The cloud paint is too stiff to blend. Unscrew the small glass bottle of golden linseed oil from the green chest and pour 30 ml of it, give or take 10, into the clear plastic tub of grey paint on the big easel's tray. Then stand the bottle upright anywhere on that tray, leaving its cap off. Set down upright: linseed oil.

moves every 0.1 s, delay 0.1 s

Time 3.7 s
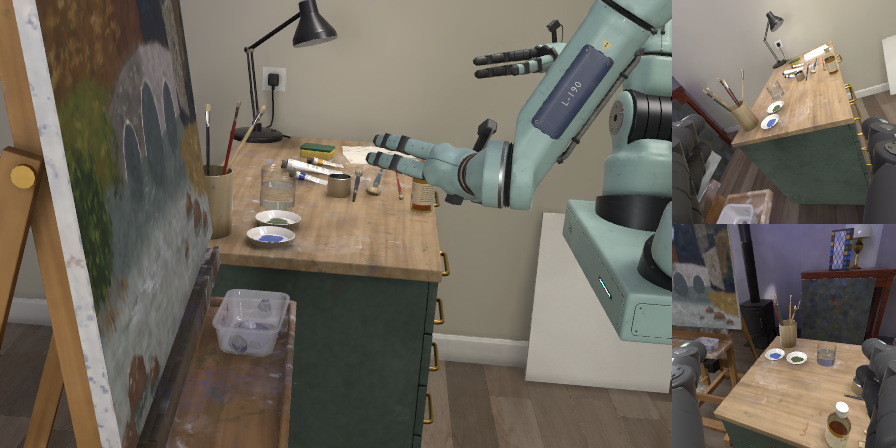C518 R595567744406518472474512596152t500408677i515590678m485590678e658485708 L541589584474526593591539514152t500592677i515409678m485409678e606496512

hold
R498500499500500499500t500504500i500497500m500497500 L501500504499500499500t500496500i500504500m500504500
R496500498499500497500t500507500i500493500m500493500 L504500510497499498500t500493500i500508500m500508500
R492501496497500495500t500510500i500490500m500490500 L508499521494498497500t500490500i500510500m500510500
R488502494496501492500t500510500i500489500m500489500 L512499533491496495500t500489500i500510500m500510500
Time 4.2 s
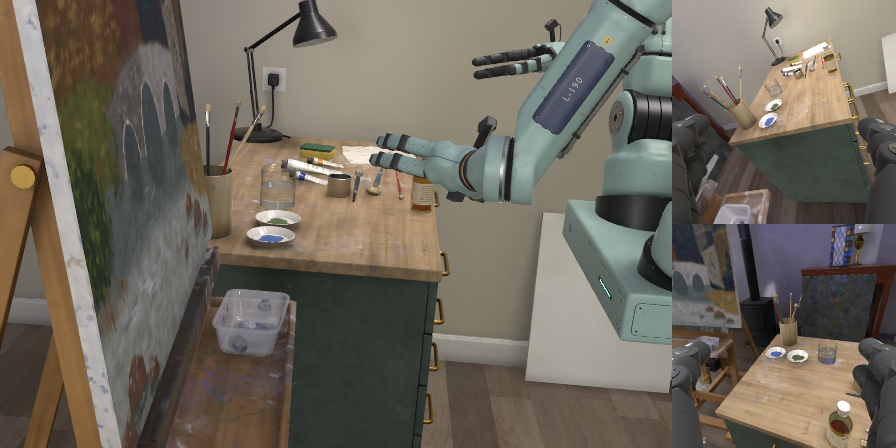C518 R593567743407522471474515595146t500415677i515583679m485583679e658484706 L543589588474530592592537514146t500585677i515417678m485417678e609494514

R484503493496501489500t500509500i500490500m500490500 L516499544489495493500t500491500i500510500m500510500
R480503490495501487500t500507500i500489500m500489500 L519499549487495491500t500492500i500511500m500511500
R478503489494501486500t500506499i500490499m500490499 L520499551486494491500t500494500i500511500m500511500
R477504489494501485500t500506499i500490499m500490499 L520499552486494491500t500494500i500511500m500511500
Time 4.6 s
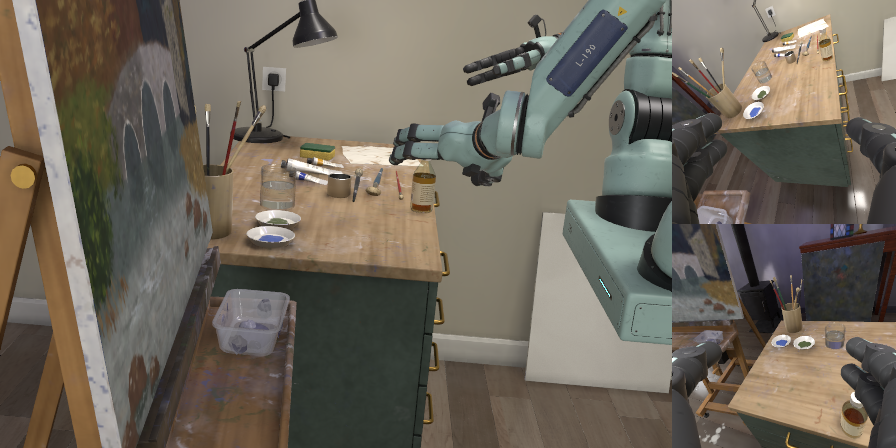C518 R585569739411535470479527594122t500425677i515570678m485570678e657482698 L550589608472548583595529515122t500574677i515430678m485430678e618487523

R478504489494501485500t500507500i500490500m500490500 L519500552487494491500t500494500i500509500m500509500
R478503489494501485500t500507500i500489500m500489500 L517500550488495492500t500493500i500504500m500504500
R480503491494501487500t500508500i500488500m500488500 L515501544490496494500t500492500i500503500m500503500
R484503493496500490500t500509500i500488500m500488500 L511502535493496496500t500501500i500502500m500502500
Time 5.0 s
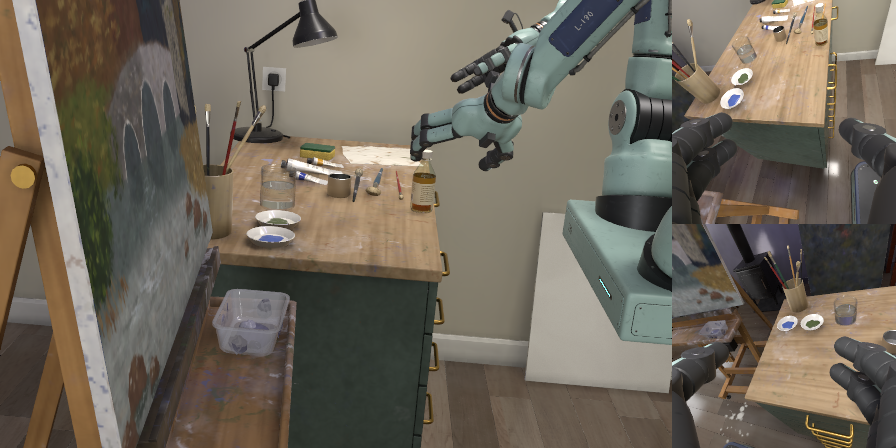C518 R576571735420550467487539591101t500434677i515557678m485557678e657480693 L557590628473565571596520518106t500566677i515438678m485438678e619484531

R488502494497500492500t500509500i500488500m500488500 L509503529495497496500t500491501i500512500m500512500
R489501494497501493500t500509500i500488500m500488500 L508502526496498496500t500501500i500501500m500501500
R489501494497501493500t500509500i500488500m500488500 L507503526497498497500t500497499
R488502495497500492500t500509500i500489500m500489500 L507504526497498497500t500500499
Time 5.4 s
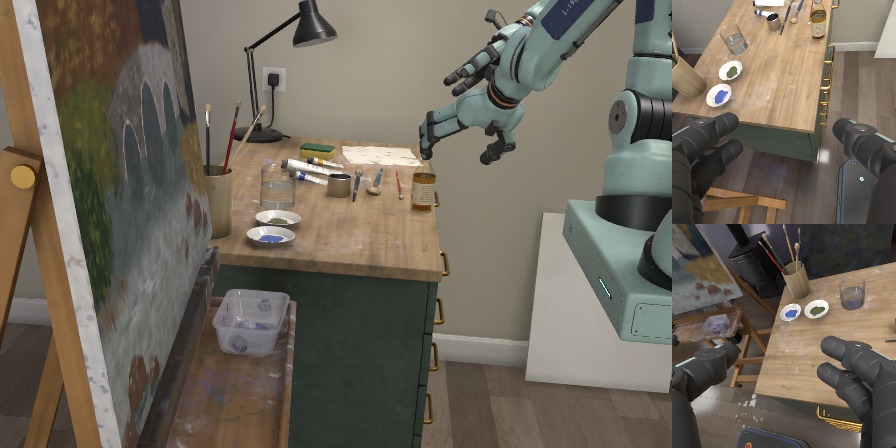C518 R571572732426558465492544589077t500444677i515543678m485543678e656480693 L560591640474571566597516520100t500564677i515442678m485442678e615483539

R488502495497500492500t500509500i500495500m500495500 L507504526498498497500
R488502495496501493500t500510500i500495500m500495500 L507504526498498498500
R487502493496501492500t500511500 L508505531498497497500
R482504491495500488500t500502500i500499500m500499500 L510509541499497497500
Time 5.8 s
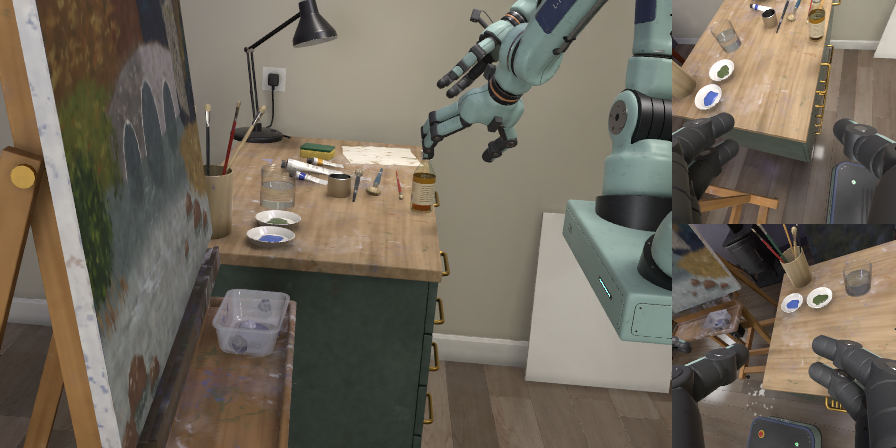C518 R567573730432563463497549587061t500454677i515537678m485537678e655480694 L563593650475573563596514523100t500563677i515440678m485440678e613483547

R480504491495500487500t500507499i500493499m500493499 L510511546499497497500
R481504493495501489500t500501500i500499500m500499500 L507511539501498498500e474512524
R485502493496501491500t500505500 L506508532502498499500e472514515
R487502492496501491500t500506499i500497499m500497499 L506507531503498499500e468517512
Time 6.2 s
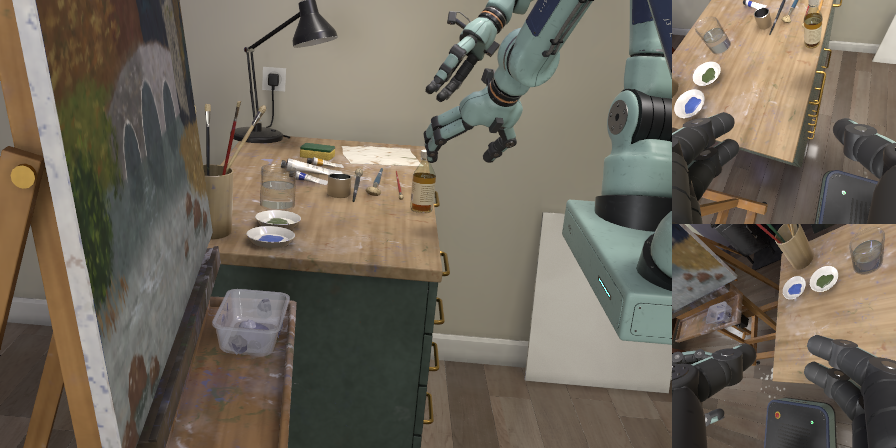C518 R559575726444571458507555583051t500460676i515534678m485534678e653482700 L567599668475575562596510527100t500563677i515440678m485440678e603487562

R483503492496500490500t500503500i500502500m500502500 L506512537504498499500e461523517
R479505492494500488500 L506516544506498500500e455531522
R477505490494501486500 L506519548509498501500e455536529
R476505489494501485500 L505521549511498501500e463537535
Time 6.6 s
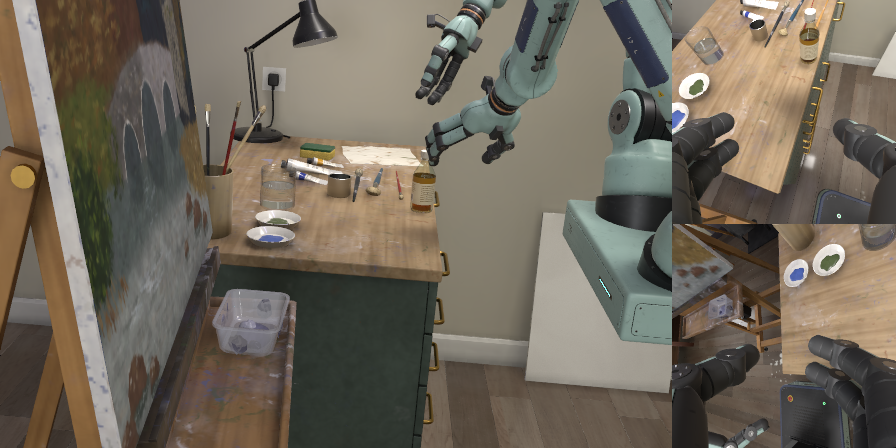C518 R551577722457577452518559579049t500463676i515535678m485535678e649487711 L569605686473570566595507530100t500562677i515440678m485440678e587498573

R476504489494501485500 L505522549512499502500e470538540
R476505490493501485500 L505524549513499502500e476539544
R476505490493501485500e473525533 L505525549514498503500e483540547
R476505489494501486500 L505526548514498503500e491541550
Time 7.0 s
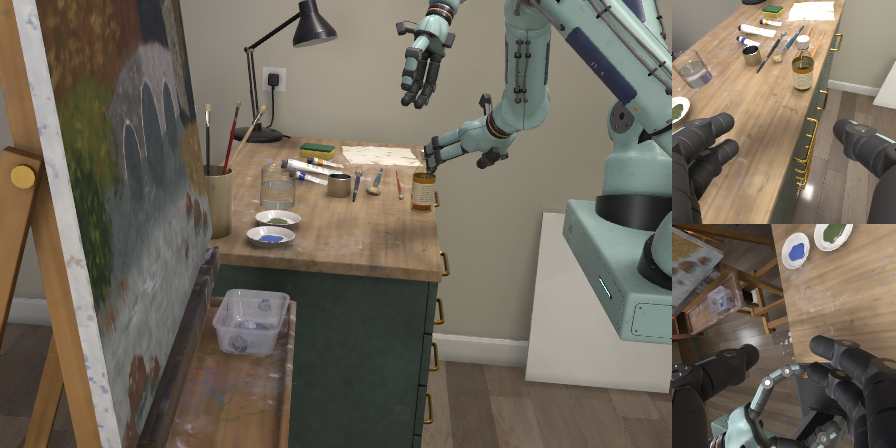C518 R541579717474580446532560573050t500463676i515535678m485535678e638496725 L571615707470557577594504534100t500562677i515440678m485440678e578514591

R477505489494501486500 L505526549514499503500e491546547
R477505489494501486500 L504526548514499503500
R478505490494501487500 L503524543513499503500
R482505492495501489500 L503521538511499503500
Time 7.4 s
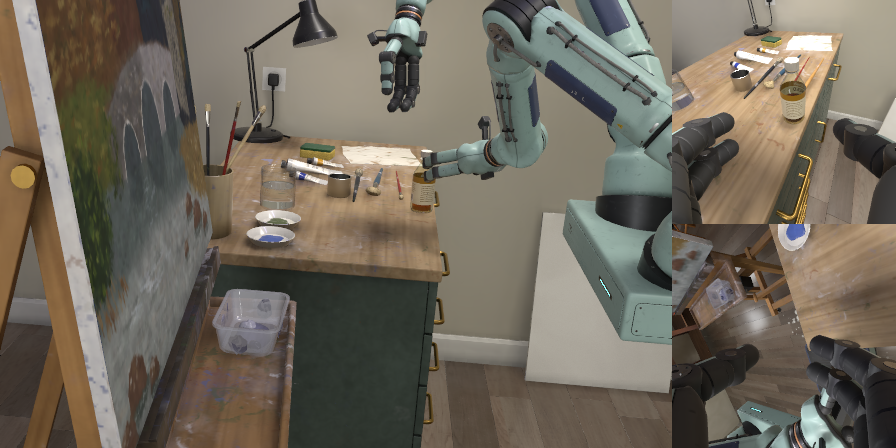C518 R532581713490579439545558567050t500463676i515535678m485535678e623507733 L572625728466540585593501536100t500563677i515440678m485440678e573535609

R488503493496501492500 L503516529508499503500
R492502495498500495500 L503512521506499502500
R495501498499500497500 L501506511504500501500
R498500499 L500503503
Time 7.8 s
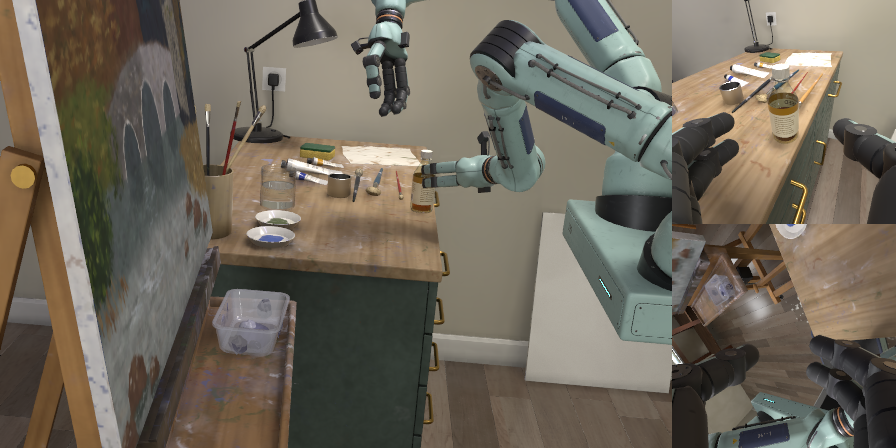C518 R528582711496577436551556565050t500463676i515535678m485535678e615513734 L573630738464532588593500538100t500563677i515440678m485440678e573547616

hold
hold
L500500500
hold
R500499500500505496500 L499501502t500495500i500502500m500502500
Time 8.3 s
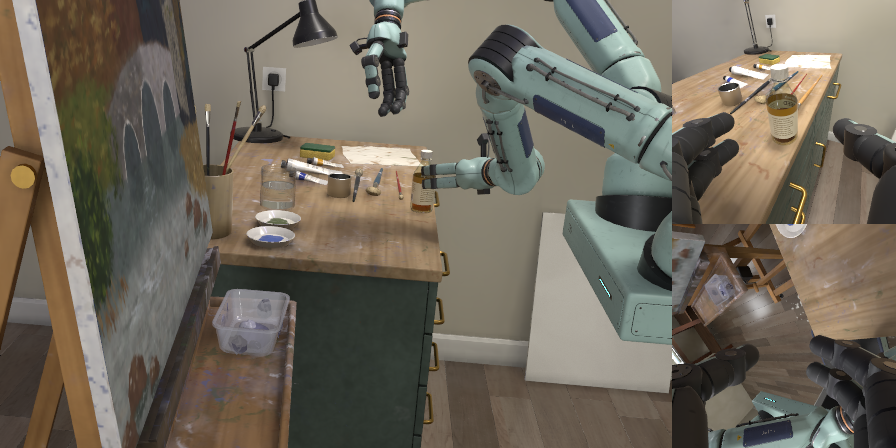C518 R528582711496577436551556565050t500463676i515535678m485535678e615513734 L573630738465531588593500537100t500563677i515440678m485440678e573548616

R500499500499517486500 L497503506t500493500i500504500m500504500
R500500500498528477500 L494507514
R500500499498532473500 L490513525t500497500i500505500m500505500
R500500500498532472500e497496494 L486517533t500497500i500505500m500505500
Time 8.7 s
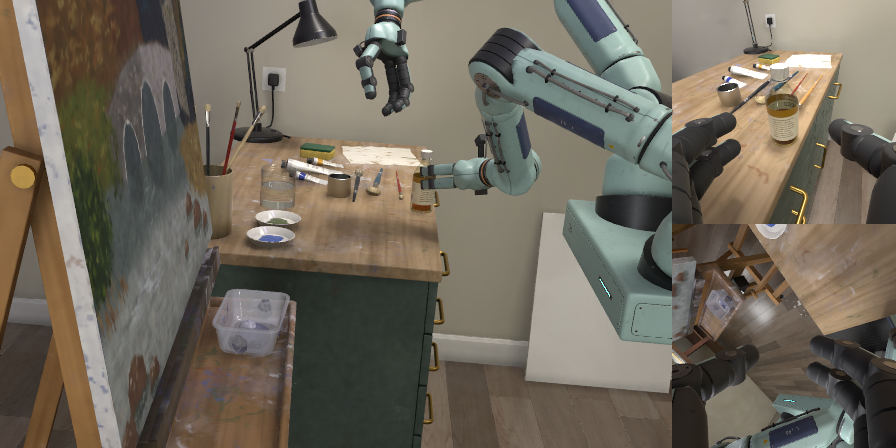C518 R528582711496577436579542545050t500463676i515535678m485535678e614511731 L571632742465531588593500537091t500556677i515443678m485443678e574552620

R500500500498532473500 L485518535500499500500t500494500i500505500m500505500
R500500500499528477500 L485516534t500499500i500505500m500505500
R500499499500515487500 L488513531t500497500i500505500m500505500
R500499499500504496500 L490510525i500501500m500501500
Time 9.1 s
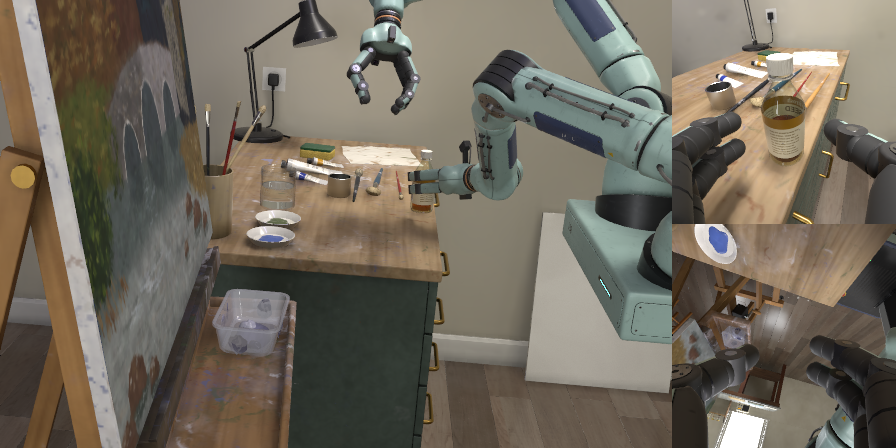C518 R528582711496577436599510506050t500463676i515535678m485535678e613509729 L565639757464531588592500538082t500553677i515448678m485448678e579563628

L493507519t500487498i500508499m500508499
R500500500500500500500 L495504512t500499500i500502500m500502500
L498501505t500493500i500506500m500506500
Lt500504500i500498500m500498500
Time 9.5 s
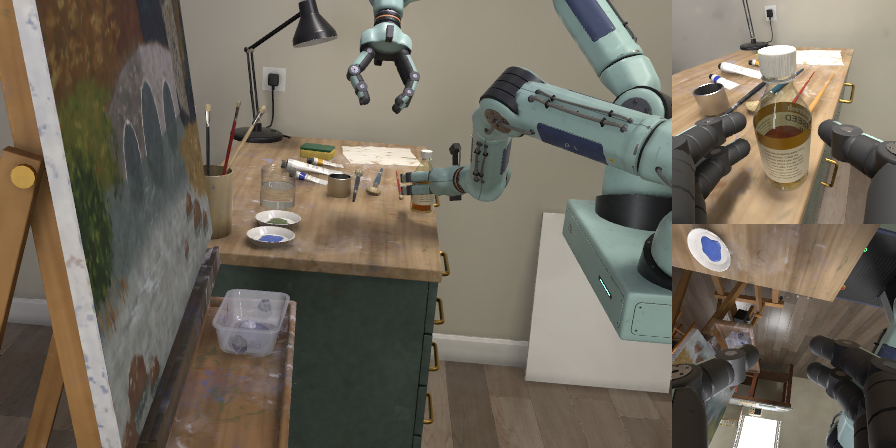C518 R528582711497577436599509505050t500463676i515535678m485535678e613509729 L562642764464531588592500538070t500545676i515453678m485453678e582567632

R500500500 L500500500t500502500
Lt500498500i500502500m500502500
Lt500495500i500505500m500505500
Li500505500m500505500
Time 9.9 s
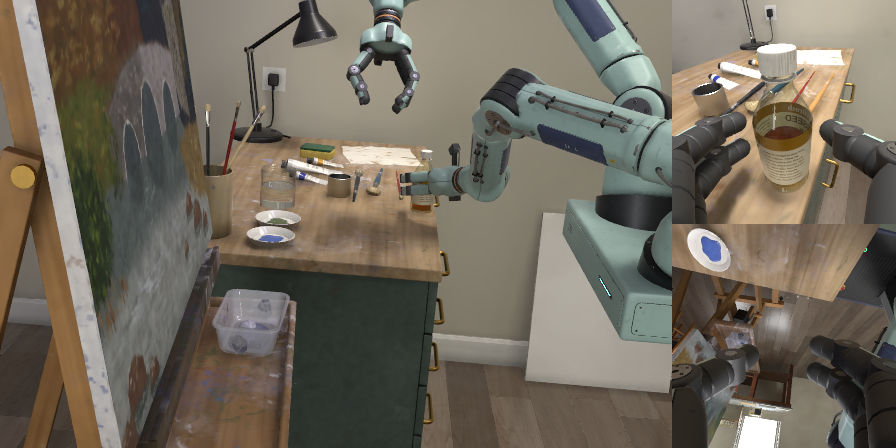C518 R528582711497577436599509505050t500463676i515535678m485535678e613509729 L562642764464531588592500538073t500548676i515453678m485453678e582567632

Lt500495500i500505500m500505500
Lt500495500i500505500m500505500
Li500505500m500505500
Lt500495500i500505500m500505500
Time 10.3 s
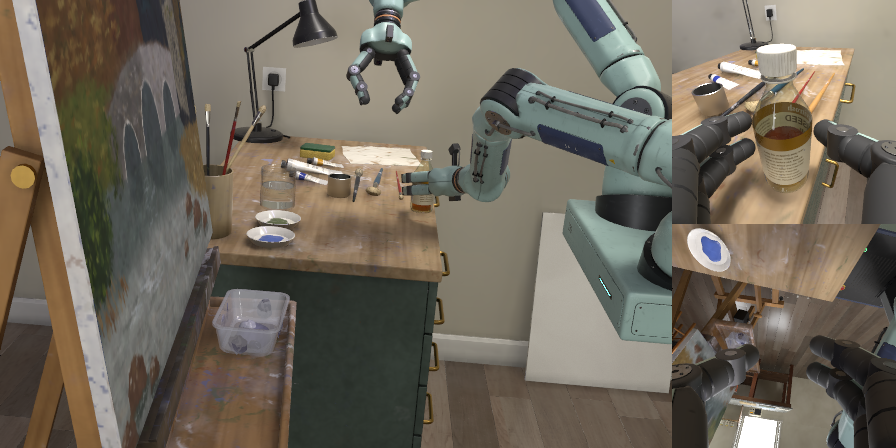C518 R528582711497577436599509505050t500463676i515535678m485535678e613509729 L562642764464531588592500538060t500541676i515459678m485459678e582567632

Lt500495500i500505500m500505500
Li500505500m500505500
Lt500501500i500505500m500500499
Lt500496499i500503499m500503499
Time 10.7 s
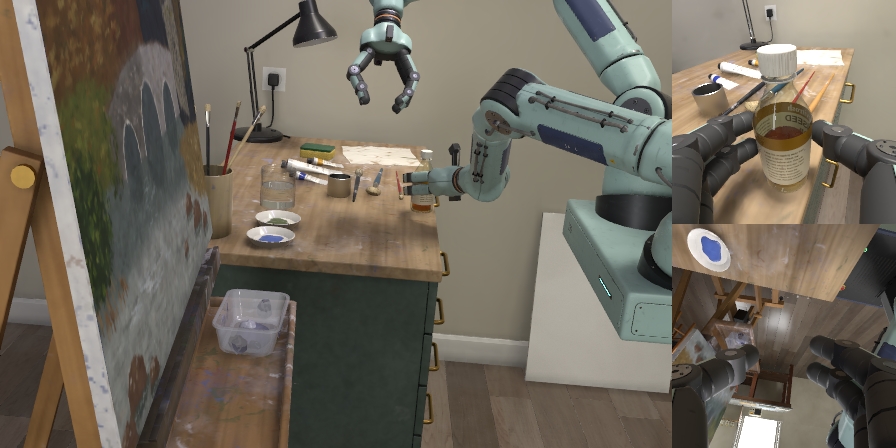C518 R528582711497577436599509505050t500463676i515535678m485535678e613509729 L562642764464531588592500538052t500538677i515464678m485463678e582567632

Lt500482495i500512497m500513497
Lt500469490i500521494m500522495
Lt500465487i500525492m500526493
hold
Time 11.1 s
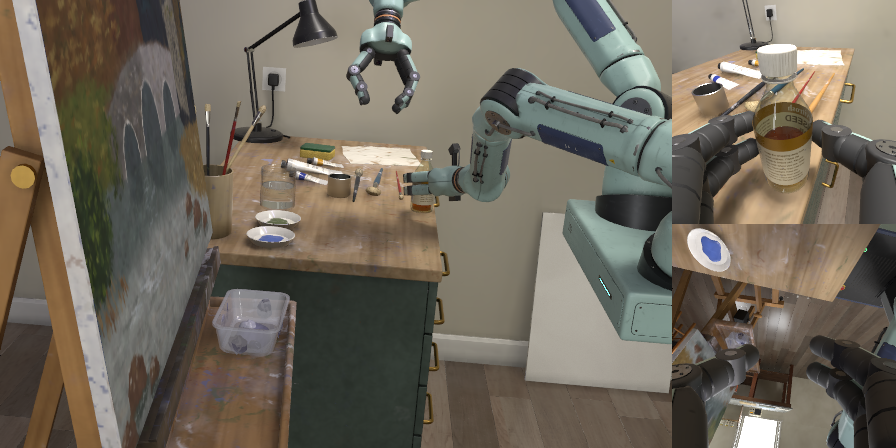C518 R528582711497577436599509505050t500463676i515535678m485535678e613509729 L562642764464531588592500538048t500535676i515465678m485464678e582567632

Li500526492m500527492
hold
hold
R500500500500501500500t500502500i500498500m500498500 L500493500
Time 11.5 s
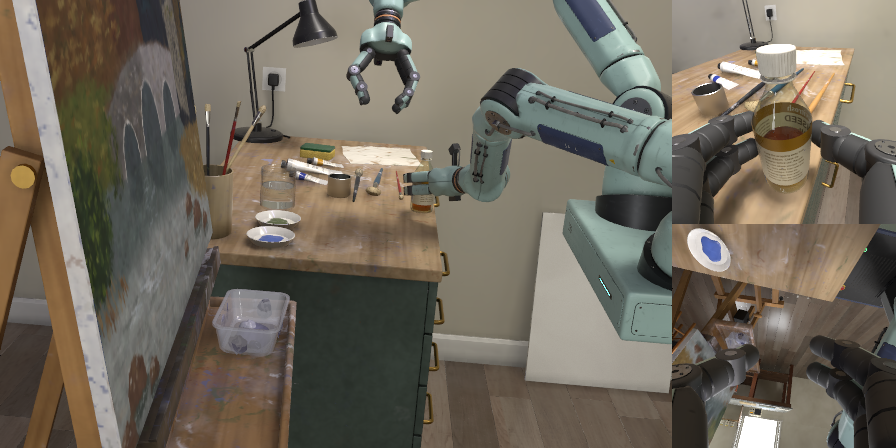C518 R528582711497577436599509505050t500463676i515535678m485535678e613509729 L562642764464531588592500538048t500535676i515465678m485464677e582567632

R500500500500502499500t500506499i500496499m500496499 L500485499
R501500500500503498500t500501500i500499500m500499500 L499471497500499501500
R500499499500503497500t500505499i500496500m500496500 L497462492498498501500
R500500499500504496500t500498501i500501501m500501501 L492460480495495503500e509449493
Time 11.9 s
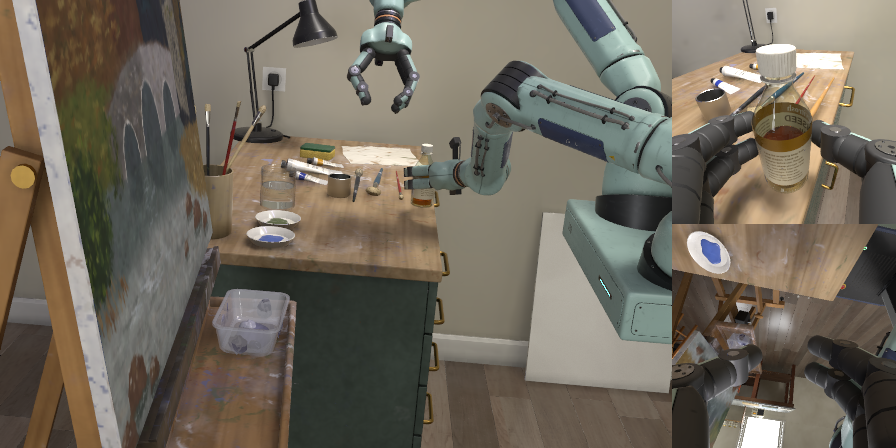C518 R528582711496577436600507502045t500466676i515533677m485533677e613509729 L562634763463531587592501539048t500535676i515465678m485464677e583558630

R500500498500506495500 L487466467493491504500e514444491
R501500498499508494500 L484478457491487505500e517450492
R500500498499508493500t500499500 L482489452489485506500
R500502498500508493500 L481496451488485506500
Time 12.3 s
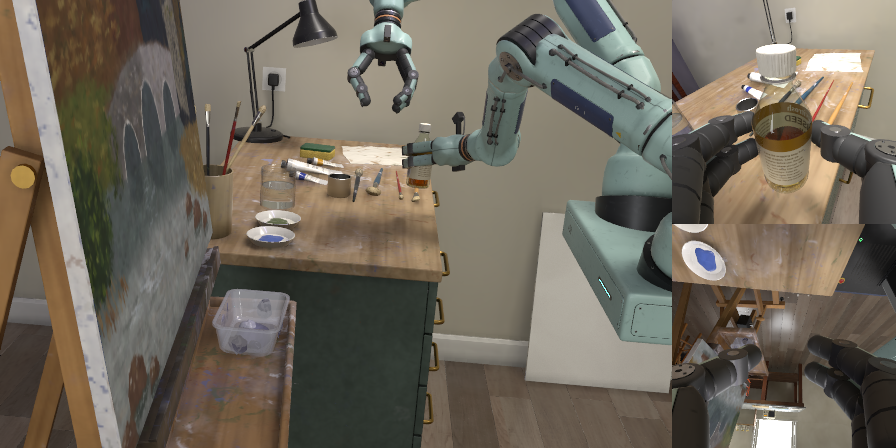C518 R528582711496576436600499493046t500465677i515533678m485533678e613509728 L556623748449537578586511551048t500535676i515465678m485464677e588537626

R500503498500509493500 L480497451489485506500
R500503497500509493500 L480498450489485506500
R500503497499508493500 L480498450488485506500
R500504496499508493500 L480498450488484506500
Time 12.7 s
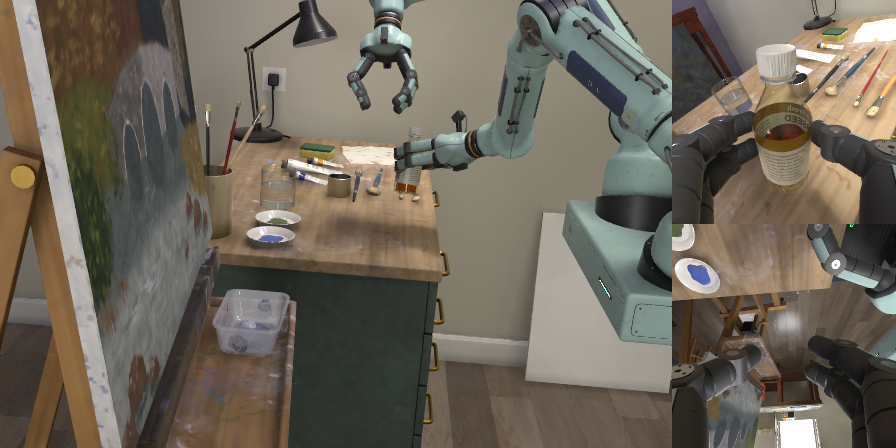C518 R528584710496577436597488480046t500465677i515534678m485534678e612508727 L547622727432543559572526564048t500535676i515465678m485464677e595526624

R500506495500509493500 L479498450489484507500
R500507493500509493500 L480498451489485507500
R499509492500508493500 L480498451489485506500
R499511490500507494500 L479498450488484506500e508496502
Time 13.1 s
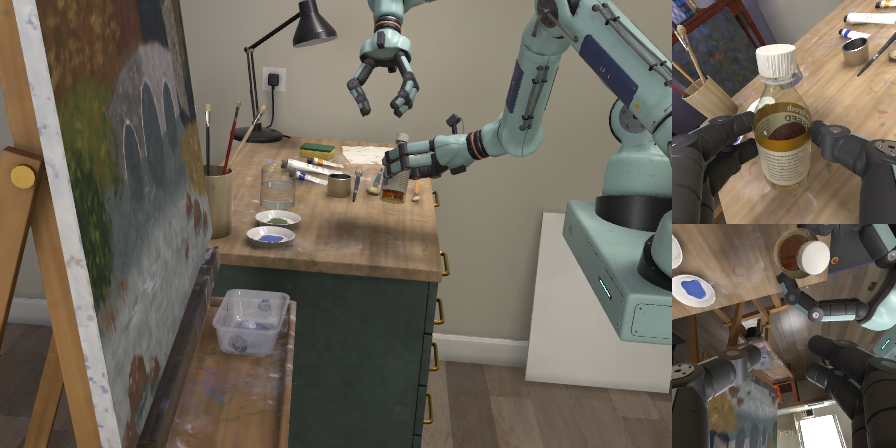C518 R528586707496576436592478468046t500465677i515534678m485534678e611508726 L539621706418544537555543572048t500535676i515465678m485464677e600521624

R499513489500507495500 L480498451488484507500e506499504
R500513489499506496500 L481499455489486506500
R500511490500504497500 L483499460491488505500
R499509493e499502502 L487499471493490504500
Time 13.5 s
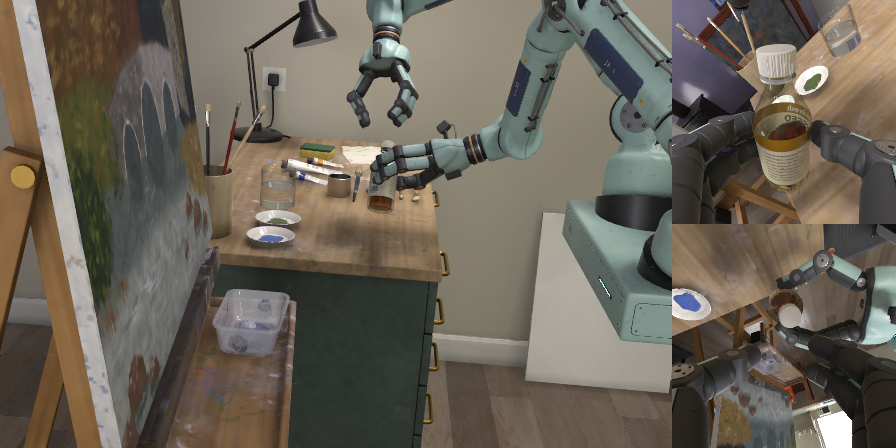C518 R528592703496576436587471460046t500465677i515534678m485534678e611508725 L531620686410541512536558573048t500535676i515465678m485464677e602520625

R500505495 L492499481495493503500
R501502498500500500500 L497500492
R500500499
hold
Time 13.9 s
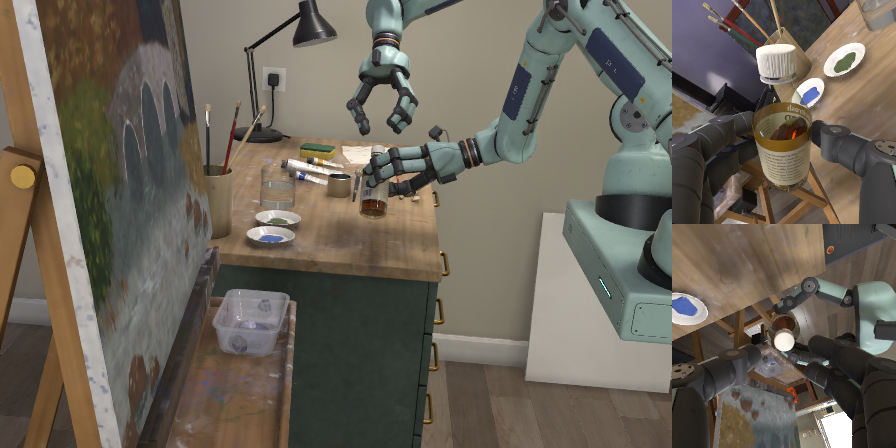C518 R528594701496577436587471459046t500465677i515534678m485534678e611508726 L528620679408539503529563573048t500535676i515465678m485464677e603521626

hold
R500504498i500499500m500499500
R500509496t500501500
R499516492 L500499499
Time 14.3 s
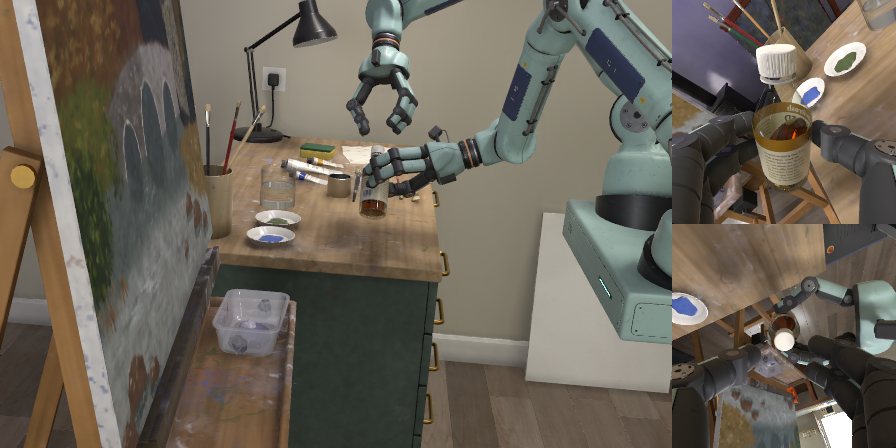C518 R527595701496577436587471460046t500465677i515533678m485533678e610509726 L528620679408538503528563573048t500535676i515465678m485464677e603521626

R499520489t500502500i500498500m500498500
R499520487t500503499
R499518487t500510497i500492498m500492498
R499514489t500501500i500499500m500499500
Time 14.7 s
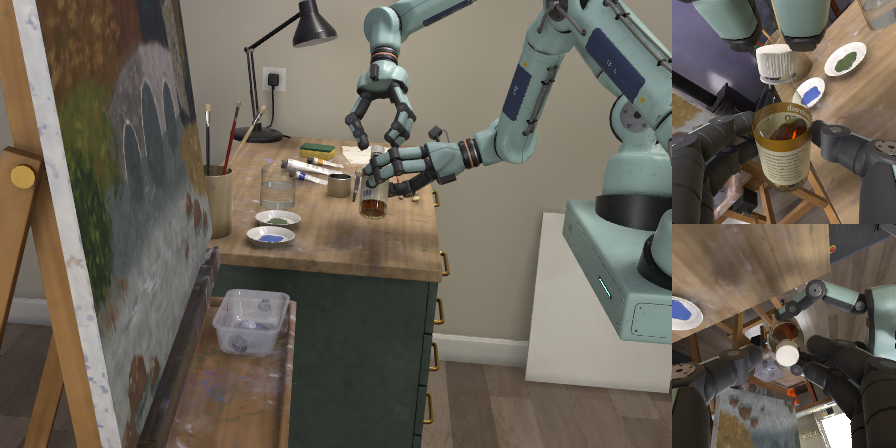C518 R527603696496577436587470460042t500467676i515532678m485532678e607510726 L528620678408538503528563573048t500535676i515465678m485464677e603521626

R499509492t500507499i500494499m500494499
R500504496t500496502i500502501m500502501
hold
hold
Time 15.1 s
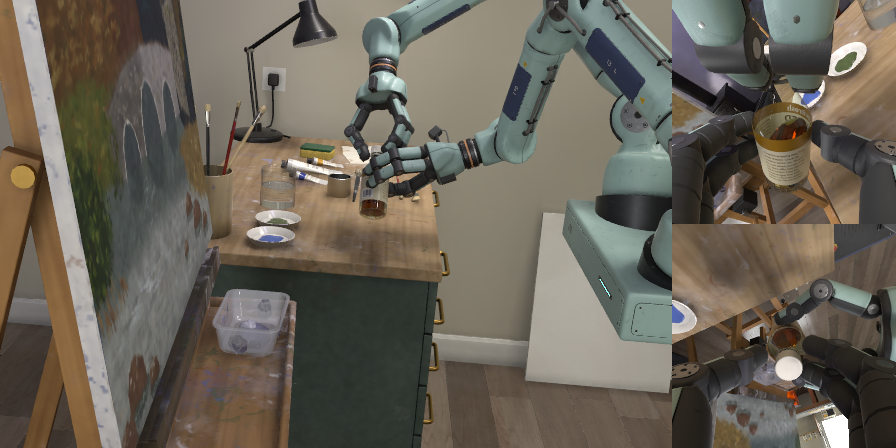C518 R527607693496577436587470460034t500471676i515528678m485528678e606511726 L528620678408539503528563573048t500535676i515465678m485464677e603521626

R500500500t500501500i500498500m500498500
Rt500505500i500495500m500495500
hold
Rt500505500i500495500m500495500
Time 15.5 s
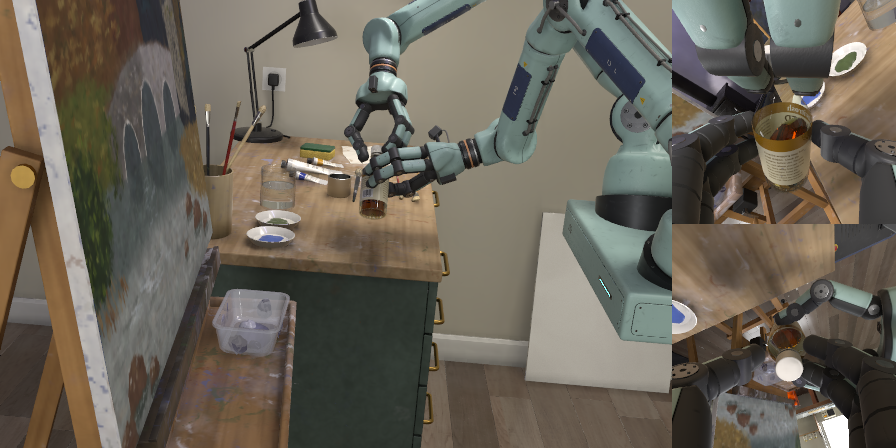C518 R527607693496577436587471460033t500471677i515527678m485527678e606511726 L528620679408538503528563573048t500535676i515466678m485464677e603521626

Rt500505500i500495500m500501500
Rt500505500i500495500m500501500
Rt500505500i500495500
Rt500505500i500495500
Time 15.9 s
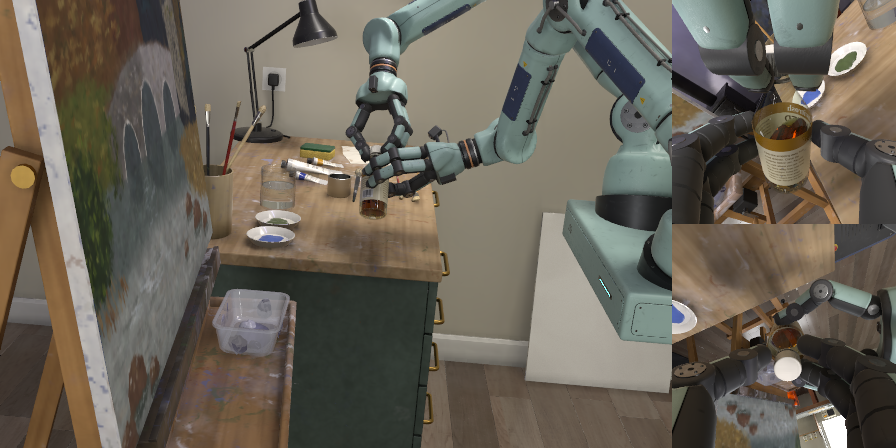C518 R527607693496577436587471460024t500477677i515521678m485527678e607511726 L527620678408539503528563573048t500535676i515466678m485464677e603521626

Rt500505500i500495500
Rt500505500i500495500
Rt500505500i500495500
Rt500499500i500495500
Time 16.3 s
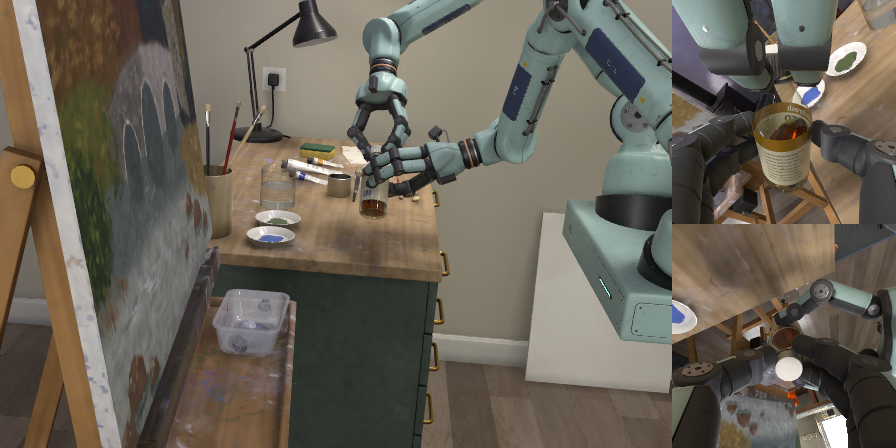C518 R527607694496577436587471460017t500483677i515515678m485528678e606511726 L528620678408539503528563573048t500535676i515466678m485464677e603521626

Rt500499500i500495500
Ri500495500
Ri500495500
Rt500512495i500493496m500491497
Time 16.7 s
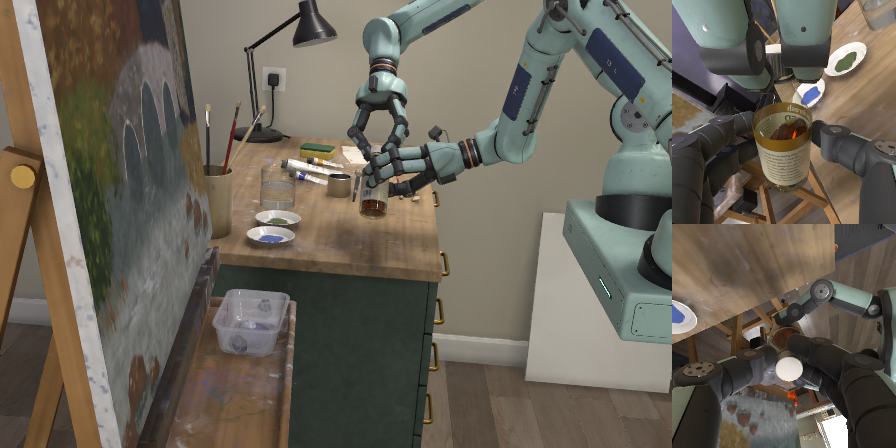C518 R527607694496577436587471460015t500482677i515511678m485528679e606511726 L528620678408538503528563573048t500535676i515466678m485464677e603521626

Rt500519491i500488493m500484495
Rt500515493i500492495m500487496
Rt500515494i500495498m500484495
Rt500517493m500480494
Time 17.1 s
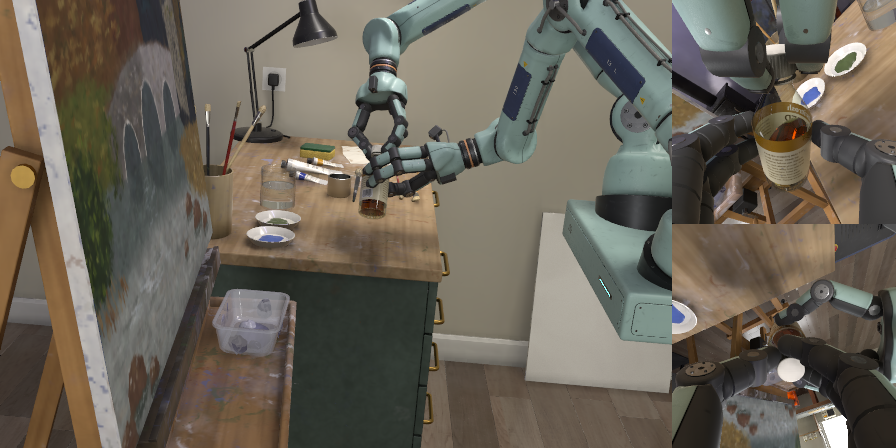C518 R527607693496577436587471460006t500486675i515501673m485528678e606511726 L528620679408538503529563573048t500535676i515465677m485464677e603521626

Rt500519491i500492497m500478493
Rt500522489i500490495m500476492
Rt500524487i500488494m500473490
R500499500500500500500t500527485i500488493m500470489
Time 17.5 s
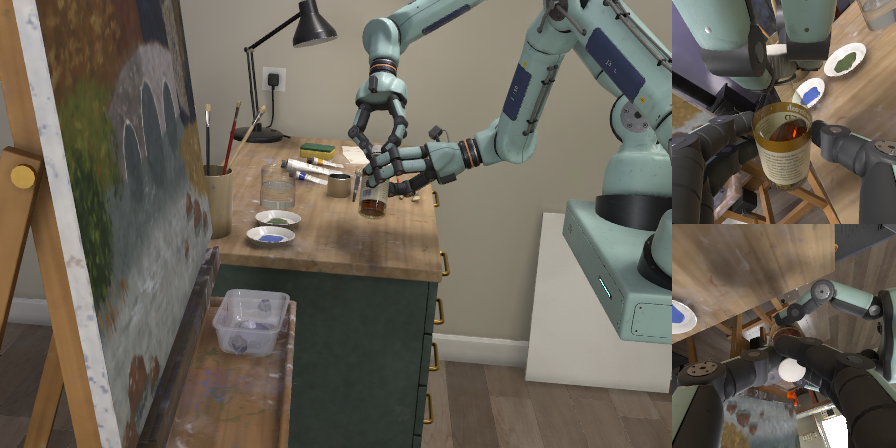C518 R527607693496577436587471460004t500487675i515499673m485528678e606511726 L528620679408539503529562573048t500535676i515465677m485464677e603521626

R500499500500495505500
R499499500500489509500t500527485i500489494m500469488
R499499500501488510500
R499499500501490509500t500522488i500492496m500473490
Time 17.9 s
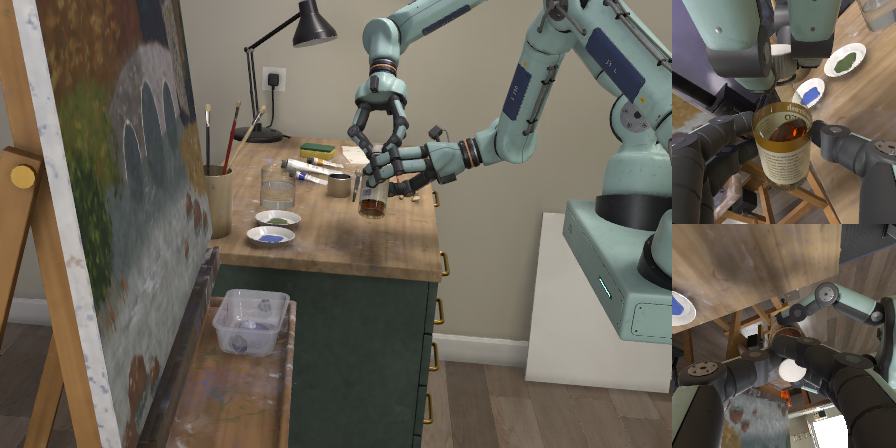C518 R526607693496576435592478469002t500488675i515497672m485528678e606512727 L528620679408538503528562573048t500535676i515466677m485464677e603521626

R500499499501491508500t500521490i500493497m500474491
R500499499501491508500t500524487i500491495m500471489
R499499500501491508500t500527485i500488493m500469488
R499499500500490508500e502505506
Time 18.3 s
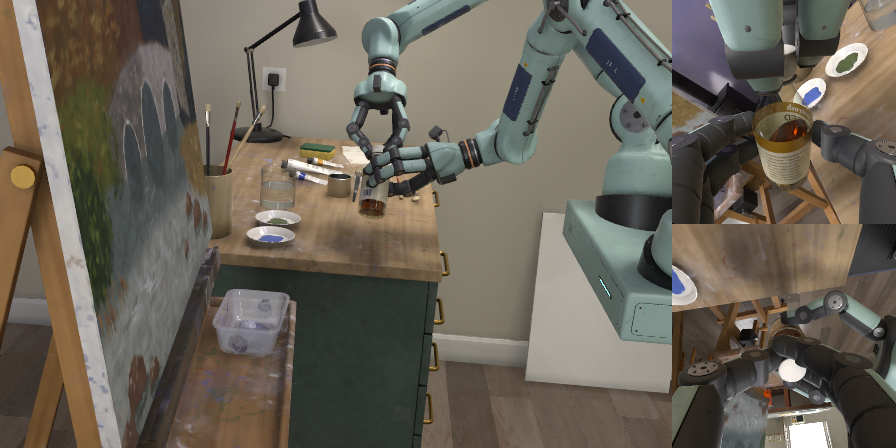C518 R526607693496577436598489481002t500488675i515498673m485528678e607512727 L528620678407538502527563573047t500535676i515466677m485465677e603521626

R500499499500490508500
R500499499501490509500 Lt500466487m500525494
R499498498501489510500
R499498498501488510500 L501500500
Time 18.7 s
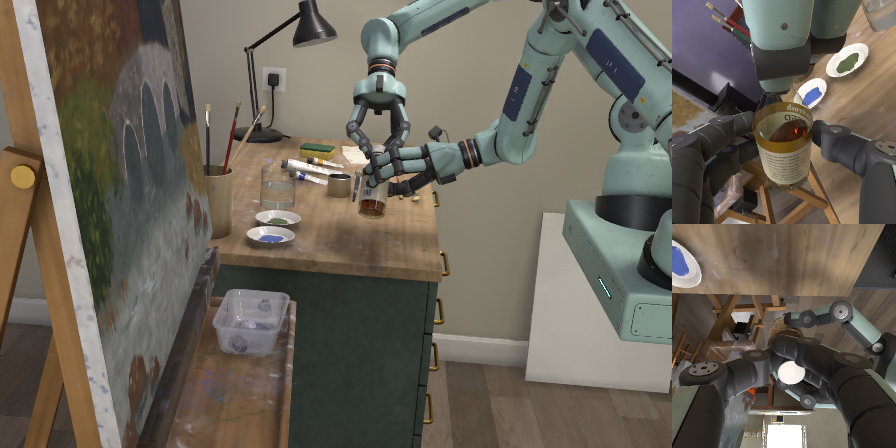C518 R526607693496577436600500494002t500489675i515497673m485528678e608514729 L527620678407538502527562573048t500535676i515466677m485465677e603521626

R499498499501488510500
R499498499500487511500t500525486
R499498498500486512500
R499497497501485513500t500525486m500469487
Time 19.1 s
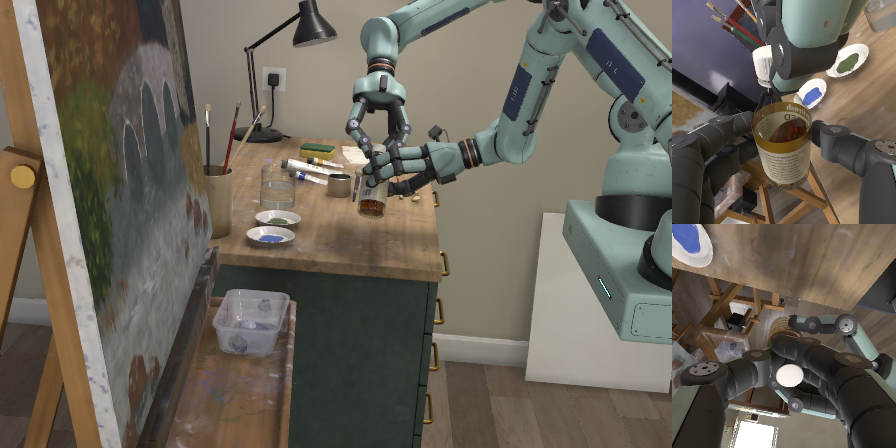C518 R525606693496576436598515512000t500489675i515497673m485527678e608515731 L527620678407538503527562574048t500535676i515465677m485464678e603521626

R499497497501483514500
R500497497501483514500
R500498498500489509500 Lm500527492
Ri500487493m500471488
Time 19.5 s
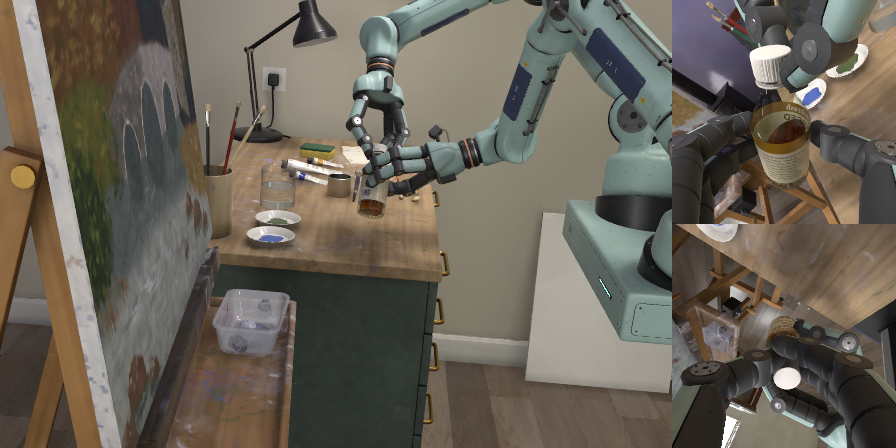C518 R525606693496577436588532534000t500490674i515498673m485524677e608516732 L528620678408538503528562574048t500534675i515464677m485463678e603521626

hold
hold
R500496496501484513500t500520490i500490495m500476491e504504506
R500495495501469526500t500515493i500494497m500480493
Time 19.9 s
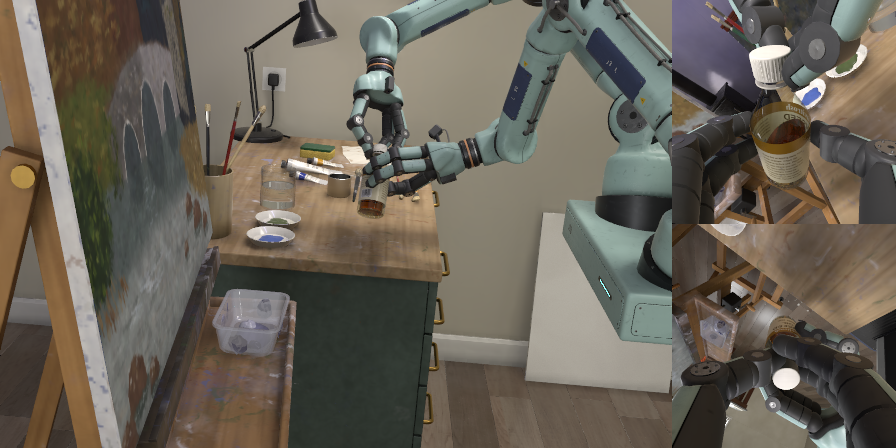C518 R525606693496577436586535537000t500490674i515498673m485524677e609516733 L528620678408538503528562574048t500534675i515464677m485463678e603521626

R501495495501462532500t500511495i500497499m500484495
R501495495502461533500t500511495m500488497 Lt500469489i500529492m500529491
R502495495502461533500i500497499m500490497
R503496495502461532500t500509496i500496499m500493498e507511513
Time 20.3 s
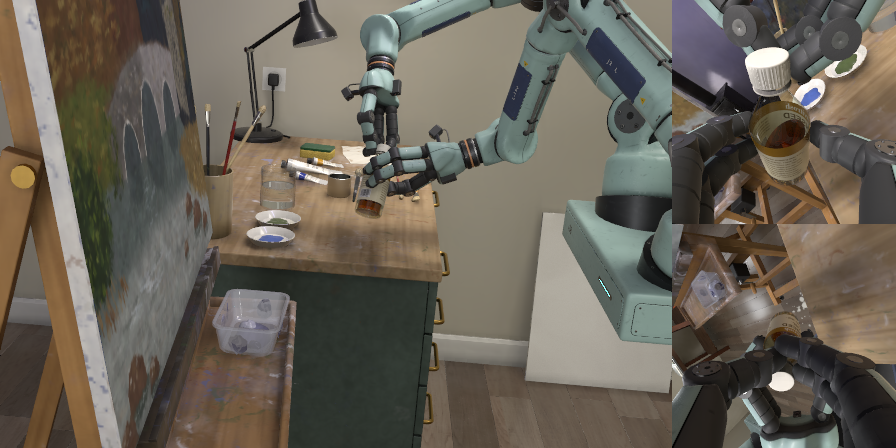C518 R525605691496577436531562572000t500492674i515501674m485518676e611520737 L528620678408538503528561574047t500534675i515464677m485463679e603521626

R504497496502461532500
R504498498502461532500i500495499
R505498498501461532500
R505499499502462532500i500495499
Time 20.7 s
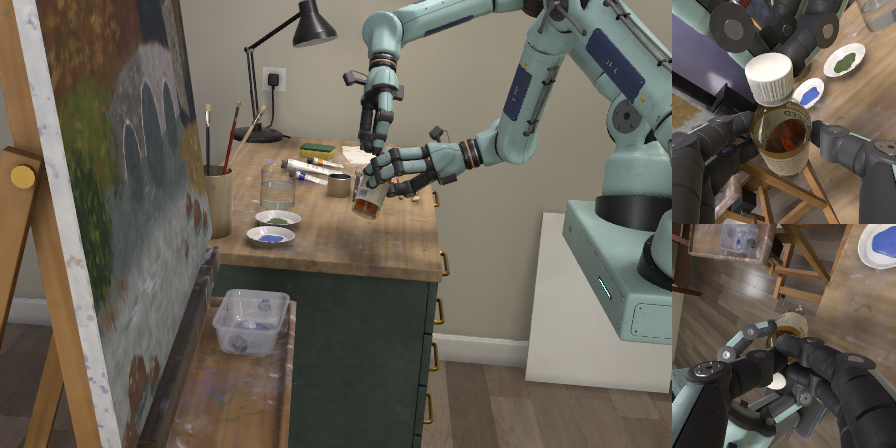C518 R526604690496577436459557571000t500493675i515501675m485512675e614524743 L528620679408538503529562573047t500535676i515465677m485465678e603521626

R505501500502462531500e507517515
R505501501502465529500t500499502i500505503m500504503 Lt500466487i500525493m500525492
R504502502501478518500m500502503
hold
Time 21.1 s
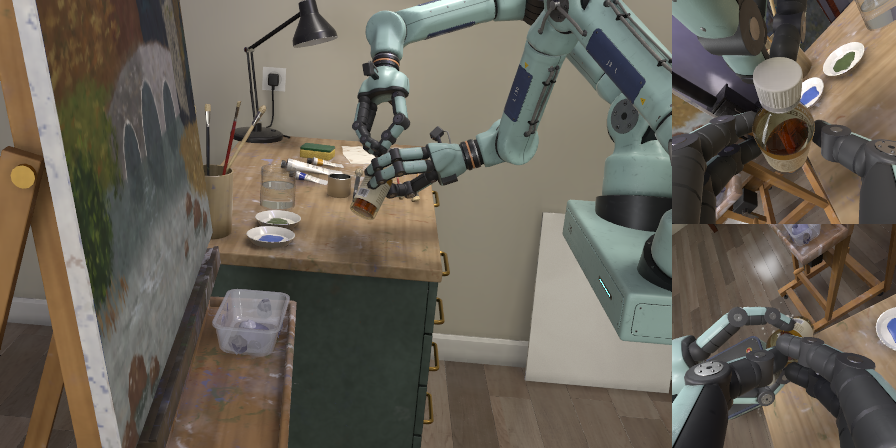C518 R528603690496576436411527538000t500492676i515502676m485514676e616530747 L528621679408538503529563572047t500536677i515467677m485467678e603521626

Rm500498501
Rm500497500
R500500500500500500500m500496500 L500499500500500500500
Rm500496500
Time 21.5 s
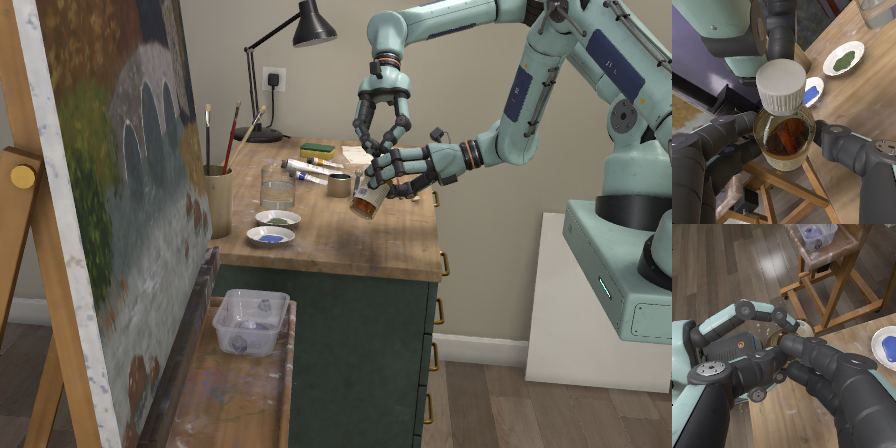C518 R528603690496576435410525535000t500492676i515506677m485513678e616530747 L528621679408538503528564572047t500536677i515468677m485467678e603522627

Rm500496500 L500499499
Rm500496500
Rt500503498i500498499m500499499
R501499502500501499500t500511495i500492497m500494497
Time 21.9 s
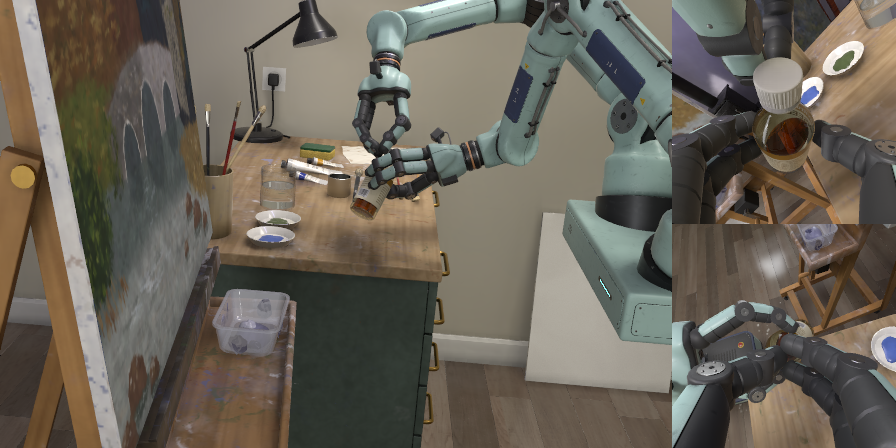C518 R528603690496576435409524535000t500492676i515506677m485508678e616530747 L529621679407538503528564571047t500536676i515467677m485467678e603522627

R501495505500502498500t500521489i500484493m500486493
R501491508500505497500t500527484i500479489m500480490
R501488510499508495500t500520488i500483491m500486493
R502489510499511493500t500515491i500488494m500490495
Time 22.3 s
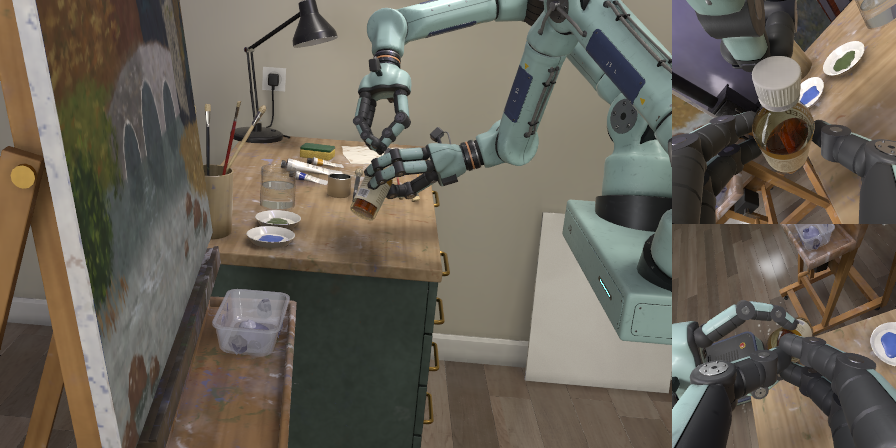C518 R528600692495576435412528539000t500497675i515504677m485505676e618528747 L528621679408538503528564572047t500536676i515467677m485467678e603522627

R503493506498514492500t500499497i500502498m500503499
R505497502497516492500t500478501i500520501m500520502
R505500500497517492500t500472502i500523501m500522502
R505501500497518492500t500472503i500527503m500525503
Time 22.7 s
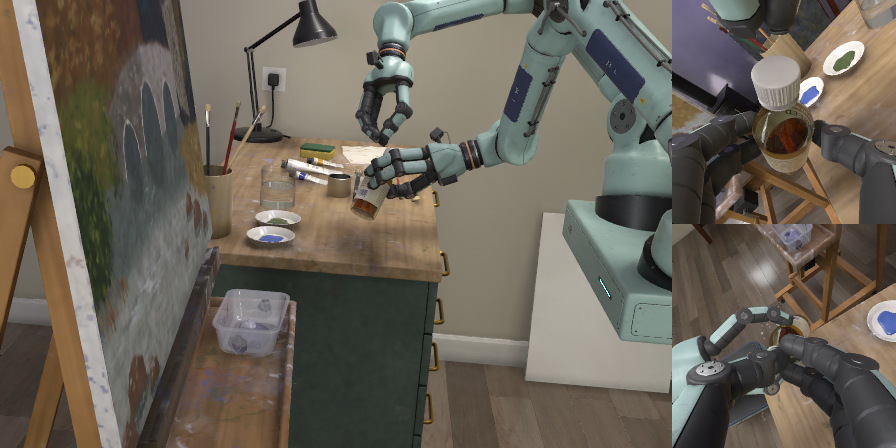C518 R529598694491575435424537553000t500493673i515507676m485509676e621524746 L528621679408538503529564572047t500536676i515467677m485467678e603522627

R506501499497518493500m500515501
R506501499497518493500i500509500m500508500e516489498
R506501499497518493500t500498500i500503500
R506501499496517492500
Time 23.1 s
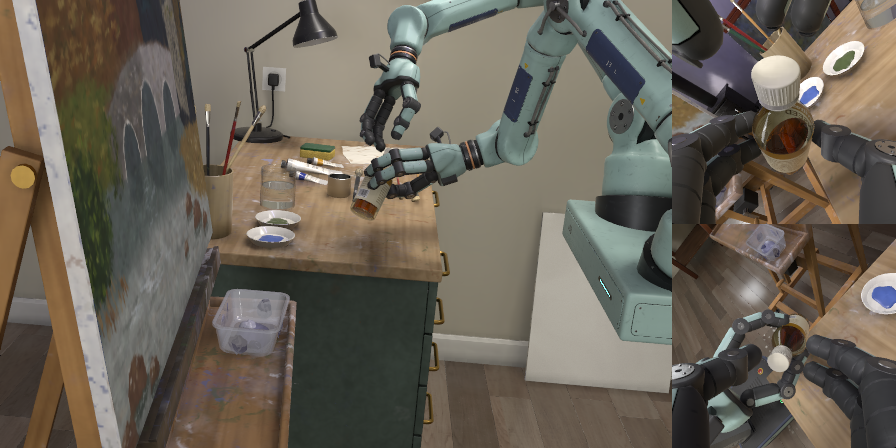C518 R531598694481574435448548570046t500465676i515533678m485533678e629518744 L528621679408538503529564572047t500536676i515467677m485467678e603521627

R506501499497517492500
R505501499497518493500t500501500i500499500m500499500
R506501499497518493500
R506501498497517492500
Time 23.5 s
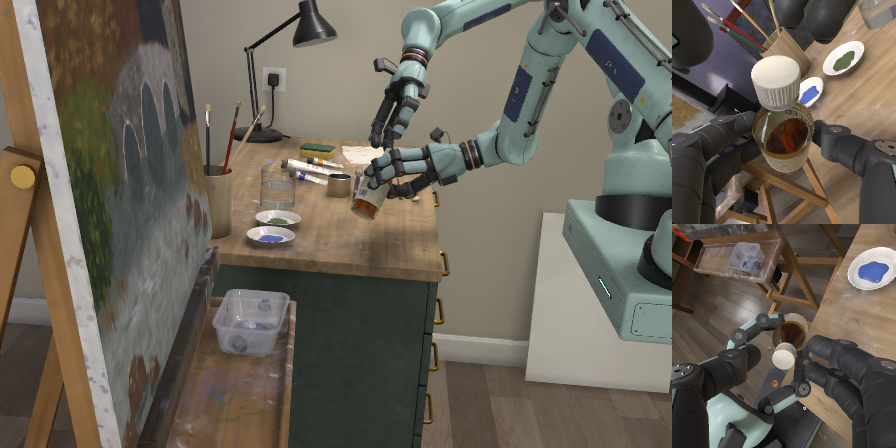C518 R533599694473573438473556578046t500465676i515533678m485533678e634511741 L528621679408538503529564572047t500536676i515467677m485467678e603522627

R505501498497517492500
R505501498497517493500
R506501499497518493500
R506501499497517493500
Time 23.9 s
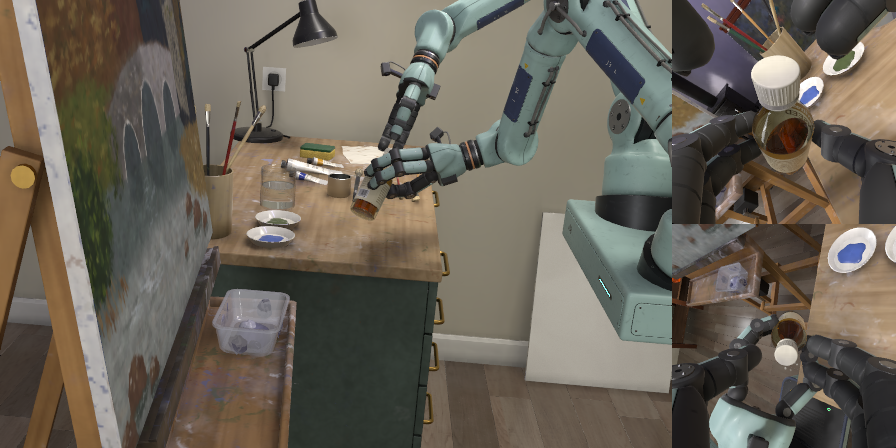C518 R535600694466574442500562579045t500466676i515533678m485532678e638504735 L528621679408538503529564572047t500536676i515467677m485467678e603522627

R505501499497516493500e507488488
R504501499498513494500e506491490
R503500499499509496500
R502500499499505498500
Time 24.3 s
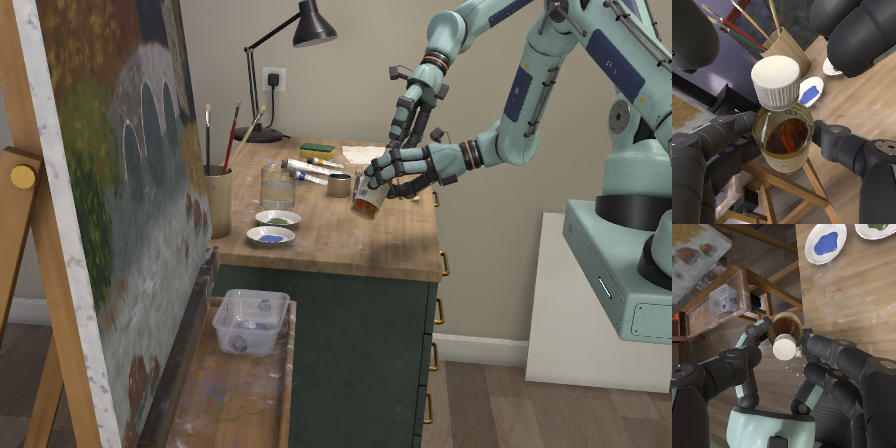C518 R537600693461576448523563574045t500466676i515533678m485532678e640500730 L528621679408538503529564572047t500536676i515467677m485467678e603522627

hold
hold
R500500499500500500500
hold
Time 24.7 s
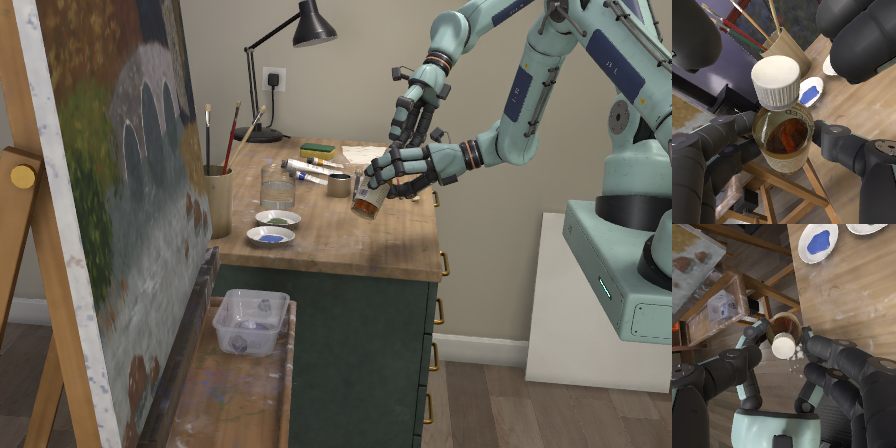C518 R538600693460576448526564573045t500466676i515533678m485532678e640500730 L528621679408538503529564572047t500536676i515467677m485467678e603522627

hold
R499502498500500499500t500502500i500498500m500498500
R496505495t500505499i500496499m500497499
R493509492500499498500t500501500i500498500m500499500
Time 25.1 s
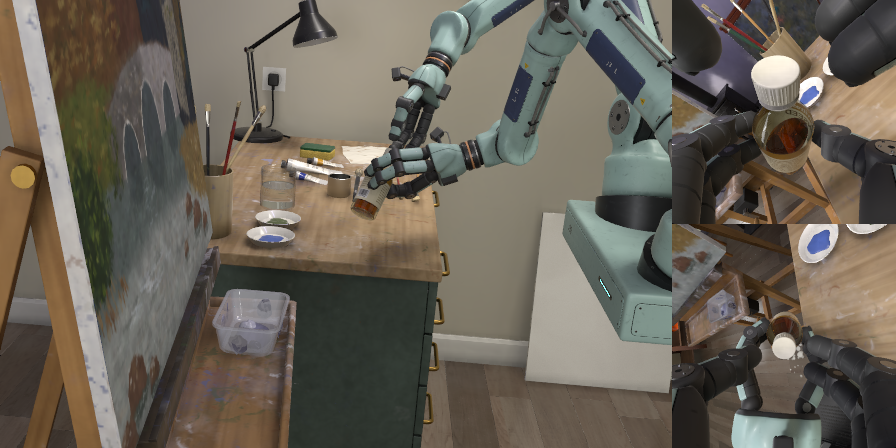C518 R537601693460576448526563573043t500467676i515532678m485532678e639501730 L528621679408538503529564572047t500536676i515467677m485467678e603522627

R492511490501498498500t500503500i500497500m500498500
R493510492t500499501i500500501m500500501
R495506494500499499500
R498503496i500501500
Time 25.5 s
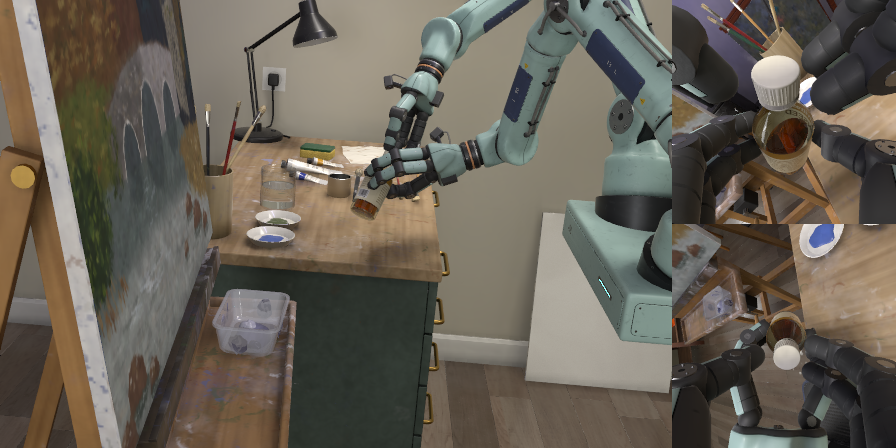C518 R534605689463577448526562574039t500469676i515530678m485530678e634504732 L528621679408538503529564572047t500536676i515467677m485467678e603522627

R499501499
hold
Rt500502500i500497500m500498500
Rt500506500i500494500m500494500
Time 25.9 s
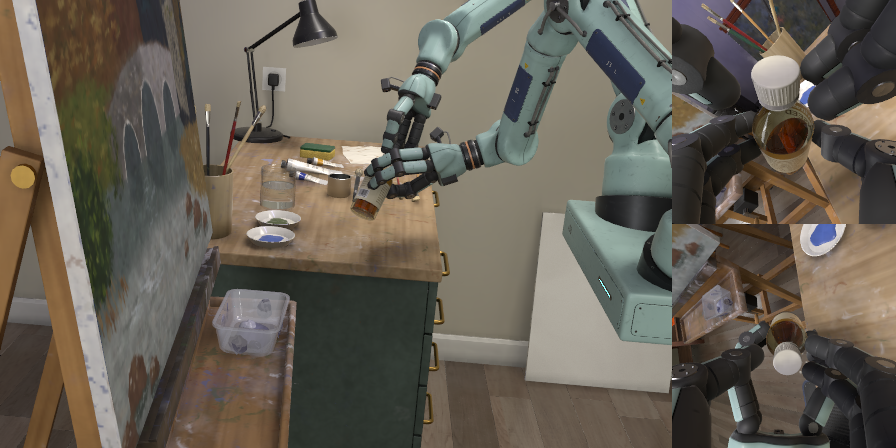C518 R534606689464577447526562574040t500468677i515530678m485531678e633504733 L528621679408538503529564572047t500536676i515467677m485467678e603522627

hold
Rt500506500i500494500m500494500
Rt500505500i500494500m500494500
Rt500505500i500494500m500494500
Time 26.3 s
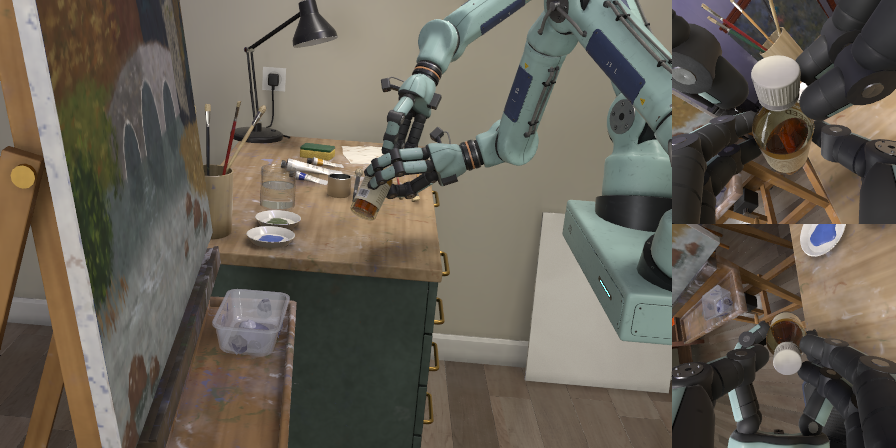C518 R534606689464577447526562574027t500475677i515524678m485524678e633504733 L528621679408538503529564572047t500536676i515467677m485467678e603522627

Rt500505500i500494500m500494500
Rt500505500i500498500m500494500
Rt500501500m500498500
Rt500508497i500493498m500494498
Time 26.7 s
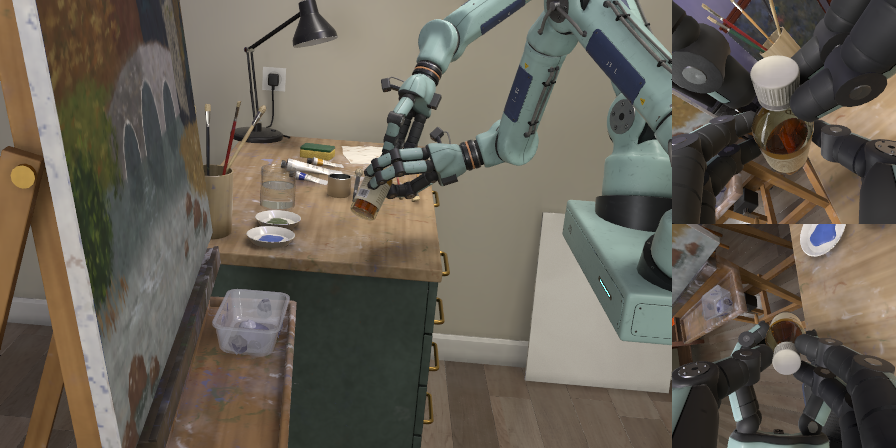C518 R534606689464577448526562574019t500479677i515520679m485519679e633504733 L528621679408538503529563572047t500536676i515467677m485467678e603522626

Rt500516493i500486495m500488495
Rm500487495
Rm500489495
R499500500500499499500t500515494i500486495m500488496
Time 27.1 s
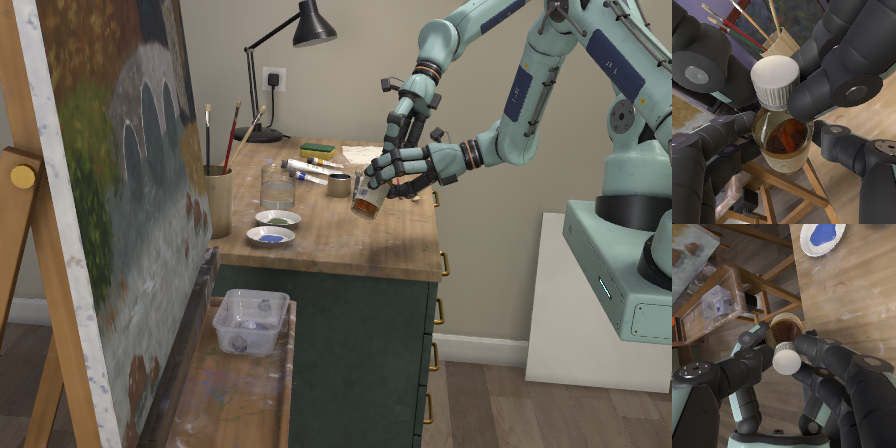C518 R534606689464577448526562574016t500480676i515519678m485518678e633504733 L528621679408538503529564572047t500536676i515467677m485467678e603521626

R498499501499498497500t500516494
R495499502498496495500m500488496
R493499503497494494500
R493500504497493492500m500487495
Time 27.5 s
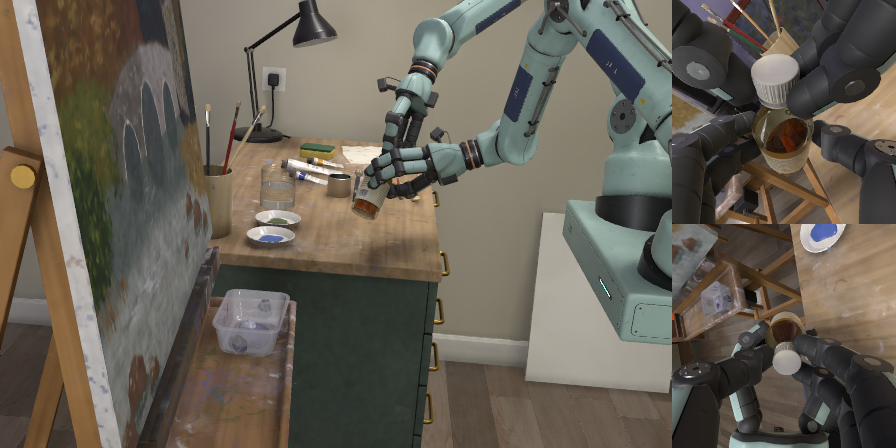C518 R533606689469578446526562574016t500480676i515519678m485518678e631505733 L528621679408538503529564572047t500536676i515466678m485466678e603521626

R492500504497493492500t500518492i500484494m500486494
R491500503497493492500t500520491i500483493m500484494
R491500503497493492500t500521491i500482493
R491500503497493492500
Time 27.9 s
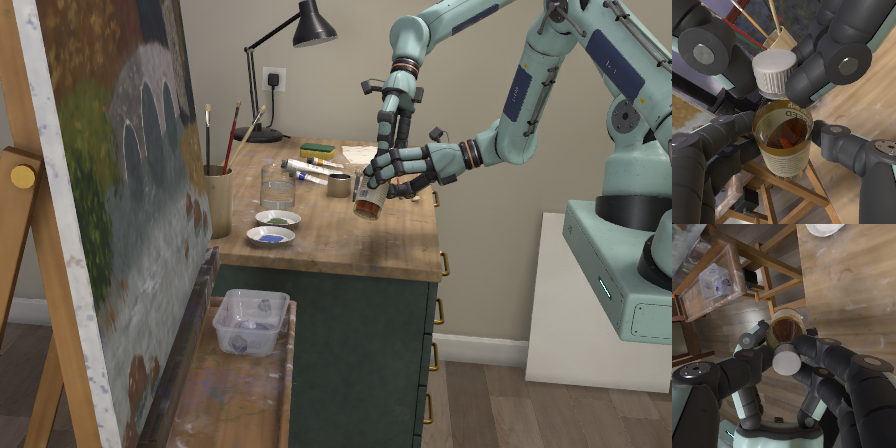C518 R530606690485578439526563573015t500480676i515518678m485518678e619514737 L528621679408539502529564572047t500536676i515466678m485466677e603522626

R492500503497494493500
R493500503497495495500
R495500502498496496500
R497500501
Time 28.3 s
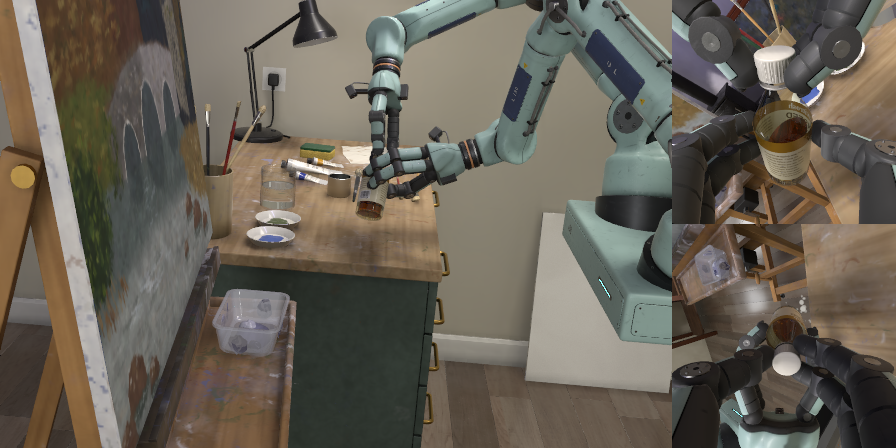C518 R528606691498576435526563573015t500480676i515518678m485518678e611520738 L528621679408539502528564572047t500536676i515466678m485466677e603522626

Lt500465486m500523494
hold
hold
hold
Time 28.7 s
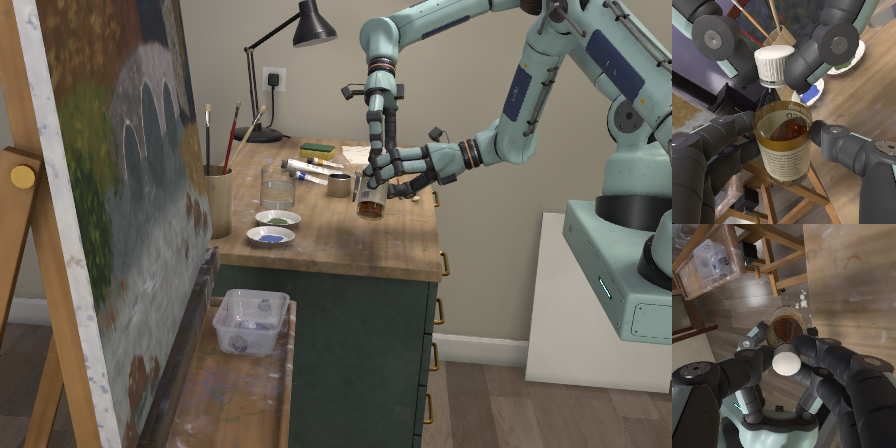C518 R527606691500576435526563573015t500480676i515518678m485518678e610521738 L528621679408539502528564572047t500536676i515466678m485466677e603522626

hold
Re497494493
Re495490489
Re495490488
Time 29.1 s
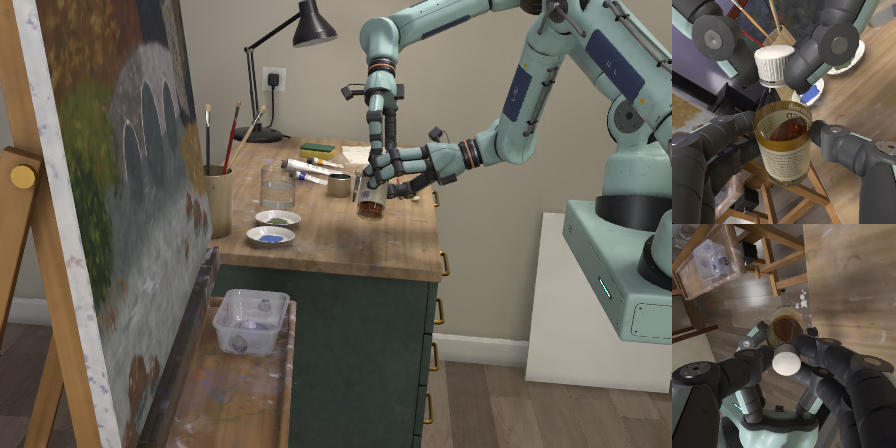C518 R527606691500576435526563573015t500480676i515518678m485518678e609519735 L528621679408539502528564572047t500535676i515466678m485466677e603522626

Re495491489
Re495492489
Re495492489
Re495493489
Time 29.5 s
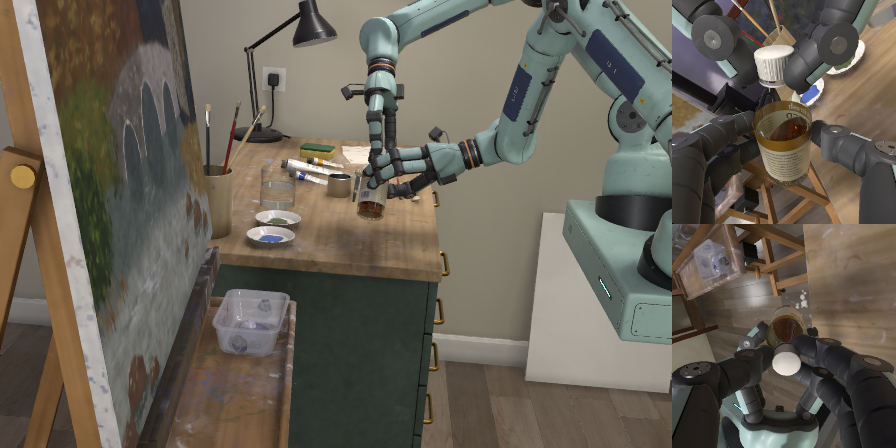C518 R527606691500576435526563573015t500480676i515518678m485517678e608516732 L528621679408539502528564572047t500535676i515466678m485466677e603522626

Re495493490
R499500501501498502500
R500499501501496504500
R500499501501494505500
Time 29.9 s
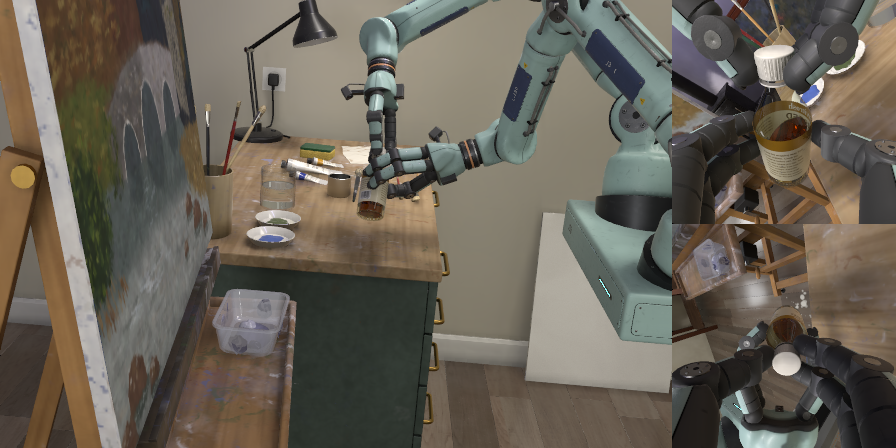C518 R527606691500576435524563574015t500480676i515518678m485517678e607513728 L528621679408539502528564572047t500535676i515466678m485466677e603522627

R500499501501493506500
R500500500501492507500
R500500500501491507500
R500499501501492506500
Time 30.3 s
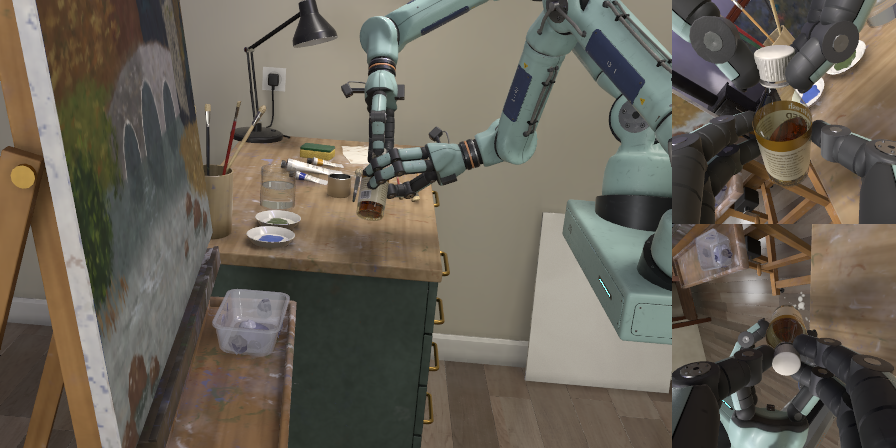C518 R528606691500577436511564576015t500480676i515518678m485517678e607513729 L528621679408538502528564572047t500535676i515466678m485466677e603522627

R500499501501494505500
R500500500500501499500 L500499500500500500500
hold
hold
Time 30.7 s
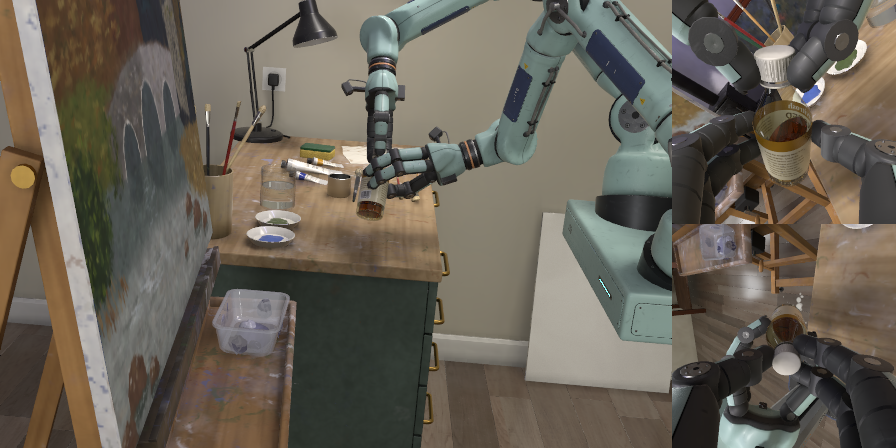C518 R528606691501577436508563577015t500480676i515518678m485517678e607513728 L528621679408538501527564572047t500535676i515466678m485466677e603522627

hold
L501499499
R500500500500500500500t500516493i500487495m500489495
R500500500500504497500t500505498i500496499m500496499
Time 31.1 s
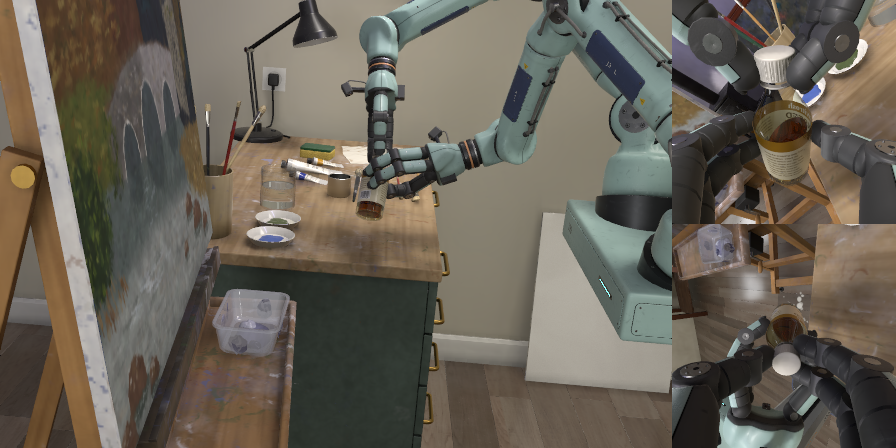C518 R528606691500577436508563577015t500480676i515518678m485517678e607513728 L528621679408538501527564572047t500535676i515466678m485466677e603522627

R500499500500507494500t500499500i500501500m500501500
R500499500500507494500
R499500500500507494500i500501500m500501500
R499500500500511493500t500500499i500501500
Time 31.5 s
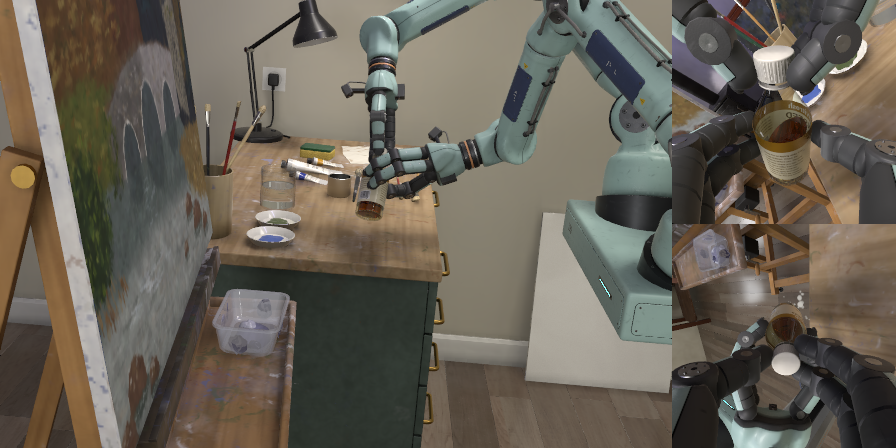C518 R528606691500577436520562575019t500478677i515520678m485519679e607512727 L528621679408539501528564572047t500535676i515466678m485466677e603522627

R499500500500517490500t500498499i500503500m500503499 L501499500
R499500501500526483500t500494500i500508500m500508499 Li500527491
R499500501499534476500t500489500i500510500m500513499
R499500501498538473500m500513499
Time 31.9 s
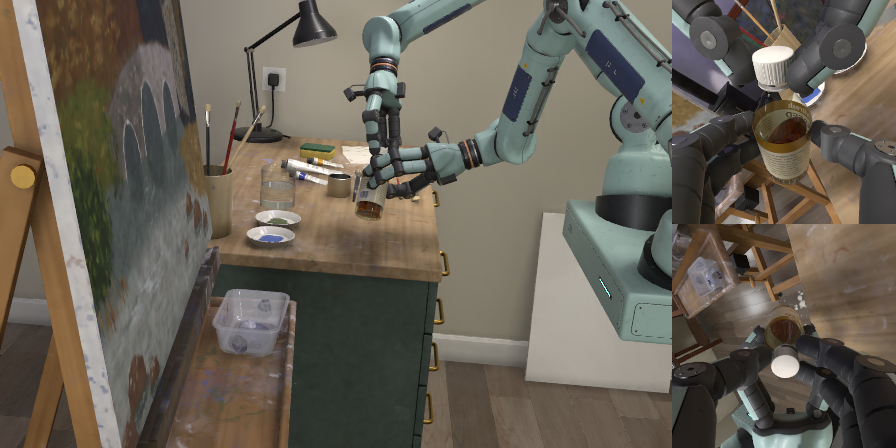C518 R527606691497577437547557567024t500476676i515522678m485522678e607510726 L528621679408539501528564572047t500535676i515465678m485466677e603522627

R500501501498539472500t500495500m500508500
R501501501497539472500m500501500
R501501502497539472500t500501500e502493493
R501501502496539473500m500497500
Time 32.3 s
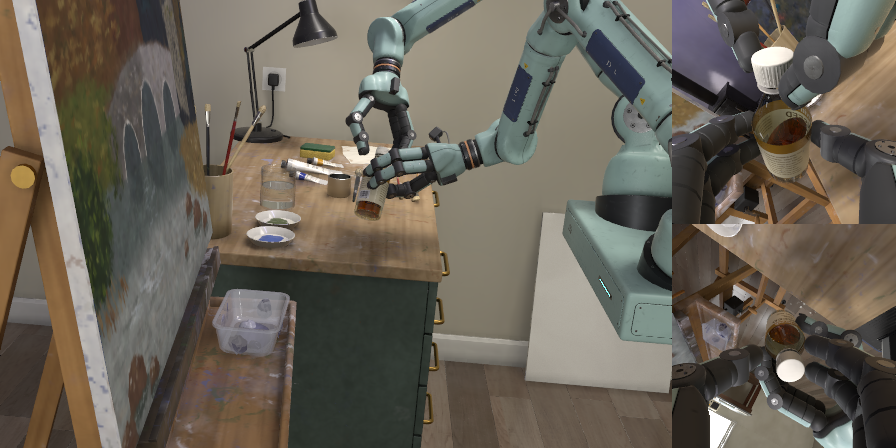C518 R527606692492577437595525518042t500467676i515530678m485533678e607506720 L528621679408538502528564572047t500535676i515465678m485466678e603522627

R502501502496539473500
R503501501495538473500
R502500500495536473500
R502500500495530476500
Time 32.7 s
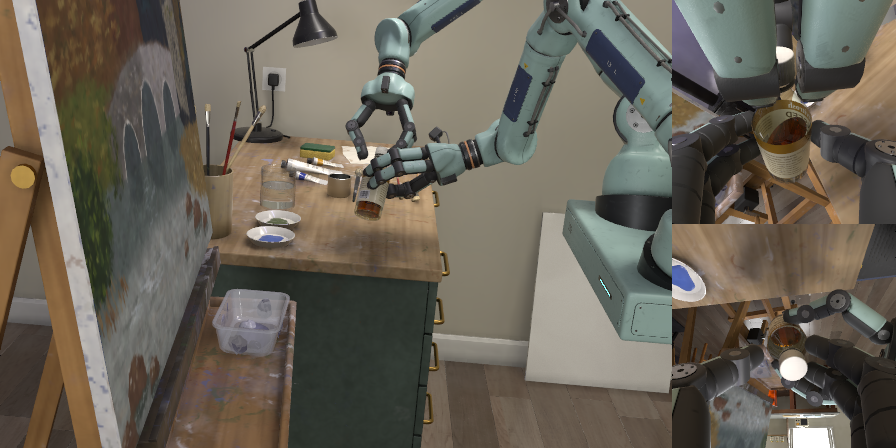C518 R528607693487577438592485463041t500468676i515530678m485531678e608503717 L528621679408538502528564572047t500535676i515465678m485466678e603522627

R502500500496523481500
R501500500498516487500t500503500i500497500m500498500
Rt500504500i500495500m500496500
Rt500504500i500495500m500496500
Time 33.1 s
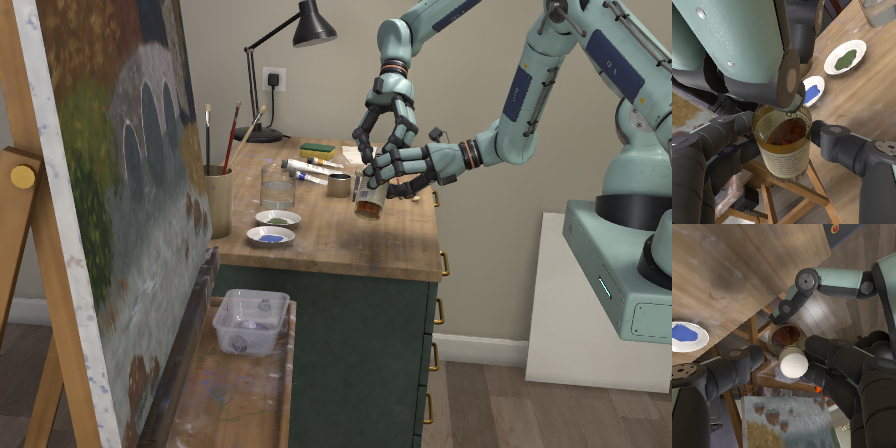C518 R528607693488578438570463439038t500469676i515529678m485530678e607502714 L528621679408538502528564572047t500535676i515465678m485466678e603522627

R500500499500500500500t500504500i500495500m500496500
Rt500504500i500495500m500501500
Rt500504500i500495500
Rt500504500i500495500
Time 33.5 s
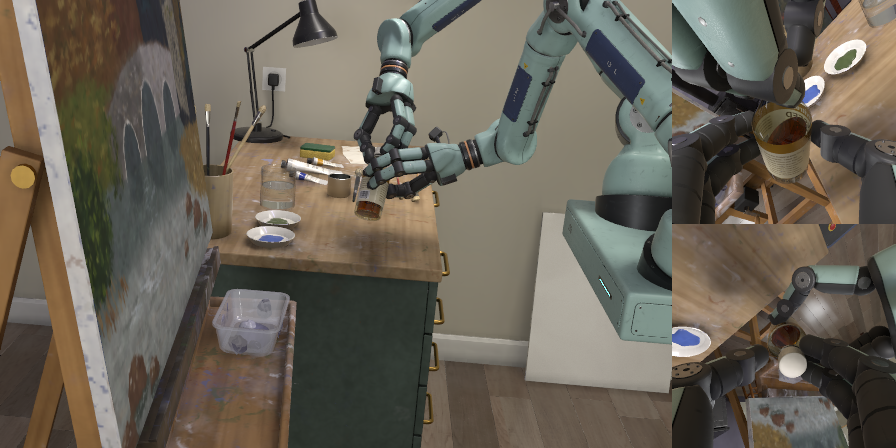C518 R528607692488578438569462439029t500474676i515523678m485528678e607502714 L528621679408538502528564572047t500535676i515465678m485466678e603522627

Rt500504500i500499500
Rt500504500
Rt500504500
Rt500504500
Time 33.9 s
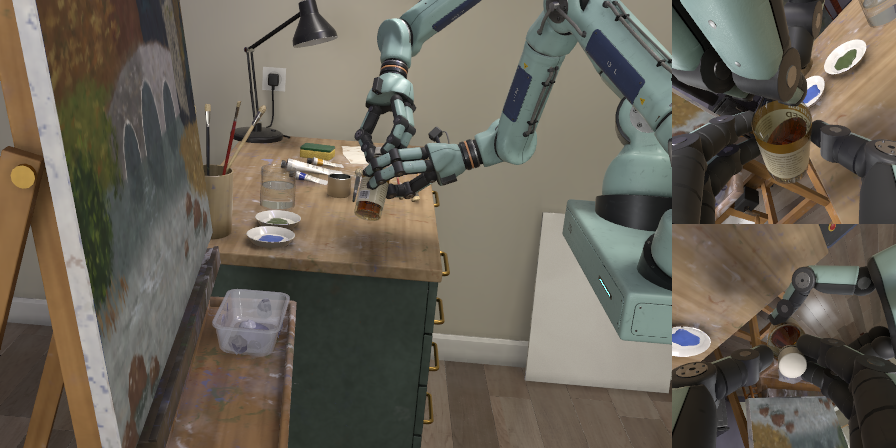C518 R528607692488578438569462439025t500479676i515523679m485530678e607502714 L528621679408538502528564572047t500535676i515465678m485466678e603522627

Rt500504500
Rt500504500
Rt500504500
Rt500504500
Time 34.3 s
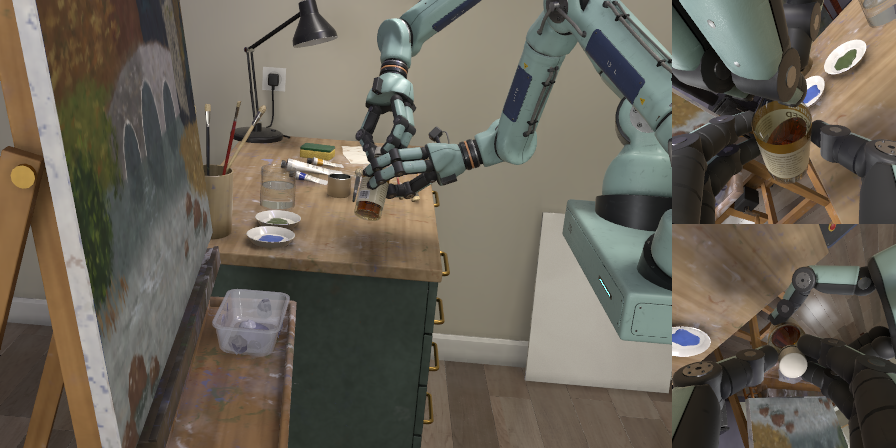C518 R528607692488578438570462439020t500484676i515523679m485530678e607502714 L528621679408538502528564572047t500535676i515465678m485466678e603522627

Rt500501500
Rt500507497i500491497m500493498
Rt500513494i500486495m500487497
Rt500518491i500482494m500484496
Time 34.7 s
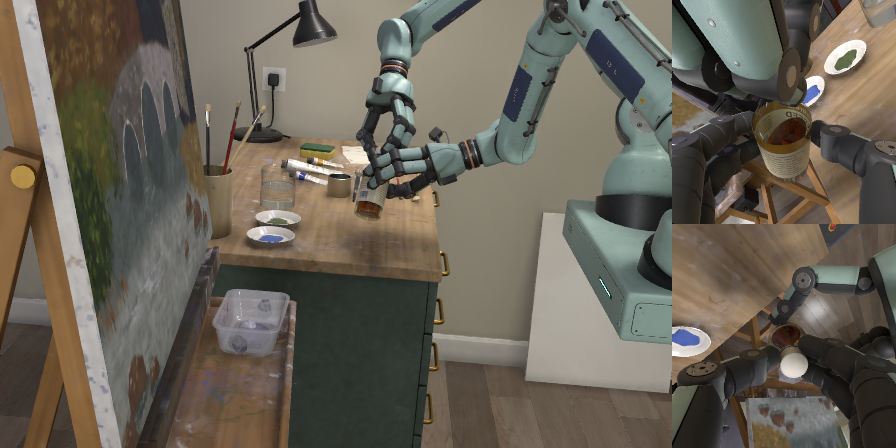C518 R528607693488578438570462439017t500486676i515522678m485528678e607502714 L528621679408538502528564572047t500535676i515465678m485466678e603522627

Rt500521489i500482493m500484495
hold
Ri500482494m500483495
Rt500520490
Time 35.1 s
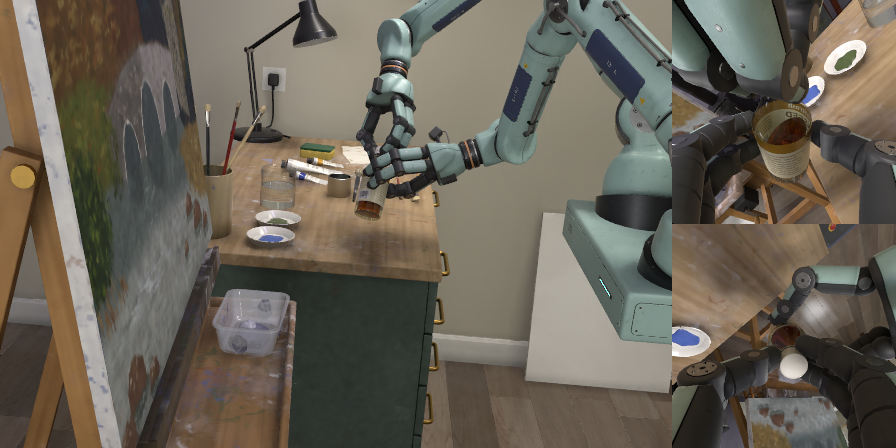C518 R528607692488578438570462439014t500487675i515520678m485527677e607502714 L528621679408538502528564572047t500535676i515465678m485466678e603522627

R500499500500497502500
R500499501501492506500
R500500501502490508500
R500500501502490509500t500522489i500481492m500483494
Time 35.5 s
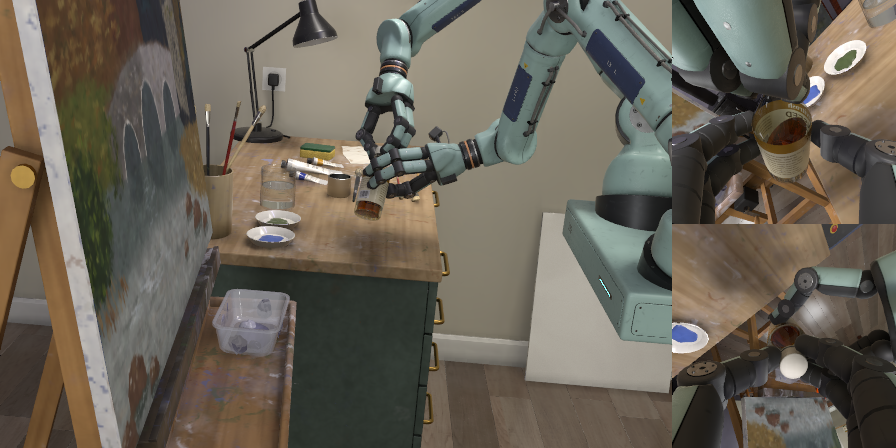C518 R528607692488577438576467444014t500487675i515520678m485526677e607503715 L528621679408538502528564572047t500535676i515465678m485466678e603522627

R500499500502490508500t500525487i500479491m500480493
R500499500502490508500t500527485i500477490m500477492
R499499500502490508500t500528484i500477490m500476491
R499499501501490508500
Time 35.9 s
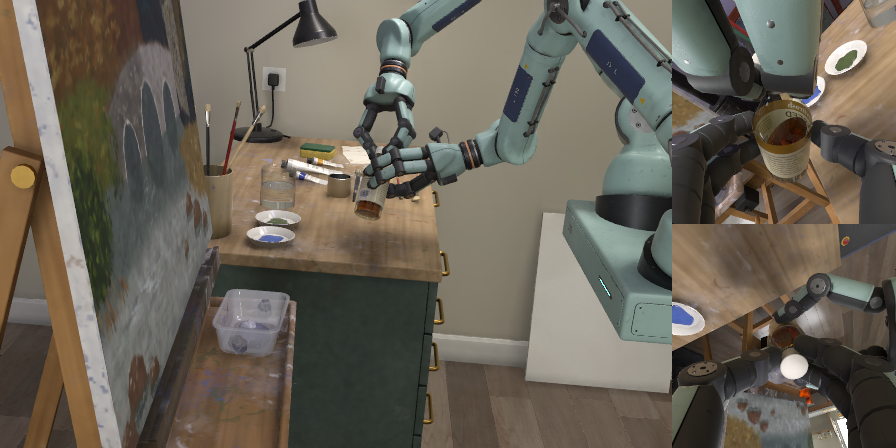C518 R528607692488578438586477454012t500488675i515518677m485526677e607503716 L528621679407538501527564572047t500535676i515466678m485466677e604522627

R500499501501490508500
R500499500502490508500
R500499500502490508500
R499499500502489509500
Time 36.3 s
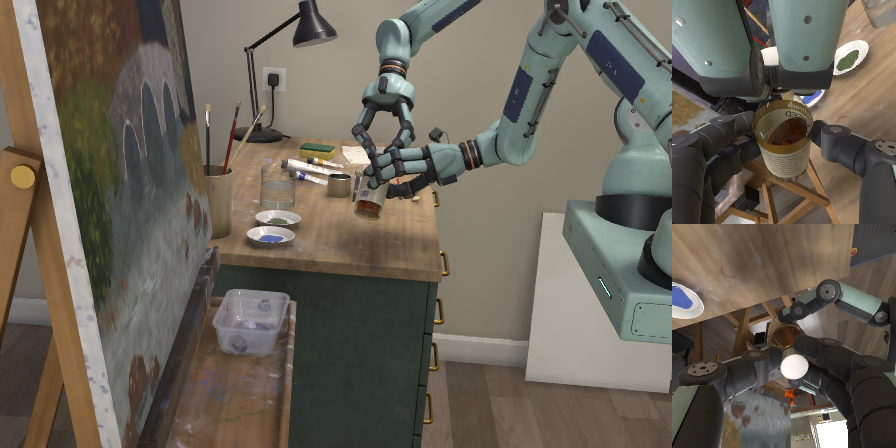C518 R528607692488577438593487465012t500488675i515518677m485526677e607503717 L528621679407537501526564572047t500535676i515466678m485466677e604522628

R499499500502491508500 Lm500522495
hold
hold
hold
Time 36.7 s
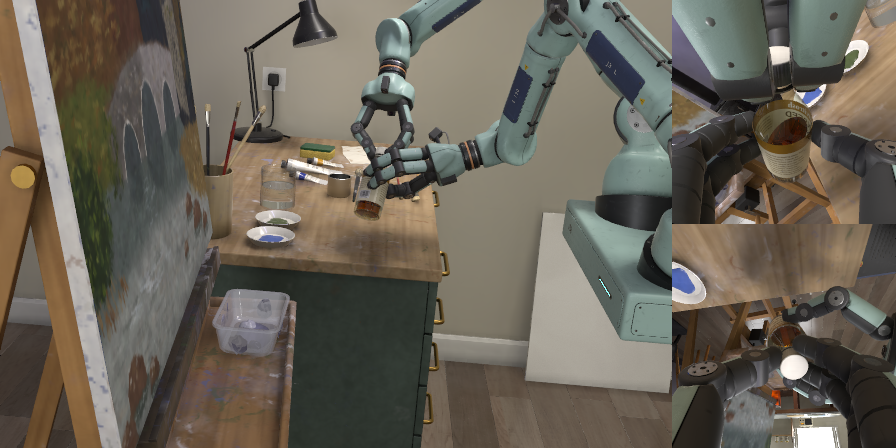C518 R527607692487578438596494473012t500488675i515518677m485527677e608503717 L528621679407538501526564572047t500535676i515466678m485466677e604522628

hold
R500499500501495504500
R500499500501491507500e502503505
R500499500502489509500
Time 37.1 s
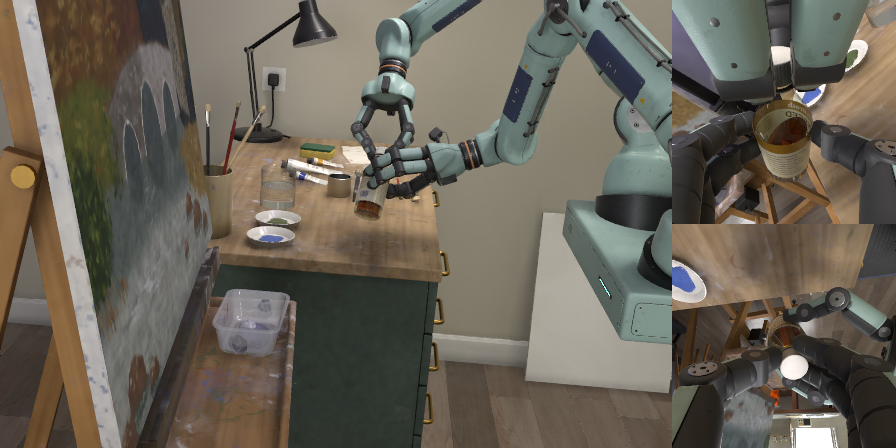C518 R527607692488578438597497477012t500488675i515517677m485527677e608504718 L528621679407538501527564572047t500535676i515466678m485466678e604522627

R500499500502488509500
R500498499502488510500i500480491m500474490
R499499499502487510500
R500499500502487510500
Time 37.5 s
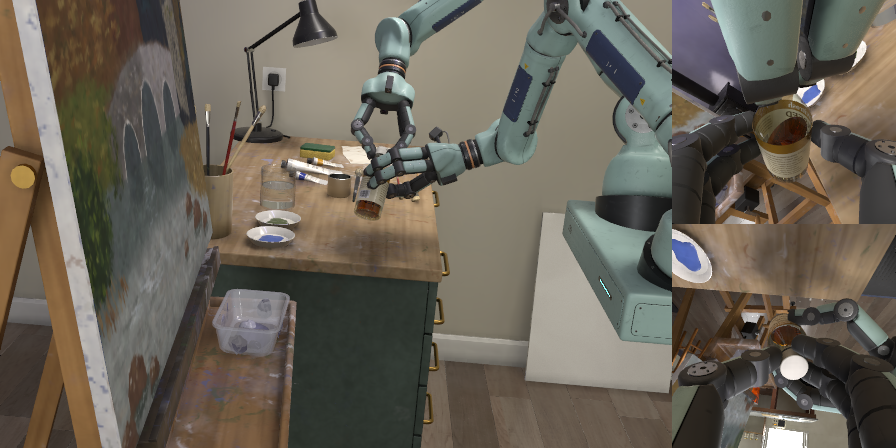C518 R527606692487578438599511494012t500488675i515517677m485527677e609504719 L528621679408538501528564572047t500535676i515466678m485466678e603522627

R500499500502487510500
R500498500502487510500
R500498499502488510500
R500499500501493506500
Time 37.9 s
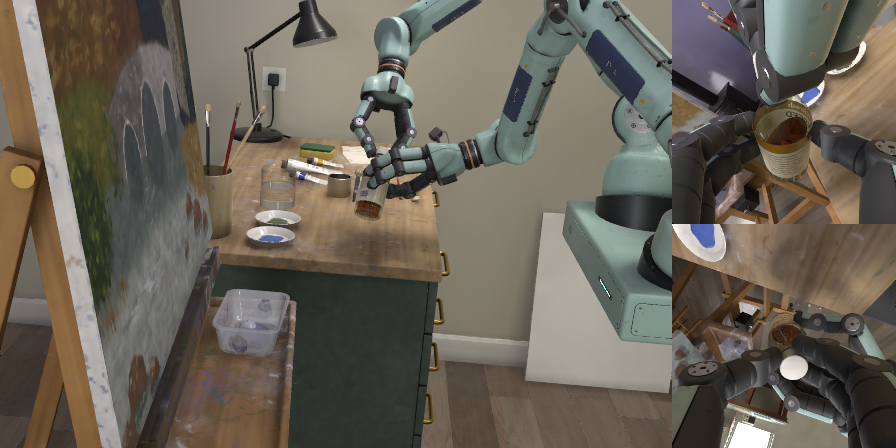C518 R527606692488578438596525513012t500488675i515517677m485527677e609505720 L528621679408538502528564572047t500535676i515466678m485466678e603522627

R500499500501497503500
hold
R500500500500500500500
R500500500500499500500t500526486i500482493m500476491
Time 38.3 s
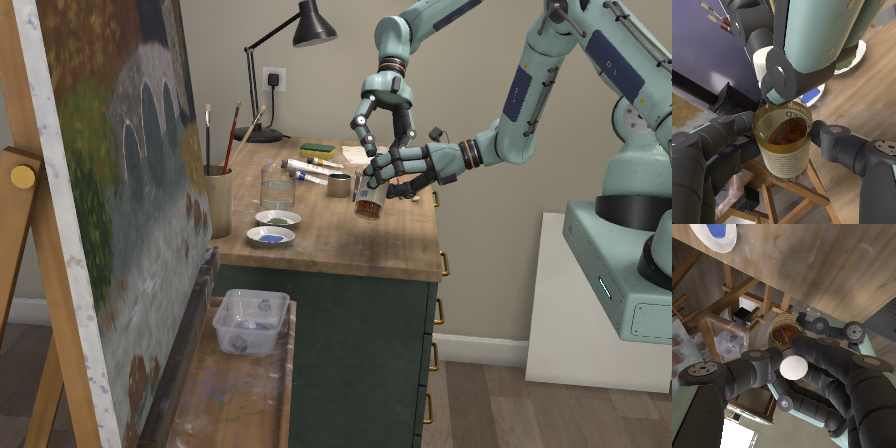C518 R527606692488578438594529518012t500488675i515516677m485527677e609505720 L528621679408538501528564572047t500535676i515466678m485466678e603522627

R500499500501494504500t500523488i500485494m500479492
R501498499502488509500t500521490i500487495m500481493
R501498499503482514500t500519491i500488496m500482494
R501498499505478518500t500518491i500489496
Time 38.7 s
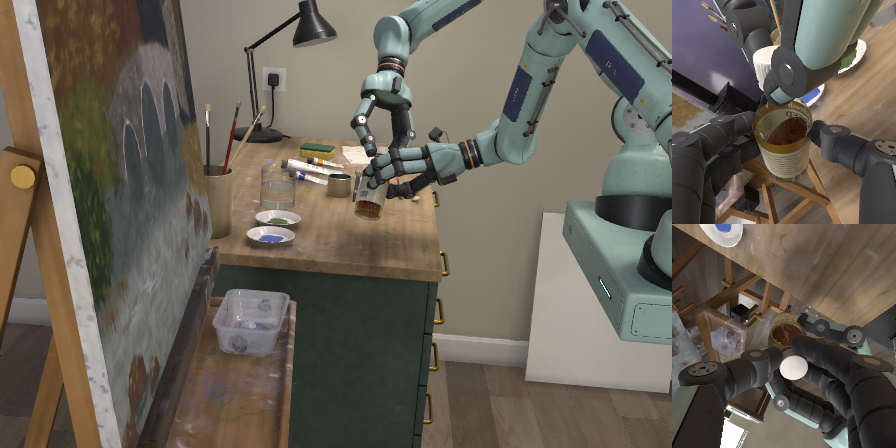C518 R527606691488578439588537530012t500487675i515517677m485527677e610505721 L528621679408538501528564572047t500535676i515466678m485466678e603522627

R501498498506473522500t500518491m500483494
R502497497507468525500t500517492i500490496e507502508
R502497497507464527500
R503498498508462529500m500484495
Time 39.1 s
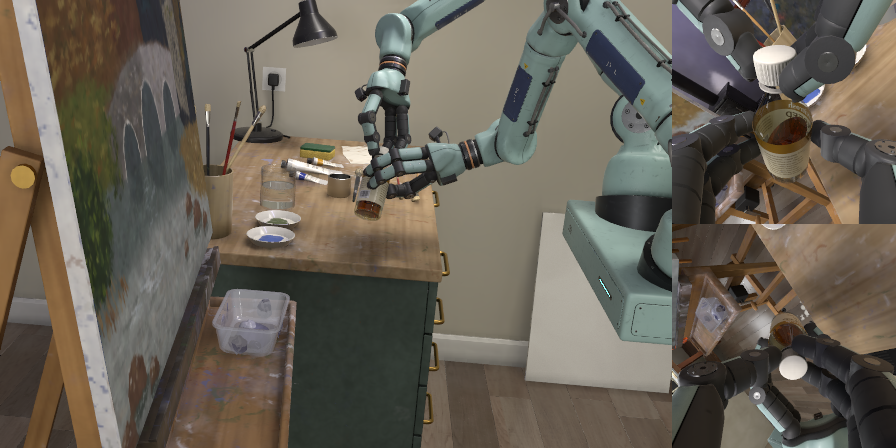C518 R527605690488579440552556564013t500487675i515517677m485527677e613505724 L528621679408538501528564572047t500535676i515466678m485466678e603522627

R504498498508461530500i500491497
R505498498508461530500t500516492
R504499499508461530500m500485495
R505500499507462529500
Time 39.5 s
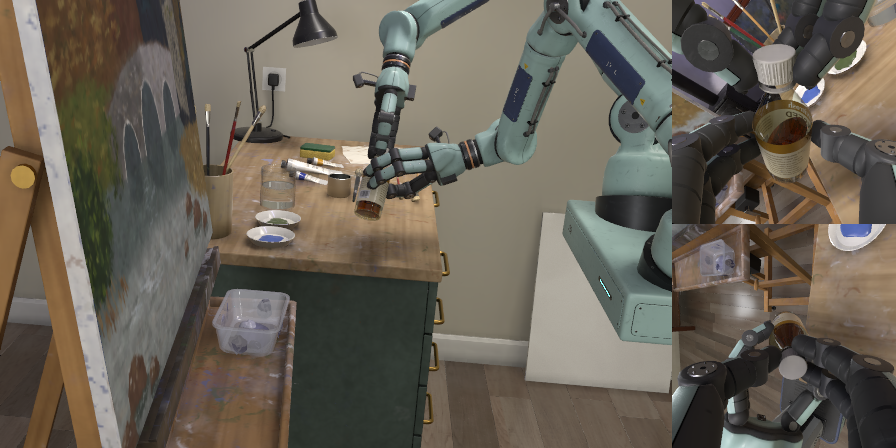C518 R528604689486580442493558581013t500487675i515517677m485527677e616505726 L528621679408538501528564572047t500535676i515466678m485466678e603522627

R505500500507462529500e511505513
R505500501508462529500
R504501501508463529500
R504501501507463529500
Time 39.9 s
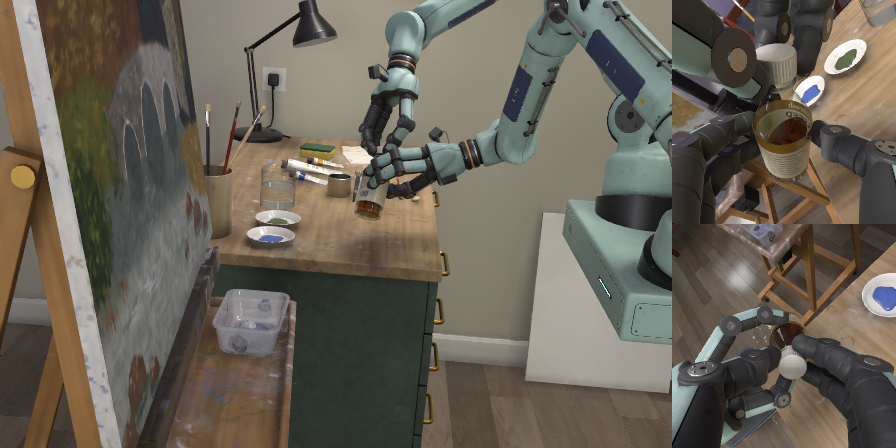C518 R530605689483580443425527560013t500487675i515517677m485527677e621507731 L528621679408538501528564572047t500535676i515466678m485466678e603522627

R504501502507463528500
R504502503508463528500
R503502503508462529500e508515518
R502502503508462529500
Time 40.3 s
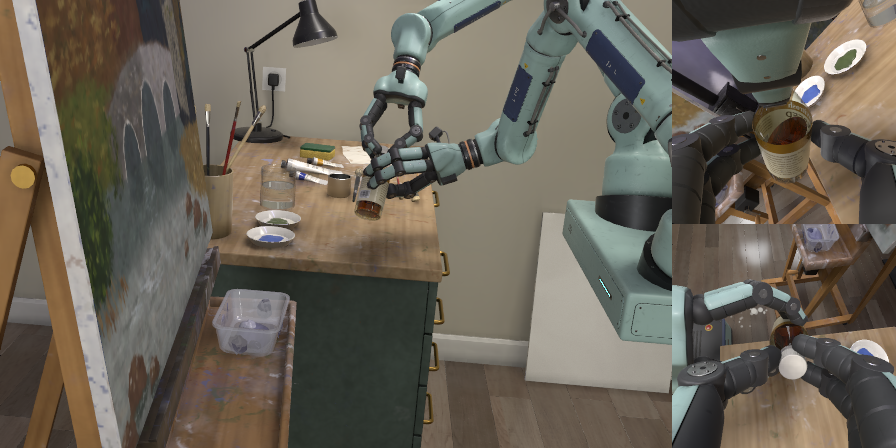C518 R532605690481579442402485512013t500487675i515517677m485527677e625511737 L528621679408538501528564572047t500535676i515466678m485466678e603522627

R501502504507462529500
R500502504508461530500
R499502504508461530500
R499502504508461530500
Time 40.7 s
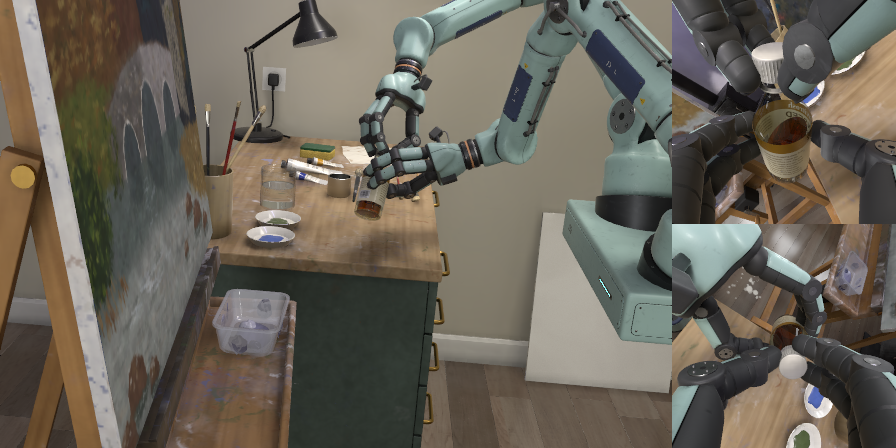C518 R532606692480577440426448457013t500487675i515517677m485527677e627520745 L528621679408538502528564572047t500535676i515466678m485466678e603522627

R498502504508461530500
R497501503508462529500
R497501502507467526500
R498500501506473521500
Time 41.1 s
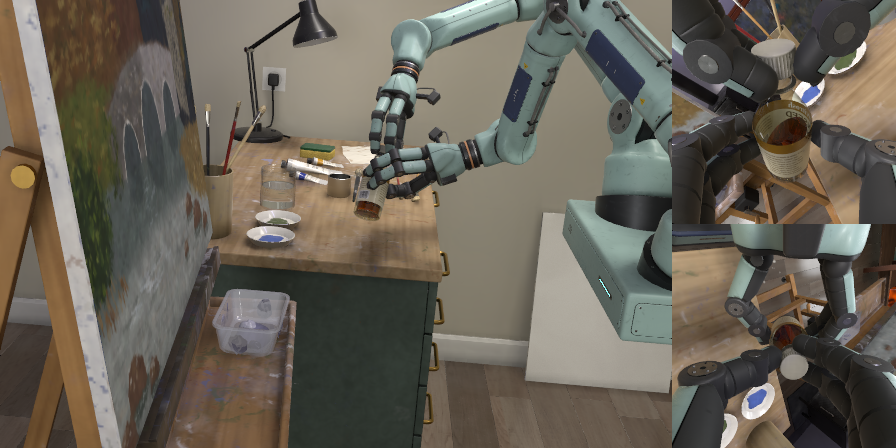C518 R531607693482576438487435425013t500487675i515518677m485527677e628530752 L528621679408538502528564572047t500535676i515466678m485466678e603522627

R500498502504484512500
R501496504e502505503
R501496503t500514494i500492497m500485495e502503502
R500498501500500500500t500510496i500495498m500488496e501501501
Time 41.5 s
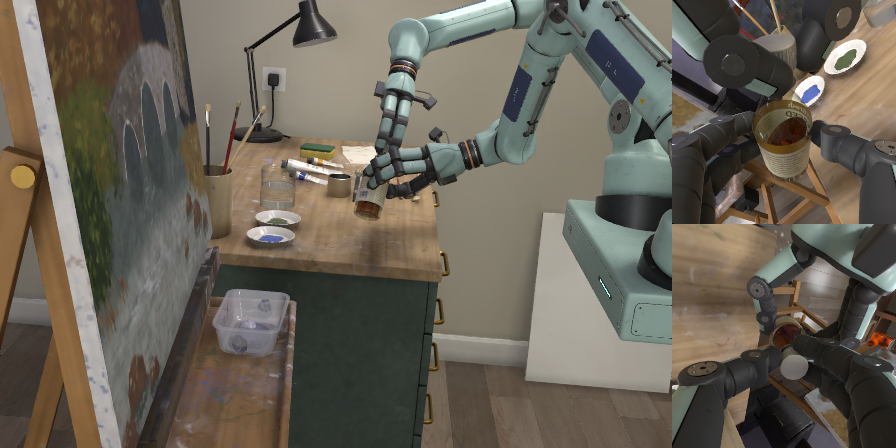C518 R531606694482576437512438422013t500487675i515518677m485527677e628532753 L528621679408538502528564572047t500535676i515466678m485466678e603522627

Re500499500
Ri500495499
R500499500
R501495504
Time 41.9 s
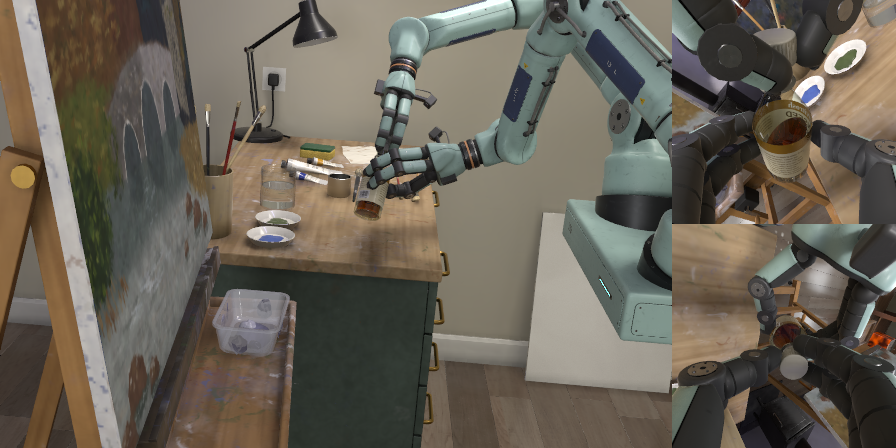C518 R531606694482576437512438422013t500487675i515518678m485527677e628532754 L528621679408538502528564572047t500535676i515466678m485466678e603522627

R503491509
R506489517501503499500
R509490524504507497500
R510499528507511496500
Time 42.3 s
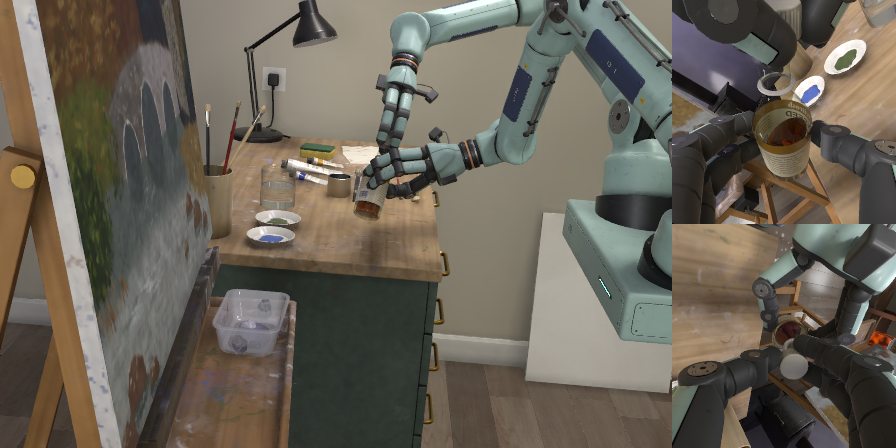C518 R532602700481577439509439421013t500487675i515518678m485527677e632528752 L528621679408538502528564572047t500535676i515466678m485466678e603522627

R511510528508514495500 L500499499
R510516528509516494500 L498499494
R510517528510516494500t500511495i500494497 L495500488499501499500
R510517526510516494500 L491500476497501497500
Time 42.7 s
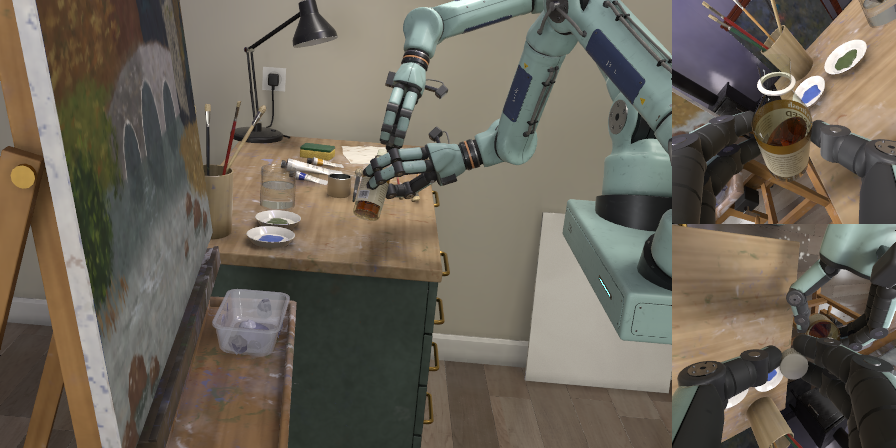C518 R536607713476585453487449415013t500487675i515518678m485527677e638519748 L527621678408538502528564572047t500535676i515466678m485466678e602521626

R510517526510516495500t500513494i500492497m500486496 L486500465496501496500
R510516527510516495500t500515493i500491497m500485495 L483500457495502495500
R510516527510516494500t500516493m500484495 L481501452495502495500
R509517527510516494500i500490497 L479501450495502494500e477485462
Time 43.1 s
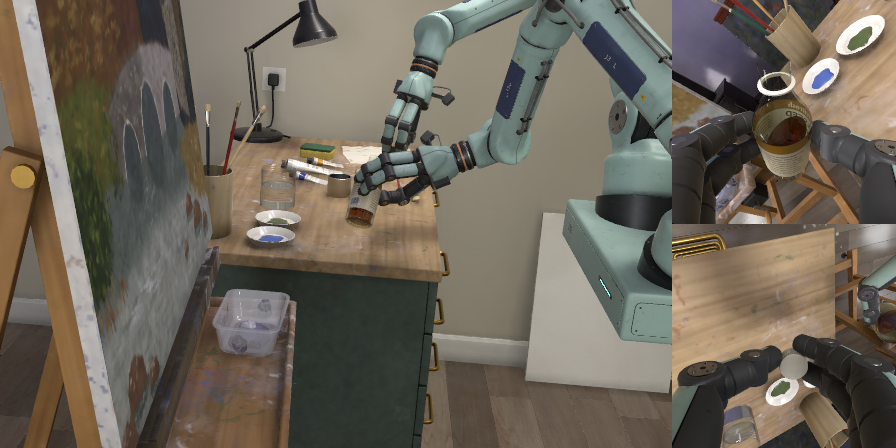C518 R540614725474592472464463414013t500487675i515518677m485527677e639511742 L522621662410544502534566567047t500535676i515466678m485466678e595514614

R509517527510516494500 L479501450494502494500e477486460
R508519527510516494500 L479501450494502494500
R508521527510516494500 L480501449494501494500
R505527526510515495500 L480501449495501494500
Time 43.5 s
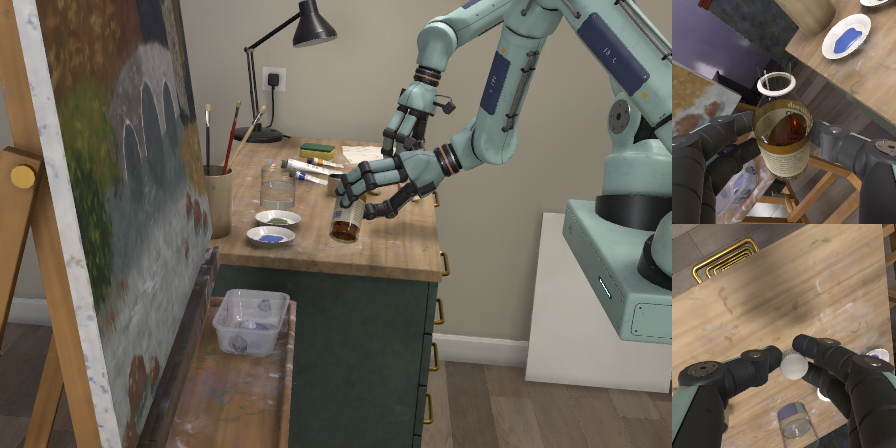C518 R543621735477597488444477420013t500487675i515518678m485527677e636509739 L514622644414551501541568561047t500535676i515466678m485466678e588510601

R503532525510515495500e479510502 L480501450495502495500
R499536520508512495500 L479501450494502495500
R495537515506509496500 L480501450494502494500
R492537509504506498500 L479500450495502494500
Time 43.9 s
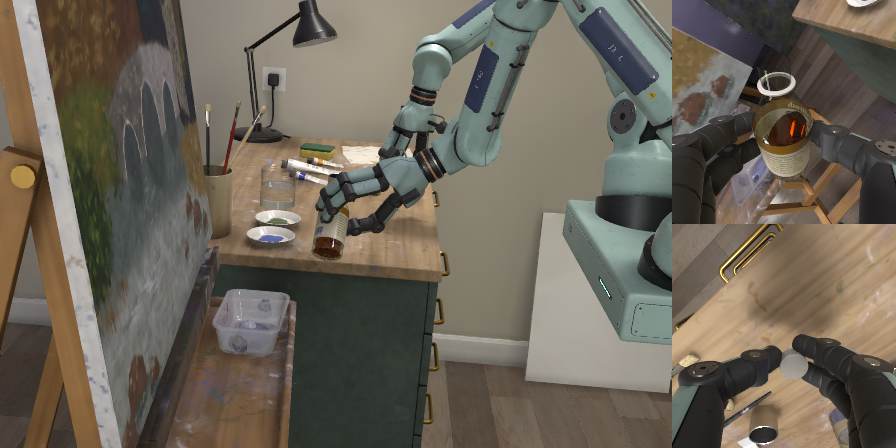C518 R545636747484599506426492433013t500487675i515518678m485527677e625515740 L505623620419559498549569554047t500535676i515466678m485466678e583505581

R491534505503504499500 L480501450495502494500
R492527502 L480501450494502495500
R494519501 L480501450494502495500
R497510500t500514494i500492497m500485495 L480501450495501494500e496498468
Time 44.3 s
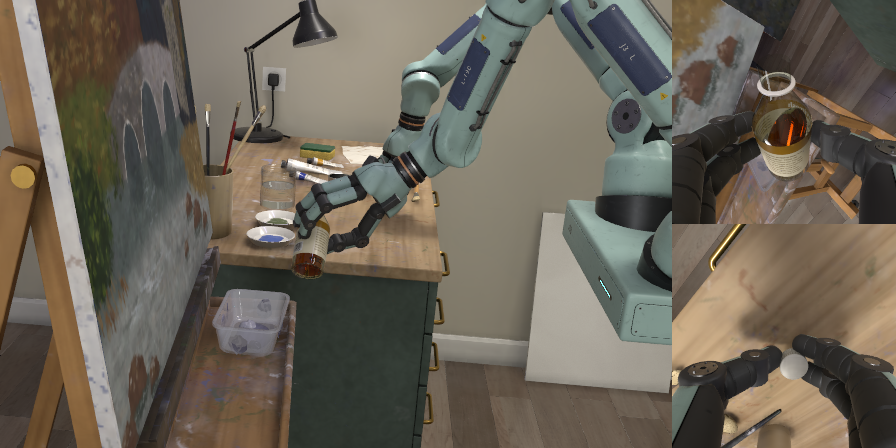C518 R541649749486599509423495436013t500487675i515518678m485527677e617522743 L496625598424565496556568547047t500535676i515466678m485466678e581503567

Rt500510496i500495499m500488497 L480500450495501494500e497499471
L479500450494502495500e499499477
Ri500495498 L480501450494502495500e499500482
L480501450495502494500e499501485
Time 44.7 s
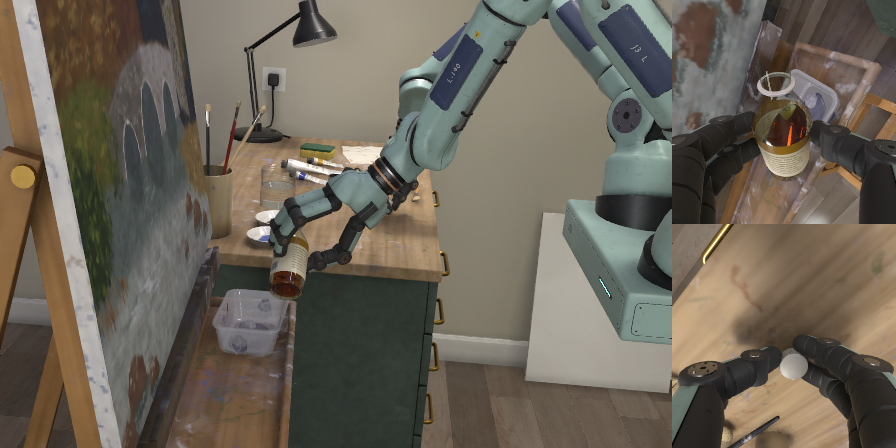C518 R541651749486599510423495436013t500487676i515518678m485528677e616523743 L488625577430571492563567539047t500535676i515466678m485466678e580503556

L480500451495502494500e498502490
L481500454495502495500e497503496
L484500460495502496500e496504502
L488500471496501497500e496504505
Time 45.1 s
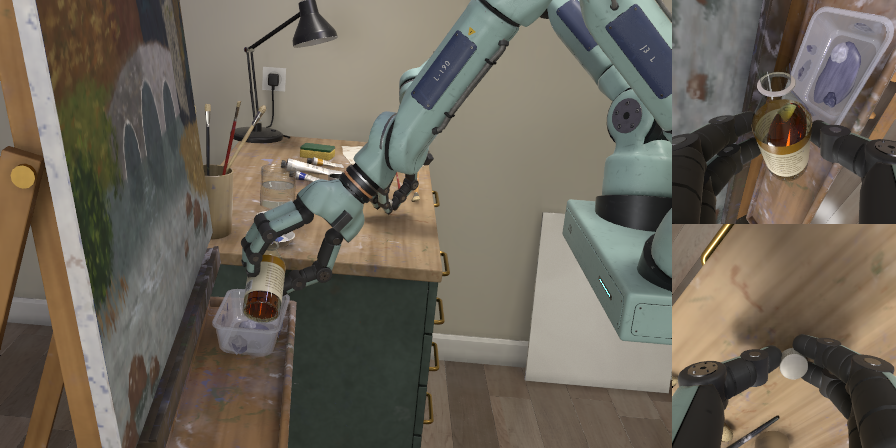C518 R541651749486599510423495436013t500487676i515518678m485528677e616523743 L480626556436576489570564533047t500535676i515465678m485466678e578504553

L492499481e497503505
L497499491499500500500e498501504
L500500497499500500500e499501502
Lt500467487i500528490m500524493
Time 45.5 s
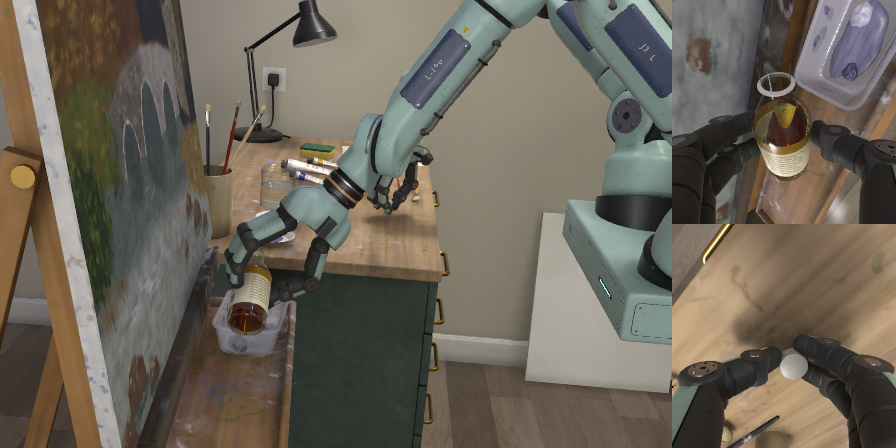C518 R541651749486599510423495436013t500487676i515518678m485528677e616523743 L477626549437577488571563531047t500535676i515465678m485466678e577505555

hold
Lt500466487i500527492m500526492
R500501500
R500504500
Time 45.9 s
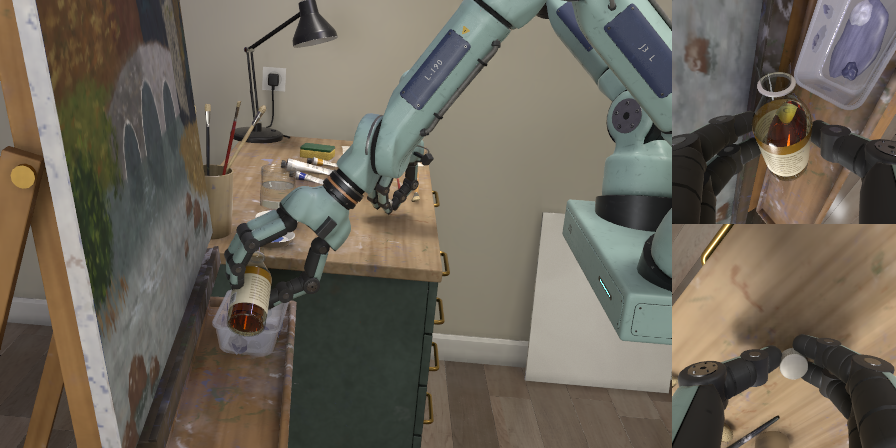C518 R541651749486599510423495436013t500487676i515518678m485528677e616523743 L477627549437577487571563531047t500535676i515466678m485466678e577505555

R500505500
R500505500
R500506500
R500506500
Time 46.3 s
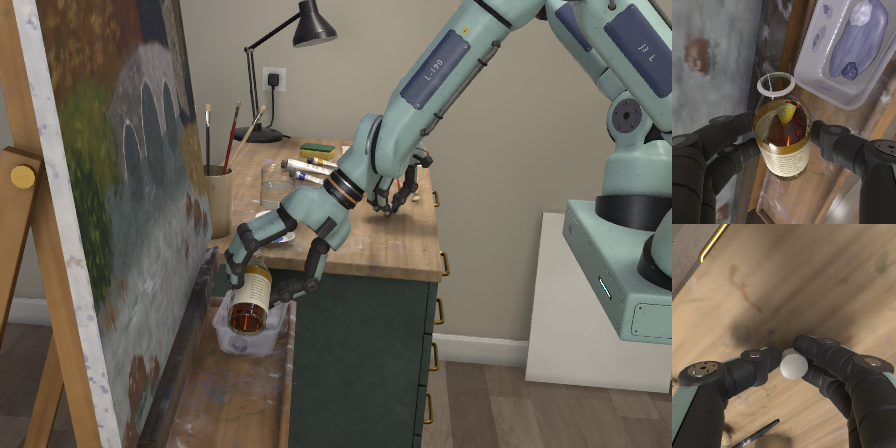C518 R540653749486599510423495436013t500487676i515518678m485528677e615524743 L477627549437577487571563531047t500535676i515465678m485466678e577505555

R500506500
R500500500t500512495m500487496
R501499500i500495499m500486496
Ri500494499
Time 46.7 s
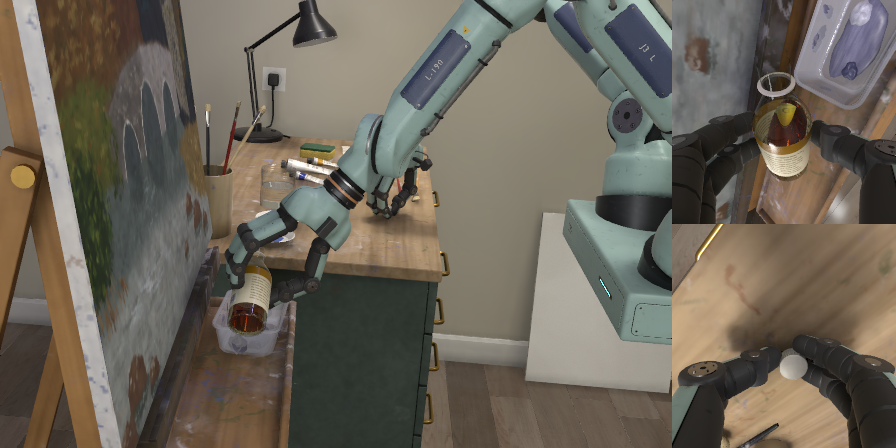C518 R540654749486599509423495436013t500487676i515518677m485527677e615525743 L477627549437577487571563531047t500535676i515465678m485466678e577505555

hold
hold
hold
Rt500511495m500488496 L500500501498500500500
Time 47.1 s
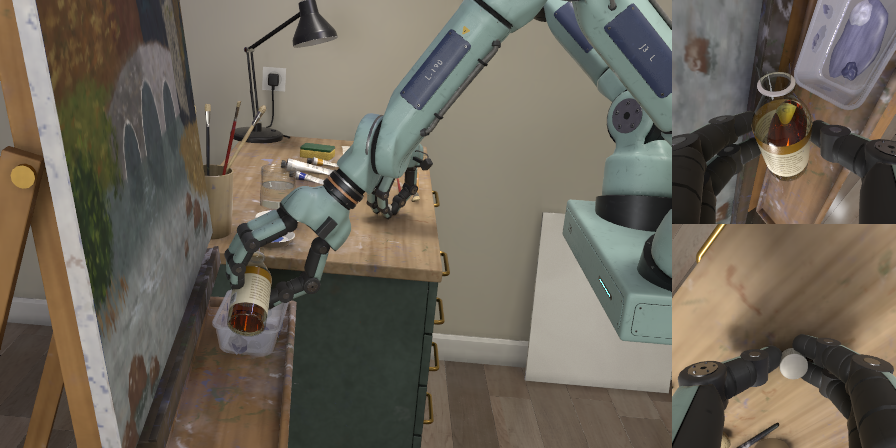C518 R540654749486599510423495436013t500487676i515518678m485527677e615524743 L477627549437577487571563531047t500535676i515465678m485466678e577505555

Rt500505498i500498499m500495498 L500500501496500500500
Rt500499500i500501500m500501500 L500502503492499500500
R500499501 L499502505489499500500
Rt500499500i500501500 L499503506486499500500
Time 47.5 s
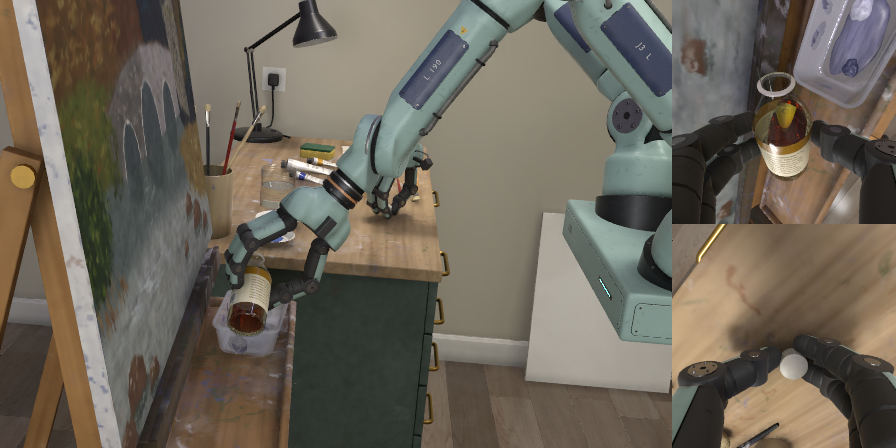C518 R541654749486599510423495436016t500486676i515519678m485529677e615524743 L477628550438576481572565526047t500535676i515465678m485466678e577506566

Rt500499500i500501500m500501500 L499502505485499500500
R501499499t500498500i500503500m500502500 L499502505485499500500
Rt500492500i500508500m500506500 L499502504485499500500
R500499500t500485500i500513500m500511500 L500502503486499500500
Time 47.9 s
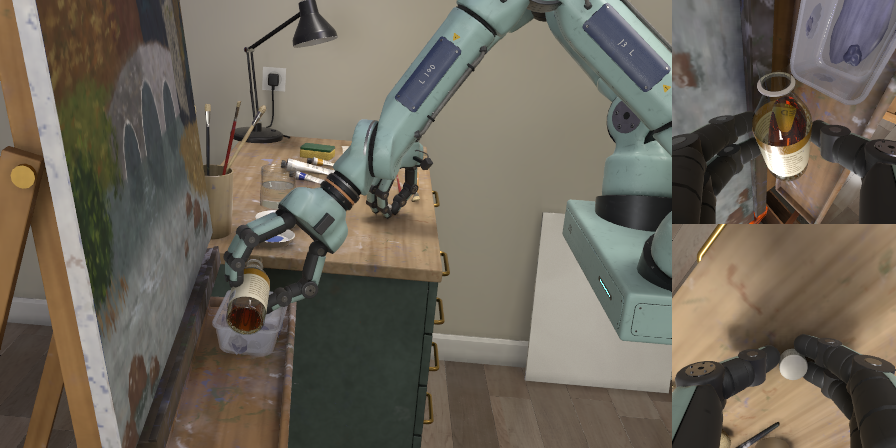C518 R541653749486599510423495436019t500484676i515520678m485531678e615524743 L476629552438571466572569513047t500535676i515465678m485466678e577513588

R500498500t500483501i500517500m500515500 L500501503488499500500
R501494500i500515500m500514500 L501501502489500500500
R502488500t500494500i500505500m500504500 L501501502490500500500
R504477500501500501500i500498500m500497500 L500499502492500500500
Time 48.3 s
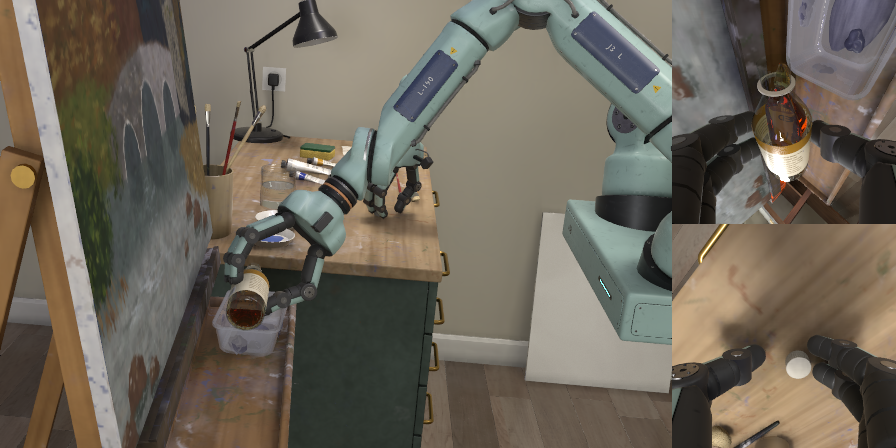C518 R541652749486599510423495436052t500467677i515537678m485546678e616522743 L476629552439564454572570501047t500535676i515465678m485466678e577519598

R506467501m500494500 L500499501494500500500
R509461503503500503500m500495500
R512461506505500505500m500496500
R514463509508500507500m500496500
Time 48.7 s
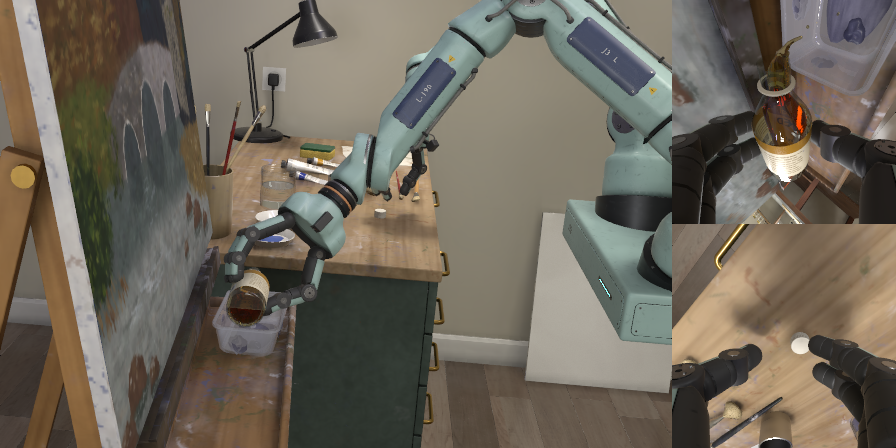C518 R544638750483598513423495436049t500466676i515534678m485541678e625511737 L476629553439561449572569496047t500535676i515465678m485466678e577521600

R514465511509501508500
R515470512510501509500m500497500
R515474512510501509500m500497500
R514475511510501509500m500496500
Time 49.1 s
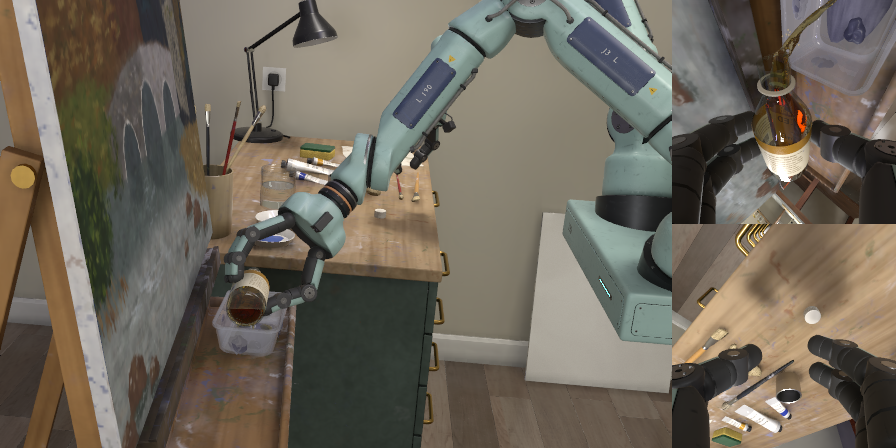C518 R549624755471592526424494436047t500466676i515533678m485537678e635498726 L476629553439561449572569496047t500535676i515465678m485466678e577521600

R513475512510500509500m500496500
R513477511509500508500
R512479510508501508500
R509484507506501506500
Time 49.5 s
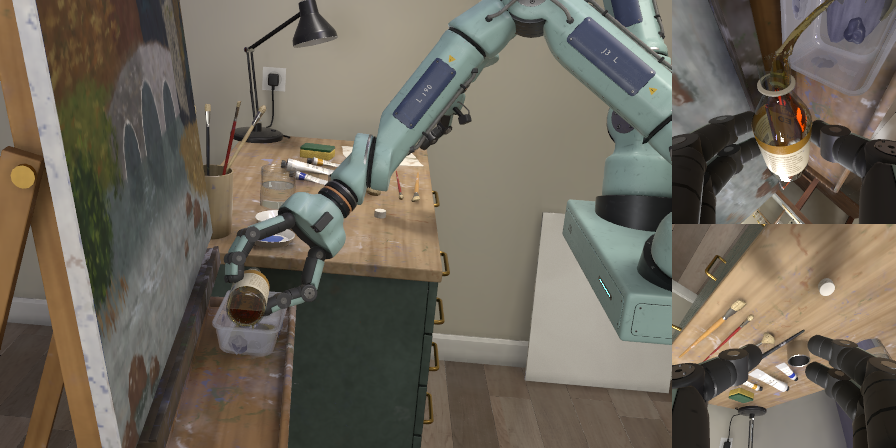C518 R555614760460583538424493435045t500466676i515533678m485534678e642491717 L476629553439561449572569497047t500535676i515465678m485466678e577521600

R506489505505500504500
R503494503
R501497501501500501500
R500499500
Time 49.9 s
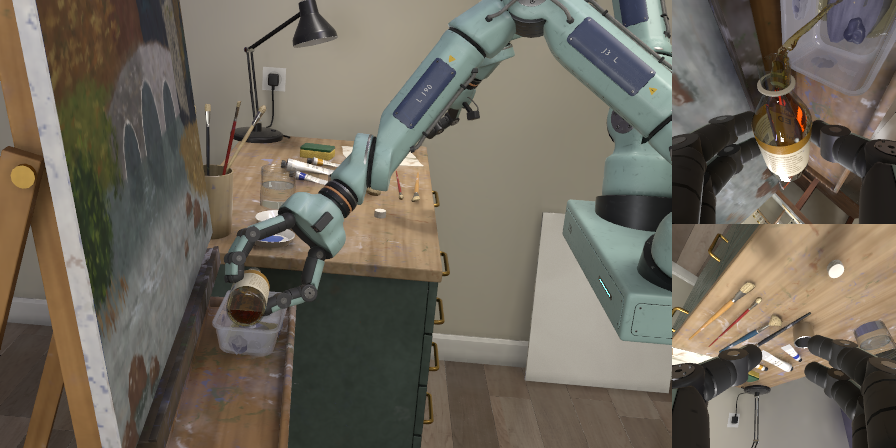C518 R557609762456579543424493435045t500466676i515533678m485533678e645489714 L476629553439561449572569496047t500535676i515465678m485466678e577521600

hold
hold
hold
L500499500502500500500
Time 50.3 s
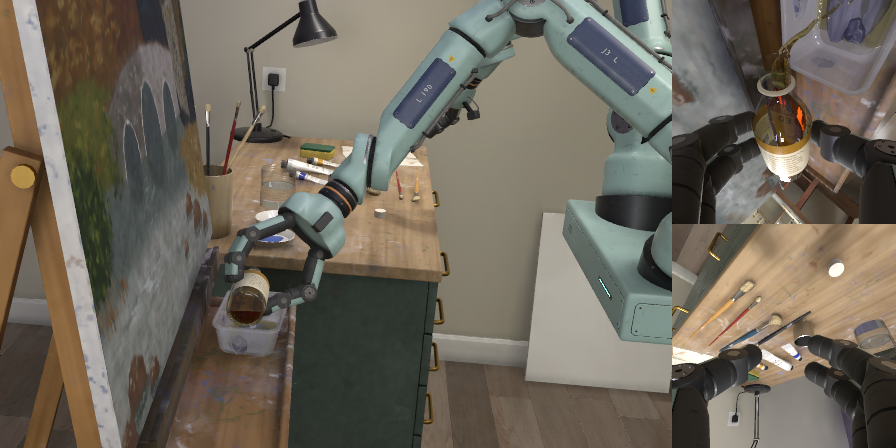C518 R557609762456579543424493435045t500466676i515533678m485533678e645489714 L476629553439561449572569496047t500535676i515465678m485466678e577520600

L500498500504500500500
L500496499508500500500
L501495498512500500500
L501492497516500500500
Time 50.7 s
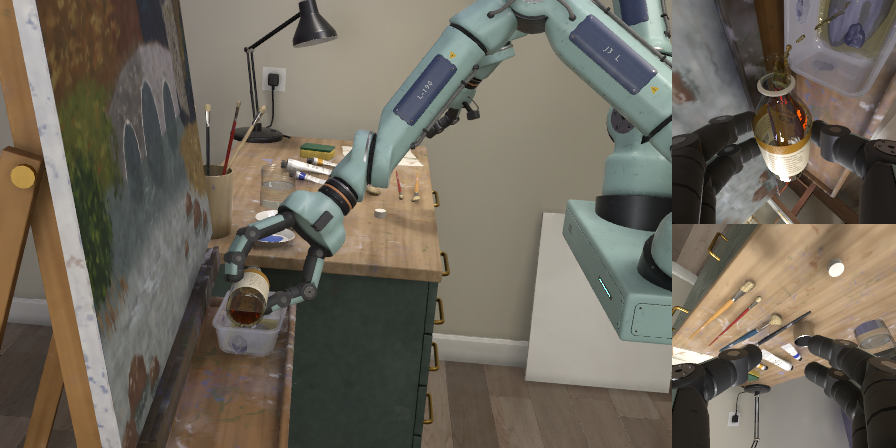C518 R557609762456579543424493435045t500466676i515533678m485533678e645489714 L476628553439565455572569503047t500535676i515465678m485466678e577516594

L500491498518500500500
L500489499519500501500
L500487499519499501500
L501487497519498502500
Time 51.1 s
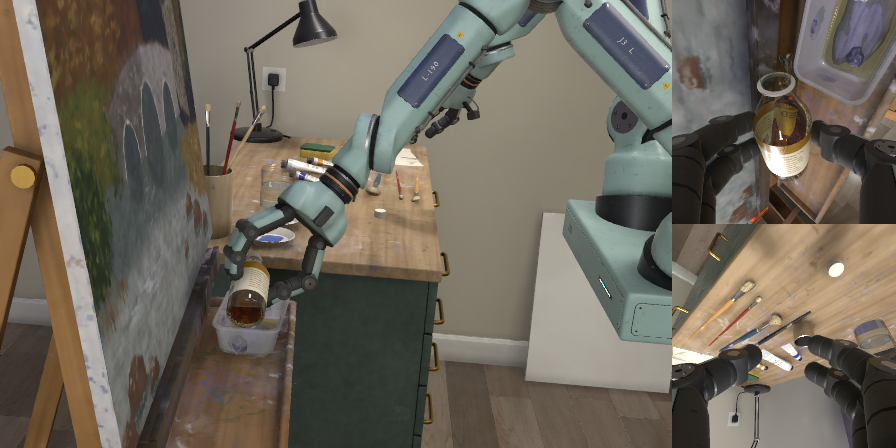C518 R557609762456579543424493435045t500466676i515533678m485533678e645489714 L476625552438574473571567521047t500535676i515465678m485466678e579507579

L501489496518496503500
L500489492518494505500
L501491492517493506500e505494438
L501492490516492507500e505498445
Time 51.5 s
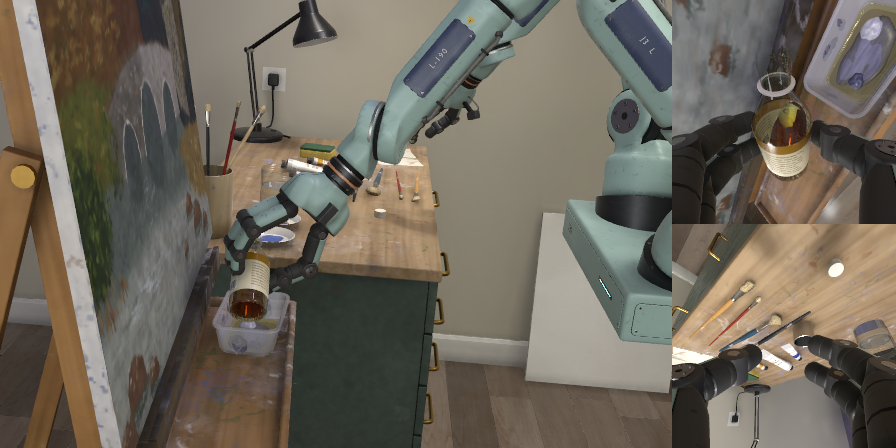C518 R557609762456579543424493435045t500466676i515533678m485533678e645489714 L476621551436575488565563543047t500535676i515465678m485466678e581502552

L501495490515491507500e504501454
L500496488515490507500e504504456
L501498488514489508500e503507459
L501498487513488508500
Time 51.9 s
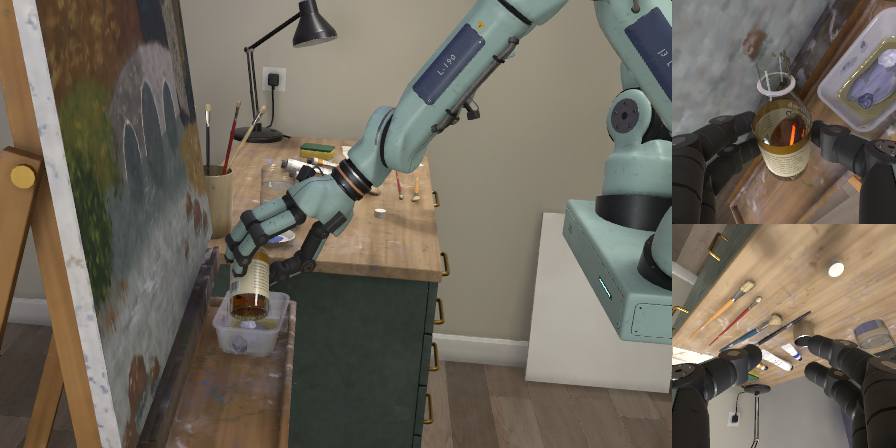C518 R557609762456579543424493435045t500466676i515533678m485533678e645489714 L476619546429570494551557564047t500535676i515465678m485466678e582503534

L501499487513488508500
L501499486513488508500
L502500486512487509500
L502501486512487508500
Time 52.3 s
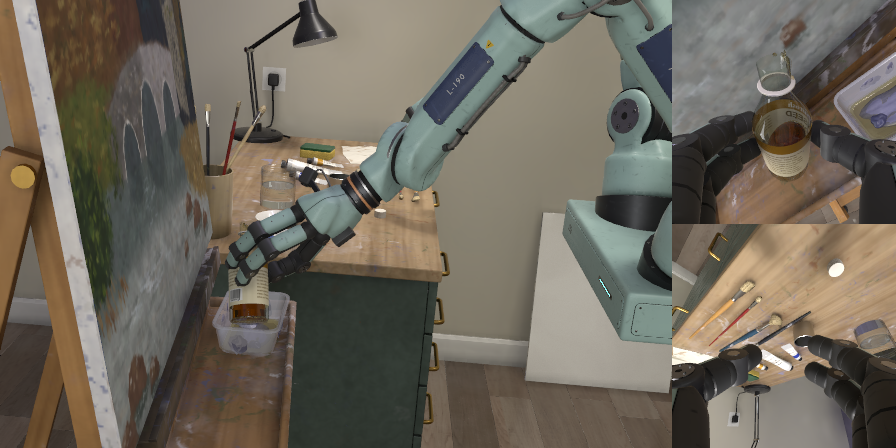C518 R557609762456579543424493435045t500466676i515533678m485533678e645489715 L477618541422563493532548582047t500535676i515465678m485466678e583507523

L501502487512487508500
L501504487512488508500
L501506487513488508500
L501507487513488508500
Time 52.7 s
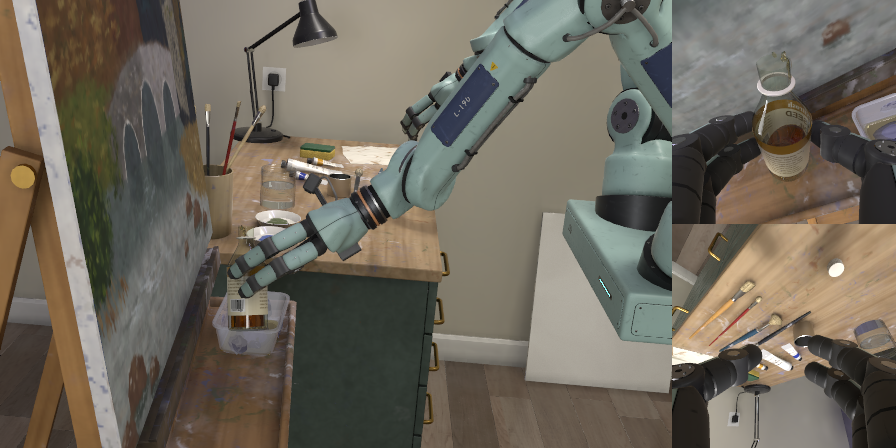C518 R557609762456579543424493435045t500466676i515533678m485533678e645489715 L477620535417555488510535593047t500535676i515465678m485466678e582512515

L501510488513488507500
L501516489513489506500
L500521490513490506500
L501527493511493504500
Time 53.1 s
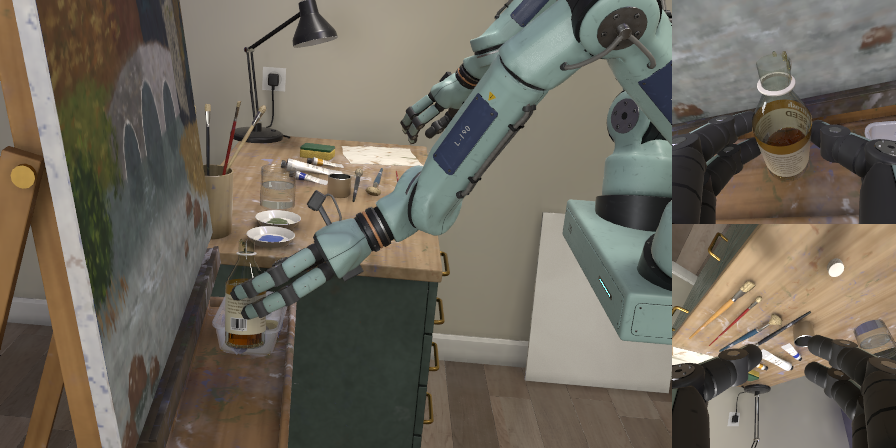C518 R557609762456579543424493435045t500466676i515533678m485533678e645489714 L477624530415550484493519598047t500535676i515465678m485466678e579517511

L501530497509497502500
L500526499506500501500
L500520500504500500500
L501510500502500500500
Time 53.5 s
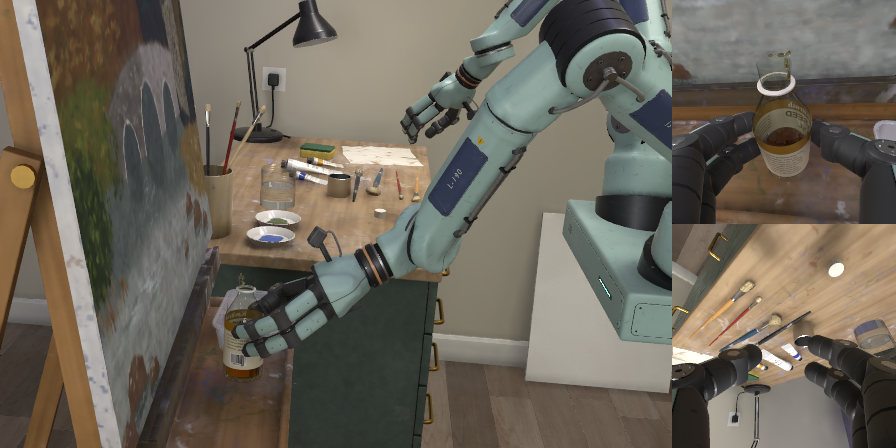C518 R557609762456579543424493435045t500466676i515533678m485533678e645489714 L477636528414548486486504599047t500535676i515465678m485466678e574530505

L501503500
hold
hold
hold
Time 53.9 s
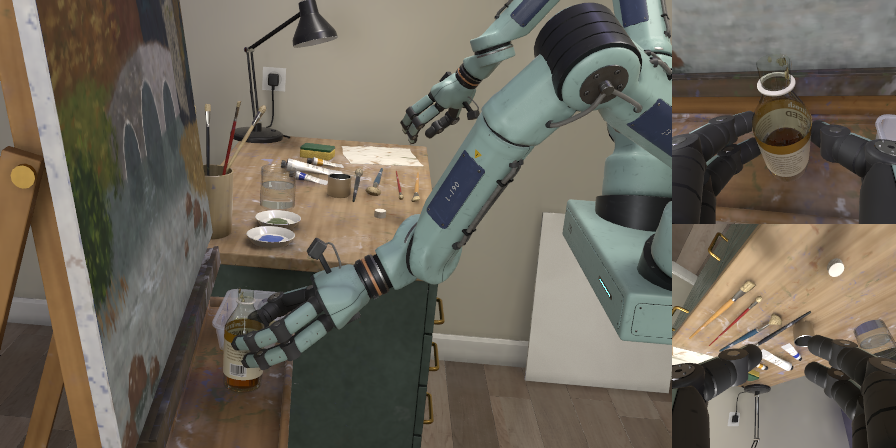C518 R557609762456579543424493435045t500466676i515533678m485533678e645489714 L477638528414549486486503599047t500535676i515465678m485466678e574531504

L500501500
L500503500
L500505500
L500505500
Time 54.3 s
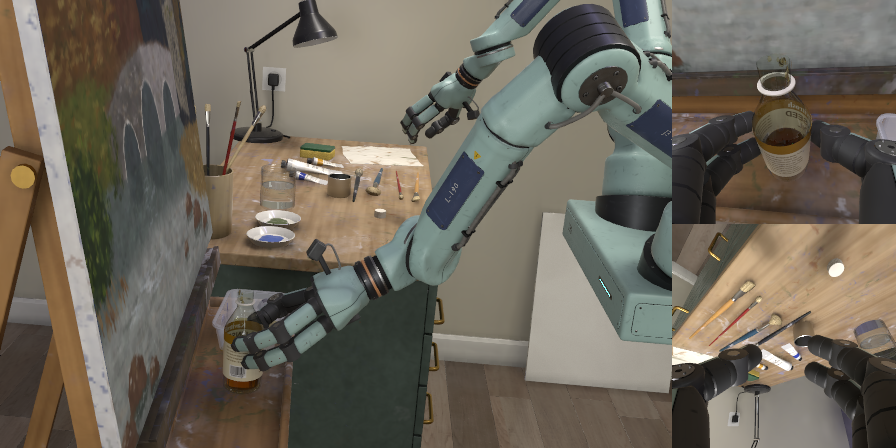C518 R557609762456579543424493435045t500466676i515533678m485533678e645489714 L477639528414549486486503599047t500535676i515465678m485466678e573532504

L501505500
L501505500
L501506500
L500506500
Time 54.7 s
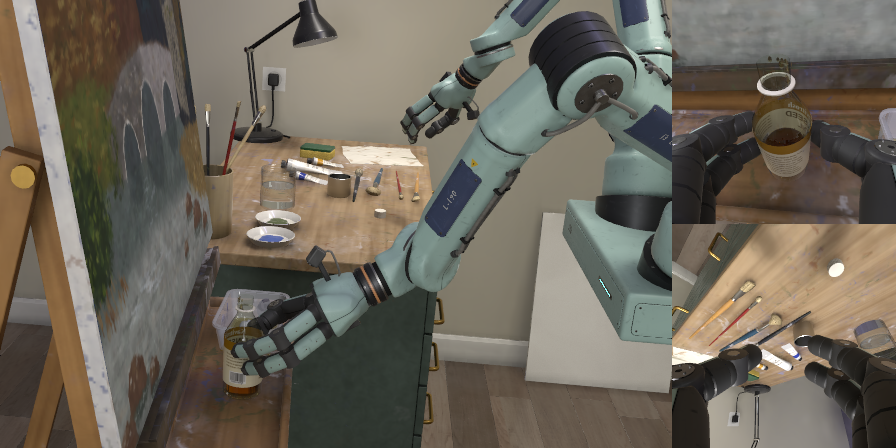C518 R557609762456579543424493435045t500466676i515533678m485533678e645489714 L477642528414549486486503599047t500535676i515465678m485466678e572534504

L500505500
L501505500
L500499500
hold
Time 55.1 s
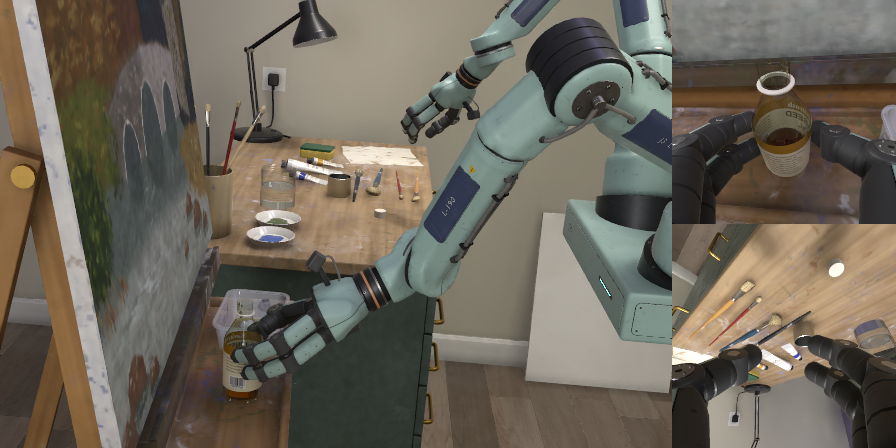C518 R557609762456579543424493435045t500466676i515533678m485533678e645489715 L477643528413548486486503599047t500535676i515465678m485466678e572535503

hold
hold
hold
hold
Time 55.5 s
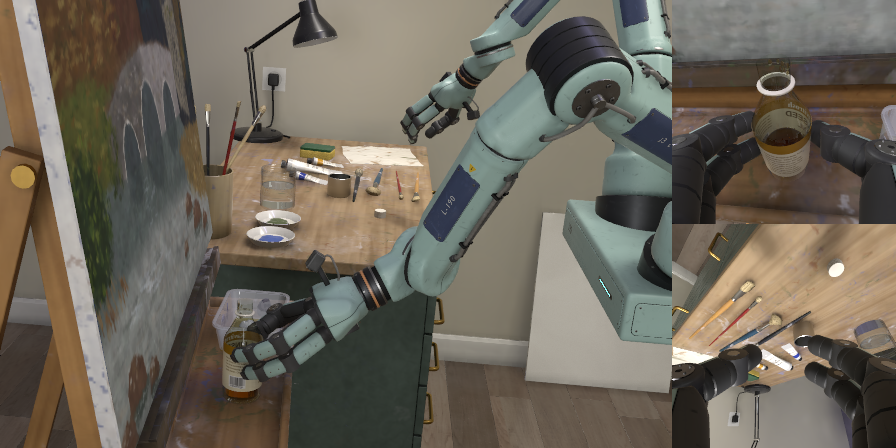C518 R557609762456579543424493435045t500466676i515533678m485533678e645489714 L477643528414549486486503599047t500535676i515465678m485466678e572535504

L501500500t500479494i500517496m500516496
Lt500496499i500503499m500503499
Lt500501500i500499500m500499500
hold
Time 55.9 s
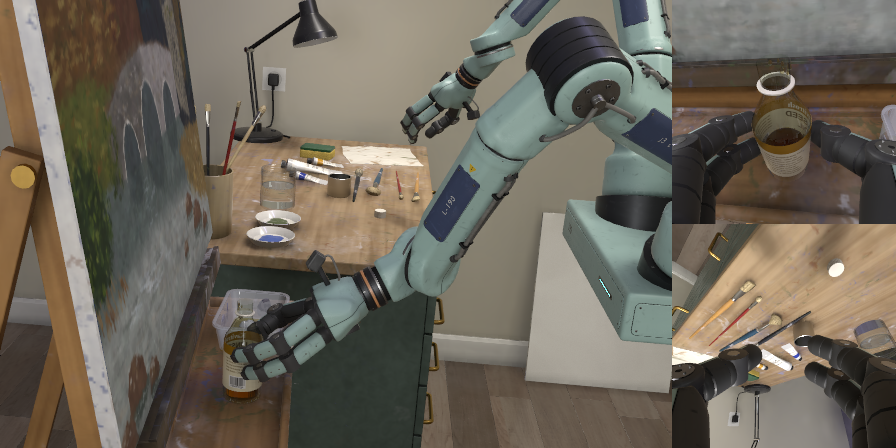C518 R557609762456579543424493435045t500466676i515533678m485533678e645489714 L477643528414549486486503599049t500536676i515464678m485465678e572535503

Lt500501500
Li500499500m500499500
Lt500503500i500497500m500496500
Lt500508500i500492500m500491500
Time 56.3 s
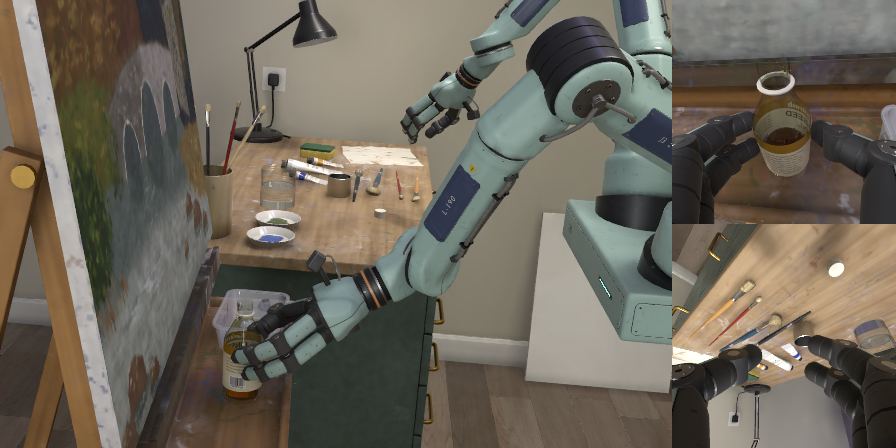C518 R557609762456579543424493435045t500466676i515533678m485533678e645489715 L477643528414549486486503599052t500538676i515463678m485464678e572535503

Lt500512500i500490500m500489500
Li500491500m500491500
Li500495500
hold
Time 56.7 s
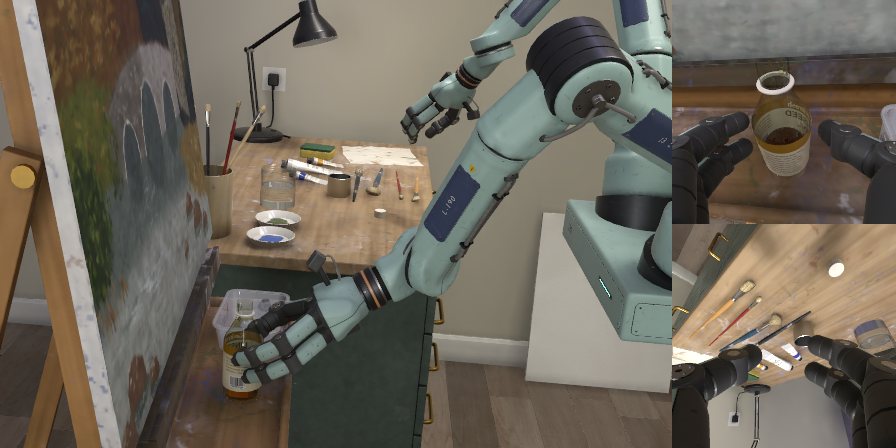C518 R557609762456579543424493435045t500466676i515533678m485533678e645489715 L477643528414549486486503599073t500549676i515453678m485453678e572535504

L502499500t500502501i500498500m500498500
L507497501t500505501i500495500m500495500
L515494502t500507500i500492500m500492500
L524490504
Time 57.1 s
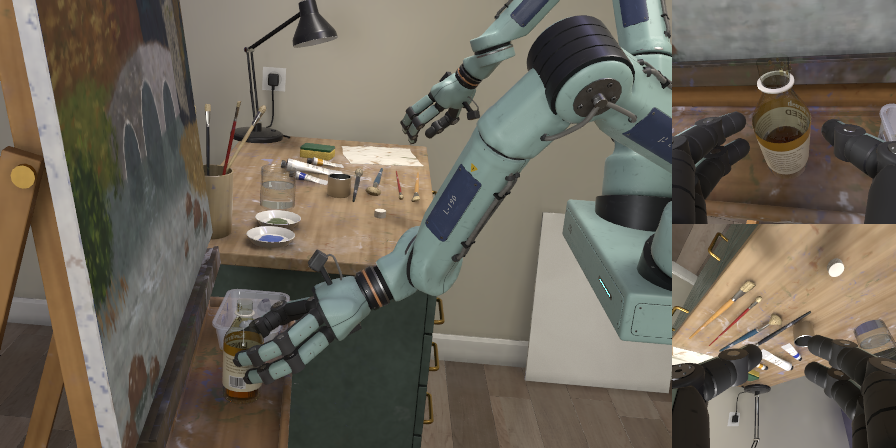C518 R557609762456579543424493435045t500466676i515533678m485533678e645489715 L479642529414549486486503599080t500552677i515450678m485450678e573533503

L531487505500500499500m500496500
L534482505500500498500
L535477505501500496500e524469499
L535472506501500492500e532460503
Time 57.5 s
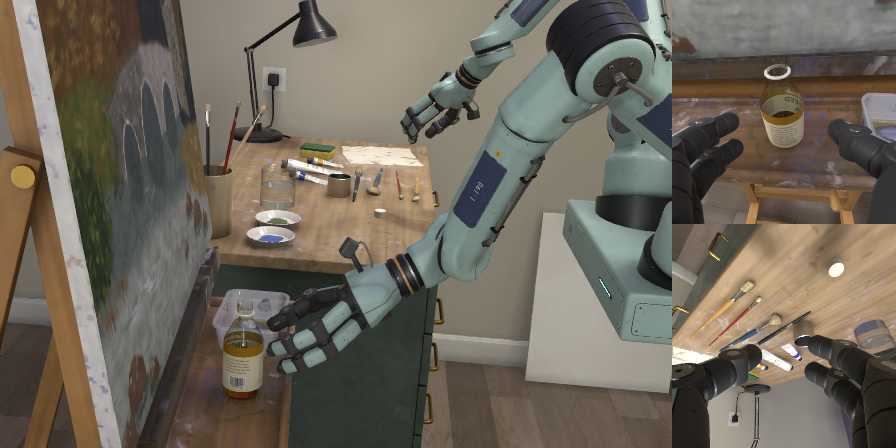C518 R557609762456579543424493435045t500466676i515533678m485533678e645489715 L493636531415550486486503599090t500557676i515445678m485445678e581523502

L534468505502500490500
L532466505502500489500
L529468505502500489500
L521476504501500491500
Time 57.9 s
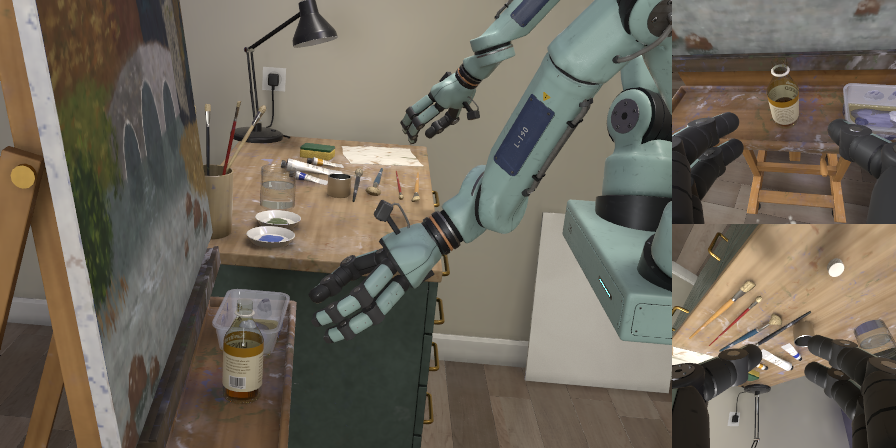C518 R557609762456579543424493435045t500466676i515533678m485533678e645489714 L505625533421560488487503599090t500557676i515445678m485445678e593508506

L513485503501500494500
hold
L501498500
hold
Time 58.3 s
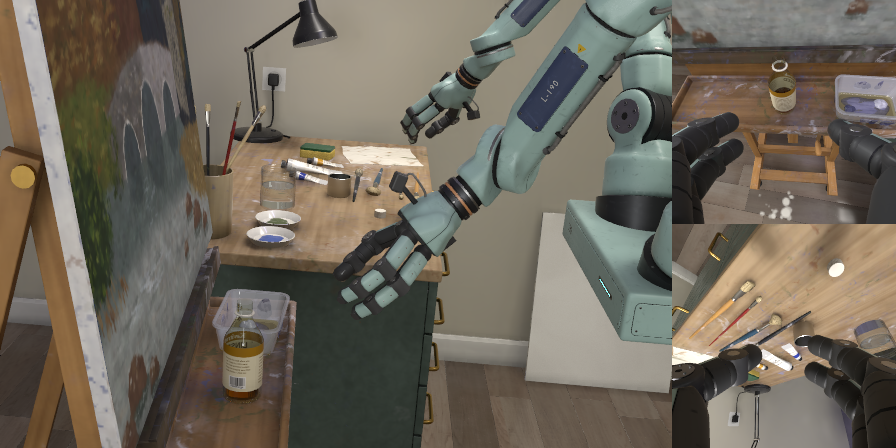C518 R557609762456579543424493435045t500466676i515533678m485533678e645489714 L512618534427567489487502599090t500557676i515445678m485445678e603498511

hold
hold
hold
hold
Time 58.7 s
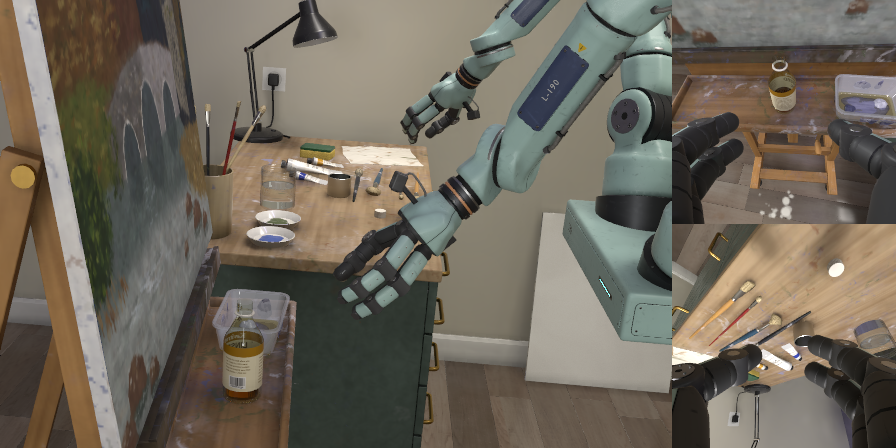C518 R557609762456579543424493435045t500466676i515533678m485533678e645489714 L512618534427567489487502599090t500557676i515445678m485445678e603498511

hold
hold
hold
hold
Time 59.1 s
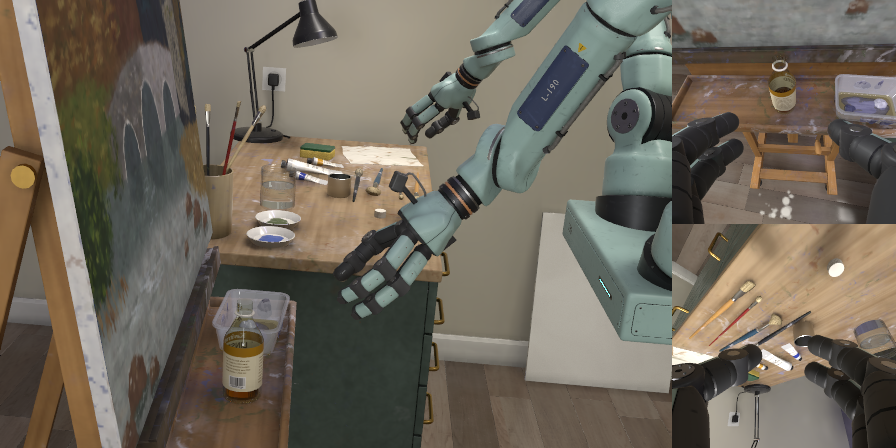C518 R557609762456579543424493435045t500466676i515533678m485533678e645489714 L512618534427567489487502599090t500557676i515445678m485445678e603498511

hold
hold
hold
hold
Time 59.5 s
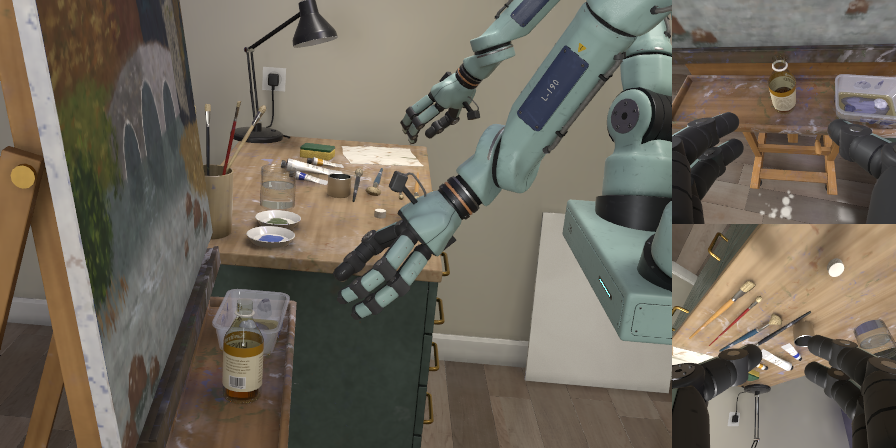C518 R557609762456579543424493435045t500466676i515533678m485533678e645489714 L512618534427567489487502599090t500557676i515445678m485445678e603498511

hold
hold
hold
hold
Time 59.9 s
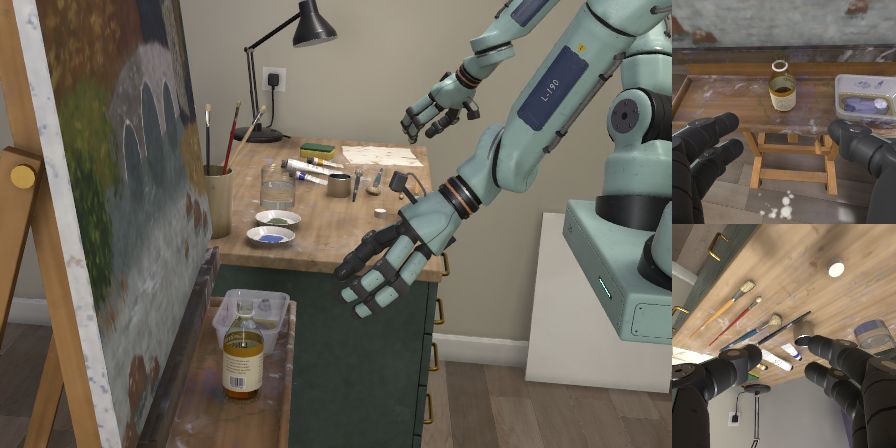C518 R557609762456579543424493435045t500466676i515533678m485533678e645489714 L512618534427567489487502599090t500557676i515445678m485445678e603498511

done
